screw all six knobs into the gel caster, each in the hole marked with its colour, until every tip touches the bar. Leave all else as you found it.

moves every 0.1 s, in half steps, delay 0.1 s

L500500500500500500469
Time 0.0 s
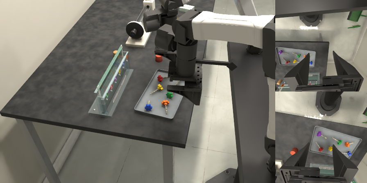C543 R529680486500600500484500401075 L536665416500600500484500401075

R506494515 L495504509503512499500
R512484536 L489510519505532498500
R527472567500498500500 L482516533509554496500
R542462597502498501500 L474522543514570496500
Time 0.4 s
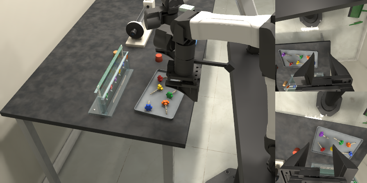C543 R531679490501600500484500401075 L534666419501600502470503405044

R557458612502496501500 L471526548515580497500
R569458611 L468530549517582498500
R583464606501496498500 L467534555518582501500
R594470598501496498500 L468538558520582502500
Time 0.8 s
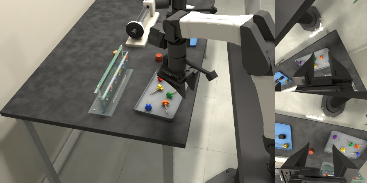C543 R542671512500600501486501401075 L529671428507599511426512434044

R598476587501496498500 L468540562520584502500
R594482573501496498500 L469542565521582503500
R580490554501496498500 L471542569522580505500
R561496534 L475544571522580505500
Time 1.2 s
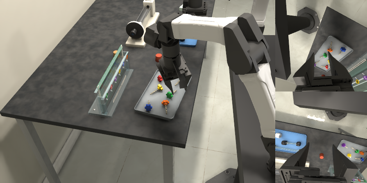C543 R560666528500600502489502401075 L523679440514597519402516486044

R539498520 L476546576524580506500
L479548580526580507500
L483552575525574509500
L489556569523564508500
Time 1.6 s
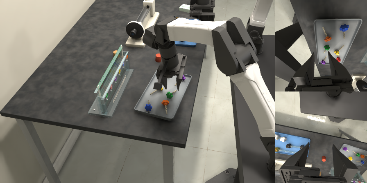C543 R567666531501600502489502401075 L518687454521594525409509541044

L497556546515542506500
L502552522508520502500
L503538504
hold
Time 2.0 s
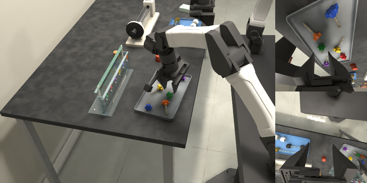C543 R567666531501600502489502401075 L517697462524593529422501562044

L506510501498502499500
hold
L501506498
L500512500
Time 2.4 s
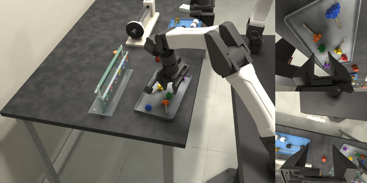C543 R567666531501600502489502401075 L518698462524593528422501562044

L503524504
L499530502
L495532497503500499500
L497528496
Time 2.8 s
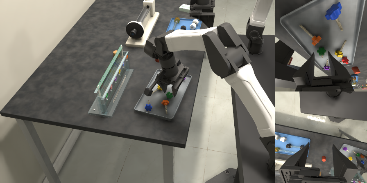C543 R567666531501600502489502401075 L517702462524593528422501562044

L497522496500500500460
L497514498500500500460
L497508498500500500460
L502506497500500500471
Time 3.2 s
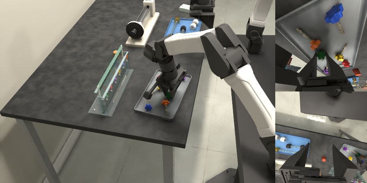C543 R567666531501600502489502401075 L516705462524592530422500562029

L502506497
hold
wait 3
L501486498
L498462499500496500500
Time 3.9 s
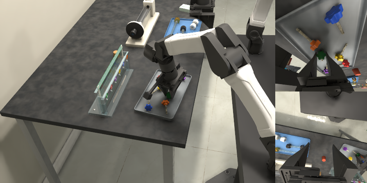C543 R567666531501600502489502401075 L517705462524592530422500563029

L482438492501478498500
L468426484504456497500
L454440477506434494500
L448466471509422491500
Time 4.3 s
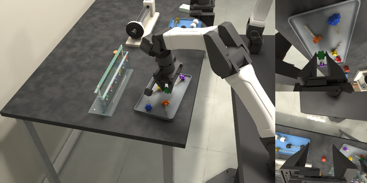C543 R567666531501600502489502401075 L513695459519592534411502546029

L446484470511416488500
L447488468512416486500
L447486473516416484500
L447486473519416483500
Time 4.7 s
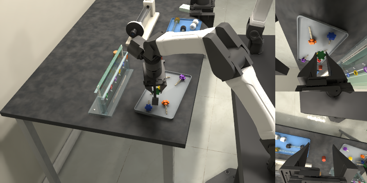C543 R567666531501600502489502401075 L502692454503588547401509491029

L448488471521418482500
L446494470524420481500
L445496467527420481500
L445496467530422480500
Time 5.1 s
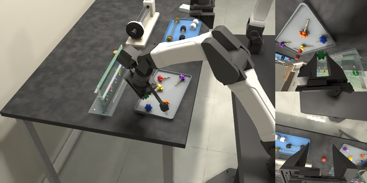C543 R567666531501600502489502401075 L491691448485582556423526442029

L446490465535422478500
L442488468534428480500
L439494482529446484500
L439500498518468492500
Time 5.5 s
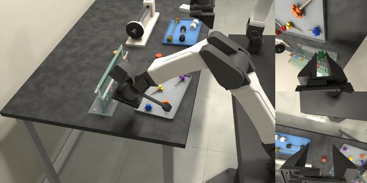C543 R567666531501600502489502401075 L480691442466573559465549420029

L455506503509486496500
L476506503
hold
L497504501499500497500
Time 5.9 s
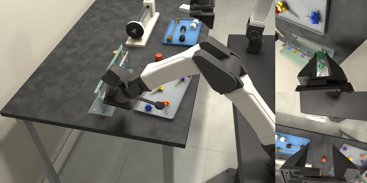C543 R567666531501600502489502401075 L472691442462570560474555420029

hold
hold
L497500498502496505500
L493496496501492510500
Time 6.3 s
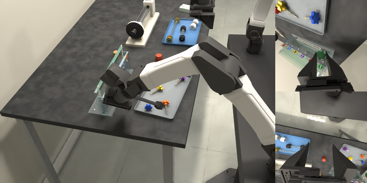C543 R567666531501600502489502401075 L472691442462570560474555420029

L497496496501492510500
L499492502503494511500
L500490504503494511500
L497490505503494511500
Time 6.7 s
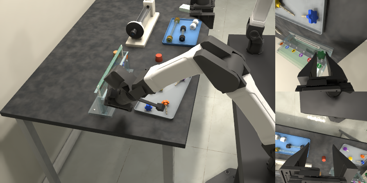C543 R567666531501600502489502401075 L472692442455567559475554420029

L494496503
L488502500501498503500
L488500500
L488500500
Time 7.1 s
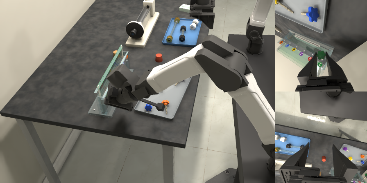C543 R567666531501600502489502401075 L471691442452565558475554419029

L491504500
L494506499
hold
hold
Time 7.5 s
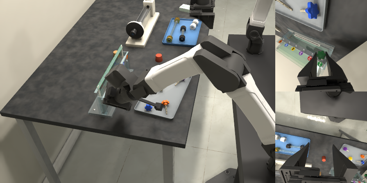C543 R567666531501600502489502401075 L469691442451565558475554419029

hold
L495496497499500502500
L495492497
L493498496
L492502498
L491502500500500500500
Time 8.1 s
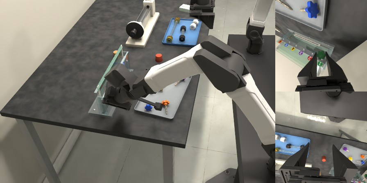C543 R567666531501600502489502401075 L469691442451565558475553419029

L491500500
L492500498
L492502498499498502500
L492502498
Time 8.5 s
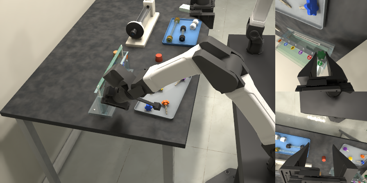C543 R567666531501600502489502401075 L468691442451565559474553419029

hold
hold
L484494496468498512500
L477490496436496524500
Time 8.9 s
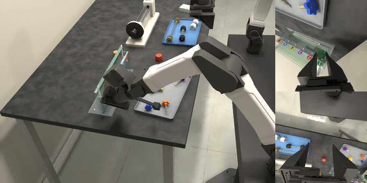C543 R567666531501600502489502401075 L467691442451565558475553419029

L475490491419494531500
L477490492419496531500
L484496496418500528500
L494502499418502523500
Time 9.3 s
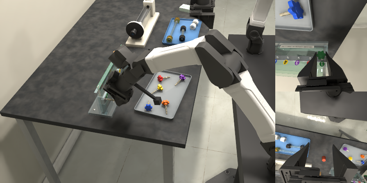C543 R567666531501600502489502401075 L467691442441578523471506405029

L504508500430504519500
L512514500446506511500
L516516504469506503500
hold
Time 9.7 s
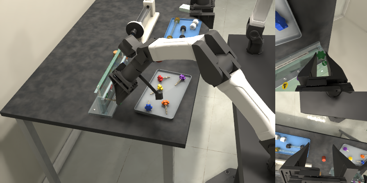C543 R567666531501600502489502401075 L467691441431571488472458413029

hold
L506512501496502495511
L497506501499502497513
L498500499509502500500
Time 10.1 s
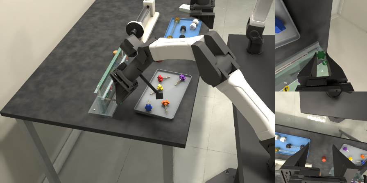C543 R567666531501600502489502401075 L467691441430570484473454416029

L501498503520504502500
L502498501526506503500
L503498502526506503500
L505496503526504503500
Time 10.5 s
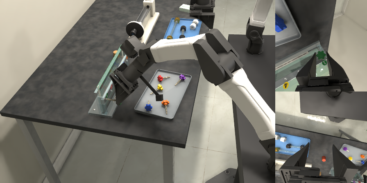C543 R567666531501600502489502401075 L467691441429570492472462412042

L505494503529504505500
L503492502542502507500
L506492501558502507500
L505492503574500507500
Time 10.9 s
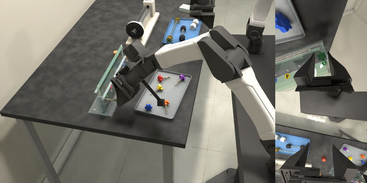C543 R567666531501600502489502401075 L468692441427568509471480406042

L505494503585498504500
L506500506590494499500
L509504505591492493500
L509500505590492490500
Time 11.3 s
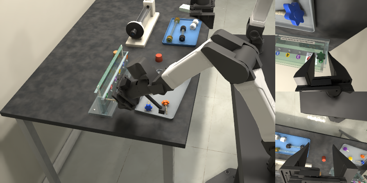C543 R567666531501600502489502401075 L468692442425553541473532409042

L504494505590492486500
L500496504589494480500
L496500503585496479500
L495502502568498480500
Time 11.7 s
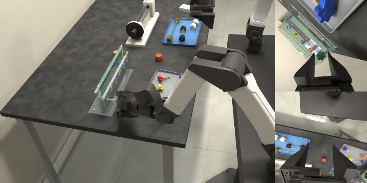C543 R567666531501600502489502401075 L469691443426527562483581444042

L496500500547500485500
L496498500524500493500
L497498501510500499500
hold
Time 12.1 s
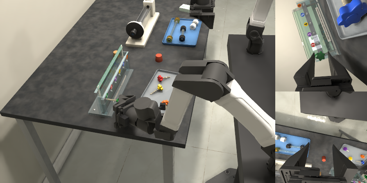C543 R567666531501600502489502401075 L468690443428511568492597476042

hold
L500500504475502509484
L500498509444502519500
L495492504414500528500
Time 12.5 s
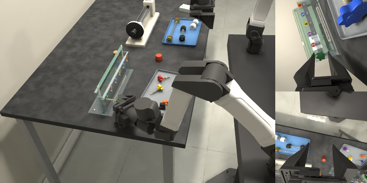C543 R567666531501600502489502401075 L468691444428513568491595472036

L495500502393498532497
L494500499382500535500
L492498498381500537500
L495500497381502537500
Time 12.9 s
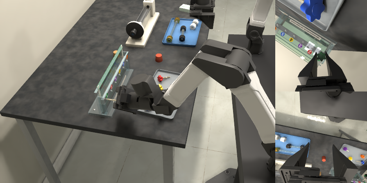C543 R567666531501600502489502401075 L468691444422539550474552419027

L493504496379502536500
L492500498378502538500
L493496501378504538500
L492494502379504536500
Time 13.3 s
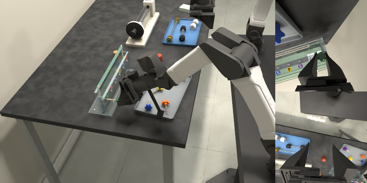C543 R567666531501600502489502401075 L467692442411545513471469409027

L492492507382506535500
L494492510398506531500
L495494513422506525500
L497496514455506516500
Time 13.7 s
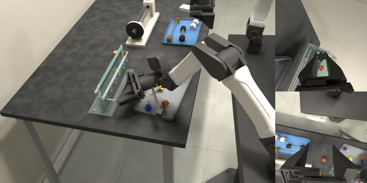C543 R567666531501600502489502401075 L466691440403521485486409462027

hold
hold
hold
L498502508548504488515
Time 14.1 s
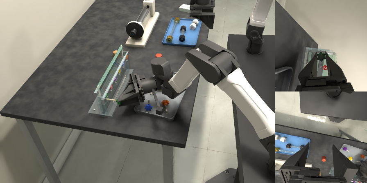C543 R567666531501600502489502401075 L466690440402511482492402482027

L501504503594504474500
L509504505621504464500
L510502503623500463500
L510506503622498462500
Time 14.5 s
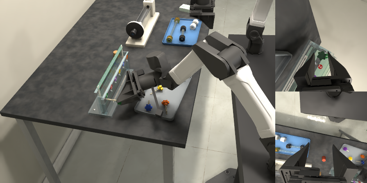C543 R567666531501600502489502401075 L466690441405531495479425437042

L512506502620498461500
L513504505620500461500
L512500507619500463500
L510500506618500465500
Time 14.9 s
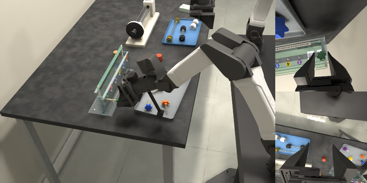C543 R567666531501600502489502401075 L467691442415545528470503405042

L508500507619500463500
L502496505620500466500
L495496504614500467500
L497498501583500475500
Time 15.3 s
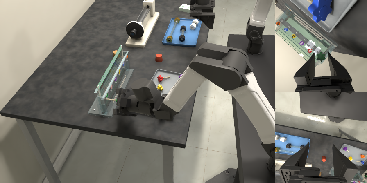C543 R567666531501600502489502401075 L468691443425528560481578440042

L498500499544500486484
L499496502495502502500
L500502504451502514500
L498502503415500526494
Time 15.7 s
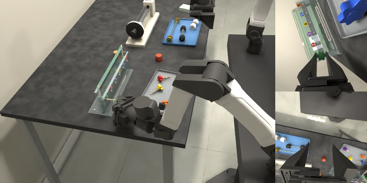C543 R567666531501600502489502401075 L468690444428513568489595471029

L496502503393498532500
L495500502381500537500
L496500500379500536500
L497504498379502536500
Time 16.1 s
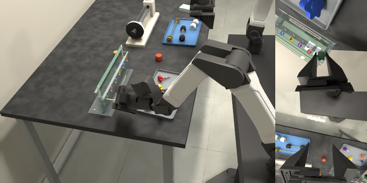C543 R567666531501600502489502401075 L467691443422538550474553419029

L495508497378502535500
L494504499379502536500
L494502499379504536500
L493498501381504537500
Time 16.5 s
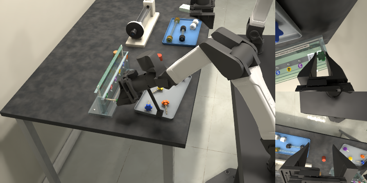C543 R567666531501600502489502401075 L466691442411544513471469410029

L493496505384504536500
L493494508398504531500
L497496510423504524500
L499498511456506514500
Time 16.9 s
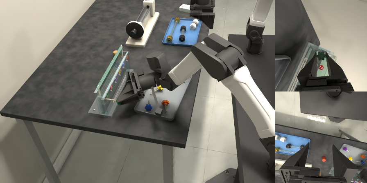C543 R567666531501600502489502401075 L465690441403521486486409461029

L497500510483504506500
hold
hold
L499504502548504488512
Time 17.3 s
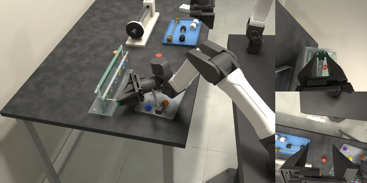C543 R567666531501600502489502401075 L465690441402511483492402481029

L503504499594502474500
L512504500619502463500
L511500501622498462500
L511504501622498462500
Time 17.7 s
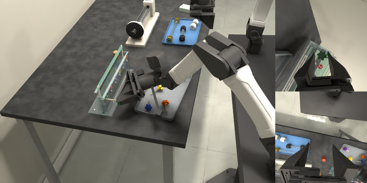C543 R567666531501600502489502401075 L466690441405531495479425437041

L511506504622498462500
L513506505619500463500
L511502509619500463500
L510500508619500463500
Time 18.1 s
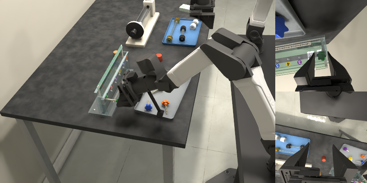C543 R567666531501600502489502401075 L467691442415545528470503405041

L508498507621500464500
L502496505621500464500
L496498503613500465500
L497498501584500473500
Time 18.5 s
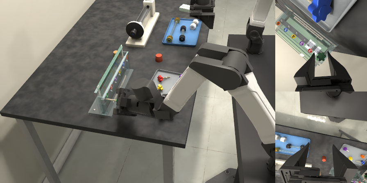C543 R567666531501600502489502401075 L468691444425528560481578440041

L498498499546500487485
L498494503495500504500
L501496507452502517500
L498502503415500526497
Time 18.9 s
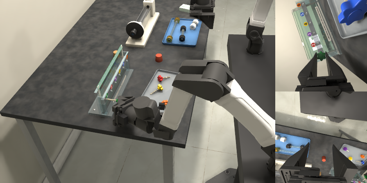C543 R567666531501600502489502401075 L468690444428513568490595471027

L496500503393500532500
L495500502382500535500
L494500499379500536496
L495504497378502538509
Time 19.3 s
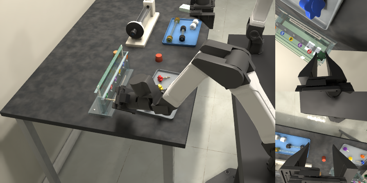C543 R567666531501600502489502401075 L467691444422538550474553419027

L495506497379502536500
L494504499380502534500
L491500500379502536500
L492496502381504537500
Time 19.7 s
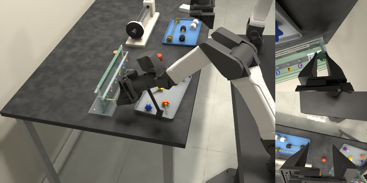C543 R567666531501600502489502401075 L466691442411545513471469410027

L493496505384506536500
L493494508400506532500
L496496511422504525500
L498498512456504514500
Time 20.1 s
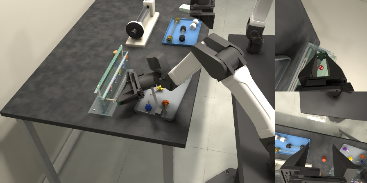C543 R567666531501600502489502401075 L465690441403520486486409462027

L497500510483504506500
hold
hold
L500502504548504488515
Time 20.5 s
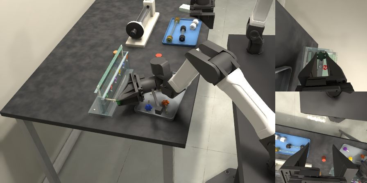C543 R567666531501600502489502401075 L465690441402511483492402481027

L502504501594502474500
L510506503619504463500
L512506502622500462500
L512508502623500460500
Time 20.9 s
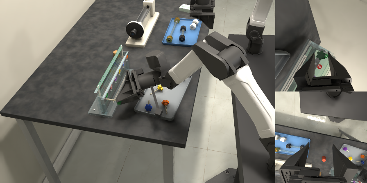C543 R567666531501600502489502401075 L465690441405530494480425437042

L511508504622500462500
L510504506619500463500
L512500507619500463500
L510500508619500463500
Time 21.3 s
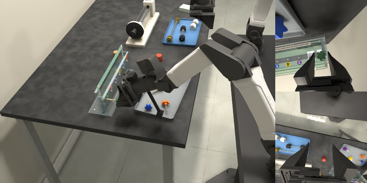C543 R567666531501600502489502401075 L467691442415545528470503405042

L508500507619500463500
L502496505621500464500
L498494503615500465500
L497496501583500475500
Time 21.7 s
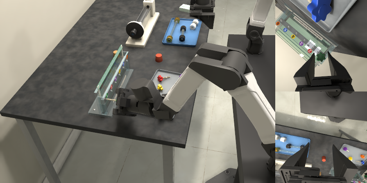C543 R567666531501600502489502401075 L468691444425528560481578440042

L497498498544500486484
L499496502496500503500
L502498505452500517500
L498502503414500528494
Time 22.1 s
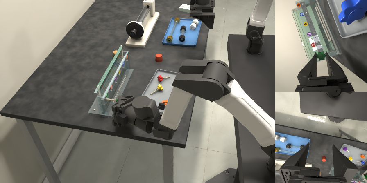C543 R567666531501600502489502401075 L467690444428513568490595471030

L496500503392500534500
L495500502381502537500
L494500499379502536500
L495504497379502536500
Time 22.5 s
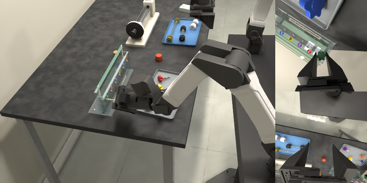C543 R567666531501600502489502401075 L467691444422539550475553419029

L495508497377504537500
L494504499377504537500
L492500498379504536500
L493498501379504536500
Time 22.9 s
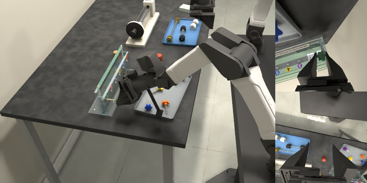C543 R567666531501600502489502401075 L466691442411544513472469409029

L494496506382506535500
L494494506398506531500
L497496510420506524500
L499498511454504513500
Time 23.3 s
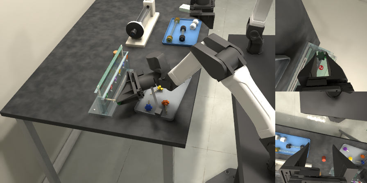C543 R567666531501600502489502401075 L465690441403520486487409461029

L497500510481504505500
hold
hold
L501502503546502487512
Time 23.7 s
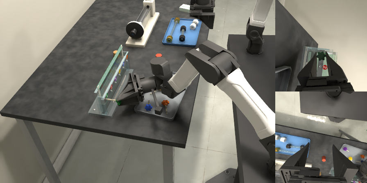C543 R567666531501600502489502401075 L465690441402511483492402481029

L505504498592502473500
L512496500618500465500
L512500502622498462500
L512508502620498461500
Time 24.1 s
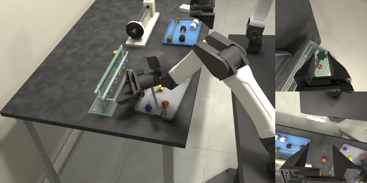C543 R567666531501600502489502401075 L465690441405530495480426436041

L513512501620500461500
L512508502617500462500
L512502507619500463500
L510498508619500463500
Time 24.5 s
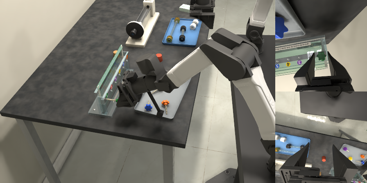C543 R567666531501600502489502401075 L467692442415545528470503405041

L508498507621500464500
L499494506620498466500
L496496503612500466500
L497498501583500475500
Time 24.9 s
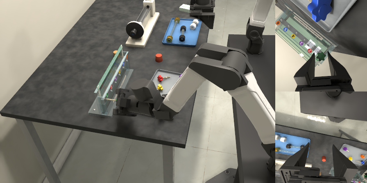C543 R567666531501600502489502401075 L468691444425528560481578440041

L500500500544502486485
L498496503495500502500
L501498507452502517500
L496502503415500526497
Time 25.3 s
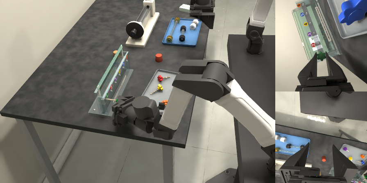C543 R567666531501600502489502401075 L467690444428513568490595471028

L495500502392500534500
L493500501381500537500
L494500499378500538500
L494502499378502538500
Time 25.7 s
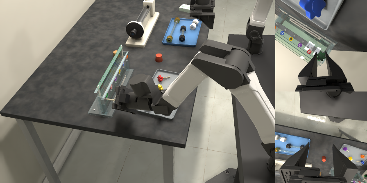C543 R567666531501600502489502401075 L467691444423539550474553419027

L495506497378502535500
L492504498379504536500
L491500500381504537500
L491496504381504537500
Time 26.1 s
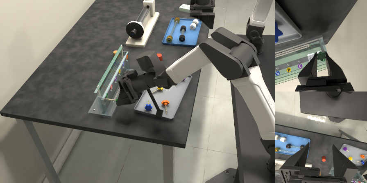C543 R567666531501600502489502401075 L466692442411545513471468410027

L493494505384504536500
L493494508401506530500
L496494511423506524500
L497496514456506514500
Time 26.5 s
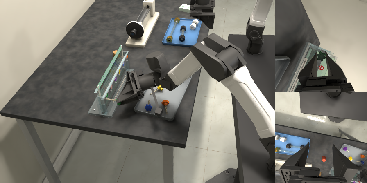C543 R567666531501600502489502401075 L465690440403521486486409461027

L496500511483504506500
hold
hold
L498502503548504488514
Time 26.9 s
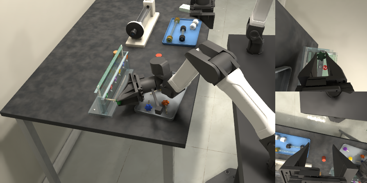C543 R567666531501600502489502401075 L465690441402511482492402481027

L502504501594504474500
L511496501618502465500
L511496501623498463500
L511504501622498462500
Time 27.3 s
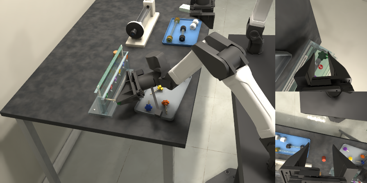C543 R567666531501600502489502401075 L465690441405531495479425437041

L512510502620498461500
L513510505618500460500
L512504507619500463500
L510500506621500464500
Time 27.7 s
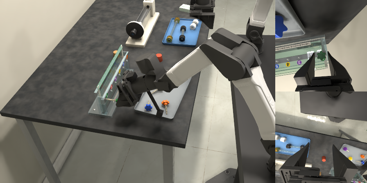C543 R567666531501600502489502401075 L466691442415545528470503405041

L506498506621500464500
L501494507620500466500
L497494505614500467500
L497498498585500474500
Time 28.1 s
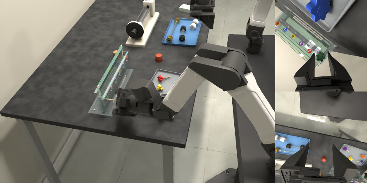C543 R567666531501600502489502401075 L467691444425528560481577440041

L498500499544500486485
L499496502495500502500
L501502503449500513500
L498502503414500523495
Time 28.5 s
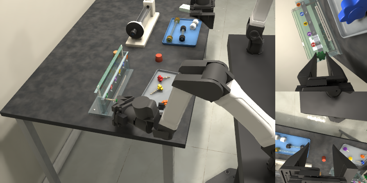C543 R567666531501600502489502401075 L467690444428513568489595471029

L496502503393500532495
L495500502384500536500
L494500499381500537500
L494504499379502536500
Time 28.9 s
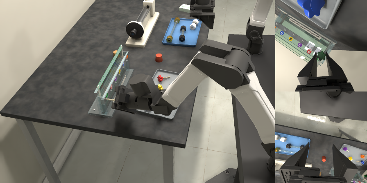C543 R567666531501600502489502401075 L467691444422538550474553419029

L495508497379502536500
L494504499379502536500
L491500500379502536500
L492498502379504536500
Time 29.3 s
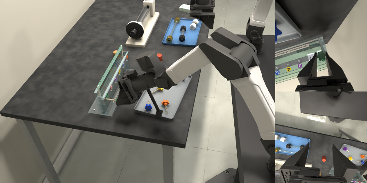C543 R567666531501600502489502401075 L466691442411544513471469410029

L493496505384506536500
L493494508401506530500
L496496511420504524500
L496498511453504515500
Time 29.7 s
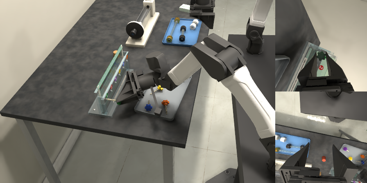C543 R567666531501600502489502401075 L465690441403521486486409461029

L497500510
hold
hold
L498504503548504488513
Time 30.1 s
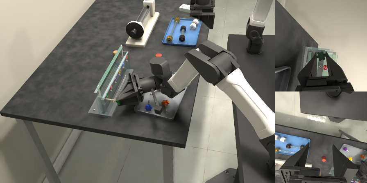C543 R567666531501600502489502401075 L465690441402511483492402482029

L503506499594502474500
L512504500620502466500
L511500501623498463500
L510504503622498462500
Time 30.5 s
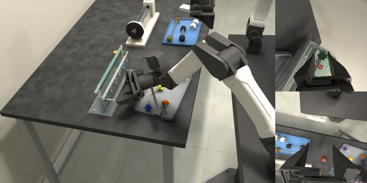C543 R567666531501600502489502401075 L465691441405531495479425437042

L511506504622498462500
L513504505620500461500
L512502507619500463500
L510500508619500463500
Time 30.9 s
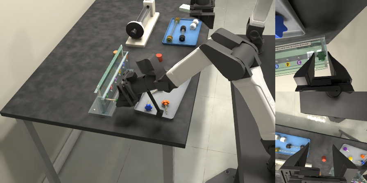C543 R567666531501600502489502401075 L466691442415545528470503405042

L508500507621500464500
L502496505620500466500
L496496503614500467500
L497498501583500475500
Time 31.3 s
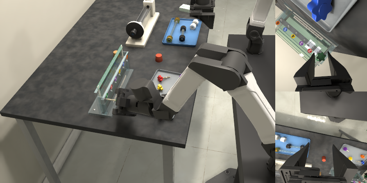C543 R567666531501600502489502401075 L467691444425528560481578440042

L498498499544500486484
L499494502495500502500
L502494505452502517500
L497502501415500526497
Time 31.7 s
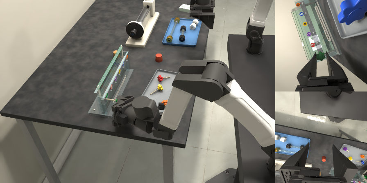C543 R567666531501600502489502401075 L467690444428513568490595470028

L495500502393500532500
L494498499382500535500
L494498499381500537500
L495502497379502536500
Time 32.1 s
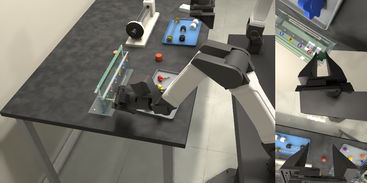C543 R567666531501600502489502401075 L467691444422539550474552419027

L495504497379502536500
L494502499379502536500
L493498501381504537500
L492494502381504537500
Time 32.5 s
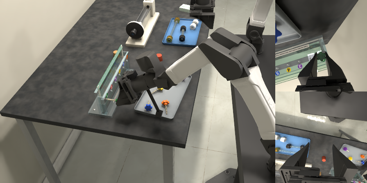C543 R567666531501600502489502401075 L466692442411545513471468410027

L493494505387504535500
L493492508400504532500
L496494511422506525500
L498496512455506516500
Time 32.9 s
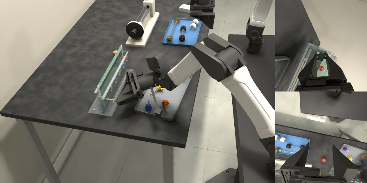C543 R567666531501600502489502401075 L465690441403521486486409461027

L498500512483504506500
hold
hold
L499502506548504488515
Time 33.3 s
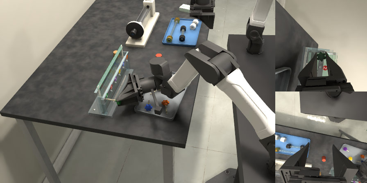C543 R567666531501600502489502401075 L465690441402511482492402482027

L503504502594502474500
L511506504621504464500
L512504502622500462500
L511506501622500462500
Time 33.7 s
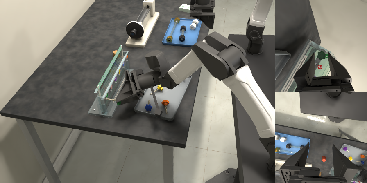C543 R567666531501600502489502401075 L465690441405530495480425437042

L511506504622498462500
L513504505620500461500
L512500507619500463500
L510500506621500464500
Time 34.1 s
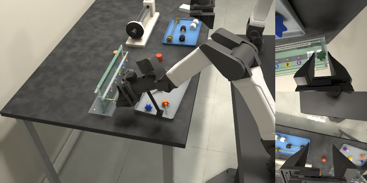C543 R567666531501600502489502401075 L466691442415545528470503405042

L506500506619500463500
L501496507618500465500
L497496505612500466500
L496498500584500476500
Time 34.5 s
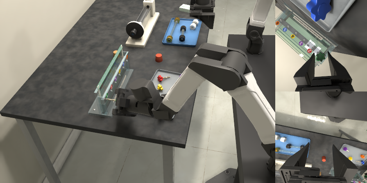C543 R567666531501600502489502401075 L467691444425529560481578440042

L498500499544500486484
L499496502495500502500
L501500503451500514500
L498502503415500526494
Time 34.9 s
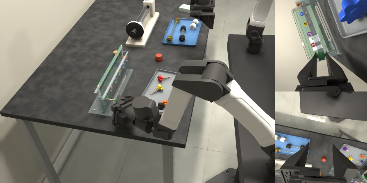C543 R567666531501600502489502401075 L467690444428513568489595471029

L496500503393500532500
L495500502382500535500
L496500500379500536500
L495504497379502536500
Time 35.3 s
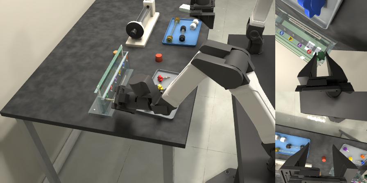C543 R567666531501600502489502401075 L466691444422538550474553419029

L495508497379502536500
L494504499379502536500
L493500501379504536500
L492498502381504537500
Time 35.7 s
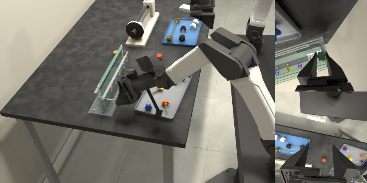C543 R567666531501600502489502401075 L466691442411544513471469410029

L493496505385504535500
L493494508398504531500
L497496510420506524500
L498498512455506516500
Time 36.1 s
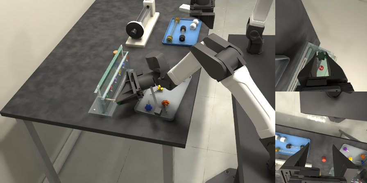C543 R567666531501600502489502401075 L465690441403521485486409461029

L497500510
hold
hold
L502504505548504488512
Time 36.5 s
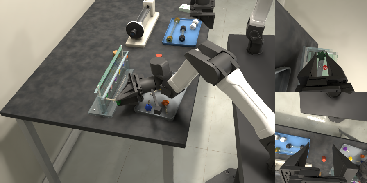C543 R567666531501600502489502401075 L465690441402511483492402481029

L504506500594502474500
L512508502621502464500
L512506502623500460500
L511508504623498460500
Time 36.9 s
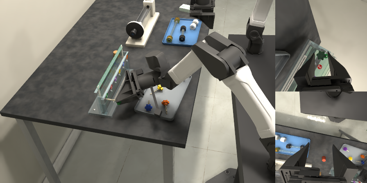C543 R567666531501600502489502401075 L465690441405530495480425437041

L511506504622498462500
L512504507621500464500
L512500507619500463500
L510498508621500464500
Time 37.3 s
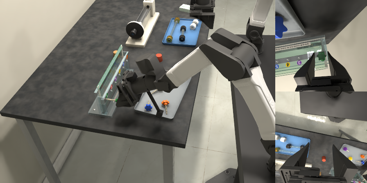C543 R567666531501600502489502401075 L466691442415545528470502405041

L506498506619500463500
L500496504618500465500
L496496503612500466500
L497498501583500475500
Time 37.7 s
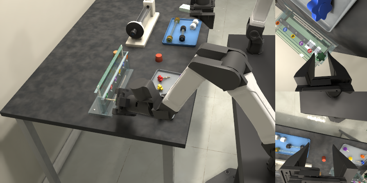C543 R567666531501600502489502401075 L467691444425528560481578440041

L498500499546500487485
L499496502496500503500
L503502504451500514500
L499502502413500525497
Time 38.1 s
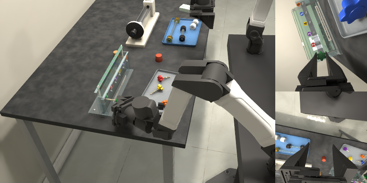C543 R567666531501600502489502401075 L467690444428513568489595471028

L496500503393500532500
L497500501382500535500
L496500500381500537500
L497504498379502536500
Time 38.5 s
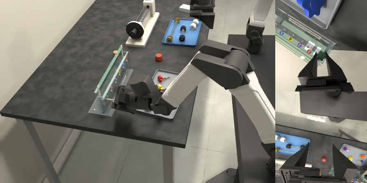C543 R567666531501600502489502401075 L466691444422538550474553419027

L497506498380502534500
L495502497380502534500
L494500499379502536500
L493496501379504536500
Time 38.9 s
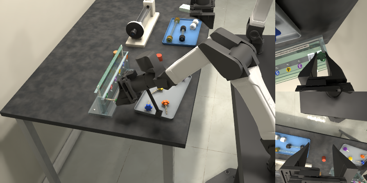C543 R567666531501600502489502401075 L466692442411544513471469410027

L494494503382504535500
L495494509400504532500
L497494510422504525500
L499496511455504516500
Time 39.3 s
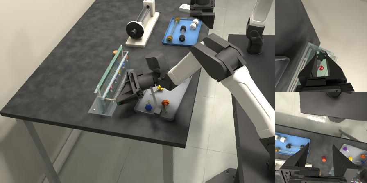C543 R567666531501600502489502401075 L465690441403521486486409461027

L497500510483504506500
hold
hold
L499500497500500500500
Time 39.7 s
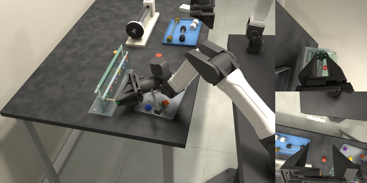C543 R567666531501600502489502401075 L464690441402511483492402482027

L499500497
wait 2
L500500500
hold
L500500500
hold
L500500500500500500515
L500500504502502501500
L498500508502504501500
L498502508
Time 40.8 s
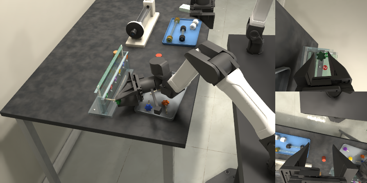C543 R567666531501600502489502401075 L464690441402511484492402481042

L500502504508502498500
L504502497533500491500
L507502495564500480500
L509500496593498472500
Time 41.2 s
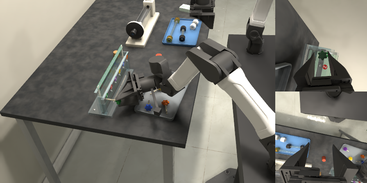C543 R567666531501600502489502401075 L465691441402517487488406468042

L508500498612496466500
L509502500621496464500
L511506501622498462500
L511506504622498462500
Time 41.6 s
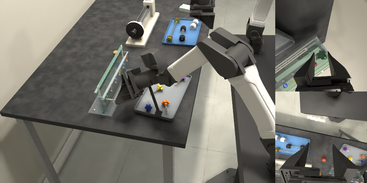C543 R567666531501600502489502401075 L465690442409541509472459413042

L512504507619500463500
L507504508619500463500
L503502506611500465500
L500496504582500477500
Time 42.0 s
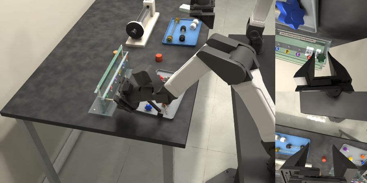C543 R567666531501600502489502401075 L467693443421542545473542413042

L497496501549500486484
L498500499
hold
L502510497501498498500
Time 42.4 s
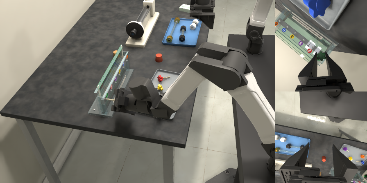C543 R567666531501600502489502401075 L466691444424533557477568430027

L501508498493498501500
L498502499459500512500
L497498501423500524500
L497504498402500528500
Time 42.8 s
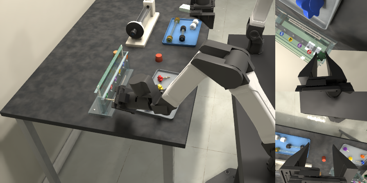C543 R567666531501600502489502401075 L466691444423537551474555420027

L497508498400500527500
L498506499417502522500
L497504501437502518500
L500502504454502513497
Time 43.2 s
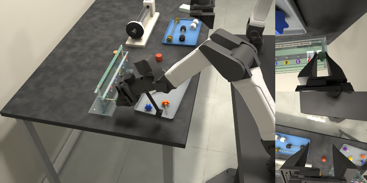C543 R567666531501600502489502401075 L466692443415546524470495405028

L500502504459502512505
L500500504465504510500
L500500504470506509500
hold
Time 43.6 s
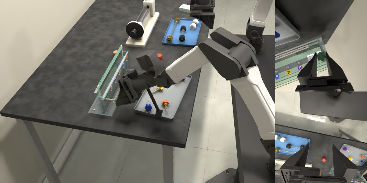C543 R567666531501600502489502401075 L466692442412545513472472408029

hold
R502498501 L502500505492504502513
R500496500 L504498505
R492494498501498503469 L507496504496504503500
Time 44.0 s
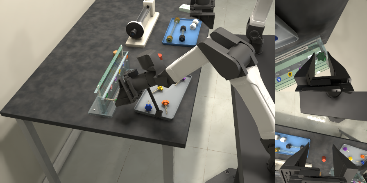C543 R567666531501600502489502401075 L466691442411544512472467410042

R464500494502492505500 L510496499
R434510486501484507500 L517494489
R404522474500476509500 L534488468494500494500
R390530464499470511500 L546484441491498488500
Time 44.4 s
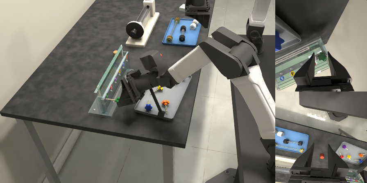C543 R558667529497600502496502400044 L468692441411545512471467410042

R384534449498468512500 L544480412489496478500
R387536440498468512500 L531484387488494468500
R392540431498470512500 L532484372487490461500
R400544424498470512500 L545486374489490457500
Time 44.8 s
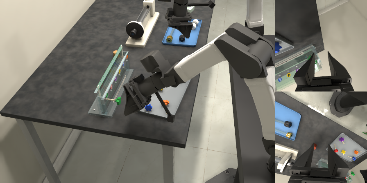C543 R536674520489599500517502401044 L475688423420559505468465412042

R409546417497470510500 L560486383492490457500
R414548411497470510500 L568484389495490459500
R418552404496472511500 L579478395499488461500
R428556403497472510500 L586472403502488460500
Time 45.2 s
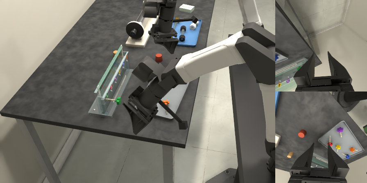C543 R518683504481598495536502407044 L486686399440580496465469411042

R444558412496476507500 L594470413503486461500
R459560425496480507500 L599468420506486460500
R482556454498488503500 L602464431509486464500
R496550479500494500500 L609460439510484465500
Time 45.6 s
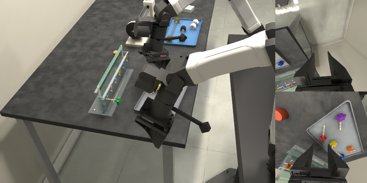C543 R507694488477597490549503413044 L505680382464593493467481408042

R504534493 L613456448512484466500
R503518499 L614456456513482464500
L607458468514484467500
L596460480513486473500
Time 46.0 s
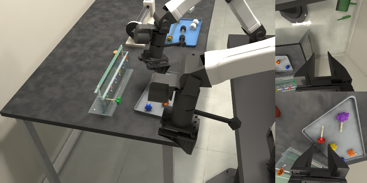C543 R507698487477597490550503413044 L526672371488599498475495403042

L573466488511488481500
L550476493507492488500
L524488497504496493500
L510494499
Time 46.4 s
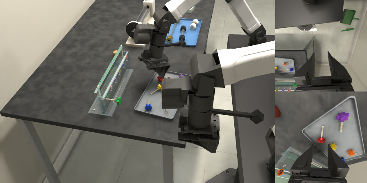C543 R507698487477597490550503414044 L539666369501600503482503402042

hold
hold
R502520501
R500532500501500498500
R502538497503500499500
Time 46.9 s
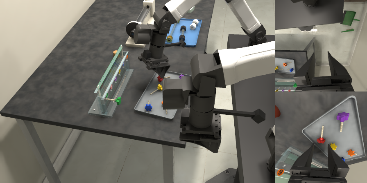C543 R507699487477597490550503413044 L540666369502600503483504402042

R502534501502502501500
R502526501
R500518500500502500460
R502512497500500500460
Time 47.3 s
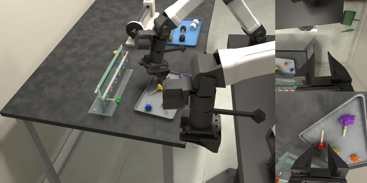C543 R507705487476597491549504413044 L540666369502600503483504402042

R504508497501500498460
R503508502501500498490
R504508500501500498490
R504508497501500498490
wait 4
R501486498500498500500
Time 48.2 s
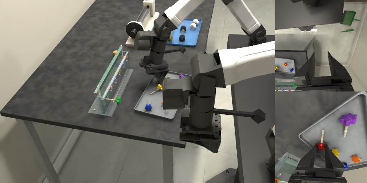C543 R506705487476597491549504413029 L540666369502600503483504402042

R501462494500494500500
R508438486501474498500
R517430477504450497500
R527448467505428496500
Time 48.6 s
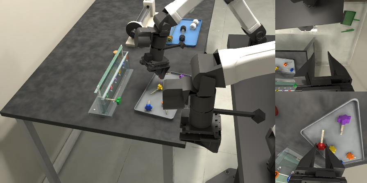C543 R508699486479597489559504419029 L540666369502600503483504402042

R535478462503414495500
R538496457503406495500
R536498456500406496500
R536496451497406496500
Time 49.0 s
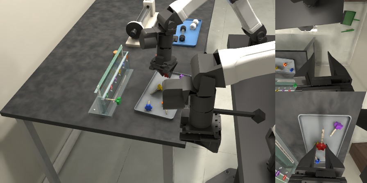C543 R515695478491598483594502466029 L540666369502600503483504402042

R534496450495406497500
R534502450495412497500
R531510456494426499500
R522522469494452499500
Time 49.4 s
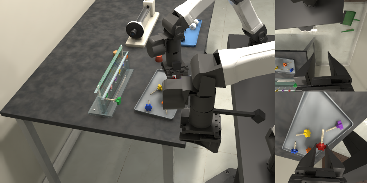C543 R521695468506598479596500526029 L540666369502600503483504402042

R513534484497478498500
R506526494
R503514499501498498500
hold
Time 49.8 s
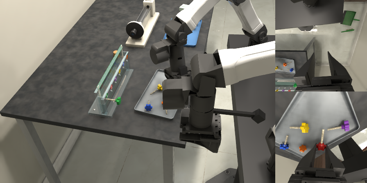C543 R523700466509597478591501541029 L540666369502600503483504402042

hold
R502514497
R502526497
R502532497500500500500
R501530498502500501500
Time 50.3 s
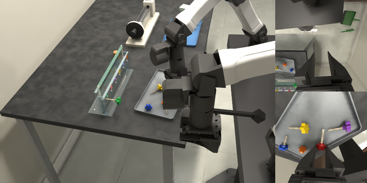C543 R523702465510597478591500541029 L540666369502600503483504402042

R501522498
R501516498500500500515
hold
R503508499
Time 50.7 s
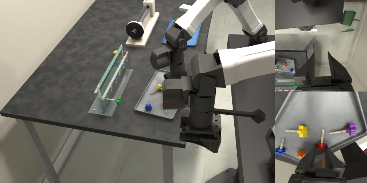C543 R522706465509597478591501541033 L540666369502600503483504402042

hold
hold
hold
R501492498500500500500 L471502523502512505503
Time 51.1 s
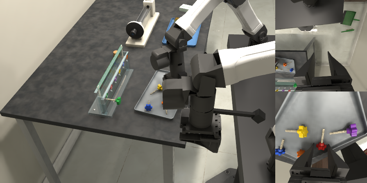C543 R522706465508597478591501541044 L540666369502600503483504402042

R499472502500502500500 L443508546503524511500
R497436521500512500500 L419516572506534515500
R499404543503526499500 L413520591506538515500
R505404578507546499500 L418524608507540513500
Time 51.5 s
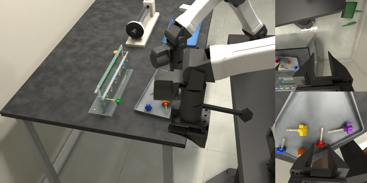C543 R523702467509597478592500538044 L531668377497600505469504405045

R514426606511564497500 L429526616508540514500
R527446620511574492500 L444528622508538514500
R538452622511580492500 L454530628509538512500
R547452617511582492500 L466532632508538511500
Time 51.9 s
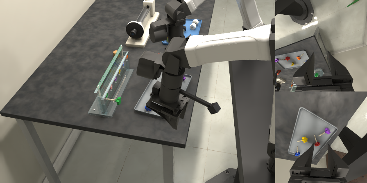C543 R525686485503598482600496500044 L517673399489599513445505417045

R555452611511582492500 L476532633508538511500
R564454604511582492500 L489532636509536509500
R572458597510582494500 L498534636509536509500
R576462586510582494500 L508536635510534508500
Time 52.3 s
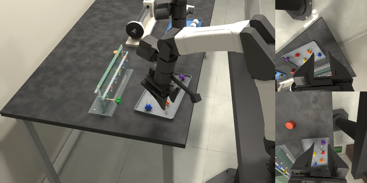C543 R535677507500599488584494446044 L512679425486597522426504433045

R581466577510584494500 L518538633510534508500
R584468567510584494500 L530538631510534508500
R584472558509582496500 L538540626510532508500
R580478546508576498500 L541544612509530505500
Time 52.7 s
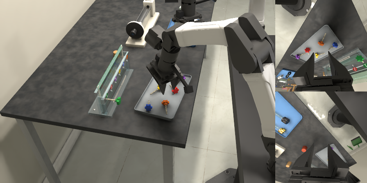C543 R551670523499600496541497409044 L515686451487594531412503452045

R570482534508566498500 L537548589507524504500
R554488523506550497500 L530550553503516502500
R538492514504536497500 L517548523
R521496507 L507534504
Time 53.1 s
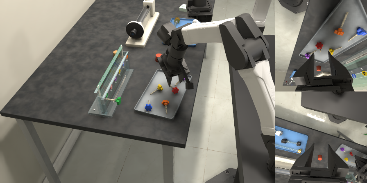C543 R564667530500600502497502400044 L522694468489592538406502467045

hold
R503498502502502501500 L503508499
hold
R503500502
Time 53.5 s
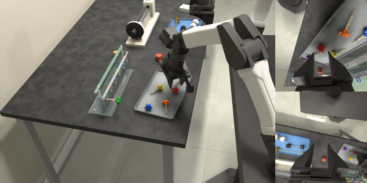C543 R566666531500600502489502401044 L523697469489592538405502468045

L501508498
L503518499
L501530498
L497534496499498497500
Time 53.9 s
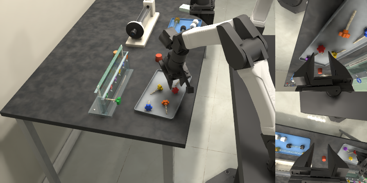C543 R566666531500600502489502401044 L523699469489592538405502468045

L495532497
L498524499501498498500
L498520499500498500460
L499514497500498500460
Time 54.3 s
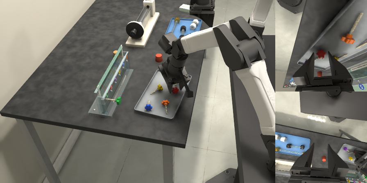C543 R566666531500600502489502401044 L522704469489592538406503467045

L499508497498498499460
L502508497498500499490
L498506495498500499490
L500508496498500499490
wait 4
L500488500500500500500
L495466502502500501500
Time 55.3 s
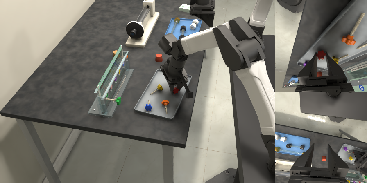C543 R566666531500600502489502401044 L522704469489592538406503466029

L470442492507484499500
L448428487515464497500
L417442477525442496500
L398466469532430495500
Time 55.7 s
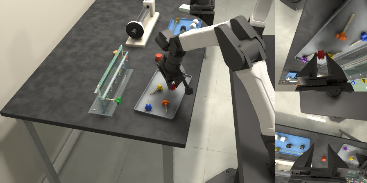C543 R566666531500600502489502401044 L518697467486591540410506456029

L390482460536424493500
L388486450537424491500
L390482443539428492500
L395480446538436494500
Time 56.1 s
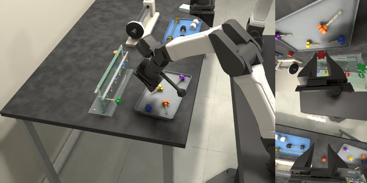C543 R566666531500600502489502401044 L496693460468581548443524422029

L409488466528454495500
L425498486515474497500
L450506500
L474508502
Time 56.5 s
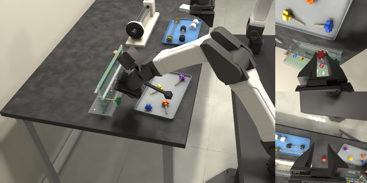C543 R566666531500600502489502401044 L478691453454574550472541413029

L491508500
L499506502
hold
hold
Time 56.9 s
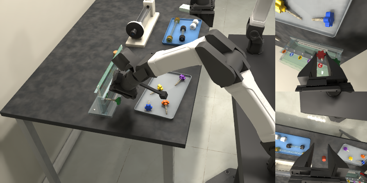C543 R566666531500600502489502401044 L475691453454573550473542413029

L494500503501500498500
L490498506500500496500
L489498508
L489500503
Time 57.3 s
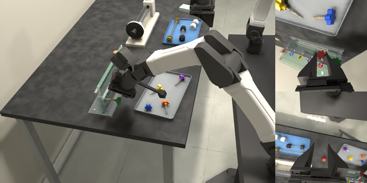C543 R566666531500600502489502401044 L474691454455574550473542413029

L493502501500500500500
L495502502
hold
hold
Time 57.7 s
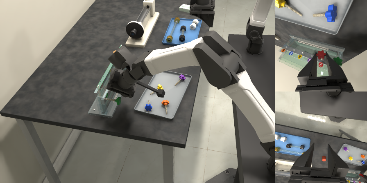C543 R566666531500600502489502401044 L473691454455574550473542413029

hold
L497502496
hold
L497504498
L496504500
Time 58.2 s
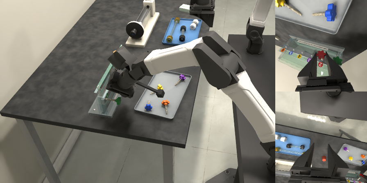C543 R566666531500600502489502401044 L472690454454574550474542413029

L495502502
L493500501
L491500500
L491500500499500502500
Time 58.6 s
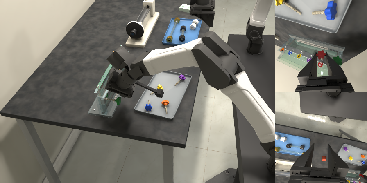C543 R566666531500600502489502401044 L471691454454574550474542413029

L494502499
hold
hold
L488496498475498511500
L483492497454496520500
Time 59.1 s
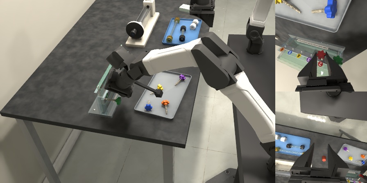C543 R566666531500600502489502401044 L471690455454574549473541413029

L486496497451498519500
L496500500461500513500
L500500504467502509500
L499502502470502509500
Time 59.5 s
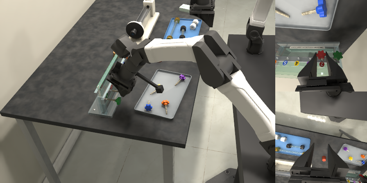C543 R566666531500600502489502401044 L471691454447581525471510405029

L510508506475504504500
L521516507479506500500
L523516508481506497500
L523516508481506497500
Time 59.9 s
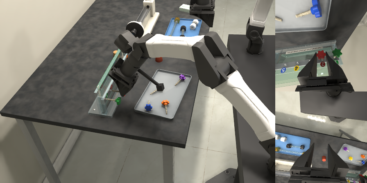C543 R566666531500600502489502401044 L471691454443581512470494405029

hold
hold
L510510503498502495511
L499504497499500497513
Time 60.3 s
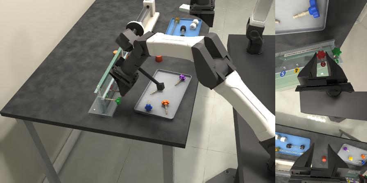C543 R566666531500600502489502401044 L471691454442581507471487405031

L497498498503500499500
L502498501506502501500
L503496499508500502500
L501492498510500503500
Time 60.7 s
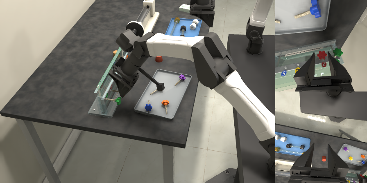C543 R566666531500600502489502401044 L471691454442581509470489405042

L497488501513500505500
L497488501516500504500
L499490502518500505500
L502494501518500505500
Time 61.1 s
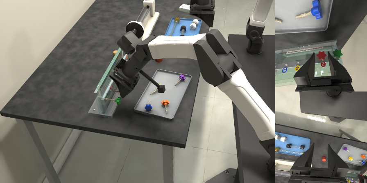C543 R566666531500600502489502401044 L471691454440579516471497404042

L504496500519500506500
L503496499520500504500
L503494499522500505500
L502494501524498506500
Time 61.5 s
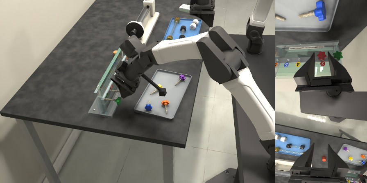C543 R566666531500600502489502401044 L471691454438574525470508405042

L503494502536496509500
L503494502552494508500
L504494500567492507500
L503494502576490503500
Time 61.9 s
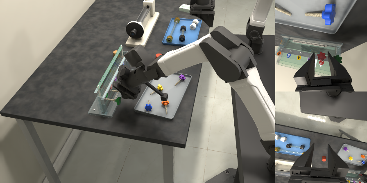C543 R566666531500600502489502401044 L472691454434561543473533410042

L505498503582488497500
L505502503585488490500
L501500503587490484500
L498500503584494480500
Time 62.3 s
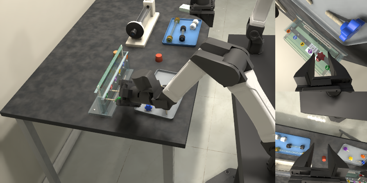C543 R566666531500600502489502401044 L472691455431533564482578440042

L496500503566496484500
L495500502546498487500
L496502500523500492500
hold
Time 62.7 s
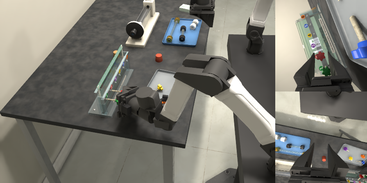C543 R566666531500600502489502401044 L471690455431512572492597476042

hold
hold
L504500505475502509484
L507498508444502519500
L501498503412498527500
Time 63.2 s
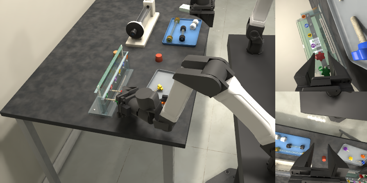C543 R566666531500600502489502401044 L472690456432513572490596473031

L498498499394498530497
L498498499383500534500
L497496496382500535500
L497500496382502535496
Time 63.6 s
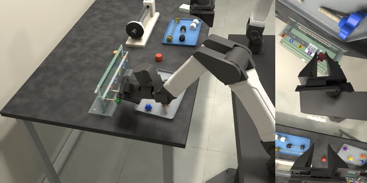C543 R566666531500600502489502401044 L471691456425542551474552419027

L497502496381502533509
L497500498380502534500
L497498501380502534500
L496494503381504537500
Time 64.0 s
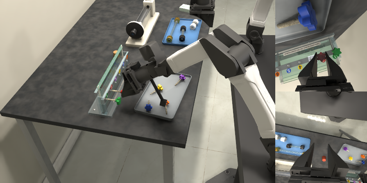C543 R566666531500600502489502401044 L470692454414549511471469409027

L496492507384506536500
L496492511400506532500
L497494514422504525500
L498498515457504515500
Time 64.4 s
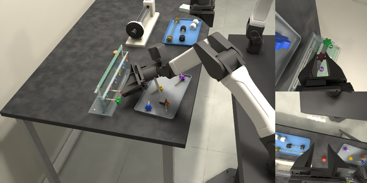C543 R566666531500600502489502401044 L469690452404523481486409461027

L498500515484506507500
hold
hold
L504504509549504486515
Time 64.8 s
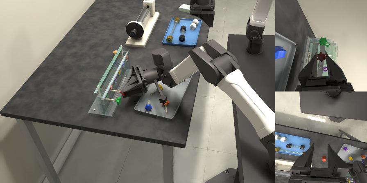C543 R566666531500600502489502401044 L469690452403512477493402481027

L506506506595504473500
L516498504621502464500
L513496505625498464500
L511500504621498464500
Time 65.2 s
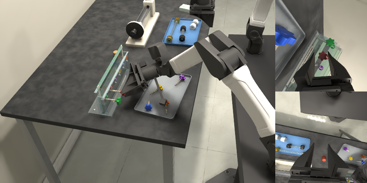C543 R566666531500600502489502401044 L470691453407534491479426437042

L512508502619498463500
L514506503617500462500
L514502508619500463500
L511500509621500464500
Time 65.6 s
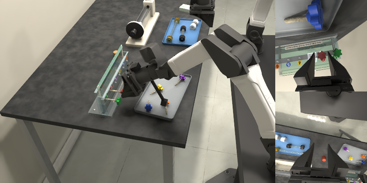C543 R566666531500600502489502401044 L471691454417549527471503405042

L508500507618500465500
L502492505620500466500
L495490504614500467500
L496494500584502476500
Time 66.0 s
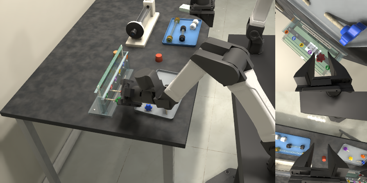C543 R566666531500600502489502401044 L472691456428531562482578440042

L497498498546502487484
L499496502496500503500
L501494507452500517500
L499500506415500526494
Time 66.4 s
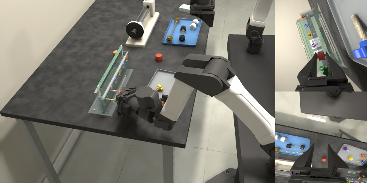C543 R566666531500600502489502401044 L472690456431514571490595471030

L500500504393500532500
L498500503382500535500
L497500501379502536500
L497504498379502536500
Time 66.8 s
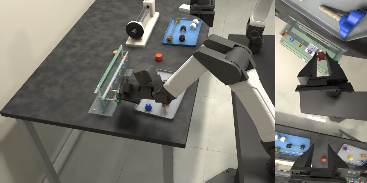C543 R566666531500600502489502401044 L471691456425542551475553419029

L497506498380502534500
L497504498380502534500
L496502500380504534500
L495500502380504534500
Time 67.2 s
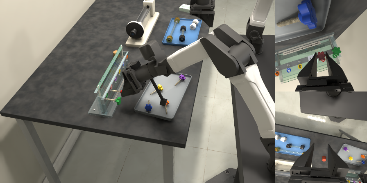C543 R566666531500600502489502401044 L470691454413549511471469409029

L493496505384504536500
L495496509400506532500
L498496512422506525500
L498500512456504514500
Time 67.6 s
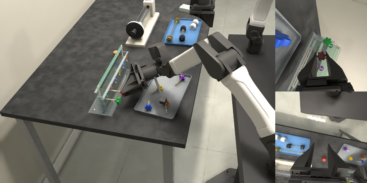C543 R566666531500600502489502401044 L469690453404523481486409461029

L499502511483504506500
hold
hold
L500504504551504487512
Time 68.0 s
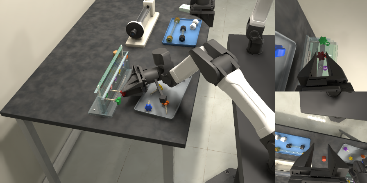C543 R566666531500600502489502401044 L469690453403512478492402482029

L504506500597502474500
L513502501621500464500
L512498502623498463500
L511502504622498462500
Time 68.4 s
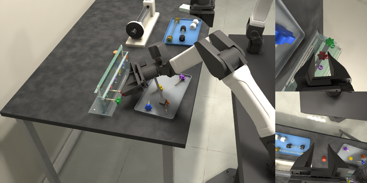C543 R566666531500600502489502401044 L469691453406534491479426437041

L512506502620498461500
L513506505619500463500
L514502508619500463500
L512500507619500463500
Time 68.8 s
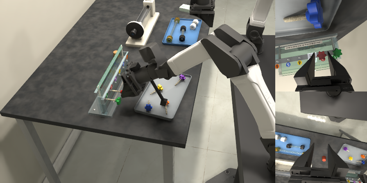C543 R566666531500600502489502401044 L471691454417549527470504405041

L508498507621500464500
L502494505620500466500
L497492505613500469500
L496496500584500476500
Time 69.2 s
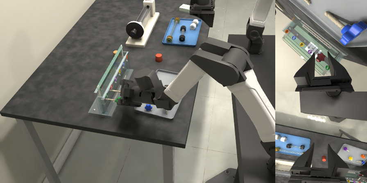C543 R566666531500600502489502401044 L472691456429531563482578440041

L497498498544502486485
L499496502495502502500
L501494507452500517500
L500500504415498526497
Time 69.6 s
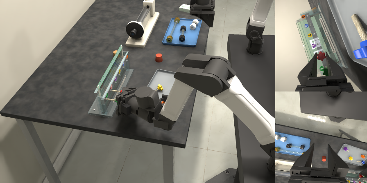C543 R566666531500600502489502401044 L471690456432514572489595471028

L498500503393500532500
L497500501383500534500
L497500501380500534500
L497504498379500536500
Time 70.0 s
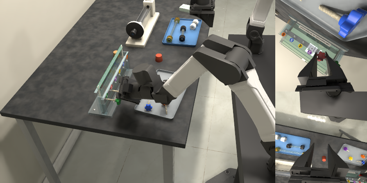C543 R566666531500600502489502401044 L471691456425542552474553419028

L497506498380502534500
L497504498380502534500
L496500500382504535500
L495498502382504535500
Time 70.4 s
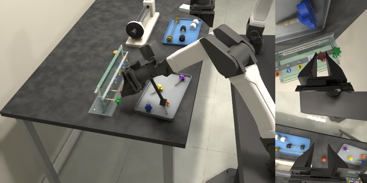C543 R566666531500600502489502401044 L470692454413549511471469409028

L494496506385504535500
L495494509400504532500
L496496511422504525500
L498498512455506516500
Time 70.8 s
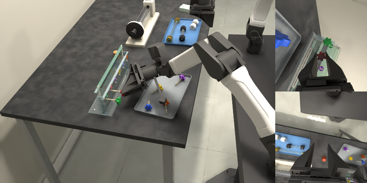C543 R566666531500600502489502401044 L469690452405523481486409461028

L498502512
hold
hold
L501504507549504486514
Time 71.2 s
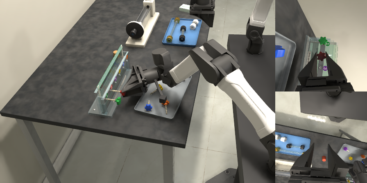C543 R566666531500600502489502401044 L469690453403512478492402481028

L505506503595502473500
L514504503621502464500
L512500502623498463500
L510502503623496463500
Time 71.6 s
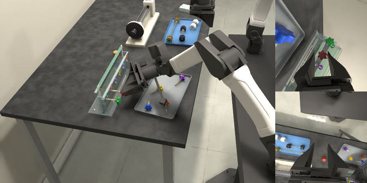C543 R566666531500600502489502401044 L470691453406534491479425437042

L510504503620498461500
L513504505619500463500
L514500508621500464500
L512502507619500463500
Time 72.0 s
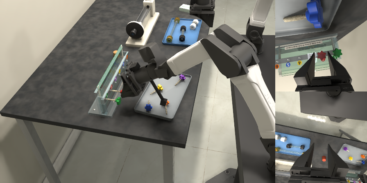C543 R566666531500600502489502401044 L470691454418550527471504405042

L508500507621500464500
L502494505619500467500
L497492505613500469500
L497494501584502476500
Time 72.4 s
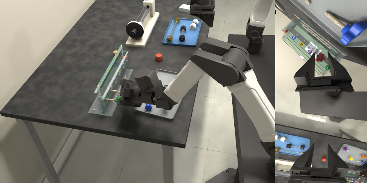C543 R566666531500600502489502401044 L472691456428531563482578440042

L497498498546502487484
L499494502494502503500
L501492507452500517500
L500498504415498526500
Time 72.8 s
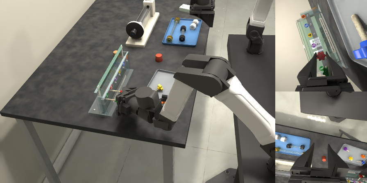C543 R566666531500600502489502401044 L471690456431514571489595471029

L498500503393500532500
L497500501382500535494
L497498501382500535500
L497502498380502534500
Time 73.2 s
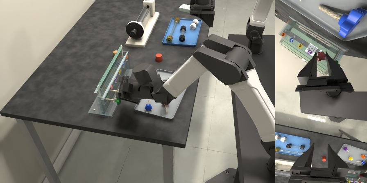C543 R566666531500600502489502401044 L471691456425542551474553419029

L497506498379502533500
L497504498379502536500
L496500500379502536500
L495498502382504535500
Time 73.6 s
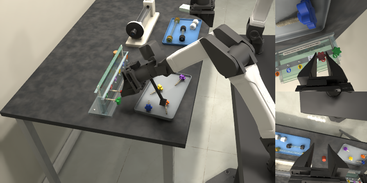C543 R566666531500600502489502401044 L470691454413549511471469410029

L494494506385504535500
L494494510400504532500
L496494511422504525500
L498498512457506515500
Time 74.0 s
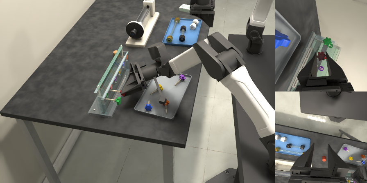C543 R566666531500600502489502401044 L469690453404523481486409462029

L498500512
L498502512499504502500
hold
hold
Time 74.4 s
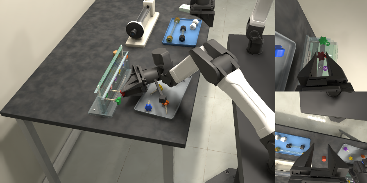C543 R566666531500600502489502401044 L469690453403512478492402482029

L501504507550504489512
L503506502597502474500
L513506505625502464500
L514504503626498462500
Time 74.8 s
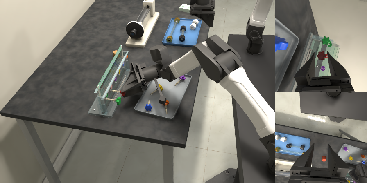C543 R566666531500600502489502401044 L469690453405525484485412455041

L511508504622498462500
L511508504620500461500
L511504504619500463500
L512498507620500466500
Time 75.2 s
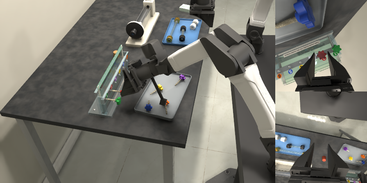C543 R566666531500600502489502401044 L470691454415549518470482406041

L511500509618500465500
L510500508618500465500
L501494507620500466500
L495492504614500467500
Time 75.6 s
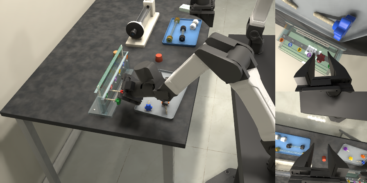C543 R566666531500600502489502401044 L472692455426539555477562425041

L497496501584502476500
L498498499544502486485
L499496502495500502500
L500494504452500517500
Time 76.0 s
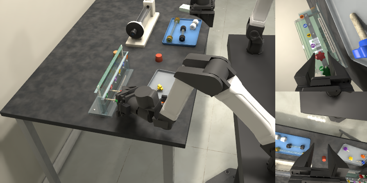C543 R566666531500600502489502401044 L471690456431513572491596474030

L500498504415500526497
L498500503393500532500
L497498501385500535500
L497498498382500535500
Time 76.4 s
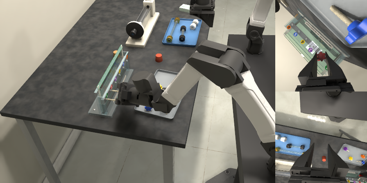C543 R566666531500600502489502401044 L471690456428535559478570432027

L497502498380500534500
L497504496378502535500
L497502498379502536500
L496500500382504535500
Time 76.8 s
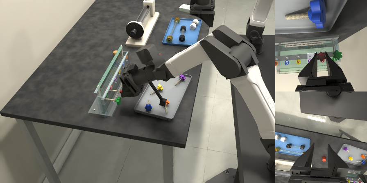C543 R566666531500600502489502401044 L470692454417551521470490405027

L494496503381504537500
L494494506384504536500
L494492510400504532500
L496494511424504526500
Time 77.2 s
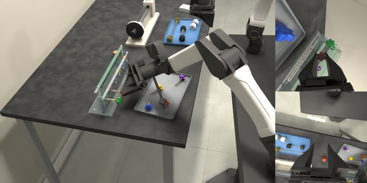C543 R566666531500600502489502401044 L469691453406530486481417447027

L498498515457506515500
L499502513484506507500
hold
hold
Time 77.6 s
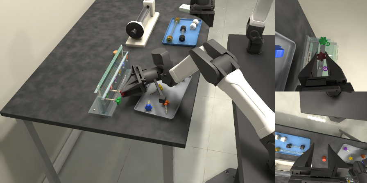C543 R566666531500600502489502401044 L469690453403512478492402481027

L502504508551504487515
L505506503597502474500
L515506506621502464500
L513504505623498463500
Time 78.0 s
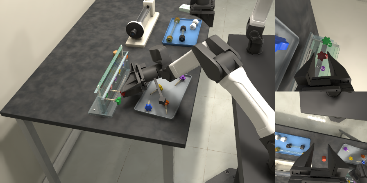C543 R566666531500600502489502401044 L469690453405525484485413454042

L510504503622498462500
L510504503619500463500
L511502504621500464500
L514500508621500464500
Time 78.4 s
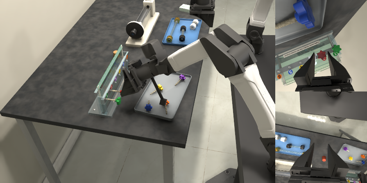C543 R566666531500600502489502401044 L470691454414549517471482406042

L511500509621500464500
L510500508618500465500
L502494505620500466500
L496492503614500467500
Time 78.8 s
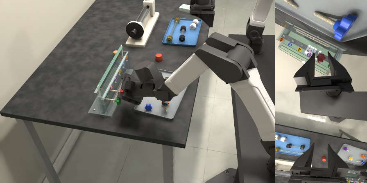C543 R566666531500600502489502401044 L472692455426539555477563425042

L496496503584502476500
L498498499543502488484
L499496502494502503500
L499494506452500517500
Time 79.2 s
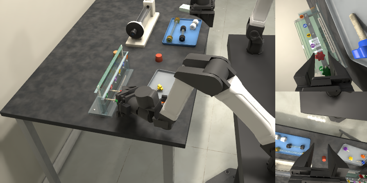C543 R566666531500600502489502401044 L471690456431513571491596474033

L500498504415500526494
L498500503393500532500
L497500501383500534500
L497498501379500536500
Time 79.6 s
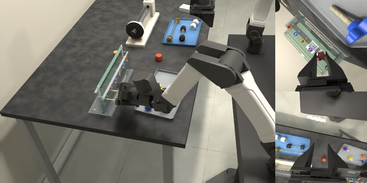C543 R566666531500600502489502401044 L471690456428535560478570432029

L497502498382502535500
L497506498380502534500
L497504498380502534500
L496500500379504536500
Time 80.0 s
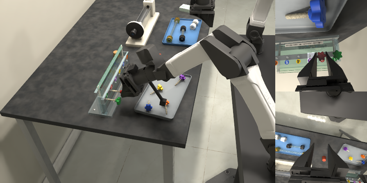C543 R566666531500600502489502401044 L470692455417551522470491405029

L494498503379504536500
L494496506384504536500
L495494509400504532500
L498496512422506525500
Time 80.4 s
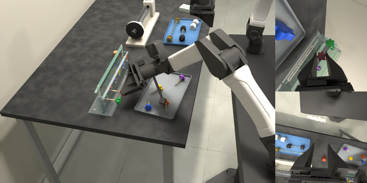C543 R566666531500600502489502401044 L469691453406530485482417447029

L499498513455506516500
L498502512
hold
hold
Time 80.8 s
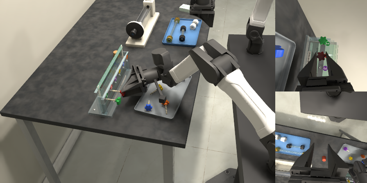C543 R566666531500600502489502401044 L469690453403512478492402481029

L501504507550502489513
L505506503597500474500
L514504503621500464500
L513496501623498463500
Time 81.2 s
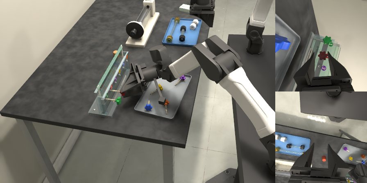C543 R566666531500600502489502401044 L469691453405526484484413454042

L510500503623498463500
L510502503622498462500
L511504504619500463500
L514502508621500464500
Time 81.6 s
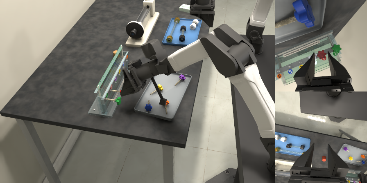C543 R567666531500600502489502401044 L470690454414549517471482406042

L512502507619500463500
L508500507619500463500
L502494505620500466500
L497492505614500467500
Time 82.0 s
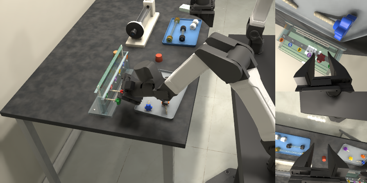C543 R566666531500600502489502401044 L472692455427540555478563425042

L497496501584502476500
L497498498546502487484
L499494502496500503500
L501492507452500517500
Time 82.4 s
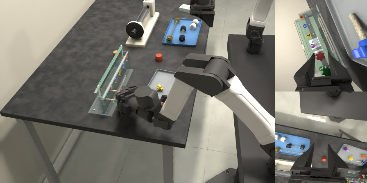C543 R567666531500600502489502401044 L471690456431513572491596474035

L500498504415500526497
L498500503393500532500
L497498501385500535500
L498498499382500535496
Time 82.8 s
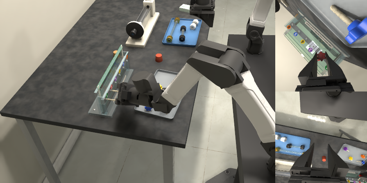C543 R567666531500600502489502401044 L471690456428535559478570432027

L497502498380500534509
L497504496378502535500
L497502498380502534500
L496500500380502534500
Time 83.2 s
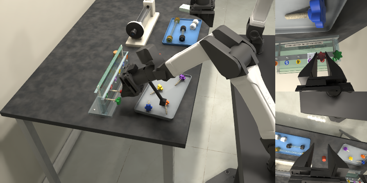C543 R566666531500600502489502401044 L470692454417551521470490405027

L494496503379504536500
L494494506384506536500
L496494511402506533500
L498494512424504526500
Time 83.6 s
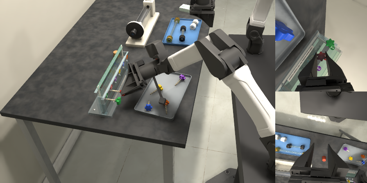C543 R567666531500600502489502401044 L469691453406530485482417447027

L498498512457504515500
L498500512484506507500
L499502513499506502500
hold
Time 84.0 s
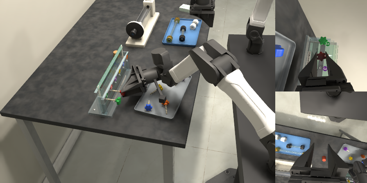C543 R567666531500600502489502401044 L469690453403512478492402481027

hold
L501504507549504486515
L505506503595502473500
L515502502621502464500
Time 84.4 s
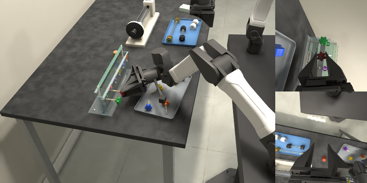C543 R566666531500600502489502401044 L468690453403516479490405472036

L513498501623498463500
L510500503623496463500
L510504503622498462500
L513504505619500463500
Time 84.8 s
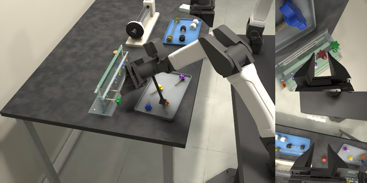C543 R567666531500600502489502401044 L469690454411546508472462412042

L515504506619502463500
L512502507618500465500
L508500507619500463500
L502492505620500466500
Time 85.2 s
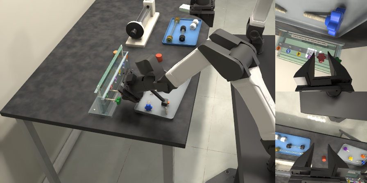C543 R567666531500600502489502401044 L471692455424545547474545415042

L497492505614500467500
L497496501584500476500
L498498499544502486484
L498494503494502503500
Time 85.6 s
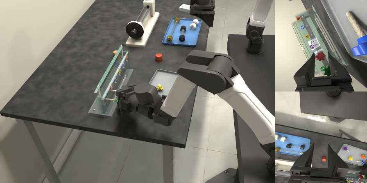C543 R567666531500600502489502401044 L471690456431516570490594469042

L500492509452502517500
L497498505415500526494
L498500503393500532500
L496498503384500536500
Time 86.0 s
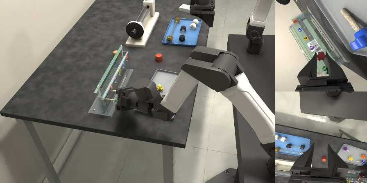C543 R567666531500600502489502401044 L471690456430527566483583447029

L496498500381500537500
L497502498379502536500
L495506497380502534500
L494502499379504536500
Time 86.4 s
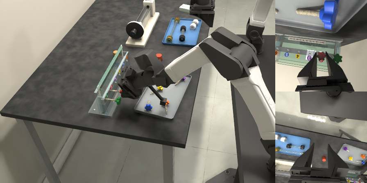C543 R567666531500600502489502401044 L470691455420551532470512405029

L496500500382504535500
L494498503381504537500
L493494508385506535500
L494494510400506532500
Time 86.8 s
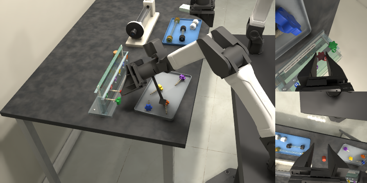C543 R567666531500600502489502401044 L469691453408538492477432431029

L495496513422506525500
L497498514456506514500
hold
L498504512499506502500
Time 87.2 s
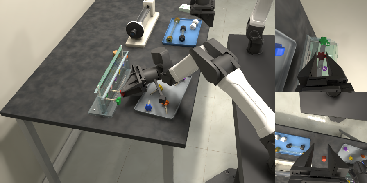C543 R567666531500600502489502401044 L469690453403513477492402480029

hold
hold
L501504507551504487512
L503506502597502474500
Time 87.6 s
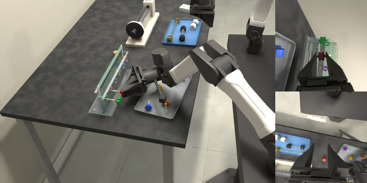C543 R567666531500600502489502401044 L469690453403512477492402482029

L511506504622502465500
L511502504624500461500
L510504503622498462500
L511504504622498462500
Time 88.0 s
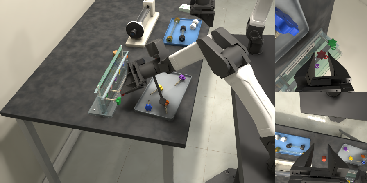C543 R567666531500600502489502401044 L469690454409541499475442422041

L513504505619500463500
L514500508621500464500
L511500509621500464500
L510500508618500465500
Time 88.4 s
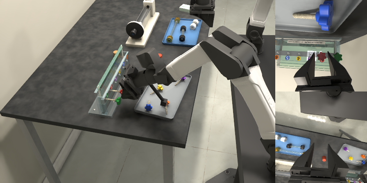C543 R567666531500600502489502401044 L471692454421548537472525407041

L503494506620500466500
L495492504613500469500
L495494502584502476500
L498498499544502486485
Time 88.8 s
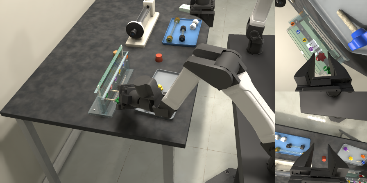C543 R567666531500600502489502401044 L471690456430522568486589457041

L499494502495502502500
L499490506454500518500
L497498505415500526497
L498500503393500532500
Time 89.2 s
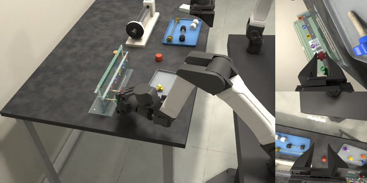C543 R567666531500600502489502401044 L471690456431519569486591461027

L497498501382500535500
L496498500382500535496
L497502498382502535509
L497504498382502535500
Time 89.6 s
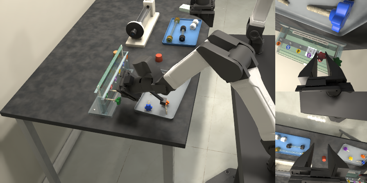C543 R567666531500600502489502401044 L470691455423548542472533410027

L496502500379502536500
L496500500379502536500
L494496503382504535500
L494494506385504535500
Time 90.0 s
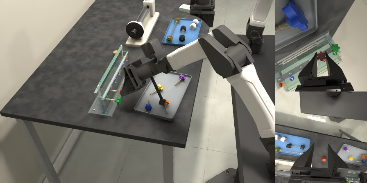C543 R567666531500600502489502401044 L469691454411545501474449418027

L494494510402506533500
L495496513424506526500
L498498515457506515500
L498502512485504506500
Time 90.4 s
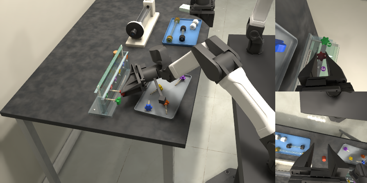C543 R567666531500600502489502401044 L469690453404516479490404473027

hold
L498504512502506501500
hold
hold
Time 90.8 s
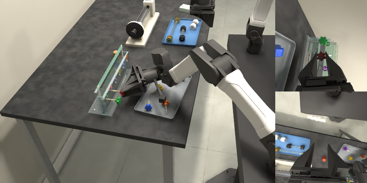C543 R567666531500600502489502401044 L469690453403512477492402481027

L498502512502504501515
hold
L498502512504506500500
hold
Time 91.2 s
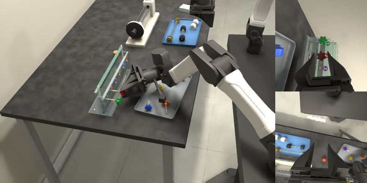C543 R567666531500600502489502401044 L468690453403512477492402482042

L502502505508504498500
L504500500537500491500
L509498496571500480500
L513494498601498471500
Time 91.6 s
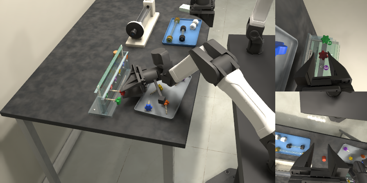C543 R567666531500600502489502401044 L468691453403517480489405472042

L512500500615496465500
L511504501621496464500
L512508500620498461500
L512506502619500463500
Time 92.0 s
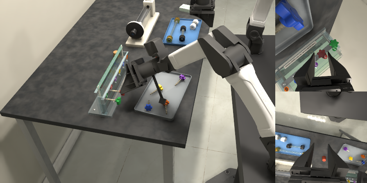C543 R567666531500600502489502401044 L469690454410543504474453415042

L512502507619500463500
L509502509619502463500
L504500509612502466500
L502496505585500474500
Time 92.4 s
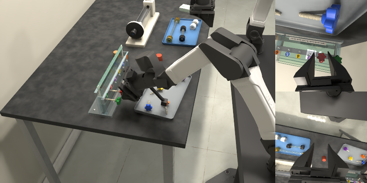C543 R567666531500600502489502401044 L471692455423547543473536411042

L497494501552500485484
hold
L498504499508500498500
hold
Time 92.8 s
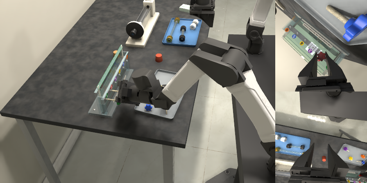C543 R567666531500600502489502401044 L471691456428535561479572434027

L502506501495500502500
L500500504457500515500
L496496503416500527500
L496502500389500532500
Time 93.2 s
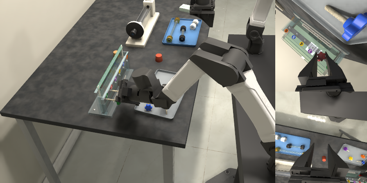C543 R567666531500600502489502401044 L471691456427537558476565428027

L495506497389500532500
L496504500408502527500
L496502503431502521500
L499500506453502515500
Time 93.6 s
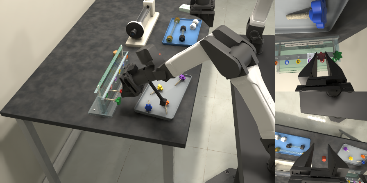C543 R567666531500600502489502401044 L470692454418552523470495405027

L499500506464504512497
L498502508469504510500
L498502508475504509500
L498500508483504506505
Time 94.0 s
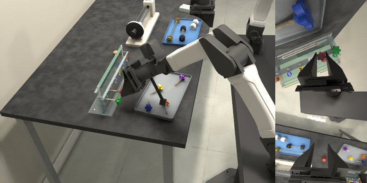C543 R567666531500600502489502401044 L470692454413549509472468409029

hold
L500500509495506502500
hold
L500500509495506502513
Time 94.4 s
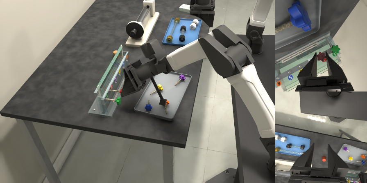C543 R567666531500600502489502401044 L470692454412548506473463411029

R502498501 L500498509496506503500
R494496499500498500500 L502494508
R466498491498482503500 L511496504
R432502478494462506500 L521496496498502499500
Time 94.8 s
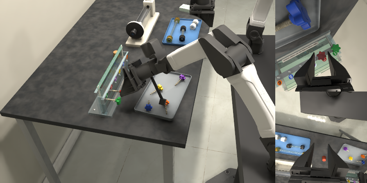C543 R566666531500600502490502401044 L470691454412547507473462412042

R402508457492442507500 L532488463497500494500
R391514442492434507500 L535478428493496487500
R389518427491432509500 L531472398489496478500
R395520417491432509500 L516472376489494471500
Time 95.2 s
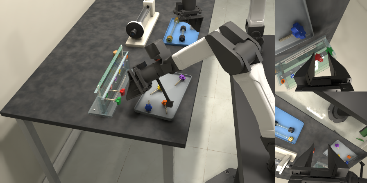C543 R547668522495600496529498404044 L476690445415553504471460413042

R403524407491432509500 L516476365489492466500
R412528399489434508500 L529480365491490463500
R422532393489438508500 L547482370494490462500
R430534388491440509500 L558482374496490461500
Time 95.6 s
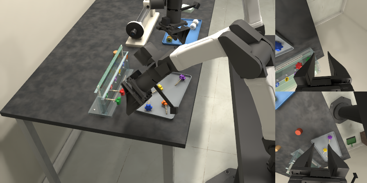C543 R528672504493599487568495427044 L479685419429571495467461414042

R440538382491440509500 L569478380499488461500
R448540380491440509500 L577474385502488460500
R459542376491442509500 L588472395505486462500
R465544373491444509500 L600470402507486463500
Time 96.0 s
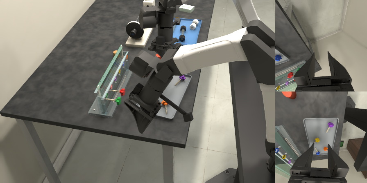C543 R516679482494597478591497460044 L492681395451587490465470411042

R475546372489446508500 L608468411510484462500
R484548377490448506500 L613468423511484463500
R493552389492454507500 L623466435516482463500
R500554409494462506500 L628464447518482464500
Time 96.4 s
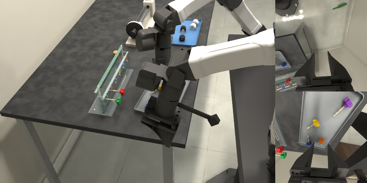C543 R511688458498595470600501495044 L513675378475597491469484406042

R506554444496476503500 L621462459517482469500
R505550475 L608464471517484473500
R505532491 L581472481513488480500
L556480490510490485500
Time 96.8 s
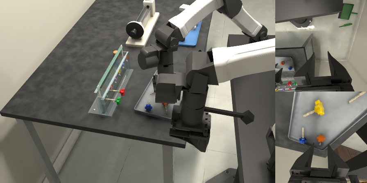C543 R511697448500595468600503508044 L535667370496600501479500402042

R502508501501500498500 L530490496
hold
L504498500
hold
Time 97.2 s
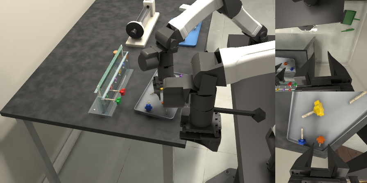C543 R511698448500595468600503509044 L540666369501600504483504402042

R500508500
R500518500
R501530498
R498536503500500500500
R497534505
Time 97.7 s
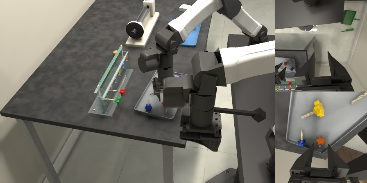C543 R511701449500595468600503508044 L540666369501600504483504402042

R496526507500502500500
R497520505500502500460
R500514504501502498460
R500510504501500498460
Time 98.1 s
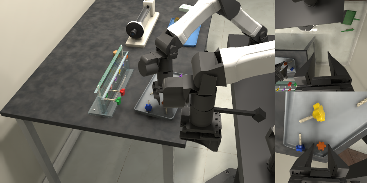C543 R510705449499595468600504508042 L540666369501600504483504402042

R500508504501500498490
R500508504501500498490
R500508504501500498490
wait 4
R500486500500500500500
R497462501499504502500
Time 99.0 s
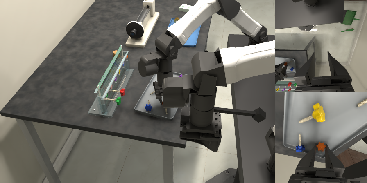C543 R511705449499595467600503508029 L540666369501600504483504402042

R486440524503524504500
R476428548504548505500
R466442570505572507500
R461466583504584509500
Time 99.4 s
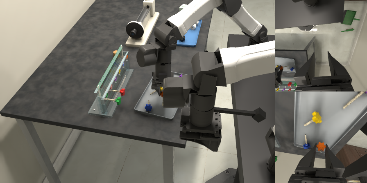C543 R508696455492595471599504486029 L540666369501600504483504402042

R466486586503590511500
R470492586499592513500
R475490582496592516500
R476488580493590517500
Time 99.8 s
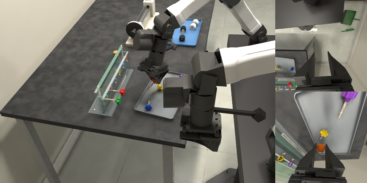C543 R502693472470594485572512432029 L540666369501600504483504402042

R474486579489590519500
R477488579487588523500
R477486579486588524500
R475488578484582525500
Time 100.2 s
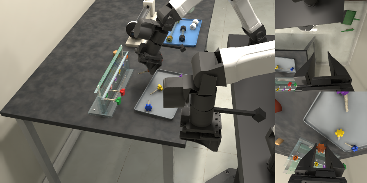C543 R497692488454589502517512402029 L540666369501600504483504402042

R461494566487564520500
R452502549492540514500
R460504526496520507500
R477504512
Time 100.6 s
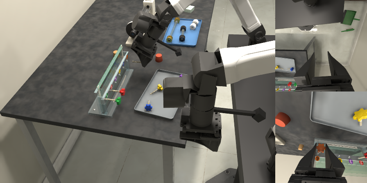C543 R490691499447583515478504402029 L540666369501600504483504402042

R490504506
hold
hold
hold
R494506506500502500500
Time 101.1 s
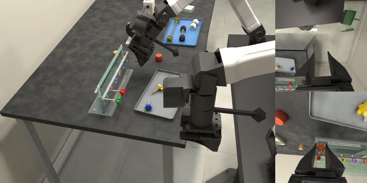C543 R488691500447583516477504403029 L540666369501600504483504402042

R488506509502504501500
R486506508
R488502505
R492500502500500500500
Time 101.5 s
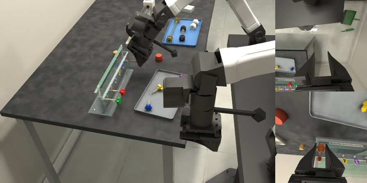C543 R487692501447583517475504403029 L540666369501600504483504402042

hold
R496502503
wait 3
R496502503
R495502502
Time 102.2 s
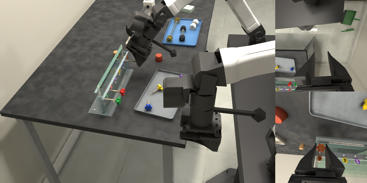C543 R486692502446583517475504403029 L540666369501600504483504402042

R495502502
R494502503
R493500505
R493500505
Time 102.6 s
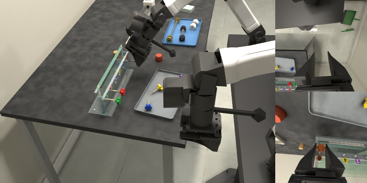C543 R485692502446583517475504403029 L540666369501600504483504402042

R491500504
hold
R495502504
hold
R493500505501500503500
R486490508504502509500
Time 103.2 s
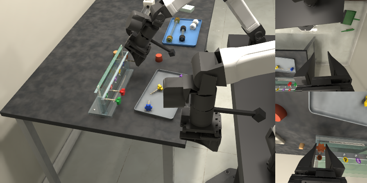C543 R485692502447583517475504403029 L540666369501600504483504402042

R478480511499504518500
R474480513472504526500
R472480514441504532500
R473482512424504533500
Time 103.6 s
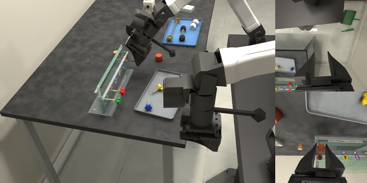C543 R484692502442581507475490404029 L540666369501600504483504402042

R473484512423504533500
R481494505419504531500
R492502498417502525500
R504508489430498516500
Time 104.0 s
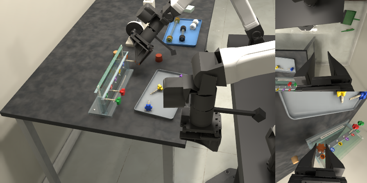C543 R484692500430562464482436425029 L540666369501600504483504402042

R517512482445494508500
R519514486468494500500
hold
R520516488
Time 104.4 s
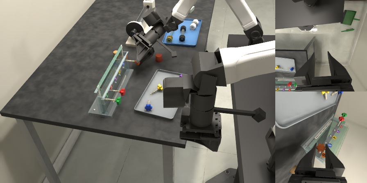C543 R484691498426541447489415449029 L540666369501600504483504402042

R520516488497494494500
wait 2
R508510498500498496511
R499506506505502498513
R499502502522506501500
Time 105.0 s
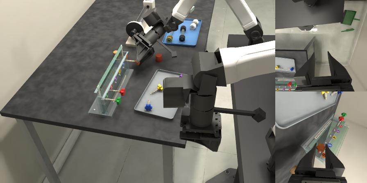C543 R483691499426541447489415449038 L540666369501600504483504402042

R504496497543512501500
R507492499563518503500
R509492505576520503500
R507494508585518504500
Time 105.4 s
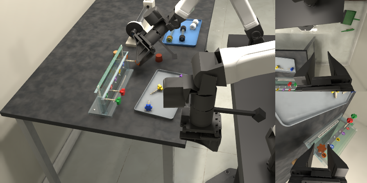C543 R484692499422553465484430430042 L540666369501600504483504402042

R507494508589514504500
R508500507590510502500
R506500506590506499500
R500494504588502498500
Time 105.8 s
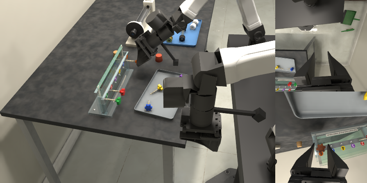C543 R485692500420559508476481405042 L540666369501600504483504402042

R499492502588500498500
R502494501588498494500
R504496500586496488500
R502496501587496484500
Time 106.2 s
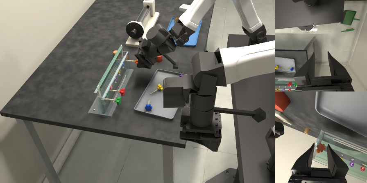C543 R486691501422546542476540412042 L540666369501600504483504402042

R500496500588496482500
R497496498587498480500
R496498500582498479500
R496498500564500483500
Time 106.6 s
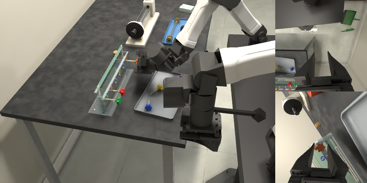C543 R486690502425524562486585449042 L540666369501600504483504402042

R498500499546500487500
R498500499524502493500
hold
R499502497
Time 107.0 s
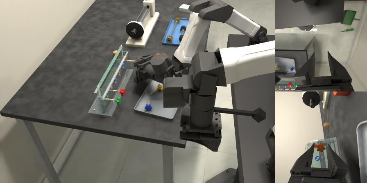C543 R485689502427510567495598481042 L540666369501600504483504402042

hold
R501502498496500503484
R501502503473500508500
R503502506444498515500
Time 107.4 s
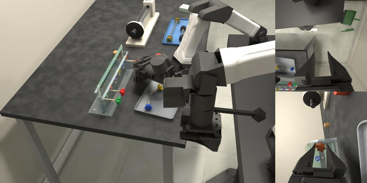C543 R485689503427510568494598479029 L540666369501600504483504402042

R503506502413498525495
R502508501392498529500
R503508499382498531500
R502508497380498532500
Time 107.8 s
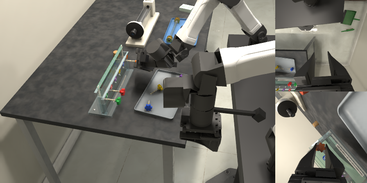C543 R484690503421533552478564427029 L540666369501600504483504402042

R503506495382498531500
R504506493383496529500
R506510494381496530500
R507512492382496528500
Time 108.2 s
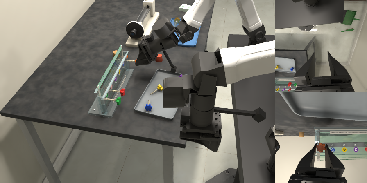C543 R483691502411542518473483405029 L540666369501600504483504402042

R508510493382496528500
R508508493384496527500
R509502496399496526500
R508500498420496520500
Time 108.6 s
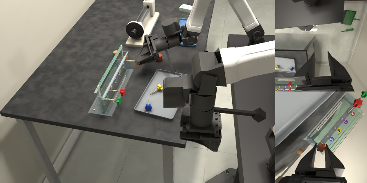C543 R483690500403521489487415449029 L540666369501600504483504402042

R509502500452496512500
R509504500
hold
hold
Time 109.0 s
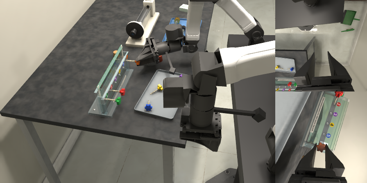C543 R482690500402509484495403475029 L540666369501600504483504402042

R515506497546496487513
R519506495592496473500
R520504502618500465500
R515506502621500464500
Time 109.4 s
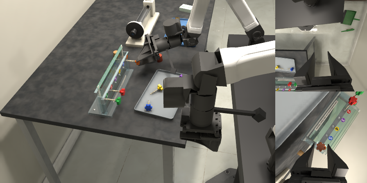C543 R484689500404525490486421440042 L540666369501600504483504402042

R511512504623500463500
R509508505623500463500
R506498506621500467500
R502488505620500468500
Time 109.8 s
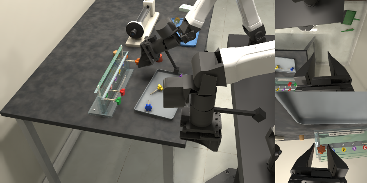C543 R486693501414546522474497404042 L540666369501600504483504402042

R501486503620500468500
R502490501620500468500
R500494500621502467500
R498498499614502467500
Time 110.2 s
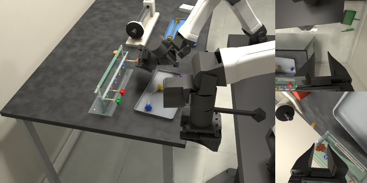C543 R486690502423530556482574435042 L540666369501600504483504402042

R499500497583502475500
R501500498546502487484
R498496503494500503500
R494500506450500516500
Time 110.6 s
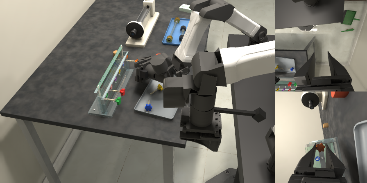C543 R486689503427511568494597478029 L540666369501600504483504402042

R495504502413496525500
R496506500391496531500
R495506497379496533496
R495506497376498534500
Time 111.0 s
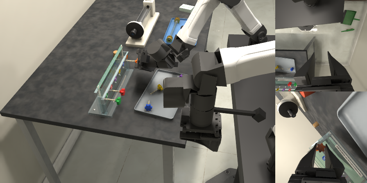C543 R485690503422533553479566428028 L540666369501600504483504402042

R496504495377498532500
R497502494380498532500
R498506495380498532500
R500510496380498532500
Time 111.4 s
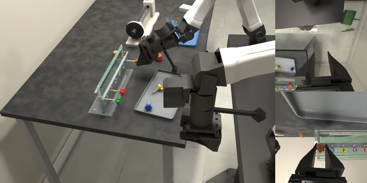C543 R484691501412543517473483405028 L540666369501600504483504402042

R500506496382498531500
R502504497385498530500
R503500499400498527500
R502498501419500522500
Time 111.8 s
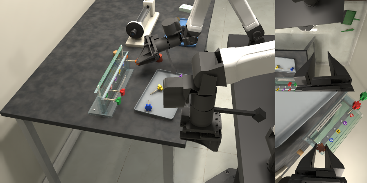C543 R483691500403522487487415449028 L540666369501600504483504402042

R503500504454500513500
R503502506482500504500
hold
hold
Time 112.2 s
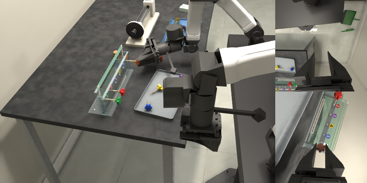C543 R483690499402510483495403474028 L540666369501600504483504402042

R508506502546500487514
R512506500591500475500
R511502504620502466500
R509500505621500467500
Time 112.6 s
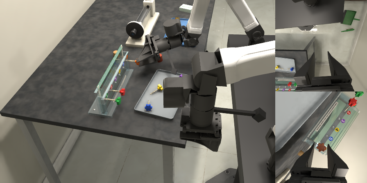C543 R484690499404525490486421440042 L540666369501600504483504402042

R509506505622500465500
R510508508622500465500
R508500507622502465500
R502490505621502467500
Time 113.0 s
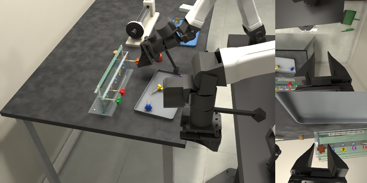C543 R486693501414545522474497403042 L540666369501600504483504402042

R499486502619500470500
R502490501620500468500
R503496499621502467500
R498498499614502467500
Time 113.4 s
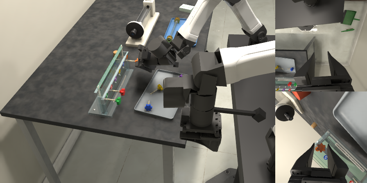C543 R486690502423530556482574435042 L540666369501600504483504402042

R499500497583502475500
R501500498544502486484
R498496503494500503500
R494496506452500517500
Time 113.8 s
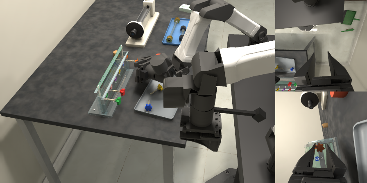C543 R486689503427511568494597478029 L540666369501600504483504402042

R495504502413496525494
R494506499390496533500
R495506497379498533500
R493504496376498534500
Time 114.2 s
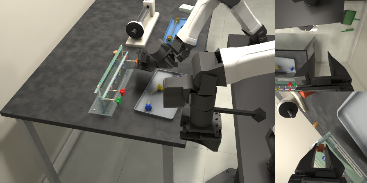C543 R485690503422533553479566428029 L540666369501600504483504402042

R494502494376498534500
R495502493379498533500
R497504494380498532500
R498508495380498532500
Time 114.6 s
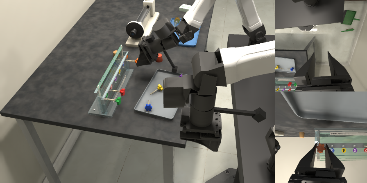C543 R484691501412544518473484405029 L540666369501600504483504402042

R500506496380498532500
R499502497384498532500
R500498500400498527500
R501496503421500523500
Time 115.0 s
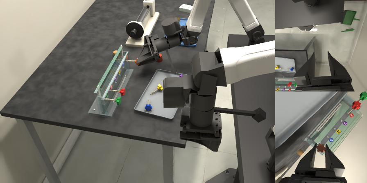C543 R483691500403522487487415449029 L540666369501600504483504402042

R502498505456500514500
R501500507481500505500
hold
hold
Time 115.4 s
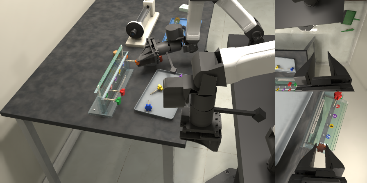C543 R483690499402510482495403475029 L540666369501600504483504402042

R505504503547502489513
R511504501593502476500
R510496506620502468500
R504492505620500468500
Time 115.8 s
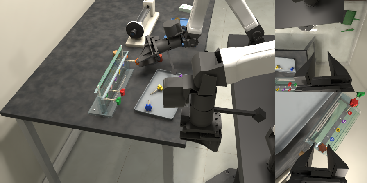C543 R484691500404526490485421440042 L540666369501600504483504402042

R504504505622500465500
R509510505621500464500
R510502508622500465500
R504490505620500468500
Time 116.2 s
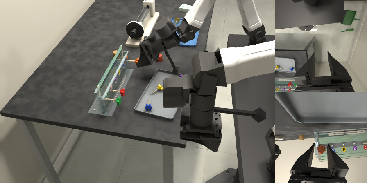C543 R485693501414545522474497404042 L540666369501600504483504402042

R501486503622500469500
R503490499620502468500
R500494500619502467500
R498496499614502467500
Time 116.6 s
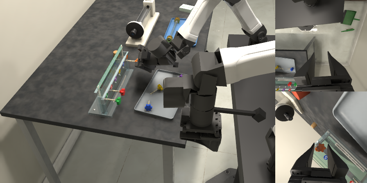C543 R486690502423530556481574435042 L540666369501600504483504402042

R499500497585502474500
R501502498547502485484
R498496503495500502500
R496496507450500516500
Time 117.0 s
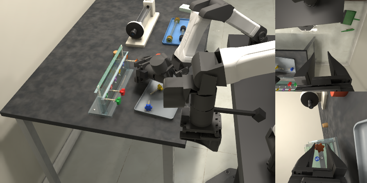C543 R486689503427511568494597478029 L540666369501600504483504402042

R495504502415496526497
R495508502391496531500
R494508499379498533500
R495506497377498532500
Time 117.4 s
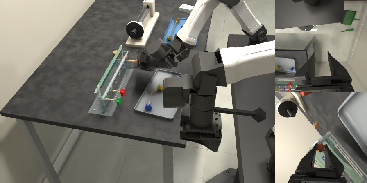C543 R485690503422533553479566427028 L540666369501600504483504402042

R496504495377498532500
R496504495379498533500
R498506495380500532500
R500508496380500532500
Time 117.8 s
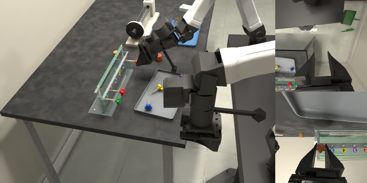C543 R484691502411543517474484405027 L540666369501600504483504402042

R500506496380500532500
R502502497382500531500
R503500499399500526500
R501498503420500520500
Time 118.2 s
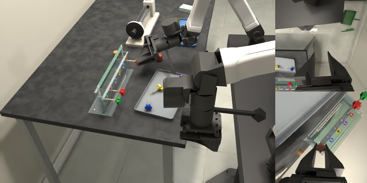C543 R483691500403522487488415449027 L540666369501600504483504402042

R503500504452500512500
hold
hold
hold
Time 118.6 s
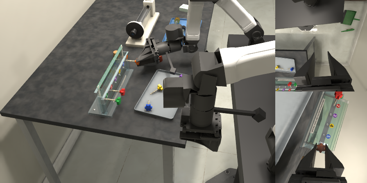C543 R483690499402510483495404474027 L540666369501600504483504402042

R508504502543500488515
R513504501590500474500
R512502507620502466500
R509502505622500465500
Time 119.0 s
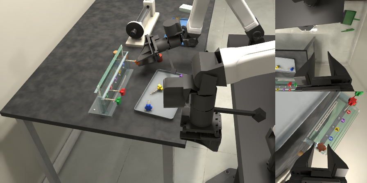C543 R484690500404525490486421440042 L540666369501600504483504402042

R509508505623500463500
R510510508621500464500
R508500507621500467500
R502488505622500469500
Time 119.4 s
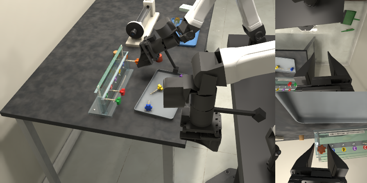C543 R486693501414546522474497403042 L540666369501600504483504402042

R499486502621500471500
R502490501620502468500
R503496499621502467500
R499498497614502467500
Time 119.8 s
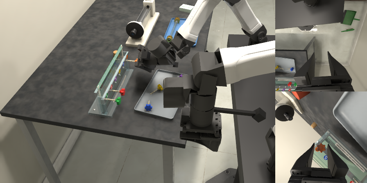C543 R486690502423530556482574435042 L540666369501600504483504402042

R499500497585502474500
R498500499546502487484
R498496503494500503500
R495502502451498514500
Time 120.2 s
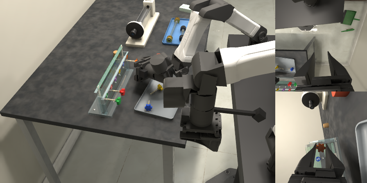C543 R486689503427511568493597478030 L540666369501600504483504402042

R495504502413496525494
R496506500391496531500
R494506499379496533500
R493504496377498532500
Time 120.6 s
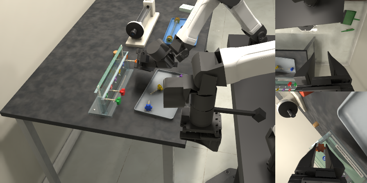C543 R485690503422533553478565428029 L540666369501600504483504402042

R494504494379496533500
R494502494379496533500
R497506494379496533500
R498508495382498531500
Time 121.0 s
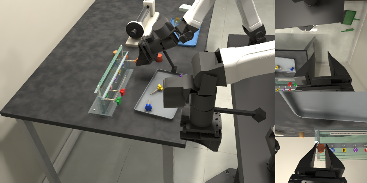C543 R484691502412543517473483405029 L540666369501600504483504402042

R500506496382498531500
R499504497382498531500
R501500498398498528500
R501498503421498523500
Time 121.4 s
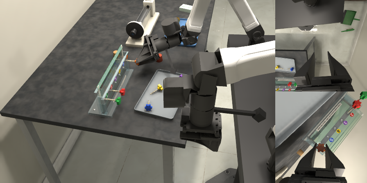C543 R483691500403522487487415449029 L540666369501600504483504402042

R500500504456500514500
R502502505484500505500
hold
hold
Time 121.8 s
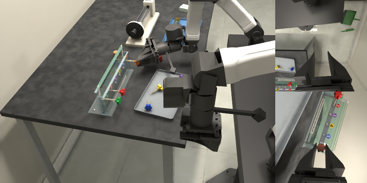C543 R483690500402510482495403475029 L540666369501600504483504402042

R506504501546500487512
R512504500593500476500
R510494506618500469500
R507496504620500468500
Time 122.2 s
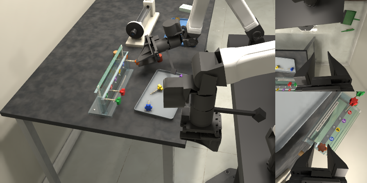C543 R484690500404525490485421440041 L540666369501600504483504402042

R507506504622500465500
R510510506623500463500
R508502507625502464500
R502490505623500468500
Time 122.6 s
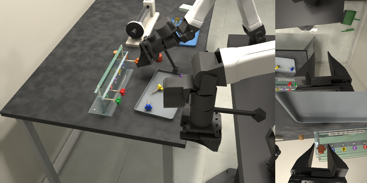C543 R485692501414545522474497403041 L540666369501600504483504402042

R502486501622500469500
R503490499619500470500
R501494498620502468500
R498498499614502467500
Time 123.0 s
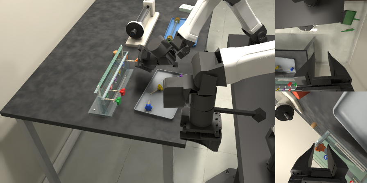C543 R486690502423530556482574435041 L540666369501600504483504402042

R500500500585504474500
R502500501544502486485
R498496503494500503500
R495496504450500516500
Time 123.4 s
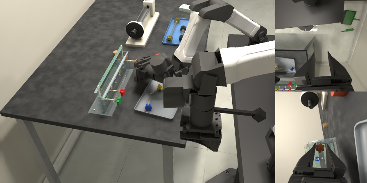C543 R486689503427511568494597478027 L540666369501600504483504402042

R496504500414496523497
R494506499391496531500
R495506497380496534500
R494504494379498533496
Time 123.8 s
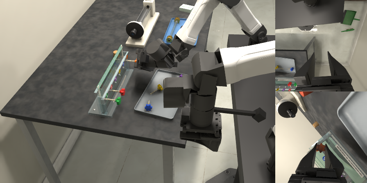C543 R485690503422533553479566428027 L540666369501600504483504402042

R494502494376498534509
R495502493379496533490
R497506494379496533509
R499508493380498532490
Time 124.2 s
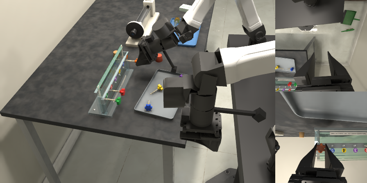C543 R483691502411543517473483405026 L540666369501600504483504402042

R500506496381498530490
R501502498382498531500
R502500501399498526500
R501498503419498522500
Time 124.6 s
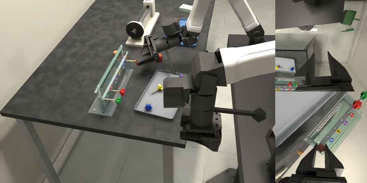C543 R483691500403522488487415449026 L540666369501600504483504402042

R502500505455498512500
R502502505
R502504505498500499500
hold
hold
R500500500500500500500 L500500500500500500500
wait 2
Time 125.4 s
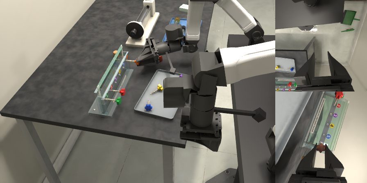C543 R483690499402510483495404474026 L540666369501600504483504402042

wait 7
R498502503500500500516
R496504507506500497500
R503504504544500486500
R512500500586498477500
R511488504611498472500
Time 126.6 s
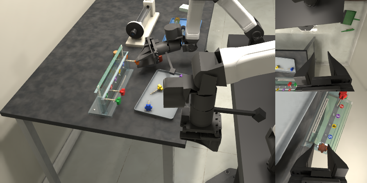C543 R483692500403516484491407464042 L540666369501600504483504402042

R506492506620500468500
R506506506622502465500
R510512508623500463500
R510504508622500465500
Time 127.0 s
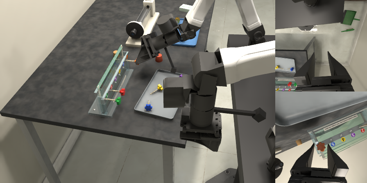C543 R484691501409541508476465410042 L540666369501600504483504402042

R503490506620500468500
R501486503619500470500
R501490498620500468500
R501494498621502467500
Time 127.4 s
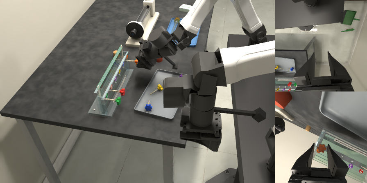C543 R485690502420539545477549416042 L540666369501600504483504402042

R498498499614502467500
R500500500584502476500
R501502498549502486500
R501500498522502494500
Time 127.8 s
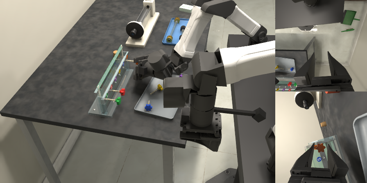C543 R485690503426514566493596472042 L540666369501600504483504402042

hold
hold
hold
R500502500473498508484
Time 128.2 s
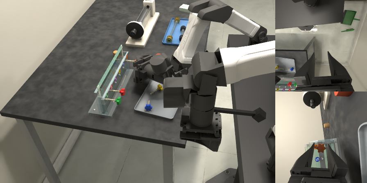C543 R485689503427510568495598481042 L540666369501600504483504402042

R501502503442498518500
R501504498411496524500
R502506497392498529494
R501506494384498532500
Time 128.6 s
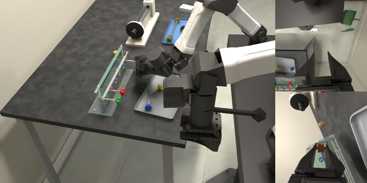C543 R484689503425523561485585449030 L540666369501600504483504402042

R501504494381496533500
R502502492382496531500
R502502492383496529500
R505506491382496528500
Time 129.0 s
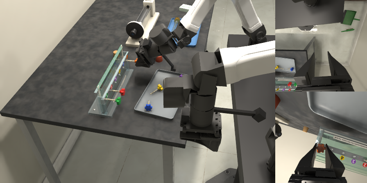C543 R483691502415542531473515405029 L540666369501600504483504402042

R507508492383496529500
R508506493383496529500
R509502496386496528500
R508500498401496525500
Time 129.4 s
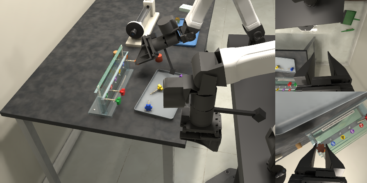C543 R482691501405532497480434427029 L540666369501600504483504402042

R509498500422496521500
R508500502454496513500
hold
hold
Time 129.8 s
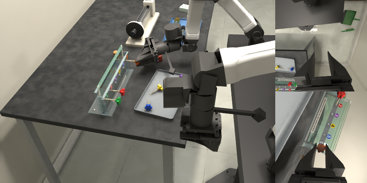C543 R482690500402510484494404473029 L540666369501600504483504402042

hold
R515504502546498487512
R522504498591498475500
R518494501618498469500
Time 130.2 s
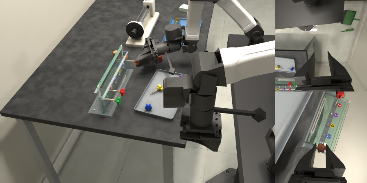C543 R483691499402514484492406466041 L540666369501600504483504402042

R509494500623498468500
R507506504622500465500
R508510507621500464500
R508502507621500464500
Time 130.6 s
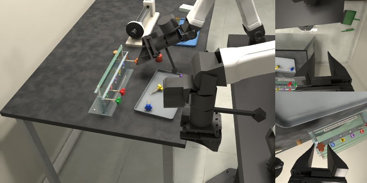C543 R485691500409541508476465409041 L540666369501600504483504402042

R504492505623500468500
R502488501621500471500
R502492501620500468500
R500494500619502467500
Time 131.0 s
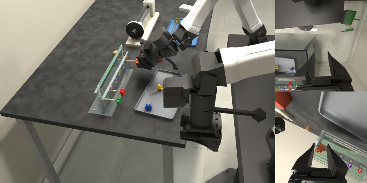C543 R486691502420539545477549416041 L540666369501600504483504402042

R498494499616502468500
R499498497584502476500
R501500498546502487485
R496496503494500503500
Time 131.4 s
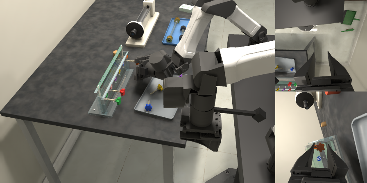C543 R486690502426514566493596473041 L540666369501600504483504402042

R494498506450500516500
R495504502414496523497
R494506499391496531500
R495506497379496533500
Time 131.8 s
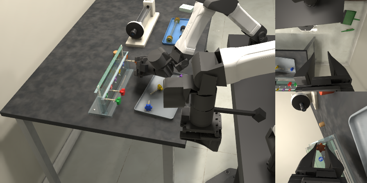C543 R485689503425523562485586451027 L540666369501600504483504402042

R494506494376496534496
R494504494377496532509
R495502493380496532490
R497506494380496532509
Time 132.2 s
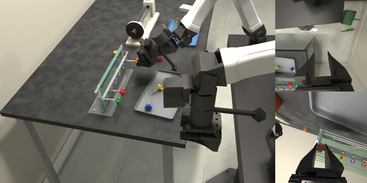C543 R484691502415543531473516405027 L540666369501600504483504402042

R499510493381498530490
R501506494381498530497
R502504497383498529490
R501500498396498527490
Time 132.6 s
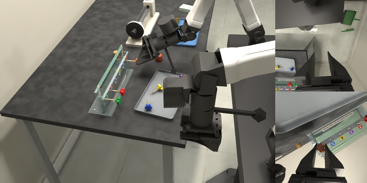C543 R483691500406533496481436426026 L540666369501600504483504402042

R502498501419498522500
R503500504452498512500
hold
hold
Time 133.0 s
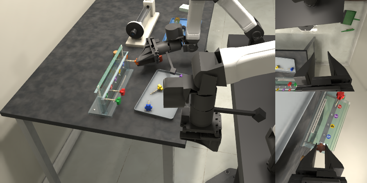C543 R483690500402510483495404473026 L540666369501600504483504402042

hold
R500500500500500500500
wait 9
R500502504500500500516
R500502504506500497500
R505502503543500488500
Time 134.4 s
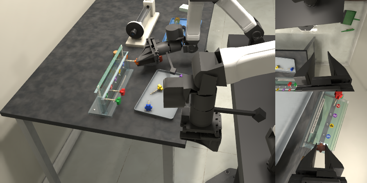C543 R483690500402509483495404474035 L540666369501600504483504402042

R512500500587500475500
R511492501615500470500
R506494501620498468500
R506506506621500464500
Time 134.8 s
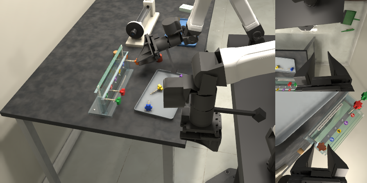C543 R484690500405529493483429432042 L540666369501600504483504402042

R509510509622502462500
R510502508622500465500
R504490505622498469500
R502486501621500471500
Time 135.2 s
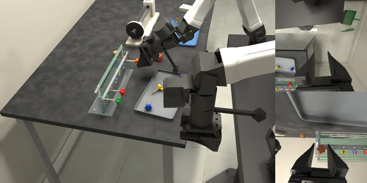C543 R486692502415546527474508404042 L540666369501600504483504402042

R500490500619500470500
R500494500621502467500
R500496500614502467500
R501500498584502476500
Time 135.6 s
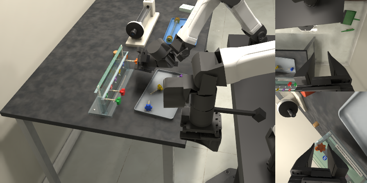C543 R485689502424526559484581443042 L540666369501600504483504402042

R501500498550502484500
R498500499522502494500
R498500499507500499500
hold
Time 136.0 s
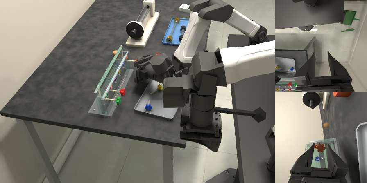C543 R486689503427510568496598481042 L540666369501600504483504402042

hold
R501506503474500506484
R499508506444500515500
R500502504411500524500
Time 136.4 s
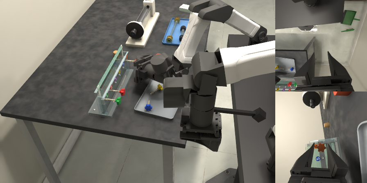C543 R485690503427512567493597476040 L540666369501600504483504402042

R498510499393498528494
R499510497382496531500
R497508496380496532500
R498506495378496531500
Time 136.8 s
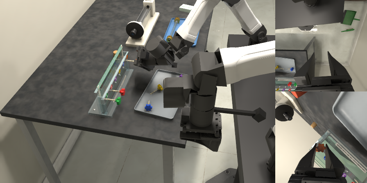C543 R484690503421536550476557421029 L540666369501600504483504402042

R501506494381496530500
R503508495381496530500
R505512496383498529500
R505510496383498529500
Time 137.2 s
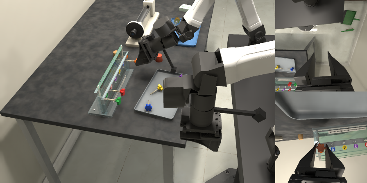C543 R483691501410542513474472408029 L540666369501600504483504402042

R506506497385498530500
R507502499399496526500
R506500501422496521500
R507502504455498512500
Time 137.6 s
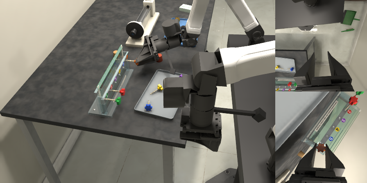C543 R482691500403519486489411456029 L540666369501600504483504402042

hold
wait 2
R500500500500500500500
hold
hold
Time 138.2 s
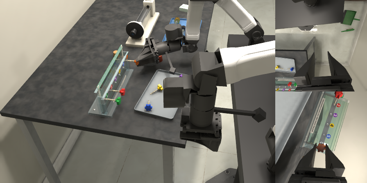C543 R482690500402510483494403475029 L540666369501600504483504402042

hold
R502502501500500500512
R504504505
R506506510500500500500
hold
R505506498514498496500
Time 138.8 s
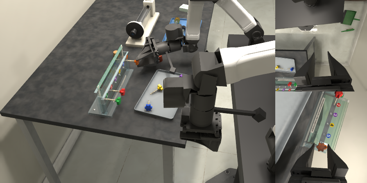C543 R483690500402510483494403475041 L540666369501600504483504402042

R510504494543498488500
R513500498576500478500
R508496498602500472500
R504500500616500468500
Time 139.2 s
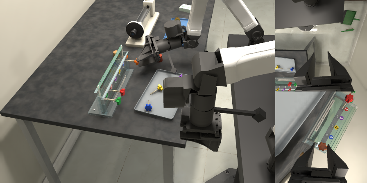C543 R484691500403522487487414450041 L540666369501600504483504402042

R503502506621500467500
R504500509621500467500
R502500508621500467500
R499496506609500469500
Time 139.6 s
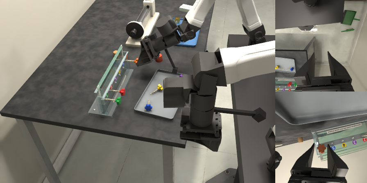C543 R485692501412544515474481405041 L540666369501600504483504402042

R497496501576500478500
R498498499543500489485
R499500497518498496500
R497502498505498498497
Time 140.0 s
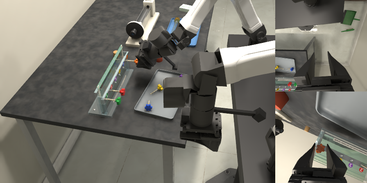C543 R485691502419542540476538411028 L540666369501600504483504402042

R497504498
R497502496486500504500
R495500502446502516500
R495500497410500526500
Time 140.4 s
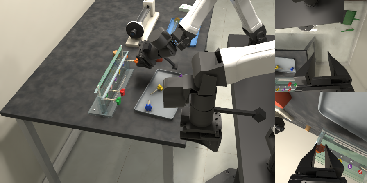C543 R485691502419542541475538411027 L540666369501600504483504402042

R493500496394498530500
R495500497399500529500
R498504499419502522500
R501506503439502514500
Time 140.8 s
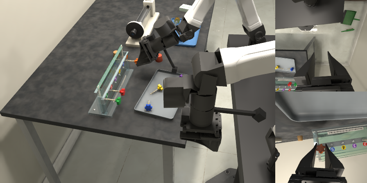C543 R484692501410543511475472407027 L540666369501600504483504402042

R502506505455502512500
R502506505464502507500
R503508506469504506500
R502508505474504502500
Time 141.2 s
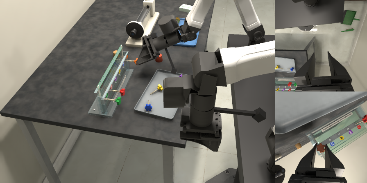C543 R484691500406535497481442421028 L540666369501600504483504402042

hold
hold
R503512502492504498513
R504510500492502498500
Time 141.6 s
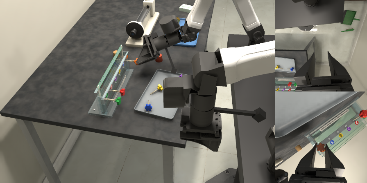C543 R484691500406532494482435426029 L540666369501600504483504402042

R511504497
R521492491498500499500
R547478481507496495500
R570462465517488489503
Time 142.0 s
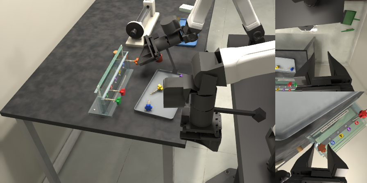C543 R486692500406533494481434428042 L540666369501600504483504402042

R579442457530476482500
R581434458540468477500
R588450462549458470500
R593474465553450466500
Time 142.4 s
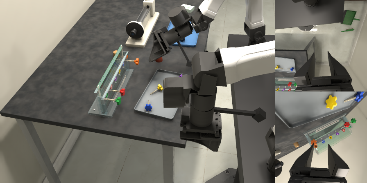C543 R499681492411545488486450414045 L540666369501600504483504402042

R589494472554444464500
R582500477553438466500
R575500484550434468500
R572502490544432470500
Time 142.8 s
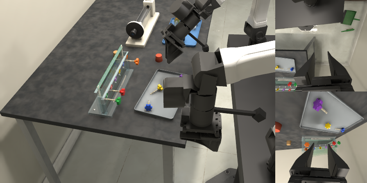C543 R517680486433571480513485402045 L540666369501600504483504402042

R559522496540428469500
R543548505535428469500
R527572513529436473500
R518580517520448477500
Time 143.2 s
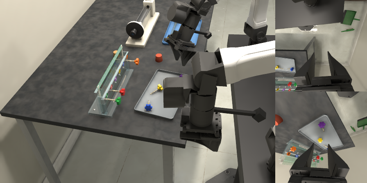C543 R529684485461589476557503418045 L540666369501600504483504402042

R511570509510468485500
R504552505504486493500
R501530503
R503516502
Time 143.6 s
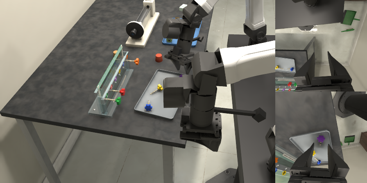C543 R531697487476594477576503435045 L540666369501600504483504402042

hold
R503506502501500498500
R502506501
R502518501
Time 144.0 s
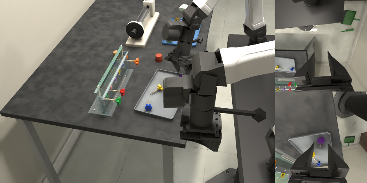C543 R531699487477595477576503435045 L540666369501600504483504402042

R504530497501498498500
R504534497
R502532497
R501524498500500500500
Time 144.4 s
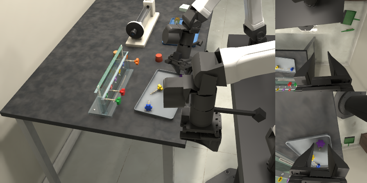C543 R532703487478595478576503436045 L540666369501600504483504402042

R501518498500502500460
R501510498500500500460
R503506499500500500463
hold
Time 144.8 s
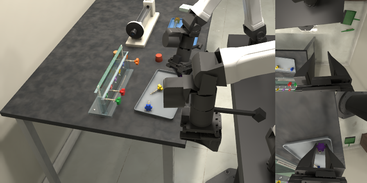C543 R531706486477595477576503435029 L540666369501600504483504402042

R504506500
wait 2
R498488503500500500500
R491466504499504502500
R477436492501514503500
R455420478500528504500
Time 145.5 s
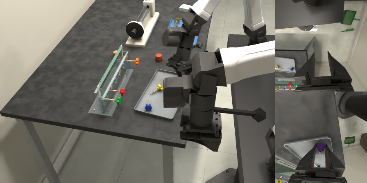C543 R531704487477595478576503435029 L540666369501600504483504402042

R425440466498548508500
R406472455497564510500
R399496446495570509500
R400500442491572511500
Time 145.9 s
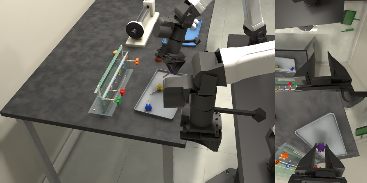C543 R518692481466593485553505415029 L540666369501600504483504402042

R401498439488572514500
R401498436485572519500
R402502437482568520500
R407506446482560520500
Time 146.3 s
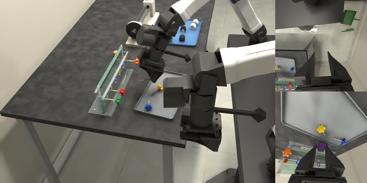C543 R497692470453588498505501400029 L540666369501600504483504402042

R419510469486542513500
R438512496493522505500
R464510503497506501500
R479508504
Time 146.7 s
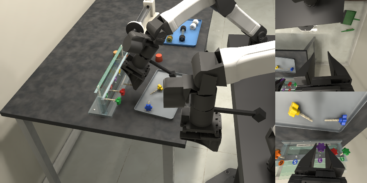C543 R481693464445583505476490404029 L540666369501600504483504402042

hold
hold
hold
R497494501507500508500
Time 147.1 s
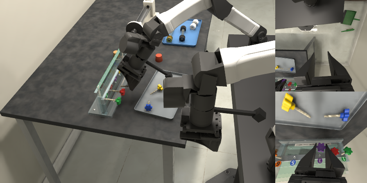C543 R479693464445583505475490404029 L540666369501600504483504402042

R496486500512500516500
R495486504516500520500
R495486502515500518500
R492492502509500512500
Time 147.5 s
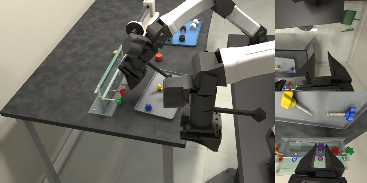C543 R478692464437577512476496403029 L540666369501600504483504402042

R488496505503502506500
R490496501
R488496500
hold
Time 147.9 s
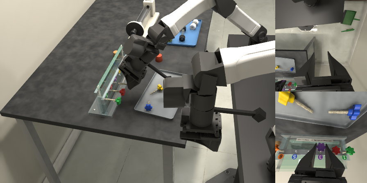C543 R477692465435574515475498403029 L540666369501600504483504402042

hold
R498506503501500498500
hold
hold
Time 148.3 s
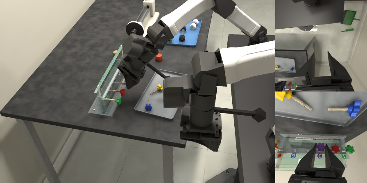C543 R476691465434574514476497403029 L540666369501600504483504402042

hold
R497502505
R497500505
R495500504
R494504503
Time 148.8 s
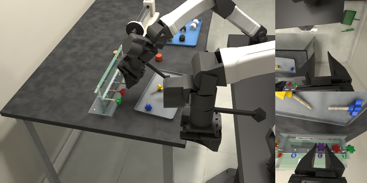C543 R475691465434574515475497403029 L540666369501600504483504402042

R494504503
R494502503
R493502505
R492504507
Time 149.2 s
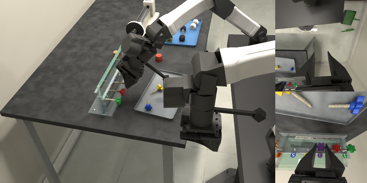C543 R474691466434574515476497403029 L540666369501600504483504402042

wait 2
R485496519503504504500
R476488528501508510500
R475484529488508514500
R474482527471508518500
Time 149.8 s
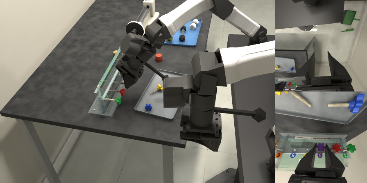C543 R474691466434574515474497403029 L540666369501600504483504402042

R472482526462508523500
R472482526457508524500
R472482526444508526500
R473486524431508530500
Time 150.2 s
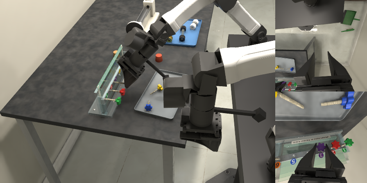C543 R473691465429570497476471407029 L540666369501600504483504402042

R481496514422506530500
R494506503418502523500
R510512490432496515500
R526518478448490508500
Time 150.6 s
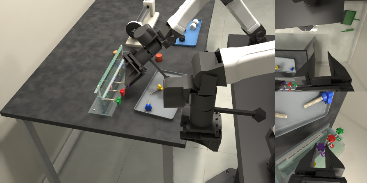C543 R473691464420548464484425435029 L540666369501600504483504402042

R527520481472490501500
R527520485
R526522487499490493500
hold
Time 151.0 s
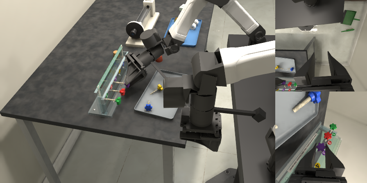C543 R473690462418532453491411455029 L540666369501600504483504402042

hold
R513516501503496495511
R501510510506502497513
R503504504522506498500
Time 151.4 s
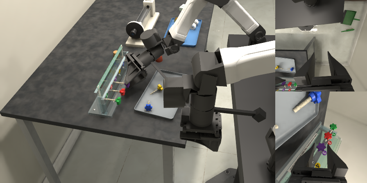C543 R473690463418533454490411454042 L540666369501600504483504402042

R506494497540510497500
R507490499561514497500
R506492501574516498500
R507498504583514498500
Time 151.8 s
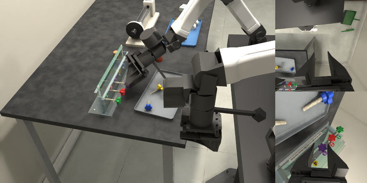C543 R474691463416547473484430431042 L540666369501600504483504402042

R509504505584512496500
R507500504584508496500
R503496502584506496500
R503496502585502495500
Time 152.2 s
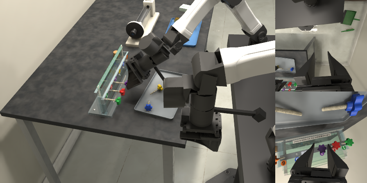C543 R476692464417554509476479405042 L540666369501600504483504402042

R505500503585500490500
R507502504586500488500
R506500501585498487500
R504498500584496485500
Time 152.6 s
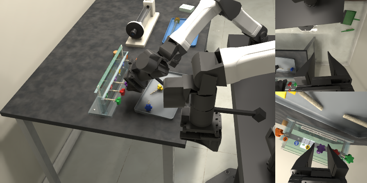C543 R476691465420545540476536410042 L540666369501600504483504402042

R502496501580498483500
R502496501568498485500
R500498500552500488500
R498500499543500488500
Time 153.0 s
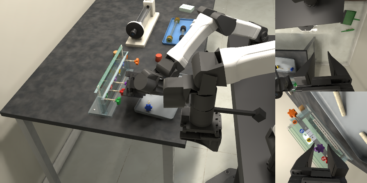C543 R477690466423529557484578439042 L540666369501600504483504402042

R494500499540500490500
R497500501537500491500
R498502499534502492500
R499502497522500494500
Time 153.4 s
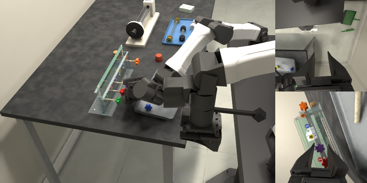C543 R476689466426518564490592462042 L540666369501600504483504402042

hold
hold
hold
R501498503480502507484
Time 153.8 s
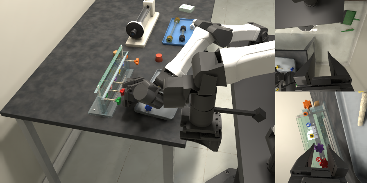C543 R476689466426516565492594468042 L540666369501600504483504402042

R500494509458502513500
R499500497444498515500
R499502497440498517496
R499500497433498518500
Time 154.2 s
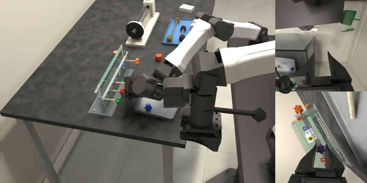C543 R475689467425526561483581444029 L540666369501600504483504402042

R498500495424496522500
R497500494411498524500
R497498494399498526500
R497498494390496530500
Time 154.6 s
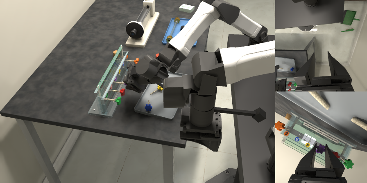C543 R474691466418541540474535410029 L540666369501600504483504402042

R497496494383498534500
R498492495380498534500
R500492496381498533500
R503496499382498531500
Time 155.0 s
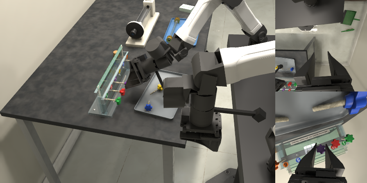C543 R473691464408538503477452416028 L540666369501600504483504402042

R505500503387500531500
R508500507409502525500
R509502509433502518500
R509506512464502507500
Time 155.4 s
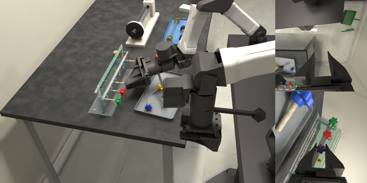C543 R473690463402512483493405469028 L540666369501600504483504402042

hold
hold
hold
R511506509532500492514
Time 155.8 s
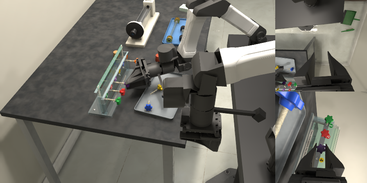C543 R473690463402508482496402479028 L540666369501600504483504402042

R514502503569500483500
R510496506599502475500
R508492502612500471500
R506496501620500468500
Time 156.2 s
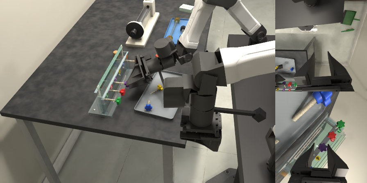C543 R475691464405529492483425436042 L540666369501600504483504402042

R507500504621500467500
R506498506621500467500
R505492507620500468500
R506490506615500470500
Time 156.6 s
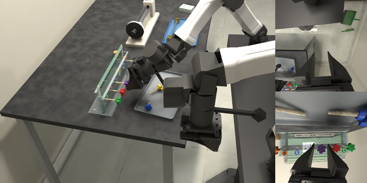C543 R476691465414545524474502404042 L540666369501600504483504402042

R509492505607500472500
R508496502594500474500
R506498501583502478500
R500498500573502479500
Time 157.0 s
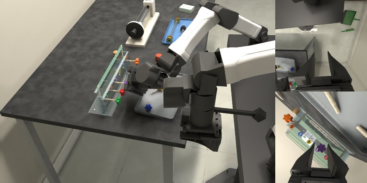C543 R477690466422533553480568429042 L540666369501600504483504402042

R497498498567502482500
R496498500553500486500
R497500501533500491484
R496498503499500502500
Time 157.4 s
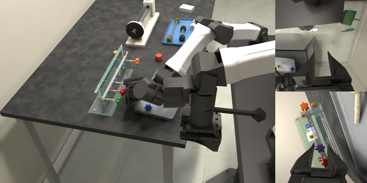C543 R476689466426518565489592462042 L540666369501600504483504402042

R495498504467500509500
R497500501448498515495
R497502501440500517500
R496502500432500520500
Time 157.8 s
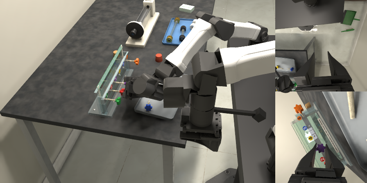C543 R476689467424526560483581443029 L540666369501600504483504402042

R496500500424500522500
R495502497409498525500
R494502494397498530500
R494500494387498531500
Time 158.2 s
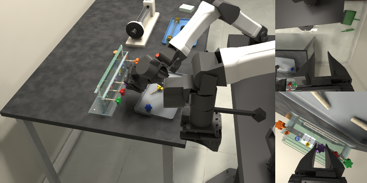C543 R475690466418542540474535410029 L540666369501600504483504402042

R494498494381498533500
R496496495380498534500
R497494496380498534500
R498498499381498533500
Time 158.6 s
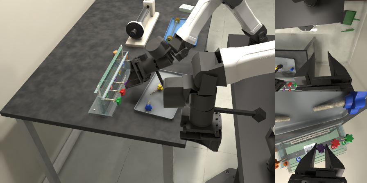C543 R474691464408538504477452415029 L540666369501600504483504402042

R502502501385500530500
R504502505407500524500
R504504509433500518500
R506508510463500509500
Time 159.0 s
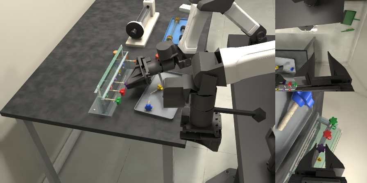C543 R473690463402513483493405469029 L540666369501600504483504402042

hold
hold
R505504507533502491513
R505498503569502483500
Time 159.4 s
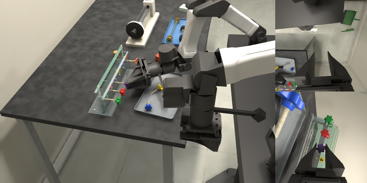C543 R473690462402508482496402478031 L540666369501600504483504402042

R506494506599502475500
R508492502612500471500
R507496499620500468500
R508500502624500466500
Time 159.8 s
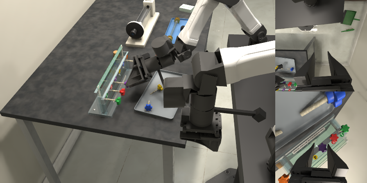C543 R475691464406535498479441422042 L540666369501600504483504402042

R508498507621500467500
R505492507620500468500
R505492507615500470500
R507494504605502471500
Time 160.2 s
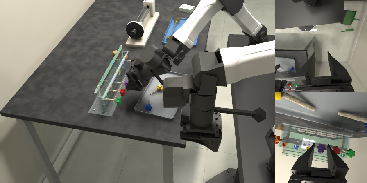C543 R476691465416543533474522406042 L540666369501600504483504402042

R508496502594502474500
R506496501583500478500
R502496501573500479500
R496496500565502481500
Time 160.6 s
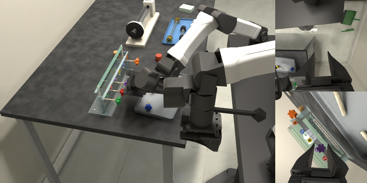C543 R477689466423529558483577439042 L540666369501600504483504402042

R497498498552502485500
R498502499534502492484
R496500503499500502500
R494498506467500509500
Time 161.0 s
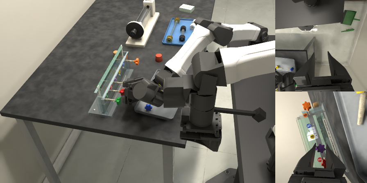C543 R476689467427517566490593464029 L540666369501600504483504402042

R496500500448498515500
R496502500440498517500
R496502500432498520495
R494500499421498523500
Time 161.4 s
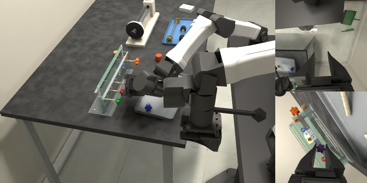C543 R475689467423530557481574436029 L540666369501600504483504402042

R493500496408498527500
R493500496395498529500
R492500493387498531500
R494498494383498534500
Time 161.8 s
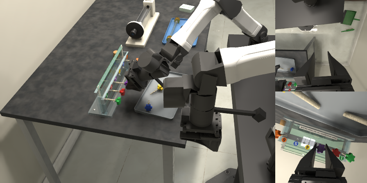C543 R474691466416544531473515405029 L540666369501600504483504402042

R494494494380498534500
R496494495379498533500
R498498499380498532500
R501502503385500530500
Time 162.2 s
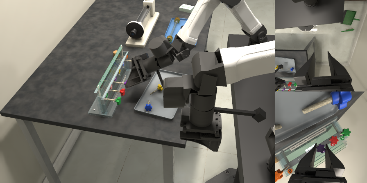C543 R473691464406533496480435427029 L540666369501600504483504402042

R503502506406500526500
R504502509433500518500
R505506512463502509500
hold
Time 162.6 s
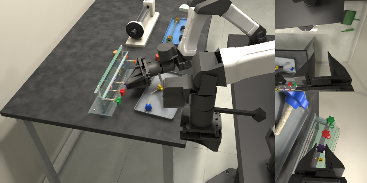C543 R473690463402509482495403476029 L540666369501600504483504402042

hold
hold
R505502507533502491513
R505498503569502483500
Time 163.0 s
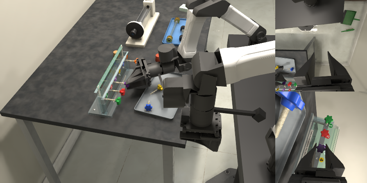C543 R473690462402508482496403478031 L540666369501600504483504402042

R506492506599502475500
R507494504612500471500
R506498501619500467500
R507502504621500467500
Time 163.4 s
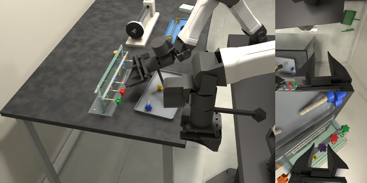C543 R474691464407536498479441422042 L540666369501600504483504402042

R506498506621500467500
R505492507619500470500
R506492506612500471500
R509494505605500471500
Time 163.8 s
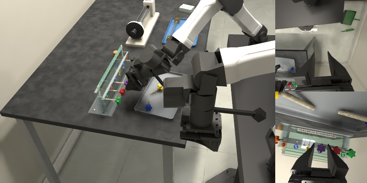C543 R475691465416543534474523406042 L540666369501600504483504402042

R508496502594502474500
R506496501583502478500
R501498498575502480500
R498496499567500482500
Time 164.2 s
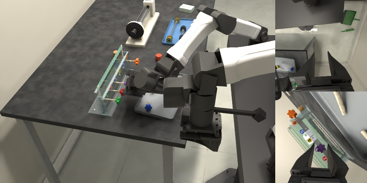C543 R476689466424529558482577438042 L540666369501600504483504402042

R496498500553500486500
R497500501533502491484
R496500503497502501500
R494498506467500509500
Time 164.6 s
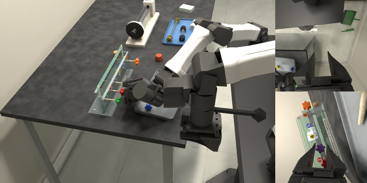C543 R476689467427517566490593464028 L540666369501600504483504402042

R496500500448498515497
R497502498440498517500
R497500498432498520500
R497500498421498523500
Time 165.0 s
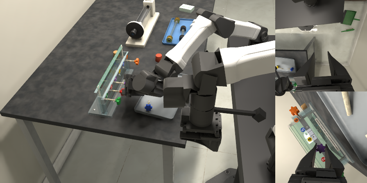C543 R475689467423530557481574436027 L540666369501600504483504402042

R495500497408500527500
R494500494395500529500
R494500494387500531500
R494496494381498533500
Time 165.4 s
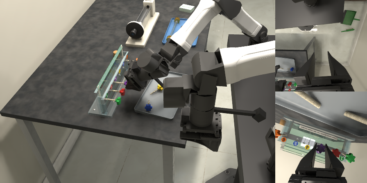C543 R474691466416544531473516405027 L540666369501600504483504402042

R496494495380498534500
R497494496379500536500
R498498499379500533500
R502500501383500529500
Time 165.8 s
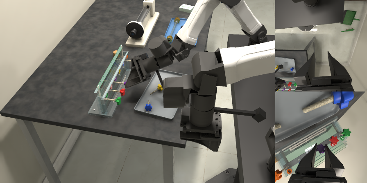C543 R473691464405532496481435426027 L540666369501600504483504402042

R504502505405500523500
R504504509431502517500
R505506512463502509500
hold
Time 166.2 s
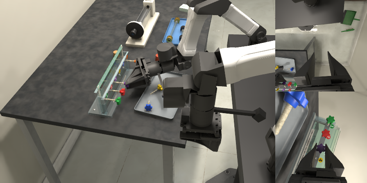C543 R473690463402509481496403477027 L540666369501600504483504402042

R505510512
hold
R506510510505502496515
R508504507533502491500
R509502505565502481500
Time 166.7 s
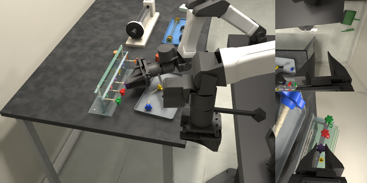C543 R473690463402508481497402478029 L540666369501600504483504402042

R503492502595502477500
R504490500611502472500
R506498501620500468500
R507502504622500465500
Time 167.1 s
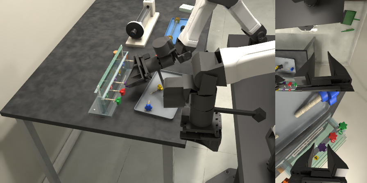C543 R474691464405531495481433429042 L540666369501600504483504402042

R507500508621500467500
R507492508619502467500
R508492507615502470500
R508494502605500471500
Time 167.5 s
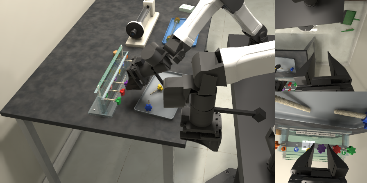C543 R475691465415545529474513404042 L540666369501600504483504402042

R508496502592500473500
R504496500583500478500
R500496500574500482500
R497498501567502482500
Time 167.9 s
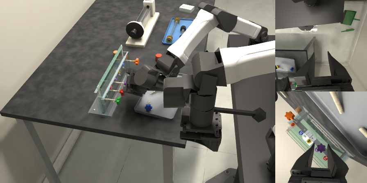C543 R476689466423531556482572433042 L540666369501600504483504402042

R496500500552502485500
R498500499533502491484
R498498503499500502500
R494496506468500512500
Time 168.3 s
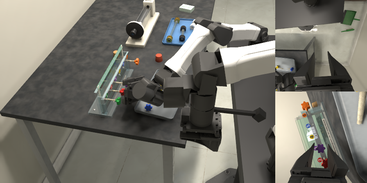C543 R476689467426517565490593464033 L540666369501600504483504402042

R496500500447498517494
R496500500439500519500
R494500499429500520500
R494500499421500523500
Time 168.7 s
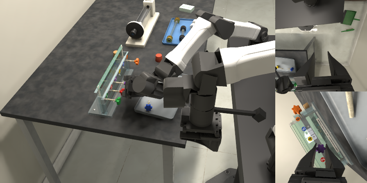C543 R475689467424528558483578440029 L540666369501600504483504402042

R493500496407500528500
R493500496396500531500
R492498493386498533500
R494496494380500534500
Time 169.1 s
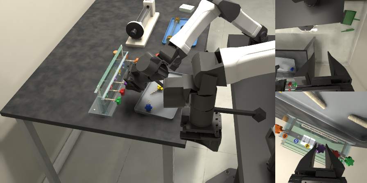C543 R474691466417543535474526407029 L540666369501600504483504402042

R494494494378500535500
R495492497379500533500
R497496501381500533500
R500500504384500532500
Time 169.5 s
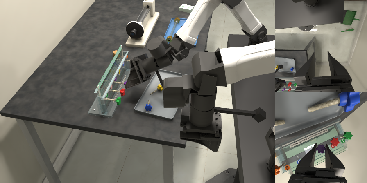C543 R473691464407536500479444420029 L540666369501600504483504402042

R502500508404502525500
R503502511430502519500
R504506514463502509500
hold
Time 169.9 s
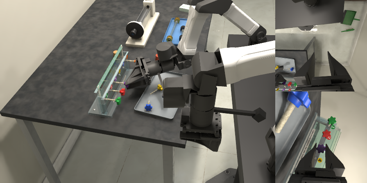C543 R473690463402510482495404473029 L540666369501600504483504402042

hold
R504504509533502491513
R507498504567502482500
R510498508600504473500
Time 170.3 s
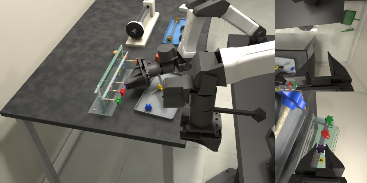C543 R473690462402510482495404473036 L540666369501600504483504402042

R510498508613502469500
R508504502621500467500
R508504502621500467500
R507498504621500467500
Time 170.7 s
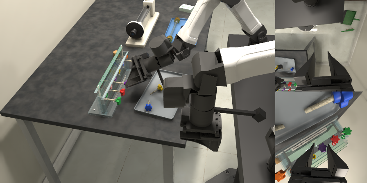C543 R474691464408538502477450416042 L540666369501600504483504402042

R505490507620500468500
R506490506612500471500
R509494505607500472500
R508496502595500473500
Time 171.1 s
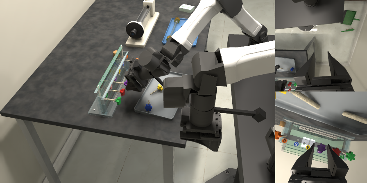C543 R475690466418543537475531408042 L540666369501600504483504402042

R506498501583502478500
R500496500572502481500
R496498500567502482500
R496498500553500486500
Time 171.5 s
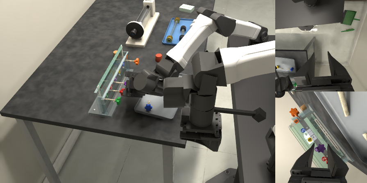C543 R476689466424527559484580443042 L540666369501600504483504402042

R498500499533500491484
R496498503499500502500
R494498506467500509500
R497500501448498515496
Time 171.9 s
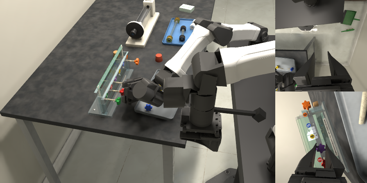C543 R475689467426517565489592463029 L540666369501600504483504402042

R497502501440500517500
R496502500432500520500
R497500498424498522500
R495502497409498525500
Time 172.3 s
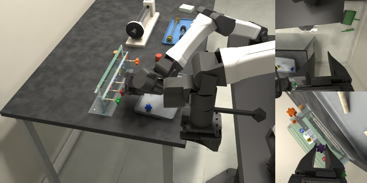C543 R475689467423532555479569431028 L540666369501600504483504402042

R494502494395498529500
R494500494387498531500
R494498494381498533500
R496496495379498533500
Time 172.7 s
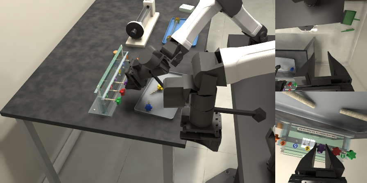C543 R474691466414544527473505404028 L540666369501600504483504402042

R497494496379498533500
R498498499381498533500
R502502501387500531500
R504502505406500526500
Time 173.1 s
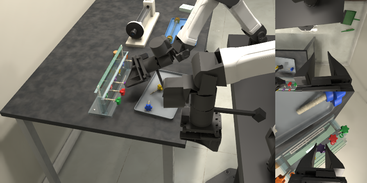C543 R473691464405529492483427434028 L540666369501600504483504402042

R505504507431500517500
R506506510464502507500
R506508510486502501500
hold
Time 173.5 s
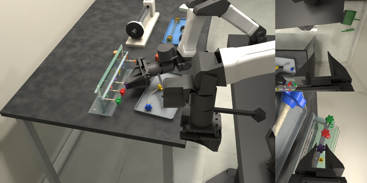C543 R473690463402508482496403478028 L540666369501600504483504402042

hold
R508506507532502492513
R510502503567502482500
R510500508600502473500
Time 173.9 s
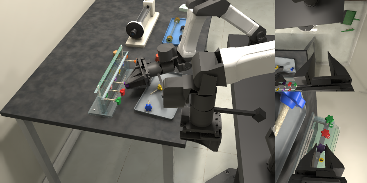C543 R473690462402510482495404473033 L540666369501600504483504402042

R509498505613500469500
R506502501619500467500
R507502504621500467500
R506496506623500468500
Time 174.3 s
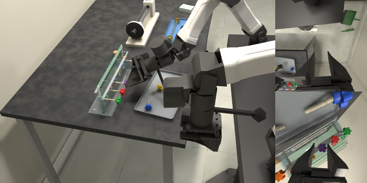C543 R474692464408538502477450417041 L540666369501600504483504402042

R505490507620500468500
R506492506615500470500
R509494505607500472500
R508496502594502474500
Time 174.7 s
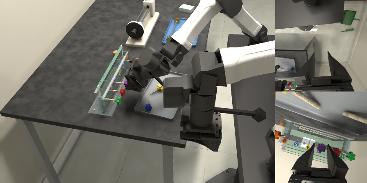C543 R475690466418542537475532409041 L540666369501600504483504402042

R504498500582502477500
R500498500573502479500
R497498501567500482500
R497498501553500486500
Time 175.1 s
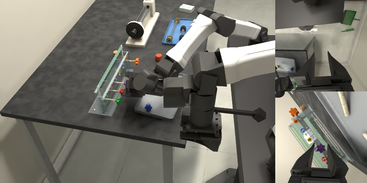C543 R476689466424527559484580443041 L540666369501600504483504402042

R498500499533502491485
R496498503499502502500
R494496506467500509500
R496500500448498515496
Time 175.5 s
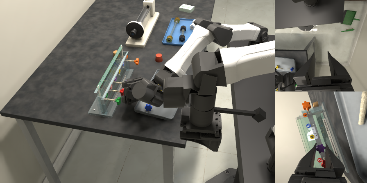C543 R475689467427518565489592463029 L540666369501600504483504402042

R497502498440500517500
R497500498432500520500
R497500498421498523500
R495500497408498527500
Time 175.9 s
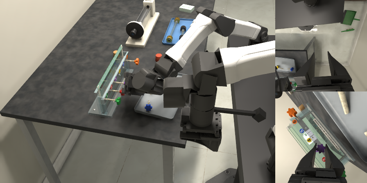C543 R475689467423532555480570431028 L540666369501600504483504402042

R494500494397500530500
R494498494387500531500
R494496494383498534500
R496494495379498536500
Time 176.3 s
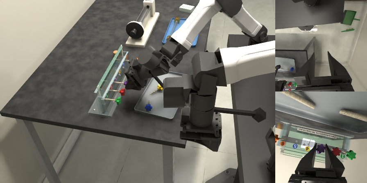C543 R474691466414544527473505404028 L540666369501600504483504402042

R497492498380500534500
R498496499381500533500
R501500503386500528500
R503500506407500524500
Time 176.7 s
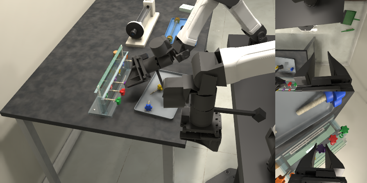C543 R473691463405529492483427434028 L540666369501600504483504402042

R504502509433502518500
R505506512463502509500
hold
R505510512497502498500
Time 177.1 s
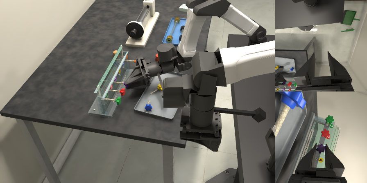C543 R472690463402508481496403478028 L540666369501600504483504402042

R505510512
R506508510504502497514
R508504507533502491500
R510500503567502482500
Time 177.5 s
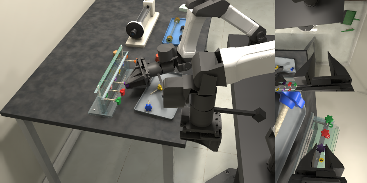C543 R473690463402508481496402478032 L540666369501600504483504402042

R503488502595502477500
R505492498612502471500
R506500501619500467500
R508506507622500465500
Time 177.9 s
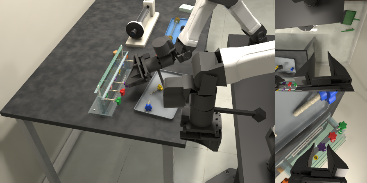C543 R474690464405531495481432429042 L540666369501600504483504402042

R507502508621500467500
R505492507620500468500
R506490506612500471500
R507492504607502472500
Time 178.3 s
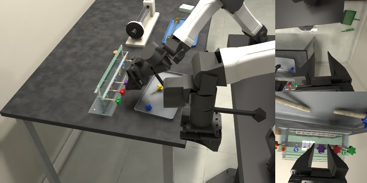C543 R475691465415545529474512404042 L540666369501600504483504402042

R508496502594502474500
R505498498583502478500
R501498498573500479500
R497498498567500482500
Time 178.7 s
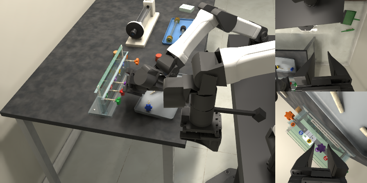C543 R476689466423531556481572433042 L540666369501600504483504402042

R497498501553502486500
R497500501534502492484
R495500504500500500500
R494498506467500509500
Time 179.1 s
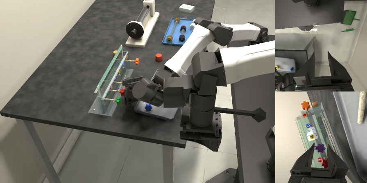C543 R476689467426517565490593464037 L540666369501600504483504402042

R496500500446498516500
R496502500437500518500
R496502500431500521494
R497500498423500524500
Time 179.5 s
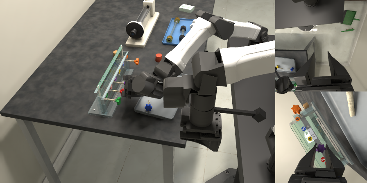C543 R475689467424528559483578440030 L540666369501600504483504402042

R495502497408498527500
R493500496395498529500
R494500494387500531500
R494498494381500533500
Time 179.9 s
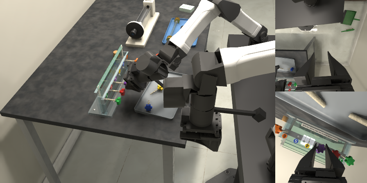C543 R474690466417543535474526407029 L540666369501600504483504402042

R496496495379498533500
R497494496378500535500
R498498499380500534500
R501502503385500530500
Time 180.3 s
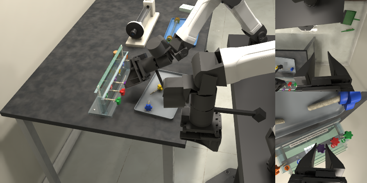C543 R473691464407536499479443421029 L540666369501600504483504402042

R504502505407500524500
R505504507431500517500
R506506510463502509500
hold
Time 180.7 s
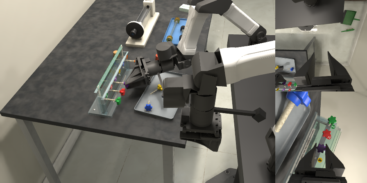C543 R472690463402510482495404473029 L540666369501600504483504402042

R505510512
hold
R506510510505502496512
R508504507533502491500
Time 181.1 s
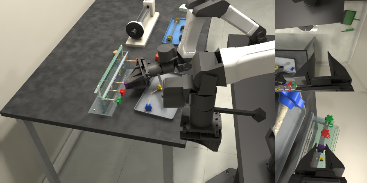C543 R472690463402508482496402479029 L540666369501600504483504402042

R508500502567500482500
R503490502596500475500
R504494500610500470500
R506500501619500467500
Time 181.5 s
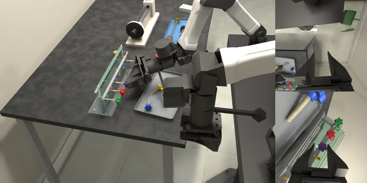C543 R474690464404525489486419443041 L540666369501600504483504402042

R509504505621500467500
R508500507623500468500
R505492507619500470500
R506492506615502470500
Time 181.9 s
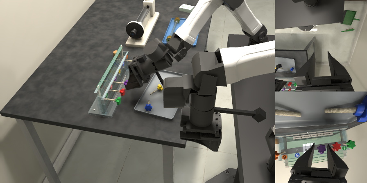C543 R475692465413545520474492404041 L540666369501600504483504402042

R507494504605502471500
R506496501594500474500
R506496501583500478500
R502496501573502479500
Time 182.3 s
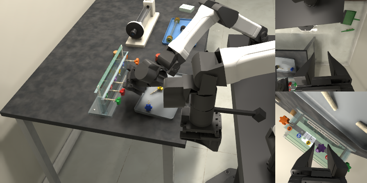C543 R476690466421535551479562424041 L540666369501600504483504402042

R497496501567502482500
R496498500553502486500
R498502499533500491485
R496500503497500501500
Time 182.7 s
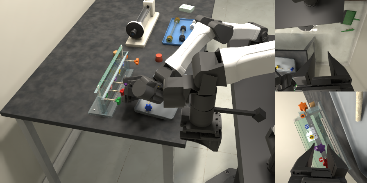C543 R476689467426519564488591460041 L540666369501600504483504402042

R494496506467500509500
R497500501448498515497
R496500500440498517500
R497500498432500520500
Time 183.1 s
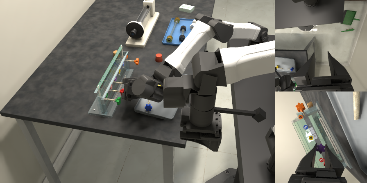C543 R475689467425524561485584448027 L540666369501600504483504402042

R497500498422500521496
R495500497409498525509
R494500494397498530500
R494500494387498531500
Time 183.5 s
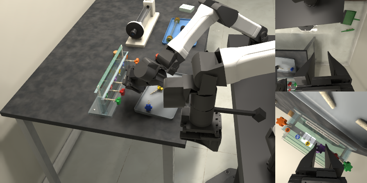C543 R474690467419540543475544414027 L540666369501600504483504402042

R494496494381498533500
R494494494380500534500
R496494495379500533500
R498498499381500533500
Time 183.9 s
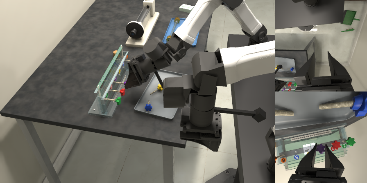C543 R473691465409541508476462411027 L540666369501600504483504402042

R501500503384500532500
R503500506404502525500
R506502510431502517500
R505506512463502509500
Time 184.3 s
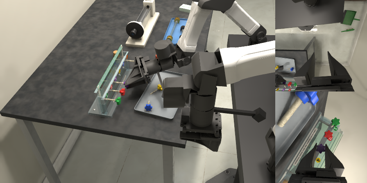C543 R472690463403515484492407463027 L540666369501600504483504402042

R507508513485502503500
hold
hold
R500500500500500500500
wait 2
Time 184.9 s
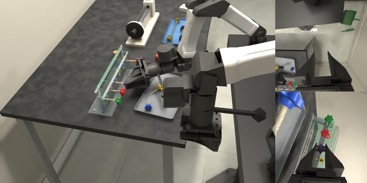C543 R472690462402508481496402479027 L540666369501600504483504402042

hold
R503502504500500500515
R504506509500502500500
R505508512498502499500
hold
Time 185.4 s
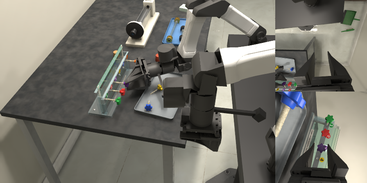C543 R473690463402508482496402479042 L540666369501600504483504402042

R503504504511500497500
R506500497540500490500
R507494499571502482500
R505490498599500475500
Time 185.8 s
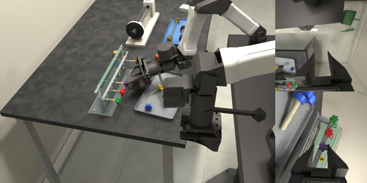C543 R473691464402515484491407463042 L540666369501600504483504402042

R503494499615500470500
R503502502620500466500
R508506507622500465500
R507498508621500467500
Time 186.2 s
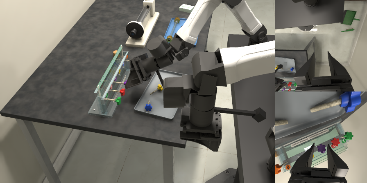C543 R474692464410542508476464410042 L540666369501600504483504402042

R505490507618500469500
R503490506612500471500
R502494505596500475500
R501498503564500483500
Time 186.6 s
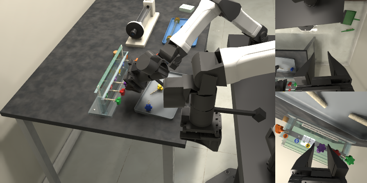C543 R475690466419541542476543413042 L540666369501600504483504402042

R500500500535500490484
hold
hold
R498500499502500501497
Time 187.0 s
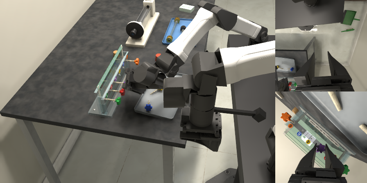C543 R475690466422536551480562425028 L540666369501600504483504402042

R497500501491500504500
R493498505464502512500
R493498501434500520500
R492500498414500523500
R490500497406500526500
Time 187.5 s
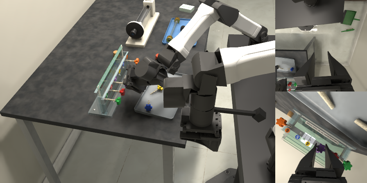C543 R474690467419540543476544413028 L540666369501600504483504402042

R492498498402500528500
R492496498404500529500
R494494499402500528500
R496494500409500525500
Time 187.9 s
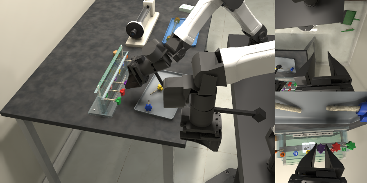C543 R474691465411543514475478406028 L540666369501600504483504402042

R498502503425502520500
R499506506441502515500
R501504507455504512500
R501506507461504508505
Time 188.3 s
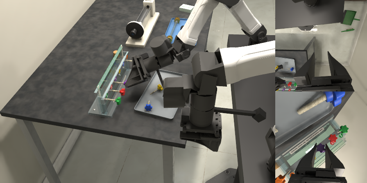C543 R473691464405531493483431430029 L540666369501600504483504402042

R501508507468504505500
R499510506473502503500
R499510506
hold
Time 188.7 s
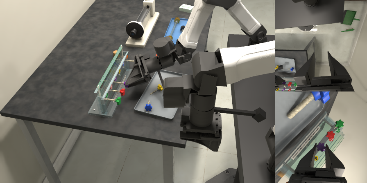C543 R473690464403523488487418444029 L540666369501600504483504402042

hold
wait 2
R503508499492500498512
R506504494
R513502493
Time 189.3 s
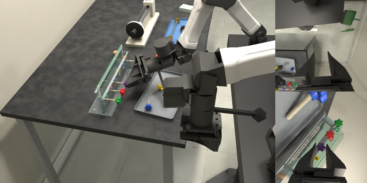C543 R473690463403522487488416447041 L540666369501600504483504402042

R523500495499500497500
R537504486519490490500
R542504478542480482503
R532506488560470474500
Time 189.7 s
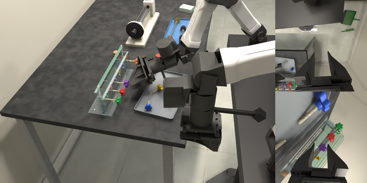C543 R478692462405529486485421440044 L540666369501600504483504402042

R518508501568464469500
R520510509570458465500
R532510513568452464500
R546502521564444462500
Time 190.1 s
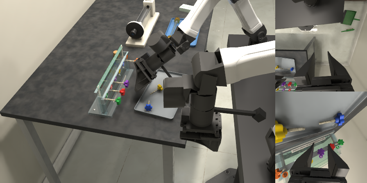C543 R483695462419557483491460409044 L540666369501600504483504402042

R553490525560440462500
R562478532554436461500
R567474540546434462500
R570484539537436461500
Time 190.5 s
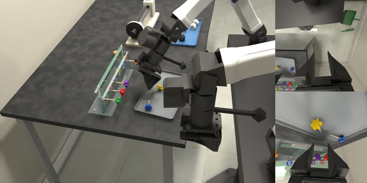C543 R495694468447583482526496404044 L540666369501600504483504402042

R566500534530444466500
R545524522517464477500
R522540514509486489500
R509532505
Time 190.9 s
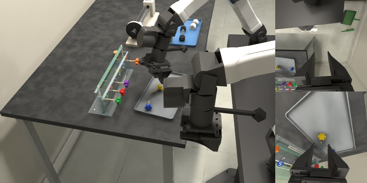C543 R506695473470594484556504417044 L540666369501600504483504402042

R503516504501500498500
R502506501
hold
R500508500
R503518499
R503530499
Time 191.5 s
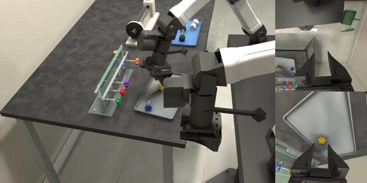C543 R507698473471594485556504417044 L540666369501600504483504402042

R502536501
R500536500
R501528498498500499500
R501520498498500499460
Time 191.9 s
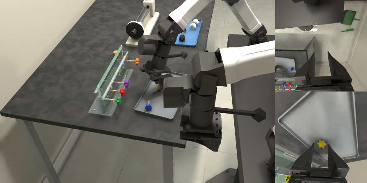C543 R507703473471594485556504418044 L540666369501600504483504402042

R504512497498500499460
R503508499501500498470
hold
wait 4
R499488502500500500500
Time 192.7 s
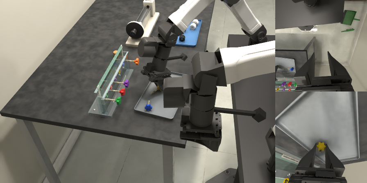C543 R507705473471594484556503418029 L540666369501600504483504402042

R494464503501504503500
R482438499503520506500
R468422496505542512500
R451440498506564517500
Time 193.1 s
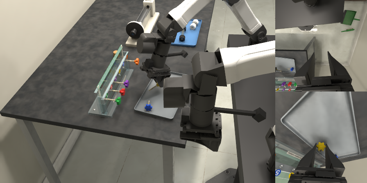C543 R505698473468594489549506413029 L540666369501600504483504402042

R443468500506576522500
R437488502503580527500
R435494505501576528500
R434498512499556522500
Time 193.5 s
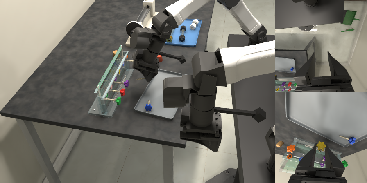C543 R493691474453588512498512401029 L540666369501600504483504402042

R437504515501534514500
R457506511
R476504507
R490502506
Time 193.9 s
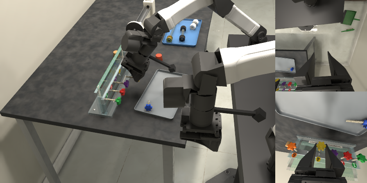C543 R483692476450583522477512403029 L540666369501600504483504402042

hold
R498504503500500500500
hold
hold
R492500507
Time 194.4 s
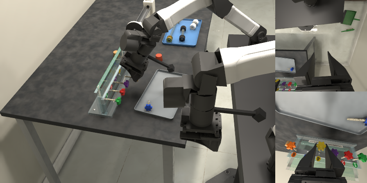C543 R482691476449583522477511403029 L540666369501600504483504402042

R486496508500500500500
R483494506
R488498505
R489502503
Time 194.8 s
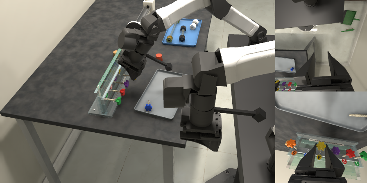C543 R480690477449583522476511403029 L540666369501600504483504402042

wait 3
R499502502
hold
R497502501
R497502501
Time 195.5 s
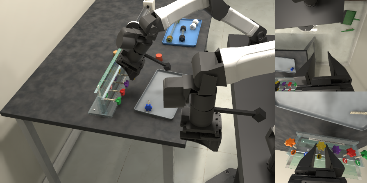C543 R479690477449583522476511403029 L540666369501600504483504402042

R496502503
R495502504500500500500
R494502503
R494502503
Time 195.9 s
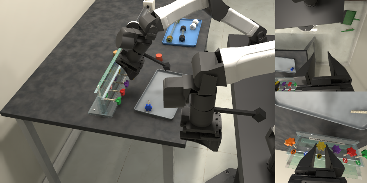C543 R478690478449583522476511404029 L540666369501600504483504402042

R494502503500500500500
hold
hold
R487492511493504508500
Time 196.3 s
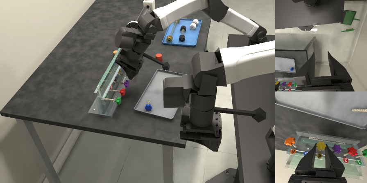C543 R478690478449583522476511404029 L540666369501600504483504402042

R479484521488508514500
R477484521484508516500
R478484520484506516500
R476482519484506516500
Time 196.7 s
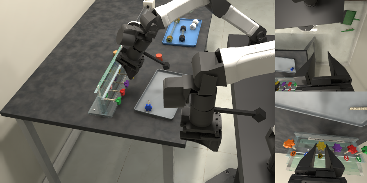C543 R477690478446583516475502403029 L540666369501600504483504402042

R476482519483506514500
R476482519482506515500
R476482519481506517500
R474484518465506522500
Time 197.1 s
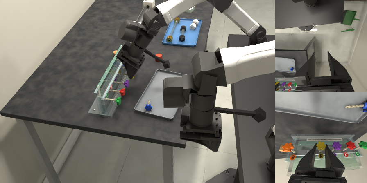C543 R477690478443582505475489404029 L540666369501600504483504402042

R473486515444506526500
R481492505430502527500
R493496496429500525500
R510504487439496514500
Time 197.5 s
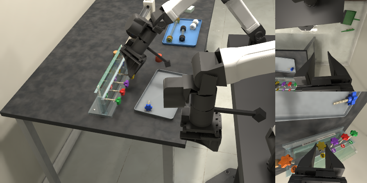C543 R477691477435571474479450416029 L540666369501600504483504402042

R523510479451492505500
R520506481471492502500
R508500490
hold
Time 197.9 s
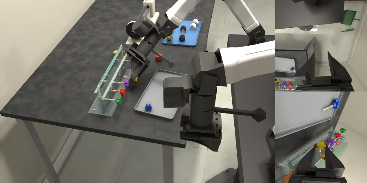C543 R480692474434558453485428433029 L540666369501600504483504402042

hold
R497496505503504502500
R493492508510508503500
R489500508518508501500
R488510498523506495500
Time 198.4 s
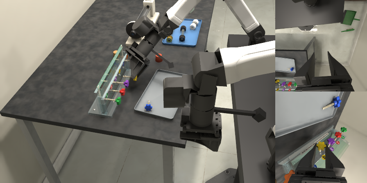C543 R479692475432559456484429431029 L540666369501600504483504402042

R485510490524504493500
R485510490524502493500
R491512495524502493500
R495514497527502492500
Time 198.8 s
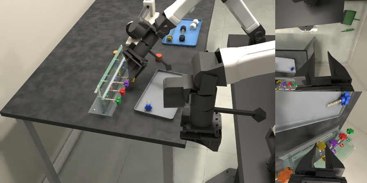C543 R477694474434568468479442421029 L540666369501600504483504402042

R499512497527502492500
R499510497527502492500
R500506500527500492500
R502502501527500492500
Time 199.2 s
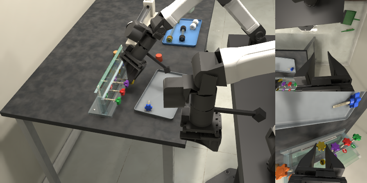C543 R477696474437576482475458413029 L540666369501600504483504402042

R504500500527498492500
R507498499527498492500
R508498502529498493500
R510496503530498491500
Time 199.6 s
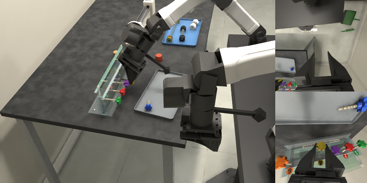C543 R478695474442581496473477407029 L540666369501600504483504402042

R511492504530496491500
R513490505529496493500
R513488505526496494500
R511488504524496493500
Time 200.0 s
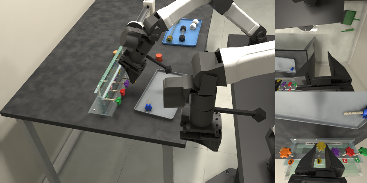C543 R480694475446583512474497403029 L540666369501600504483504402042

R510490503519496495500
R507494504514498496500
hold
hold
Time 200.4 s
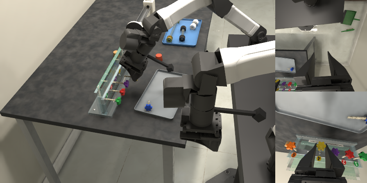C543 R482691476449583521476510403029 L540666369501600504483504402042

hold
R494500503
R486498508
R486498504
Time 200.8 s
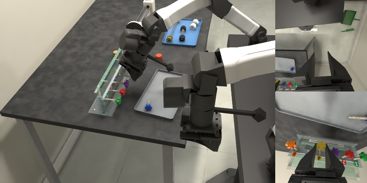C543 R481691477449583522476511404029 L540666369501600504483504402042

R490500506
R493502505
hold
hold
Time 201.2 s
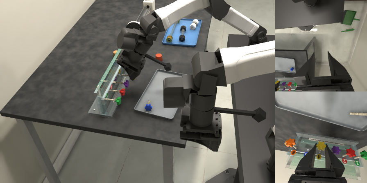C543 R479690477449583522477511403029 L540666369501600504483504402042

hold
R498502503
hold
R496502503
R496504503
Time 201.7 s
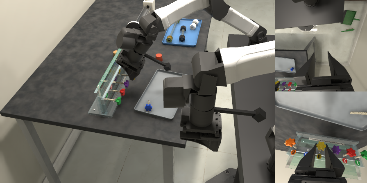C543 R479690477449583522476511403029 L540666369501600504483504402042

R494502503
R495502504
R494502503500502500500
R494502503
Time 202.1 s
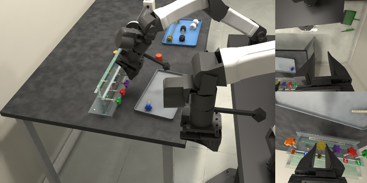C543 R478690478449583522476511404029 L540666369501600504483504402042

hold
hold
R486492513495504509500
R478482522490506515500
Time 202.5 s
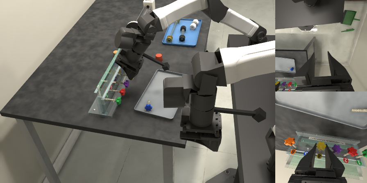C543 R478690478449583522476511404029 L540666369501600504483504402042

R476482523484506516500
R477482521482508515500
R475482520482508515500
R477478521485506515500
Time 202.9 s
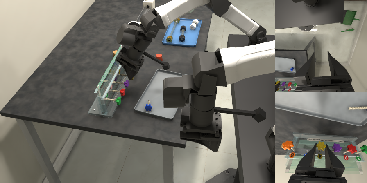C543 R477690478446583513475498403029 L540666369501600504483504402042

R477478521485506515500
R480480523482506515500
R481482522465506522500
R480484519447506526500
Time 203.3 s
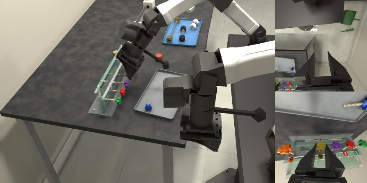C543 R476690478442581500476483405029 L540666369501600504483504402042

R487488511434504525500
R499494502432500520500
R515502490439496512500
R530510480452492503500
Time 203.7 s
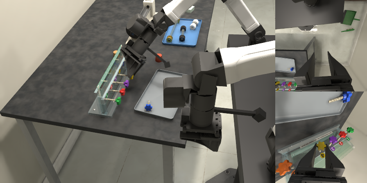C543 R476690477432565465482439423029 L540666369501600504483504402042

R533512482473492499500
R532510488488492493500
R532512488
hold
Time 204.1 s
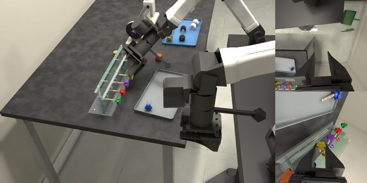C543 R476691475429555456485427433029 L540666369501600504483504402042

R530510491499490490511
R518508501500494491500
R509506505506498494511
R503494502522506501500
R505486496544512508500
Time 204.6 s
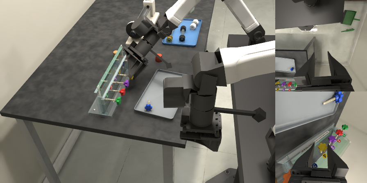C543 R477692476431558457483429432042 L540666369501600504483504402042

R506486501568516510500
R506490501581516511500
R508498502588514510500
R508502502592510507500
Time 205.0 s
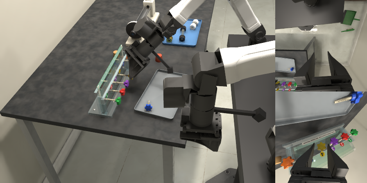C543 R478691476425565489479460411042 L540666369501600504483504402042

R505502503593504506500
R503498502592500503500
R503498502592496499500
R504498500592494494500
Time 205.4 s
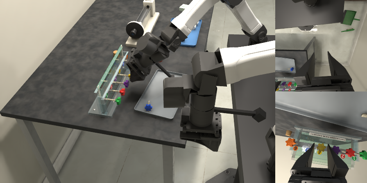C543 R479690477423555532475520405042 L540666369501600504483504402042

R504498500593494490500
R503498499591494484500
R498496499590496481500
R498498499585498479500
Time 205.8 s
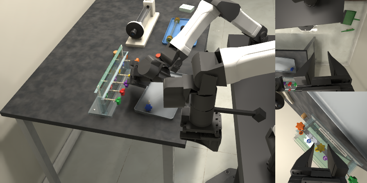C543 R480690478424532557482574435042 L540666369501600504483504402042

R498500499570500481500
R498500499548502488500
R498500499524502493500
hold
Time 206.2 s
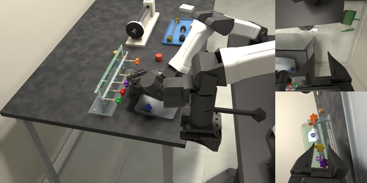C543 R480689478427512567494597477042 L540666369501600504483504402042

hold
hold
R498502503474500511484
R497500510442500518500
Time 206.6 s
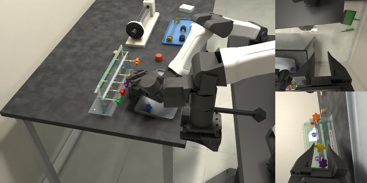C543 R479689478427510568495598480042 L540666369501600504483504402042

R497496505412498527500
R497506498392496529494
R495506497380496532500
R494504494377496532500
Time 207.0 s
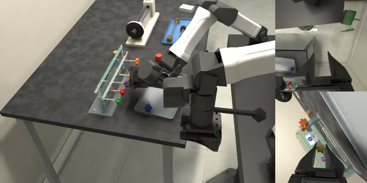C543 R479689479423530556480572434029 L540666369501600504483504402042

R495502493377496532500
R495498493380496532500
R497496494380496532500
R498496495383496534500
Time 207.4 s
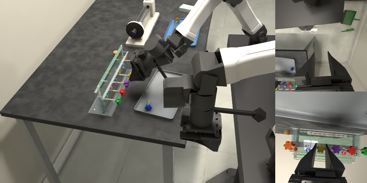C543 R477691477413544521472492404029 L540666369501600504483504402042

R499500497383498534500
R503502499387498531500
R505502503403498526500
R506502506422498521500
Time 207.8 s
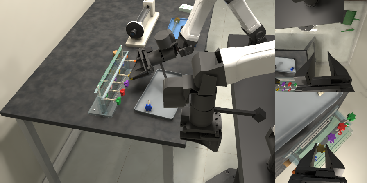C543 R476691475404525490485419443029 L540666369501600504483504402042

R507506508455500512500
hold
hold
R508504507545500488513
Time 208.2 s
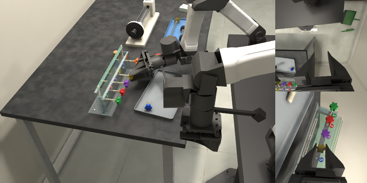C543 R476690475402509483495403477029 L540666369501600504483504402042

R510500503592500478500
R511498509620502468500
R509500505622500465500
R508504502623500463500
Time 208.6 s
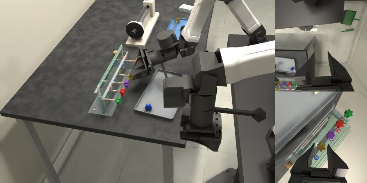C543 R477690476404528493483427434042 L540666369501600504483504402042

R509504505624500466500
R508496507623500468500
R505492507621500467500
R506490506621500467500
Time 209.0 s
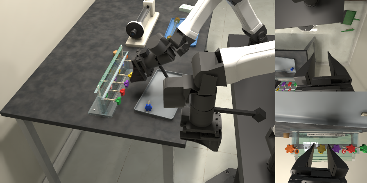C543 R479692477415545526474506404042 L540666369501600504483504402042

R507494504621500467500
R504496500621502467500
R501496498616502468500
R501500498585502474500
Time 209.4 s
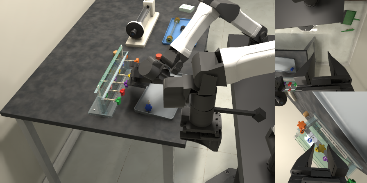C543 R480690478424528559484580442042 L540666369501600504483504402042

R500500500546502487484
R495494502494500503500
R491496500449498518500
R491502500413496525497
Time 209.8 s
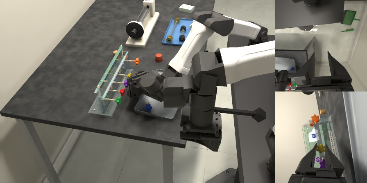C543 R480689479428512568492596474027 L540666369501600504483504402042

R492506498391496531500
R490504497378496535500
R490502494375498536496
R490500492376498534509
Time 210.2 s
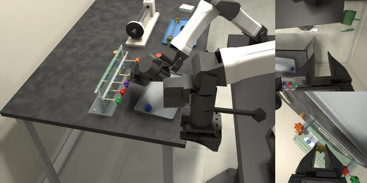C543 R479690479421537549477556421027 L540666369501600504483504402042

R490498492378498535490
R492494493378498535509
R493494496378498535500
R495498497378500535490
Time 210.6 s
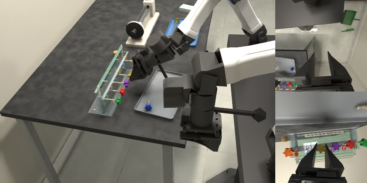C543 R477691477410543512474473407026 L540666369501600504483504402042

R497500501381500533509
R500500504398502528500
R502502508420502520490
R503504511453502511509
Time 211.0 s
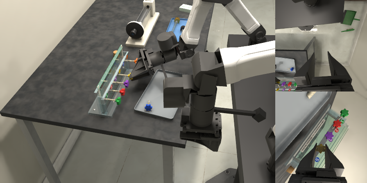C543 R477691475403518485490410457027 L540666369501600504483504402042

hold
R502510513497502498490
R502510513498504499508
R502508513498504499490
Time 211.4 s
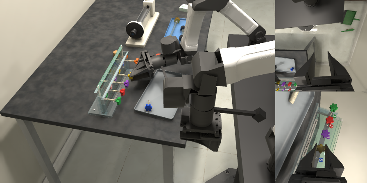C543 R477690475402509481495403476026 L540666369501600504483504402042

R502508513501502498500
hold
hold
R503504506546504487515
R504500505593504476500
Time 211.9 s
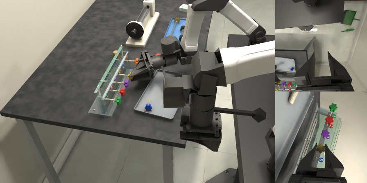C543 R477690475402509481496403476026 L540666369501600504483504402042

R506498510620502468500
R505496507621500467500
R507504504622500465500
R510504503622500465500
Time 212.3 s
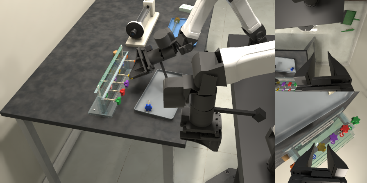C543 R477691476407536500479444420041 L540666369501600504483504402042

R509498505621500467500
R508492507620500468500
R508492507620500468500
R507492504621500467500
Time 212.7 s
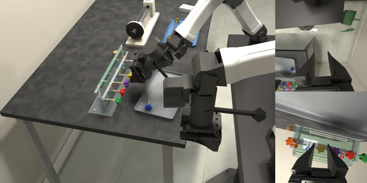C543 R479691477417544536474528407041 L540666369501600504483504402042

R502494501621502467500
R498496499616502468500
R501500498584502476500
R503502499544502486485
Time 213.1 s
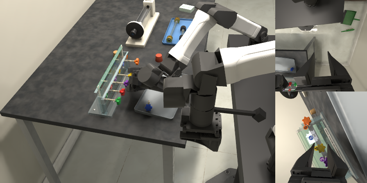C543 R479689478426519564488590459041 L540666369501600504483504402042

R496494503494500503500
R491492504451500519500
R492502498412496527494
R492506498389496532500
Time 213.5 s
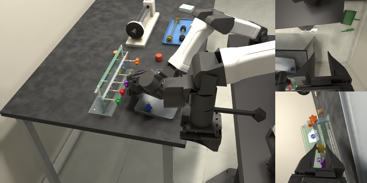C543 R479689479427517566489593465030 L540666369501600504483504402042

R491506495375498536500
R490504492375498536500
R490500492378498535500
R490498492378498535500
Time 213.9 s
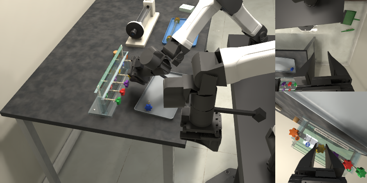C543 R478691478418541540474536411029 L540666369501600504483504402042

R492494493378498535500
R493494496379498533500
R497498498379498533500
R499500502384500532500
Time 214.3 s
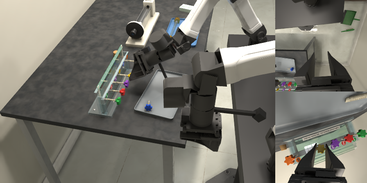C543 R477691476408539503477452416029 L540666369501600504483504402042

R500500504400502527500
R502502508422502521500
R503504511454502513500
R504508514482502504500
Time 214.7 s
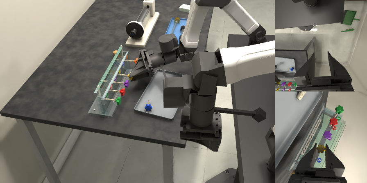C543 R476690475402513483493405468029 L540666369501600504483504402042

hold
R504510514501502498500
R502510513508502498512
R504504509545502488500
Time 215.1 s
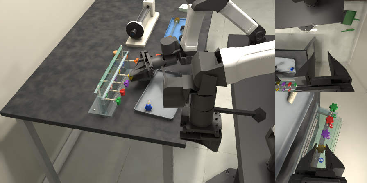C543 R476690475402509482495403476029 L540666369501600504483504402042

R506500506589502476500
R506488506615502470500
R505492503623500468500
R507502504622500465500
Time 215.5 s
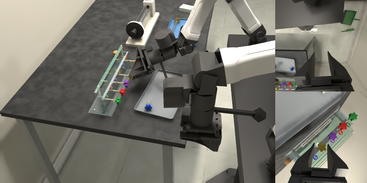C543 R477690476406533496481435426041 L540666369501600504483504402042

R510508508622500465500
R510500508621500467500
R506492506620500468500
R505490503620500468500
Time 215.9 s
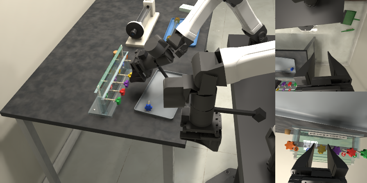C543 R479691478416545531474517405041 L540666369501600504483504402042

R506492501621502467500
R504496500621502467500
R500496500614502467500
R501500498584502476500
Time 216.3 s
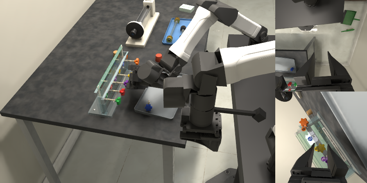C543 R479689478425523562486586451041 L540666369501600504483504402042

R501500498544502486485
R496496503494500503500
R493494501450498516500
R491502500413496525497
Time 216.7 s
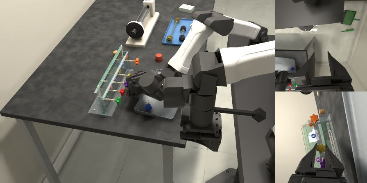C543 R479689479427514567490595470027 L540666369501600504483504402042

R494506499390496530500
R493506496379496533500
R491504495376498534496
R492502493379498533509
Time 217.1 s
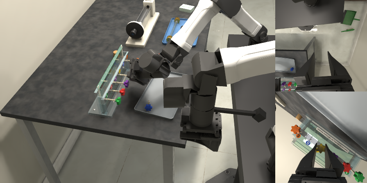C543 R478690479420539545475546415027 L540666369501600504483504402042

R492500493379498533500
R494498494380498534500
R493496496378498535500
R497500498379498533500
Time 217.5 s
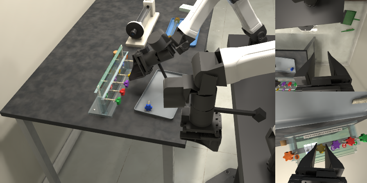C543 R477691477409541508475462411027 L540666369501600504483504402042

R499502502384500532500
R503502504400502527500
R503502506420502520500
R504506509453502511500
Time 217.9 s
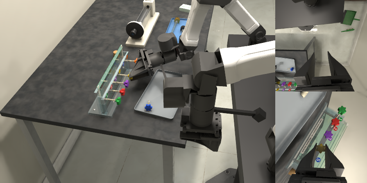C543 R476690475402515484492407463027 L540666369501600504483504402042

hold
hold
hold
R506504506546502487515
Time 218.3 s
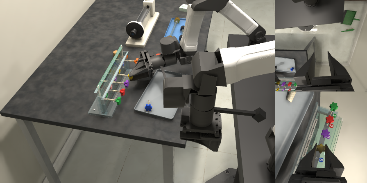C543 R476690475402509482495403476027 L540666369501600504483504402042

R508500502591502475500
R509498509619502467500
R508498507621500467500
R506504506622500465500
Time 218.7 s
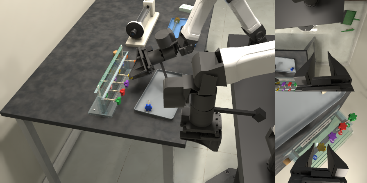C543 R477690476405532496481435426042 L540666369501600504483504402042

R509504505622500465500
R506496506623500468500
R506490506622500469500
R506490506621502467500
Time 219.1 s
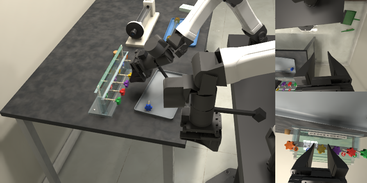C543 R478691477416544531474517405042 L540666369501600504483504402042

R507492504621502467500
R502494501621502467500
R501498498614502467500
R501500498585502474500
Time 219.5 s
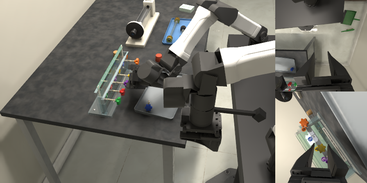C543 R479689479425523562486586450042 L540666369501600504483504402042

R501502498546500487484
R495494502494500503500
R492492507449500518500
R493502501413496525494
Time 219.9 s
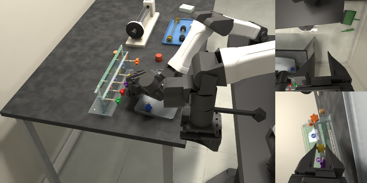C543 R479689479427514567490595469030 L540666369501600504483504402042

R494506499391496531500
R493506496379498533500
R491504495376498534500
R492502493379498533500
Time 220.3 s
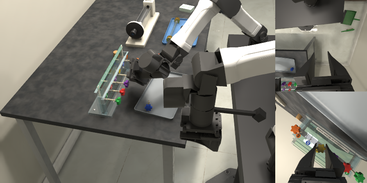C543 R478690479420539545475546415029 L540666369501600504483504402042

R492500493379498533500
R494496494378496535500
R496496495378498535500
R497500498380498534500
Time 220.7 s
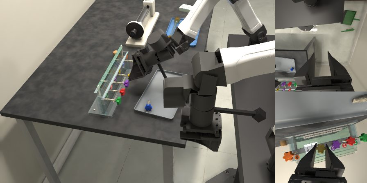C543 R476691477409540508475461411029 L540666369501600504483504402042

R499502502384498532500
R503502504400498527500
R503502506422500521500
R504506509455502512500
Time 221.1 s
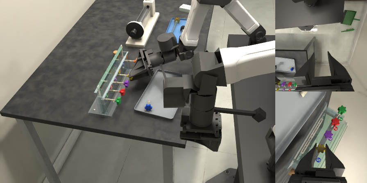C543 R476690475403516484491407463029 L540666369501600504483504402042

R505508512
hold
hold
R506506506546502487512
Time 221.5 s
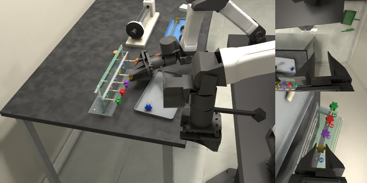C543 R476690475402509482495403477029 L540666369501600504483504402042

R508500502593500476500
R510498508620502468500
R508494507622500469500
R507502504622500465500
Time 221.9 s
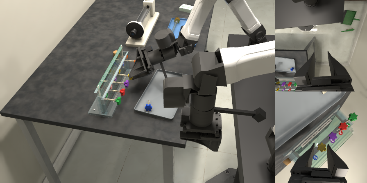C543 R477691476406533496481435426041 L540666369501600504483504402042

R509502505622500465500
R508496507621500467500
R506490506620500468500
R506490506623500468500
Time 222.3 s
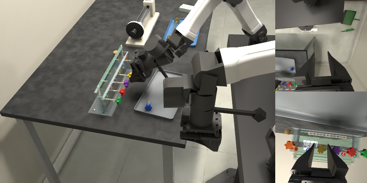C543 R478691477416545531474517405041 L540666369501600504483504402042

R508492502621500467500
R504496500619502467500
R501498498613502469500
R499500497584502476500
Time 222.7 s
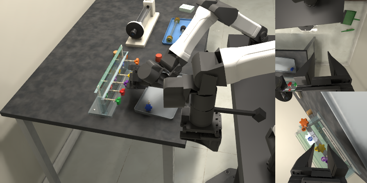C543 R479689478425523562486586450041 L540666369501600504483504402042

R500500500547502485485
R495494502494500503500
R491492500449500518500
R492502498413496525497
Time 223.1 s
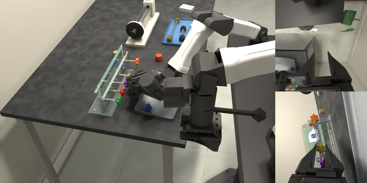C543 R479689479427514567491595470027 L540666369501600504483504402042

R492506498389496532500
R491506495378496535500
R490504494376498534496
R490502492376498534509
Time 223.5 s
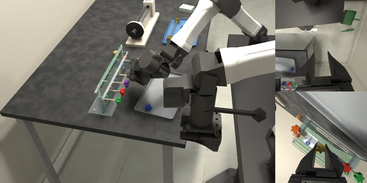C543 R478690479420539545475546415027 L540666369501600504483504402042

R490498492378498535500
R492496493378498535490
R493494496380498534500
R497498498380498534500
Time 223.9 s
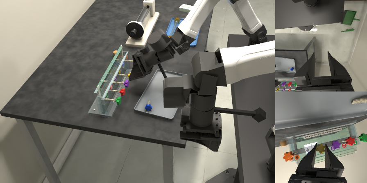C543 R476691477409541508475462411027 L540666369501600504483504402042

R499500502382500531500
R502500505399500526500
R502502508422500521500
R503504511453500511500
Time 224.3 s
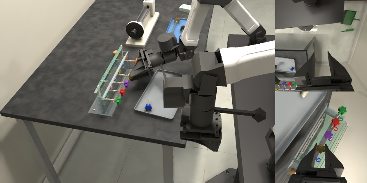C543 R476690475403516484491408463026 L540666369501600504483504402042

R505506512482500504500
hold
hold
R500500500500500500500
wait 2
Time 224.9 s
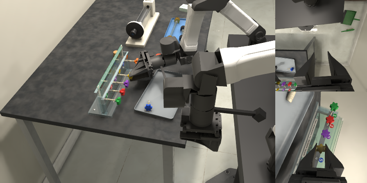C543 R476690475402509483495403476026 L540666369501600504483504402042

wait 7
R497502505500500500515
R496504507508500498500
R503502506545500488500
R511498504585500479500
R509488509611500472500
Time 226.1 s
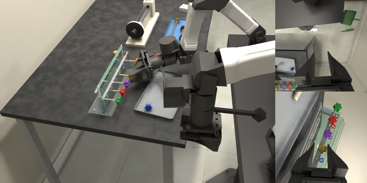C543 R476691475402515484492407465041 L540666369501600504483504402042

R506492506620500468500
R506502506621502467500
R510508508622502465500
R510500508621502467500
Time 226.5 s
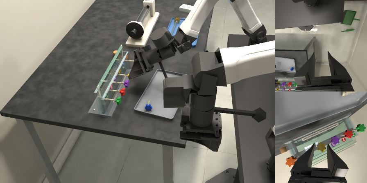C543 R477691476409540507476463410041 L540666369501600504483504402042

R506492506623500468500
R505490503620500468500
R505492503621502467500
R503494502619502467500
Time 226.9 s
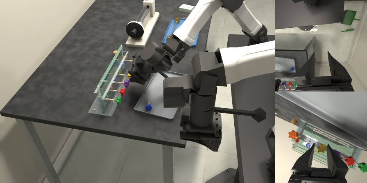C543 R479690478419539544476547415041 L540666369501600504483504402042

R502496501614502467500
R501500498584502476500
R502502497550502484500
R499500497522502494500
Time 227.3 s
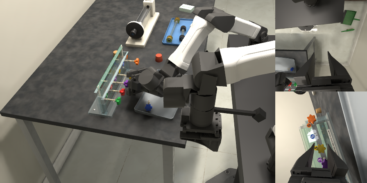C543 R479689479426514566492595470041 L540666369501600504483504402042

hold
R500500496502500501500
hold
hold
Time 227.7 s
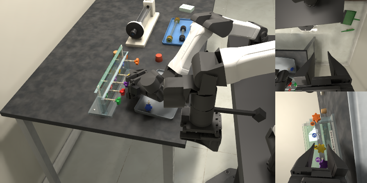C543 R479688479427510568494598479041 L540666369501600504483504402042

R501506503475500509485
R502508505445500517500
R502502501413498525500
R500508496392496529494
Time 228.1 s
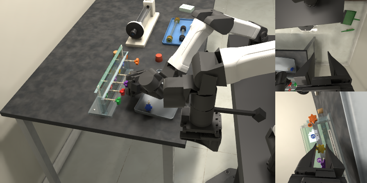C543 R478689480426517566488592463030 L540666369501600504483504402042

R498506495381496533500
R498504492380496532500
R498502492382496531500
R499500493382496531500
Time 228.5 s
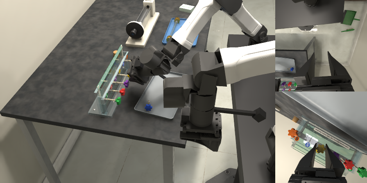C543 R477691479418540540473534410029 L540666369501600504483504402042

R499498493382494531500
R500498496382494531500
R504500497385496530500
R506504501388498529500
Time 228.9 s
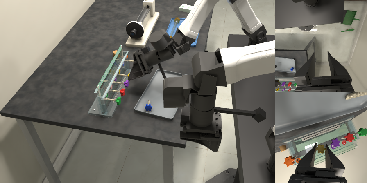C543 R476691476407537503477450417029 L540666369501600504483504402042

R507504504403498526500
R510506508422498521500
R510508510455498512500
hold
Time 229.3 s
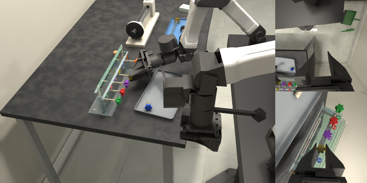C543 R475690475402512483494405470029 L540666369501600504483504402042

hold
R512508507548500488512
R514502503595502477500
R517502507621502467500
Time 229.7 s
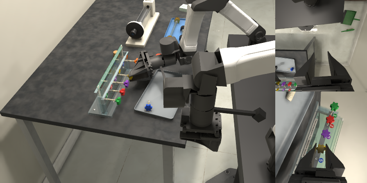C543 R476690474402511483494405469029 L540666369501600504483504402042

R514504508624502466500
R509508505623500463500
R509506505622500465500
R506494506621500467500
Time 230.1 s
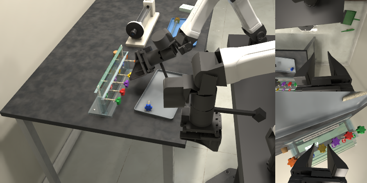C543 R478692476409541508476464410041 L540666369501600504483504402042

R506488506620500468500
R504488505620502468500
R508494502621502467500
R504496500621502467500
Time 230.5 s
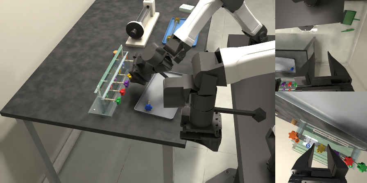C543 R479691478419539544476547415041 L540666369501600504483504402042

R503498499616502468500
R500500500584502476500
R500502500546502487485
R496492500494500503500
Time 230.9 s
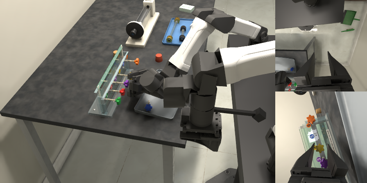C543 R480690479426514566492595471041 L540666369501600504483504402042

R491490504449500518500
R493504496413494525497
R493506496390494530500
R492506493379494533500
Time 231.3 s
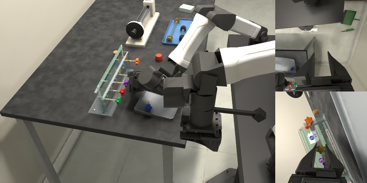C543 R479689480425522563484585450027 L540666369501600504483504402042

R490504492376496534496
R492500493379496533509
R492498493379496533500
R494494494381496533500
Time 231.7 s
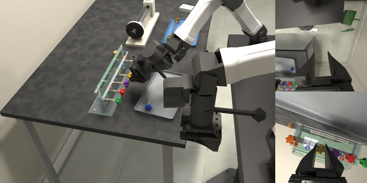C543 R478691478415543531472514405027 L540666369501600504483504402042

R495494497381498533500
R498498499381498533500
R501500503384500532500
R502502508400500527500
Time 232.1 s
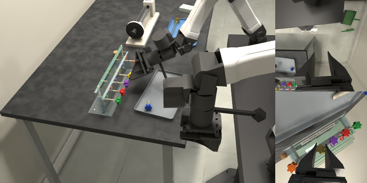C543 R476692475405532495482433428027 L540666369501600504483504402042

R505502512423502519500
R506506515456502510500
R505510516482504504500
hold
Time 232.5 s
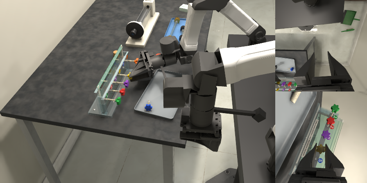C543 R476690474402509481496403474027 L540666369501600504483504402042

hold
R505506512546504487515
R507500508591504475500
R509498512619504467500
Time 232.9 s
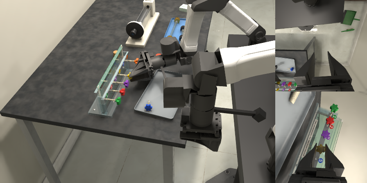C543 R476690474402511482495406467034 L540666369501600504483504402042

R507498508623502468500
R507504504624502466500
R509504505622502465500
R508494507621502467500
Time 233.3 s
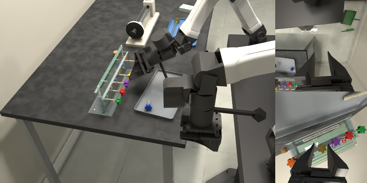C543 R478692476409541508476464410042 L540666369501600504483504402042

R505490507620500468500
R507490504620500468500
R508494502621502467500
R504494500621502467500
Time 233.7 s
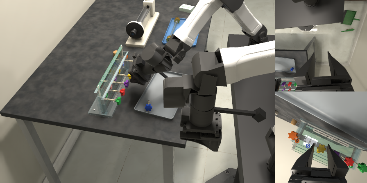C543 R479691478419539544476547415042 L540666369501600504483504402042

R500496500614502467500
R501500498584502476500
R501502498546502487484
R495494502495502504500
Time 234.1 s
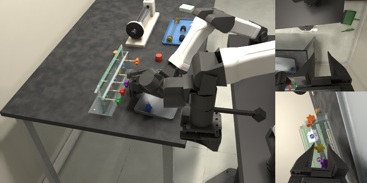C543 R479690479426514566492595471042 L540666369501600504483504402042

R491492504452500517500
R492504498413494525494
R492508498389494532500
R491508495376496534500
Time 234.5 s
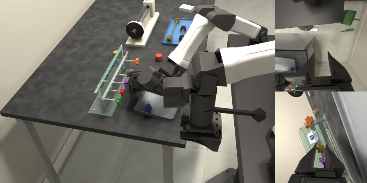C543 R479689480425522563484586451029 L540666369501600504483504402042

R490504494374496533500
R490502492376496534500
R492500493379496533500
R493496496379494533500
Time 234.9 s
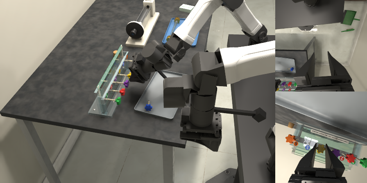C543 R477691478415543532472515405029 L540666369501600504483504402042

R495496497380494534500
R497500498381496533500
R499502502387498531500
R502502505402500528500
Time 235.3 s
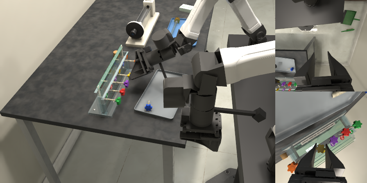C543 R476691476405532495481433428029 L540666369501600504483504402042

R504504509424500522500
R505508512457500512500
R504510514
R506512515501502498500
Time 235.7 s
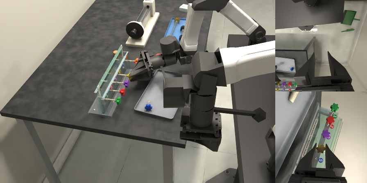C543 R476690475402509481496403476029 L540666369501600504483504402042

hold
R504512514504502497512
R501512514
R502510513508502498500
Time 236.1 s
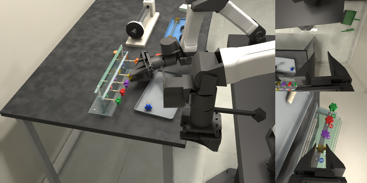C543 R476690475402508481496403477041 L540666369501600504483504402042

R507506504532502492500
R512502500559500485500
R507496499589502476500
R504498497608502471500
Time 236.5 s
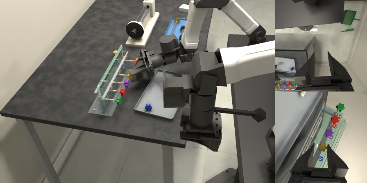C543 R477691476403516485491409459041 L540666369501600504483504402042

R504502500619500467500
R505504507622500465500
R505500512622502465500
R500492509618502469500
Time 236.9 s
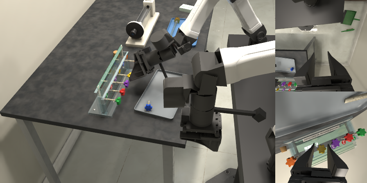C543 R478692476410542509476468408041 L540666369501600504483504402042

R498490503587500480500
R499496502553500486485
R501500498524500493500
hold
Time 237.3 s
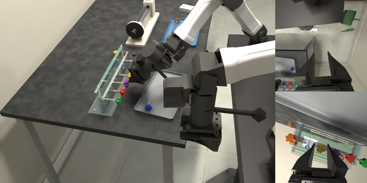C543 R478691478417542537475530408030 L540666369501600504483504402042

R497502501502500501497
R497502501500500500500
hold
R499504497495500502500
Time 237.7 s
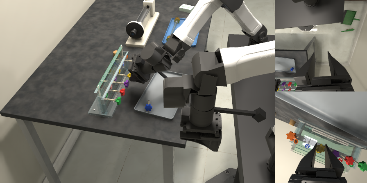C543 R478691478418542539475534409027 L540666369501600504483504402042

R496502500466500511500
R494498499432500520500
R492498498414498523496
R492498498413498525509
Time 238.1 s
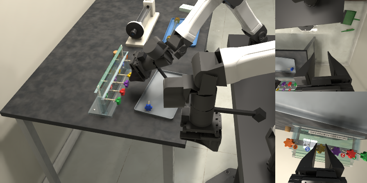C543 R477691478414544526473504404027 L540666369501600504483504402042

R494496499424498522500
R496496503437500518500
R497502505452500512500
R499508506463500509500
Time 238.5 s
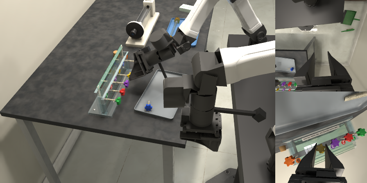C543 R477691476408539504477455414027 L540666369501600504483504402042

R500508509471502507500
R500508509479502504500
R500508509487502502507
R500508509493504501500
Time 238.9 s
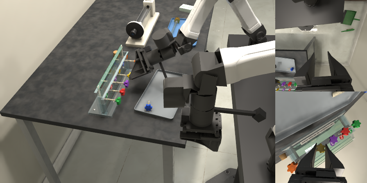C543 R476691476406534496481439423028 L540666369501600504483504402042

hold
hold
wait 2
R497508510497504498514
R495504509501504498500
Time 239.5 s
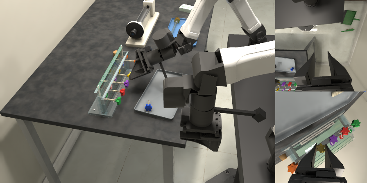C543 R476691476406533496481439423032 L540666369501600504483504402042

R501500503530502491500
R505496498567502482500
R507496499597502474500
R506498501608502471500
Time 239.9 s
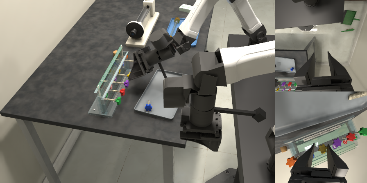C543 R477692477409541509476466409041 L540666369501600504483504402042

R503496504583500478500
R497498505552500485485
R498502499524500493500
R498504499
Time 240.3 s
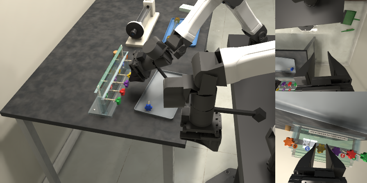C543 R477691478416544531474517405030 L540666369501600504483504402042

R497504501502500501494
R497504501500500500500
hold
R497506496495500502500
R496502500466500511500
R493500501435500519500
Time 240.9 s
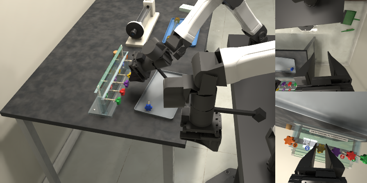C543 R477691478416544532474518405029 L540666369501600504483504402042

R494500499424500522500
R496496500432500520500
R496490503446502516500
R497488505457504512500
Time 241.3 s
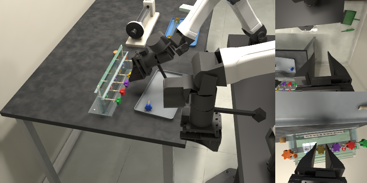C543 R476692477410542512476476406029 L540666369501600504483504402042

R500492509466504508506
R500496512474504506500
hold
hold
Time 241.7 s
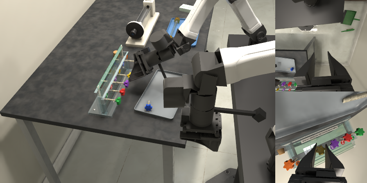C543 R476692476408538501479453414027 L540666369501600504483504402042

R501498514498506499508
hold
hold
hold
R504494509500504500515
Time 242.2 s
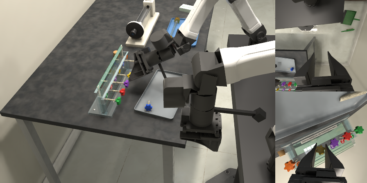C543 R476692476407538501479451415027 L540666369501600504483504402042

R507490504
R514490499499502502500
R522494494503498499500
R530500471517482491500
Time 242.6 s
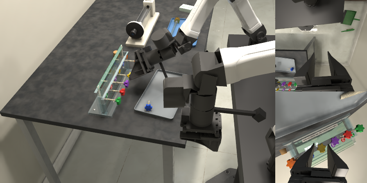C543 R478691476407537502479451416042 L540666369501600504483504402042

R528506449533464482500
R517516441548448476503
R501522444554436473500
R495516447554428473500
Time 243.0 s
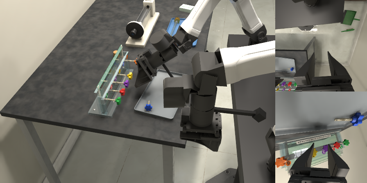C543 R482694467415551489498475403045 L540666369501600504483504402042

R502510451551424474500
R513506452546420475500
R521504454541416479500
R525502455534412480500
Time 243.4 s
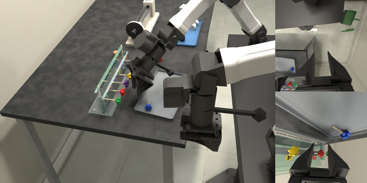C543 R483695457437571469547504412045 L540666369501600504483504402042

R530502457528412483500
R528500463517426489500
R525498471509440491500
R523498476504450493500
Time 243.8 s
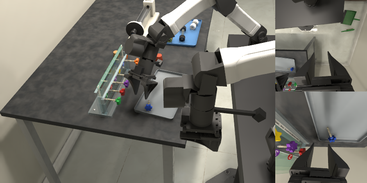C543 R488695450466582455586509451045 L540666369501600504483504402042

R522498478504454493500
R522500480503462495500
R520502481499470497500
R518506485497474496500
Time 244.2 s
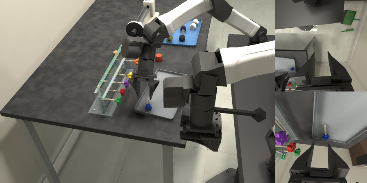C543 R492694446482584449597507477045 L540666369501600504483504402042

R515506485497474496500
R513504484497474496500
R515506485499476497500
R509522489499484497500
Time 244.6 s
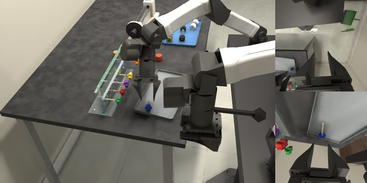C543 R494694443493583445600504494045 L540666369501600504483504402042

R504538493
R502534497
R501518498500498500500
hold
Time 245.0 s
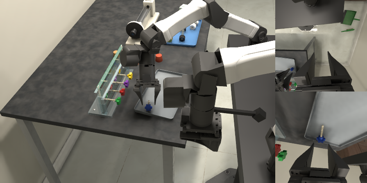C543 R495699442496583445600504499045 L540666369501600504483504402042

hold
R503520499
R502534501
R503538499501500498500
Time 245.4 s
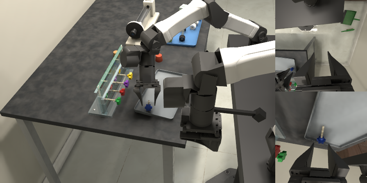C543 R494700443496583445600504499045 L540666369501600504483504402042

R502532501
R499522502498502499500
R499518502498502499460
R501514503499502497460
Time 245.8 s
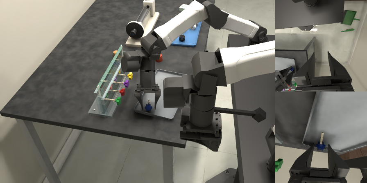C543 R494705443496583444600504498045 L540666369501600504483504402042

R500508504501500498460
R500506504500500500490
R498504503500500500490
R501506503501502498490
hold
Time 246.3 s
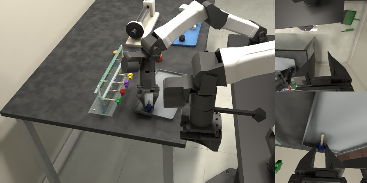C543 R494706443496583444600504499029 L540666369501600504483504402042

hold
R497506505
hold
R499506502500500500500
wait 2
R498486499500500500500
R500466496499498502500
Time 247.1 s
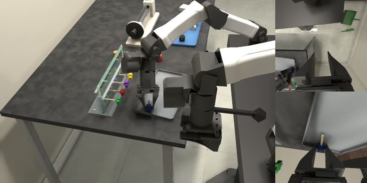C543 R494705442496583444600504498029 L540666369501600504483504402042

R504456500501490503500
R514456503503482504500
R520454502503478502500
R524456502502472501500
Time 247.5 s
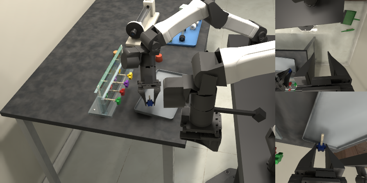C543 R497700443500584446600504506029 L540666369501600504483504402042

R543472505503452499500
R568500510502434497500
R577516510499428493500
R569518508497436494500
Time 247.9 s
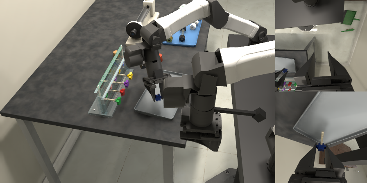C543 R506696445519585451592502540029 L540666369501600504483504402042

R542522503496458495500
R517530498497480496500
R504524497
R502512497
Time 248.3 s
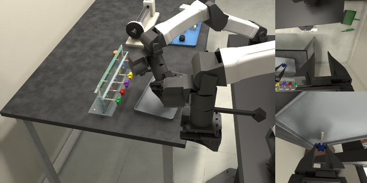C543 R513701446534583456579500562029 L540666369501600504483504402042

hold
hold
R502514501
R502522501
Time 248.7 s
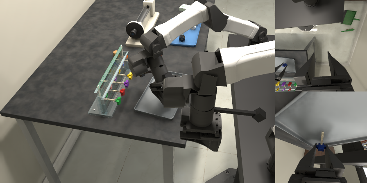C543 R513701446533584456579501561029 L540666369501600504483504402042

R504522497501500498500
R501516498501502498515
hold
hold
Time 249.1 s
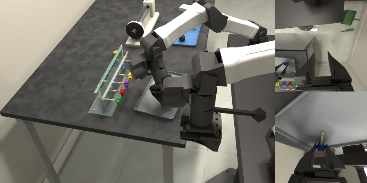C543 R513704446533584456579500561042 L540666369501600504483504402042

hold
hold
hold
hold
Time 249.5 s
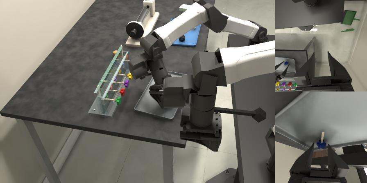C543 R513704446533584456579500561044 L540666369501600504483504402042

hold
hold
hold
hold
R503484499497500501500
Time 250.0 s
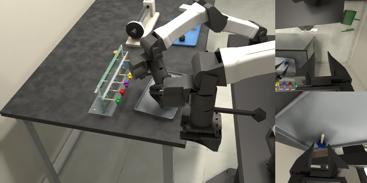C543 R513704446533584456579500561044 L540666369501600504483504402042

R504460500500502500500
R512444511515518497500
R517440528533540491500
R523460533543556488500
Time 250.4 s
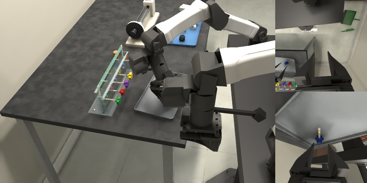C543 R515698447532586459584494554044 L540666369501600504483504402042

R522486530547566489500
R521502528550572491500
R521504523550576496500
R518500517547578501500
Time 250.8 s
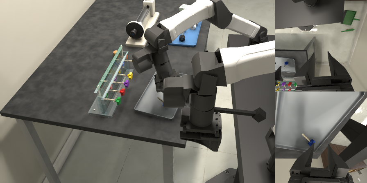C543 R519695454525594477597476506044 L540666369501600504483504402042

R517498514543580505500
R516498509541580509500
R514500503536580513500
R509500496533582518500
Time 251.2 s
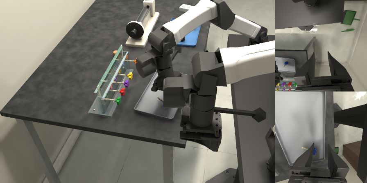C543 R523695456513599495585486449044 L540666369501600504483504402042

R507502495531582522500
R503504490528582527500
R498506487525582530500
R493506484520582534500
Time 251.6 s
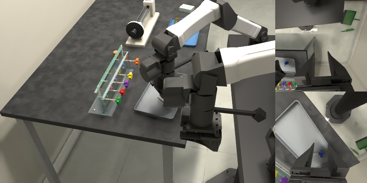C543 R524696455500599513543512411044 L540666369501600504483504402042

R486506483517580539500
R482508483512578543500
R479506484509578546500
R473502483505576549500
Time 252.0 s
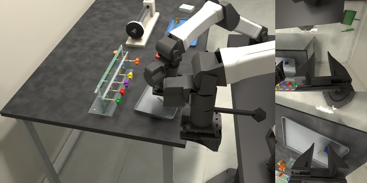C543 R521698452485595528485526405044 L540666369501600504483504402042

R467498482503574552500
R465492485499566552500
R466492488496556548500
R473494492496542537500
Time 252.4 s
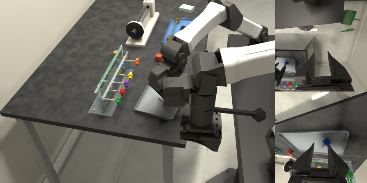C543 R515698449471587540436514425044 L540666369501600504483504402042

R481494494497528526500
R489494496498514515500
hold
R499498497499502502500
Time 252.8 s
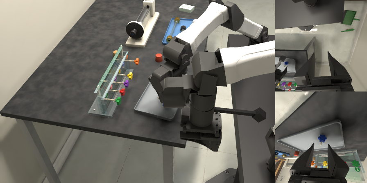C543 R512697449465582545422502437044 L540666369501600504483504402042

hold
hold
R499518502500500500500
R499536506503502499500
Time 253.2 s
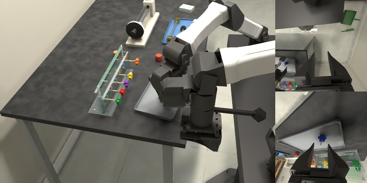C543 R511697449466582545422502438044 L540666369501600504483504402042

R501542503
R500538500501500498500
R502530501
R502522501501500498460
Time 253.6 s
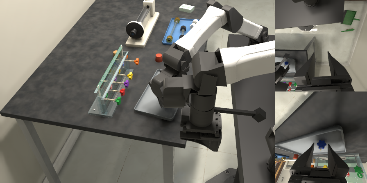C543 R511704449466582545422502438044 L540666369501600504483504402042

R502516501501500498460
R501510503501500498465
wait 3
R501488498500500500500
R497462498499498502500
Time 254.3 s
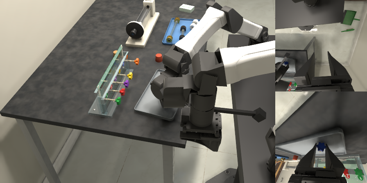C543 R511705449466582545422502438029 L540666369501600504483504402042

R484428516501490498500
R473404533506478494500
R453414563512464491500
R444444585517456489500
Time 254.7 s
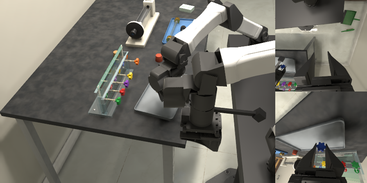C543 R509695452465582545427506432029 L540666369501600504483504402042

R450472587518458487500
R462486573517466491500
R471490561516472493500
R470492563516474493500
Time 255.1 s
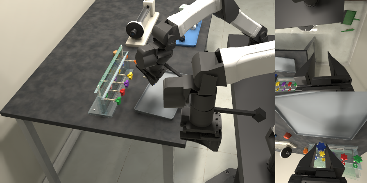C543 R500688467459580544448519417029 L540666369501600504483504402042

R461500579518468492500
R452510595524462490500
R447516583518470492500
R448516553512484495500
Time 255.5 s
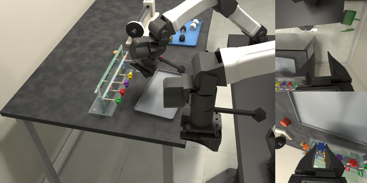C543 R493689482455578544469533411029 L540666369501600504483504402042

R462512527
R478510515
R492508507501500498500
hold
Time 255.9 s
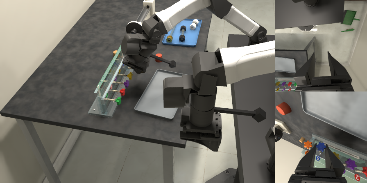C543 R485691490453576545476538411029 L540666369501600504483504402042

hold
hold
R499500497508498498500
R497496496516496500500
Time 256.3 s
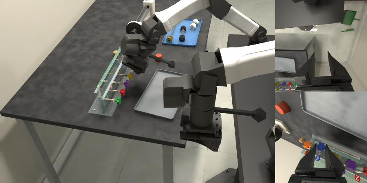C543 R485691489453576545477539411029 L540666369501600504483504402042

R494496503514498499500
R493500508
R489500503
R491502500500500500500
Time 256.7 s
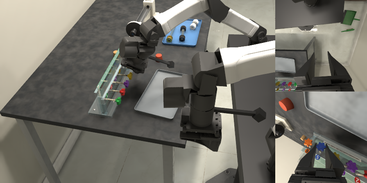C543 R484691490454573550478545414029 L540666369501600504483504402042

R491502500
hold
hold
hold
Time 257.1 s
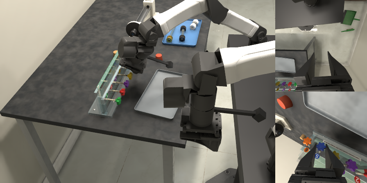C543 R483690490453573550478545413029 L540666369501600504483504402042

R499500506500500500500
R499498506
R497500505
R495502504
R494502503
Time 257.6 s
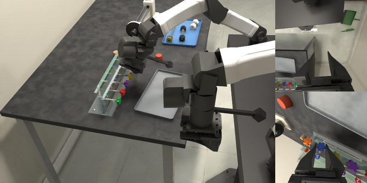C543 R482691490453573550478545414029 L540666369501600504483504402042

R494502503
R494502503
R493502505
hold
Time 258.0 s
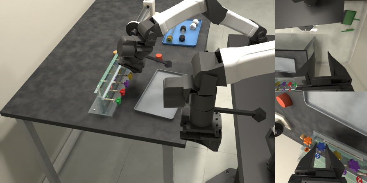C543 R481690491453573550478545413029 L540666369501600504483504402042

R495500504502502501500
hold
hold
R490492513496504507500
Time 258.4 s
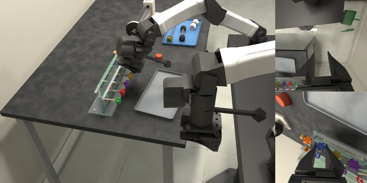C543 R481690491453573550477545413029 L540666369501600504483504402042

R483484518489504512500
R481484517485504515500
R482484515485506515500
R481484517485506515500
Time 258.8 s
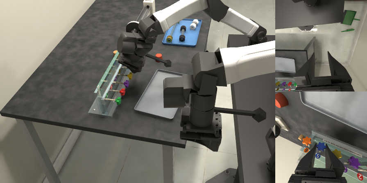C543 R481690491451575544476537410029 L540666369501600504483504402042

R481482517485504515500
R481482517485504515500
R480482516482506515500
R481484514466504520500
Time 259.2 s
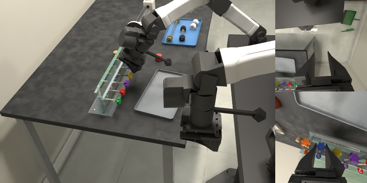C543 R480690491449578535475525406029 L540666369501600504483504402042

R479486513448504524500
R485490506436502524500
R494496499436500520500
R509504489442496514500
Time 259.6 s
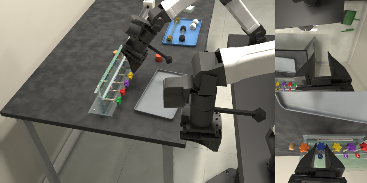C543 R480691490440580505475488404029 L540666369501600504483504402042

R520510481456494505500
R523510483476494498500
hold
hold
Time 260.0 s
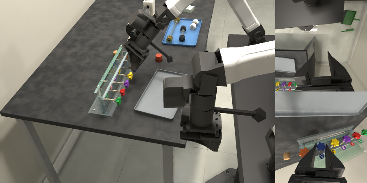C543 R480691488435574484478462410029 L540666369501600504483504402042

R512508500500498496511
R503504506505500498513
R504498500523500504500
R509494500544504511500
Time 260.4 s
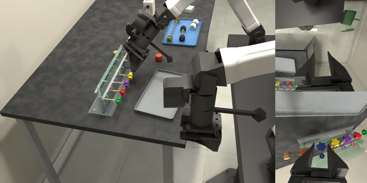C543 R480691489435574486478464409042 L540666369501600504483504402042

R514498499566506514500
R515502502578506516500
R508494502585502515500
R503490502588498514500
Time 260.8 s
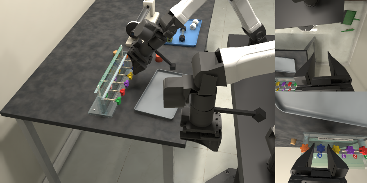C543 R482691489429566522476506403042 L540666369501600504483504402042

R503494502587494507500
R506498501589492501500
R504500500588492494500
R503498499586492488500
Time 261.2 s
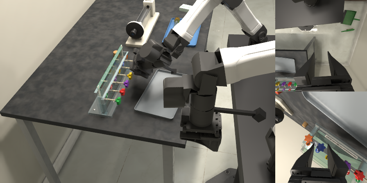C543 R483690489425541552479560423042 L540666369501600504483504402042

R499496497587494484500
R498496499584496480500
R496498500565500481500
R497500501544500486500
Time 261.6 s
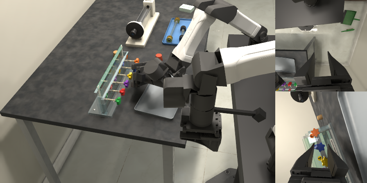C543 R483689490426515566491594468042 L540666369501600504483504402042

R498500499523500495500
R499502497510500499500
hold
R501504498
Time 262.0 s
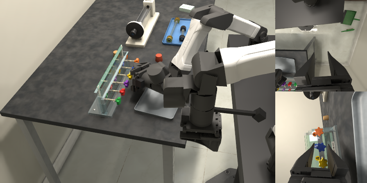C543 R482689490427509568495598482042 L540666369501600504483504402042

R502504501496500500484
R502504505473500508500
R501500507445500517500
R499506506413498525495
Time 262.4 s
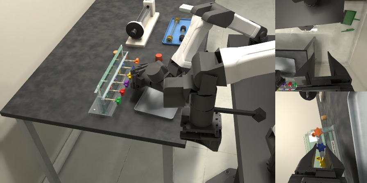C543 R482689491427513567491595471029 L540666369501600504483504402042

R500508504391498531500
R497508501381498533500
R497508498380498532500
R497506498380498532500
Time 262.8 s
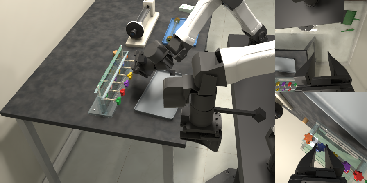C543 R481690490419538545475547415029 L540666369501600504483504402042

R497506496380496532500
R498510495381496530500
R500512496381496530500
R502510497381496530500
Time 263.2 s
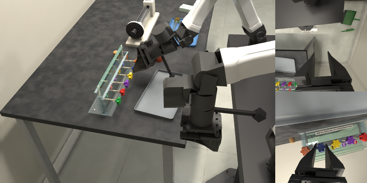C543 R480691489409540509475463410029 L540666369501600504483504402042

R502508497383496529500
R504506500401496525500
R506506501422498521500
R507506504455498512500
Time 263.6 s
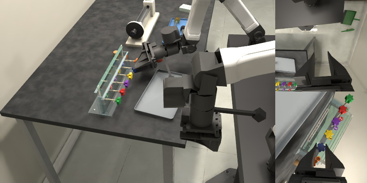C543 R480690488402516485491408462029 L540666369501600504483504402042

hold
hold
R507506499546500487513
R508500498593500476500
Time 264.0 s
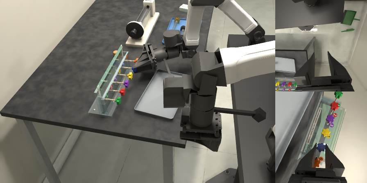C543 R480690487402510483495404472030 L540666369501600504483504402042

R510494503618500469500
R508492502620500468500
R507504504622500465500
R509508505623500463500
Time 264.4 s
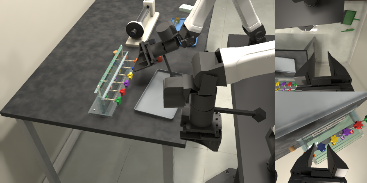C543 R481691488408538504477455414042 L540666369501600504483504402042

R508500507622500465500
R506490506623502468500
R506490506620502468500
R506492501620500468500
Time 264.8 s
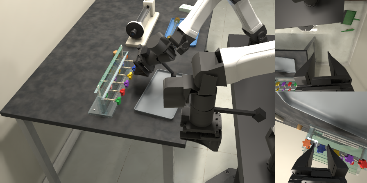C543 R483691490419541541475540412042 L540666369501600504483504402042

R503494499620500466500
R500496500614502467500
R498498499584504476500
R501502498546502487485
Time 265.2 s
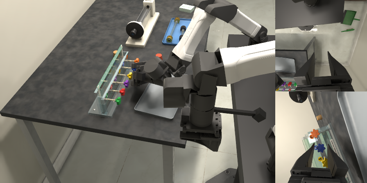C543 R483690491426515566491594468042 L540666369501600504483504402042

R496496503494500503500
R494500503450498516500
R494504499413496525495
R492506498390496533500
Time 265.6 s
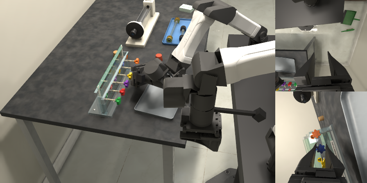C543 R483689492426519565487590459029 L540666369501600504483504402042

R491504495380496534500
R490502494376496534500
R490500492376496534500
R490498492379496533500
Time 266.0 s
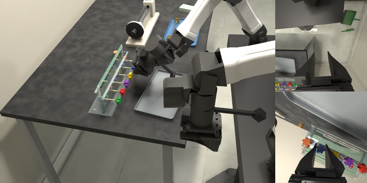C543 R481691490417543537473527408029 L540666369501600504483504402042

R494500494380496534500
R496504495381498533500
R498502499381498533500
R499500502386498533500
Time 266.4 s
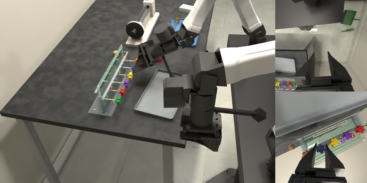C543 R480692488407536500478444420029 L540666369501600504483504402042

R502500505400500527500
R504500509422500521500
R505504512457502512500
hold
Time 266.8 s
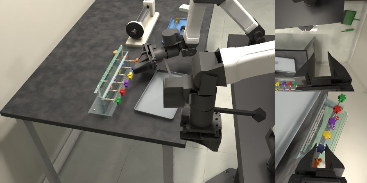C543 R480690487402511482494405471029 L540666369501600504483504402042

R506508515498502499500
hold
R507510513501502498500
hold
R505508512508502498513
R504502509547502489500
R506498506589502476500
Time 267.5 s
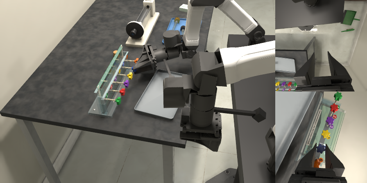C543 R480690487402510482495404473038 L540666369501600504483504402042

R508490507615502470500
R508492502620500468500
R507504504621500467500
R508508507622502465500
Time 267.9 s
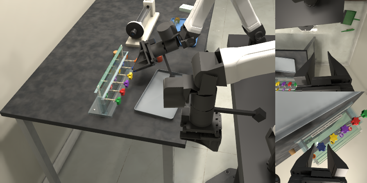C543 R481691488407536500479445419042 L540666369501600504483504402042

R507500508624502466500
R506490506620502468500
R507488504620500468500
R506492501621500467500
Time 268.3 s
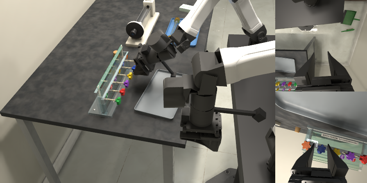C543 R482691490417543537474529408042 L540666369501600504483504402042

R503496502620502466500
R500496500613502469500
R499498497584502476500
R501500498546502487484
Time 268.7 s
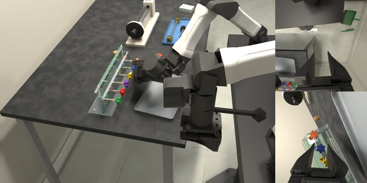C543 R483689491425519564489591460042 L540666369501600504483504402042

R496496503495502502500
R494496506452500517500
R495502502415496526500
R493504501390496533500
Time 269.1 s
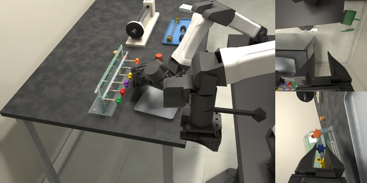C543 R483689491427516566489593466029 L540666369501600504483504402042

R492504498378498535495
R491502495376498534500
R491500495379498533500
R491498495379496533500
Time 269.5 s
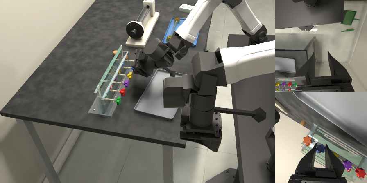C543 R481691491418541541474538411029 L540666369501600504483504402042

R493502496381496533500
R495504497379498533500
R498504499381498533500
R499500502384498532500
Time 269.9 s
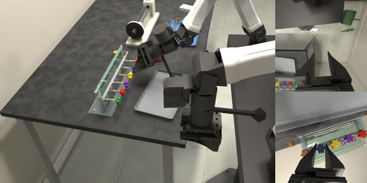C543 R480692488408539504477453415029 L540666369501600504483504402042

R502500505402500528500
R502500508422500521500
R505504512455500512500
hold
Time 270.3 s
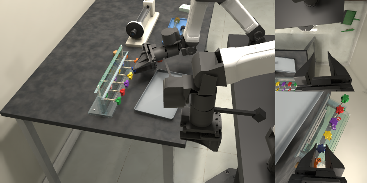C543 R480690487402513483493406467029 L540666369501600504483504402042

hold
hold
R504504509547502489513
R506500506592502478500
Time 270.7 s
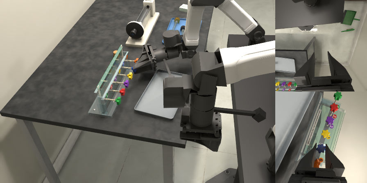C543 R480690487402510482495403475029 L540666369501600504483504402042

R506490506619502470500
R506492506622502469500
R507502504624502466500
R509508505622502465500
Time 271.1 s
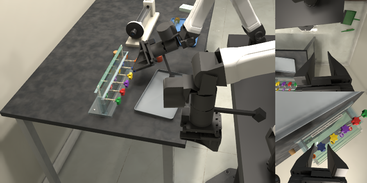C543 R480690488406535500479445419042 L540666369501600504483504402042

R508500507620500466500
R505492507621500467500
R506490506623502468500
R506492501623502468500
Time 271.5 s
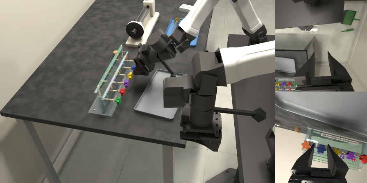C543 R482691490417543536475529408042 L540666369501600504483504402042

R504496500621502467500
R500496500614502467500
R499500497583502475500
R501500498543502488484
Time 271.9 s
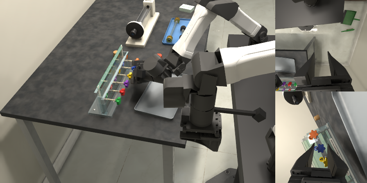C543 R482690491425518564489591461042 L540666369501600504483504402042

R496496503494502503500
R494496506452500517500
R494504499413496525500
R494506499391496531500
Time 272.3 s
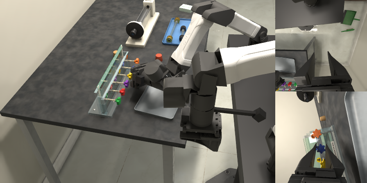C543 R482689492427516566489593466029 L540666369501600504483504402042

R491504495378496535496
R491502495376496534500
R490500492379496533500
R492498493379496533500
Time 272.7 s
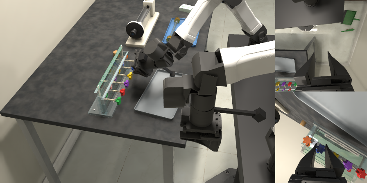C543 R481691491418541541474538411029 L540666369501600504483504402042

R494500494380498534500
R496504495379498533500
R498502499381498533500
R499500502386498533500
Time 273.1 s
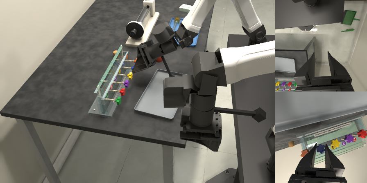C543 R480692488408538504477452415028 L540666369501600504483504402042

R502500505400500527500
R504500509419500522500
R505504512455502512500
hold
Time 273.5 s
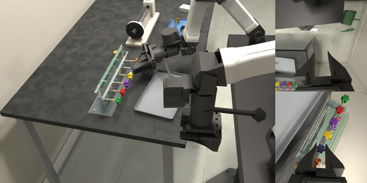C543 R479690487402513482493406467028 L540666369501600504483504402042

hold
R506504510545502488513
R508500507592502478500
R507492508619504470500
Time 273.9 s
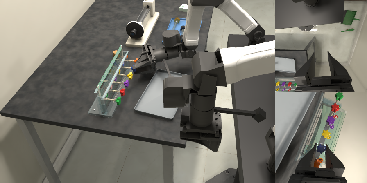C543 R479691487402513483493406466040 L540666369501600504483504402042

R506490506622502469500
R505500503621500467500
R509506505623502463500
R508500507622502465500
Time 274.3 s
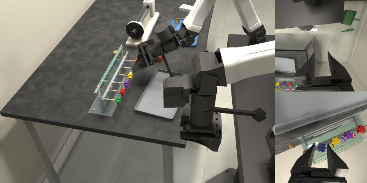C543 R481691489409541508476465409041 L540666369501600504483504402042

R506492506621502467500
R506490506620500468500
R505492503621500467500
R504494500620502466500
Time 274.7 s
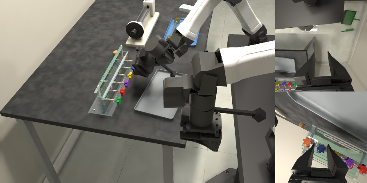C543 R482691490420539545476549416041 L540666369501600504483504402042

R499496497613502469500
R499500497583502478500
R501502498546502487485
R498496503495500502500
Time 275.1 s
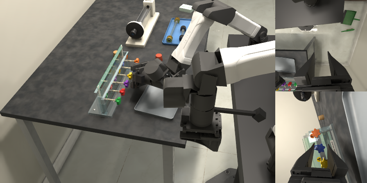C543 R482690491426513566492596473041 L540666369501600504483504402042

R494502506451498514500
R493504501413496525495
R493506501391496531500
R492506498380496534500
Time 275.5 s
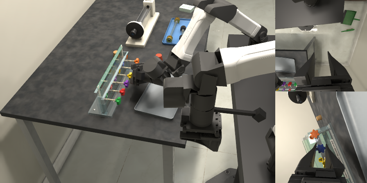C543 R482689492425522563485586451029 L540666369501600504483504402042

R491504495379496533500
R491500495377496532500
R492500493379496533500
R494502494380498532500
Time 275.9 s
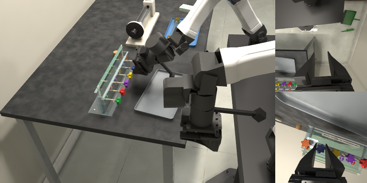C543 R481691490416543532473517405029 L540666369501600504483504402042

R497506498380498532500
R498504499381498533500
R499502502384498532500
R502500505402498528500
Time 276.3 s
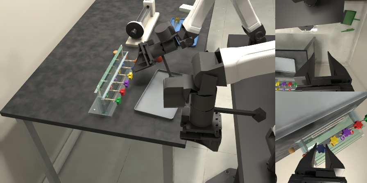C543 R479691488406533496480434427029 L540666369501600504483504402042

R503502506422500521500
R506504510457502512500
hold
hold
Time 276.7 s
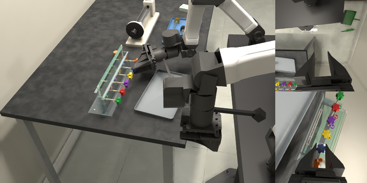C543 R479690487402510482495404474029 L540666369501600504483504402042

hold
R505504507548500488513
R507500504593500476500
R510492508619502470500
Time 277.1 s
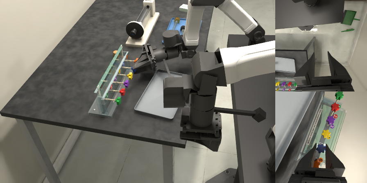C543 R479691487402513483493406466040 L540666369501600504483504402042

R506490506621502471500
R505500503621500467500
R509506505622500465500
R508498507622502465500
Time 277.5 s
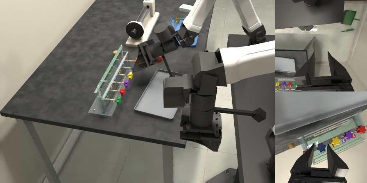C543 R481691488409541508476465410042 L540666369501600504483504402042

R505492507623502468500
R504490505620502468500
R508494502619502467500
R503494499620502466500
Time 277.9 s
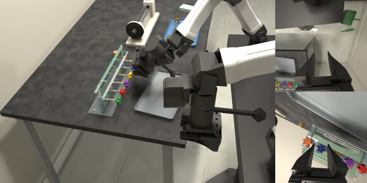C543 R482691490420539545476549416042 L540666369501600504483504402042

R501496498614502467500
R499498497585502474500
R501502498546502487484
R496496503495500504500
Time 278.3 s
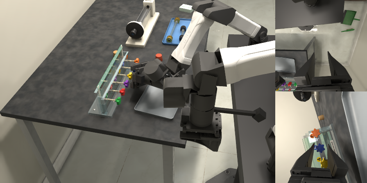C543 R482690491427514567493596472042 L540666369501600504483504402042

R493498505450498516500
R494502499413494525500
R492504498390494530500
R491504495380496534497
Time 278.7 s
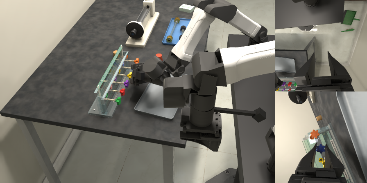C543 R482689492425522563485586451028 L540666369501600504483504402042

R490502494376496534500
R490500492379496533500
R490498492378498535500
R494502494379498533500
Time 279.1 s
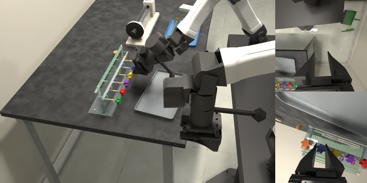C543 R481691490416544532473517405028 L540666369501600504483504402042

R495504497379498533500
R497502498379500533500
R499500502384500532500
R502498505398500528500
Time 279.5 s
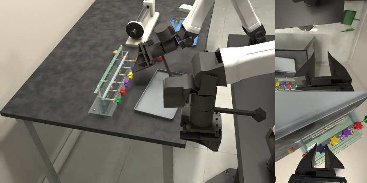C543 R479692488406533496481436426028 L540666369501600504483504402042

R502500508420502520500
R505504512453502511500
hold
hold
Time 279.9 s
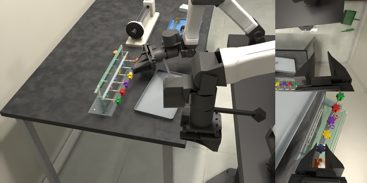C543 R479690487402510482495404473027 L540666369501600504483504402042

hold
R505504507543504489515
R506500506587504480500
R508494507615502470500
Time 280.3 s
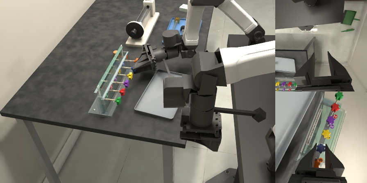C543 R479691487402513483494406466038 L540666369501600504483504402042

R504490505620500468500
R505498503621500467500
R507504504621502467500
R510502508622502465500
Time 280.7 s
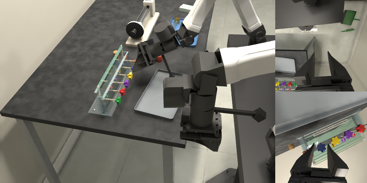C543 R480691488409540507477462410042 L540666369501600504483504402042

R506492506621502467500
R506488506621502467500
R506492501620500468500
R504494500619500467500
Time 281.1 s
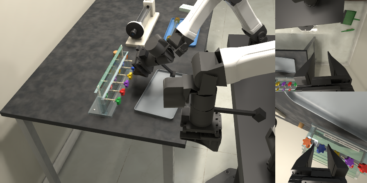C543 R482691490420540545476547415042 L540666369501600504483504402042

R500498500614502467500
R498498499584502476500
R498500499546502487484
R496496503496502503500
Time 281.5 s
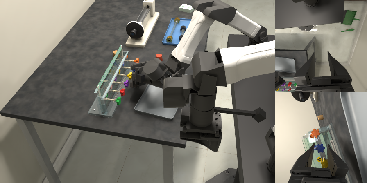C543 R482690491426514566492595470042 L540666369501600504483504402042

R494496503453500515500
R494502499415496526494
R492504498390496533500
R491504495378496535500
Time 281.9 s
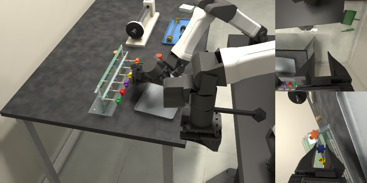C543 R482689492425523563485586451029 L540666369501600504483504402042

R490502494375496536500
R490500492376496534500
R490498492379496533500
R494500494379496533500
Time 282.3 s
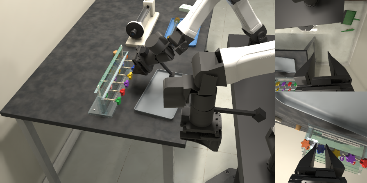C543 R480691490416544531473515405029 L540666369501600504483504402042

R495504497381498533500
R498502499383498534500
R499500502386498533500
R502498505403498526500
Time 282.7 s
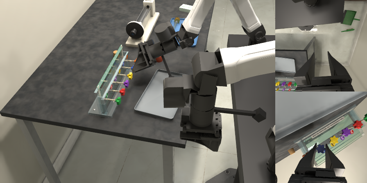C543 R479692488406532495481433428029 L540666369501600504483504402042

R504500509427500521500
R505504512459502512500
hold
R504508514500502500500
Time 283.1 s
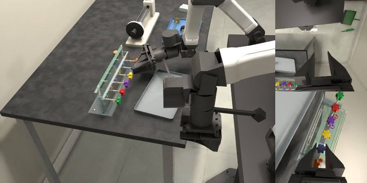C543 R479690487402510482495404474029 L540666369501600504483504402042

hold
hold
R507506508543502489512
R510502506585502479500
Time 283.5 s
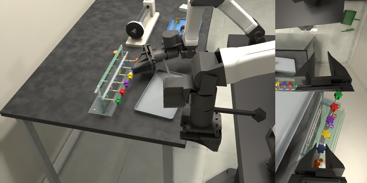C543 R479690487402510482495404473029 L540666369501600504483504402042

R510498508612502471500
R505492507619500470500
R504500505624500466500
R507504504622502465500
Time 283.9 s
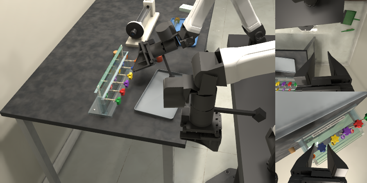C543 R480691488407538503478452415041 L540666369501600504483504402042

R508500507621502467500
R507492508621502467500
R506490506621500467500
R506492501620500468500
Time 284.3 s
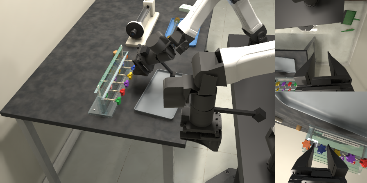C543 R482691490418542540475536410041 L540666369501600504483504402042

R503494499621502467500
R500496500613502469500
R498498499584502476500
R501500498547502485485
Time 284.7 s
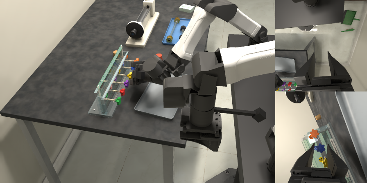C543 R482690491426517565490593464041 L540666369501600504483504402042

R496496503497502501500
R494498503453498515500
R494502499417496525497
R492504498391496531500
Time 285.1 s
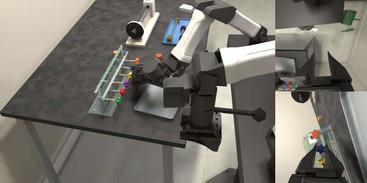C543 R482689492426520564487589457027 L540666369501600504483504402042

R491504495378496535500
R490500492375496536496
R490498492378498535509
R492496493380498534500
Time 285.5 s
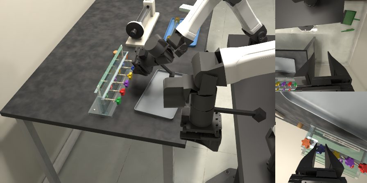C543 R480691491417543536473525407027 L540666369501600504483504402042

R494498494380498534500
R497502498379498533500
R497502501380498532500
R501500503385500530500
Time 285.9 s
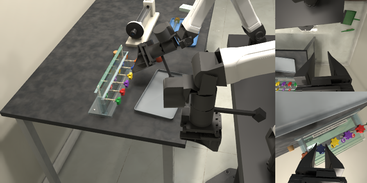C543 R479692488406535498479442421027 L540666369501600504483504402042

R503498506403502526500
R503500511425502520500
R504504514456502510500
hold
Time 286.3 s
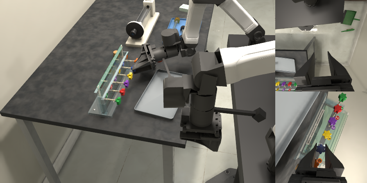C543 R479690487402511482495405471027 L540666369501600504483504402042

hold
R508506511537504491515
R510504508577504481500
R510502510608504471500
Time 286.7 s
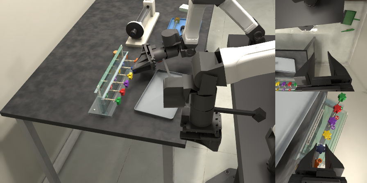C543 R479690487403515484492409460038 L540666369501600504483504402042

R509500509616504468500
R507504504622502465500
R505504503622500465500
R506498506621500467500
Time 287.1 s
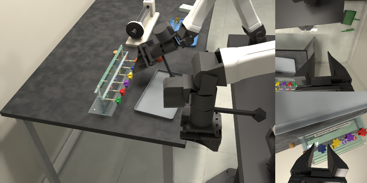C543 R481692489410542510475469408042 L540666369501600504483504402042

R505488507620502468500
R504488505620502468500
R505492503620502468500
R503496502620502466500
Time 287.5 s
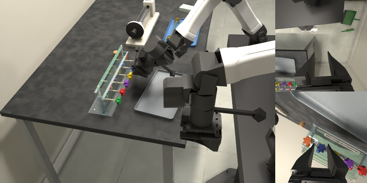C543 R482690490420538547477552418042 L540666369501600504483504402042

R500498500614502467500
R499498497584502476500
R501500498546502487484
R498496503497500501500
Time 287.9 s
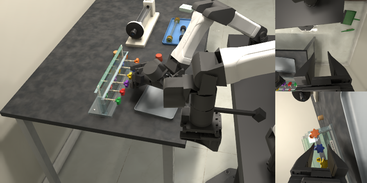C543 R482690491427515566492595470042 L540666369501600504483504402042

R494494506457500515500
R494502499420496524494
R492504498394496530500
R491504495379496533500
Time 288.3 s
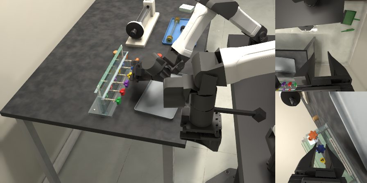C543 R481690492424527559482578441029 L540666369501600504483504402042

R490502492378496535500
R490498492378496535500
R492496493378496535500
R494500494379496533500
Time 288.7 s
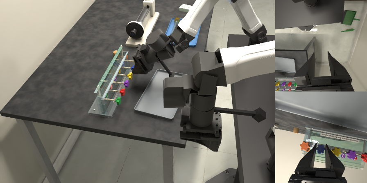C543 R480691490414544526472502404029 L540666369501600504483504402042

R497504498381496533500
R498502499382498531500
R501500503387498531500
R503500506405500527500
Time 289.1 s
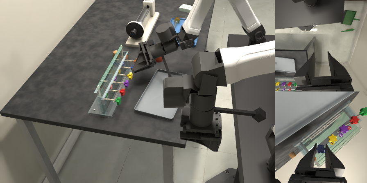C543 R479691488405529491483425436029 L540666369501600504483504402042

R504500509429500520500
R505504512462500511500
R506506515486502504500
R506508515
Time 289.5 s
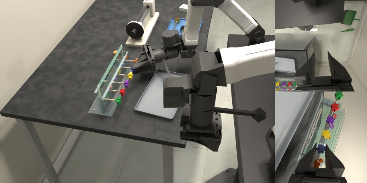C543 R479690487402510482495403475029 L540666369501600504483504402042

hold
R506508515503502499513
R504508514
hold
hold
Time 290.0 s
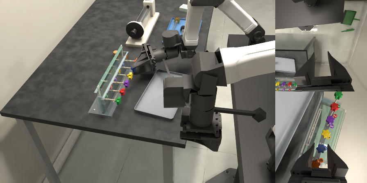C543 R479690487402510482495403475042 L540666369501600504483504402042

R505506512505502498500
R509504505523500495500
R508496502550500489500
R503490504579502482500
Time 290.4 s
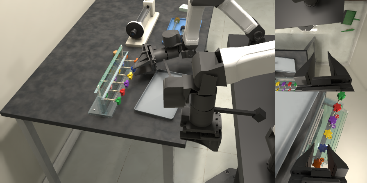C543 R480691487402513483493405469042 L540666369501600504483504402042

R502492501603502475500
R503496499613500469500
R504498505619500467500
R504500509619502467500
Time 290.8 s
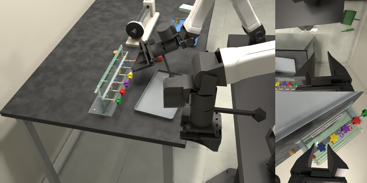C543 R480691488406535500479444419042 L540666369501600504483504402042

R502502508613502469500
R498496503582500477500
R497496501549500486484
R499498497522500494500
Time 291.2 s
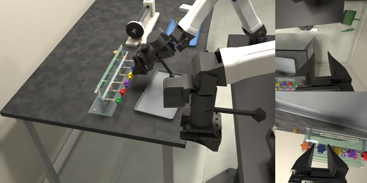C543 R481691490416544531474517405042 L540666369501600504483504402042

hold
R497502501503500499497
hold
hold
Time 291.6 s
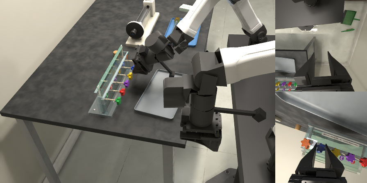C543 R481691490417543535475527407028 L540666369501600504483504402042

R498502499496500503500
R495500502475500509500
R495498502450500516500
R494498499435500519500
R494498499434500520500
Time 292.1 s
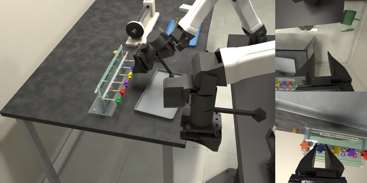C543 R480691490414544526473504404027 L540666369501600504483504402042

R496496500437498518500
R496496500443498516500
R498502503449500513500
R498508503456502510500
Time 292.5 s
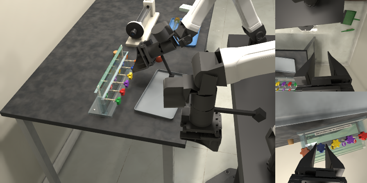C543 R480691489409541508477465409029 L540666369501600504483504402042

R500508504464504507504
R499506506472504505500
R501504507480504503500
hold
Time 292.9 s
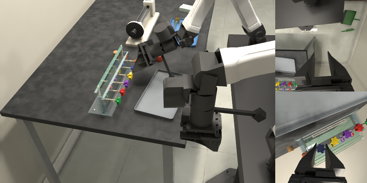C543 R479691488407537499480447417029 L540666369501600504483504402042

hold
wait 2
R503498504493504501512
R505494498494504503500
R511490497
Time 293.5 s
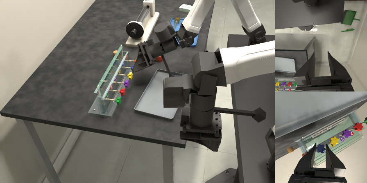C543 R480691488407537499479446418041 L540666369501600504483504402042

R514486499496502503500
R529478489496500503500
R546468480496500503519
R557452476
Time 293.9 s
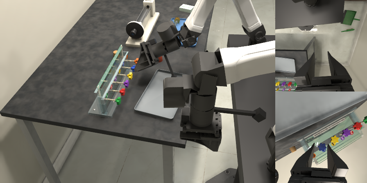C543 R483691488407536500479445419041 L540666369501600504483504402042

R556438481
R552436488500500500500
R548444492
R537462495
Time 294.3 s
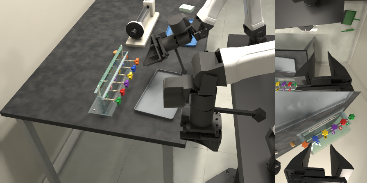C543 R494679484406535499480443420060 L540666369501600504483504402042

R529476498
R517488498
hold
hold
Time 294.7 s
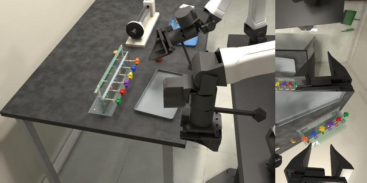C543 R499674483407536499479444420060 L540666369501600504483504402042

hold
hold
hold
hold
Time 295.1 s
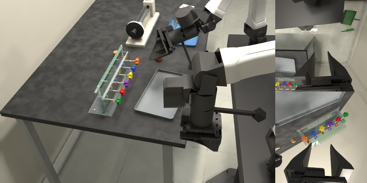C543 R499674483407536499479444420060 L540666369501600504483504402042

hold
hold
hold
hold
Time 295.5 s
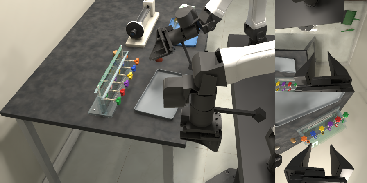C543 R499674483407536499479444420060 L540666369501600504483504402042

done
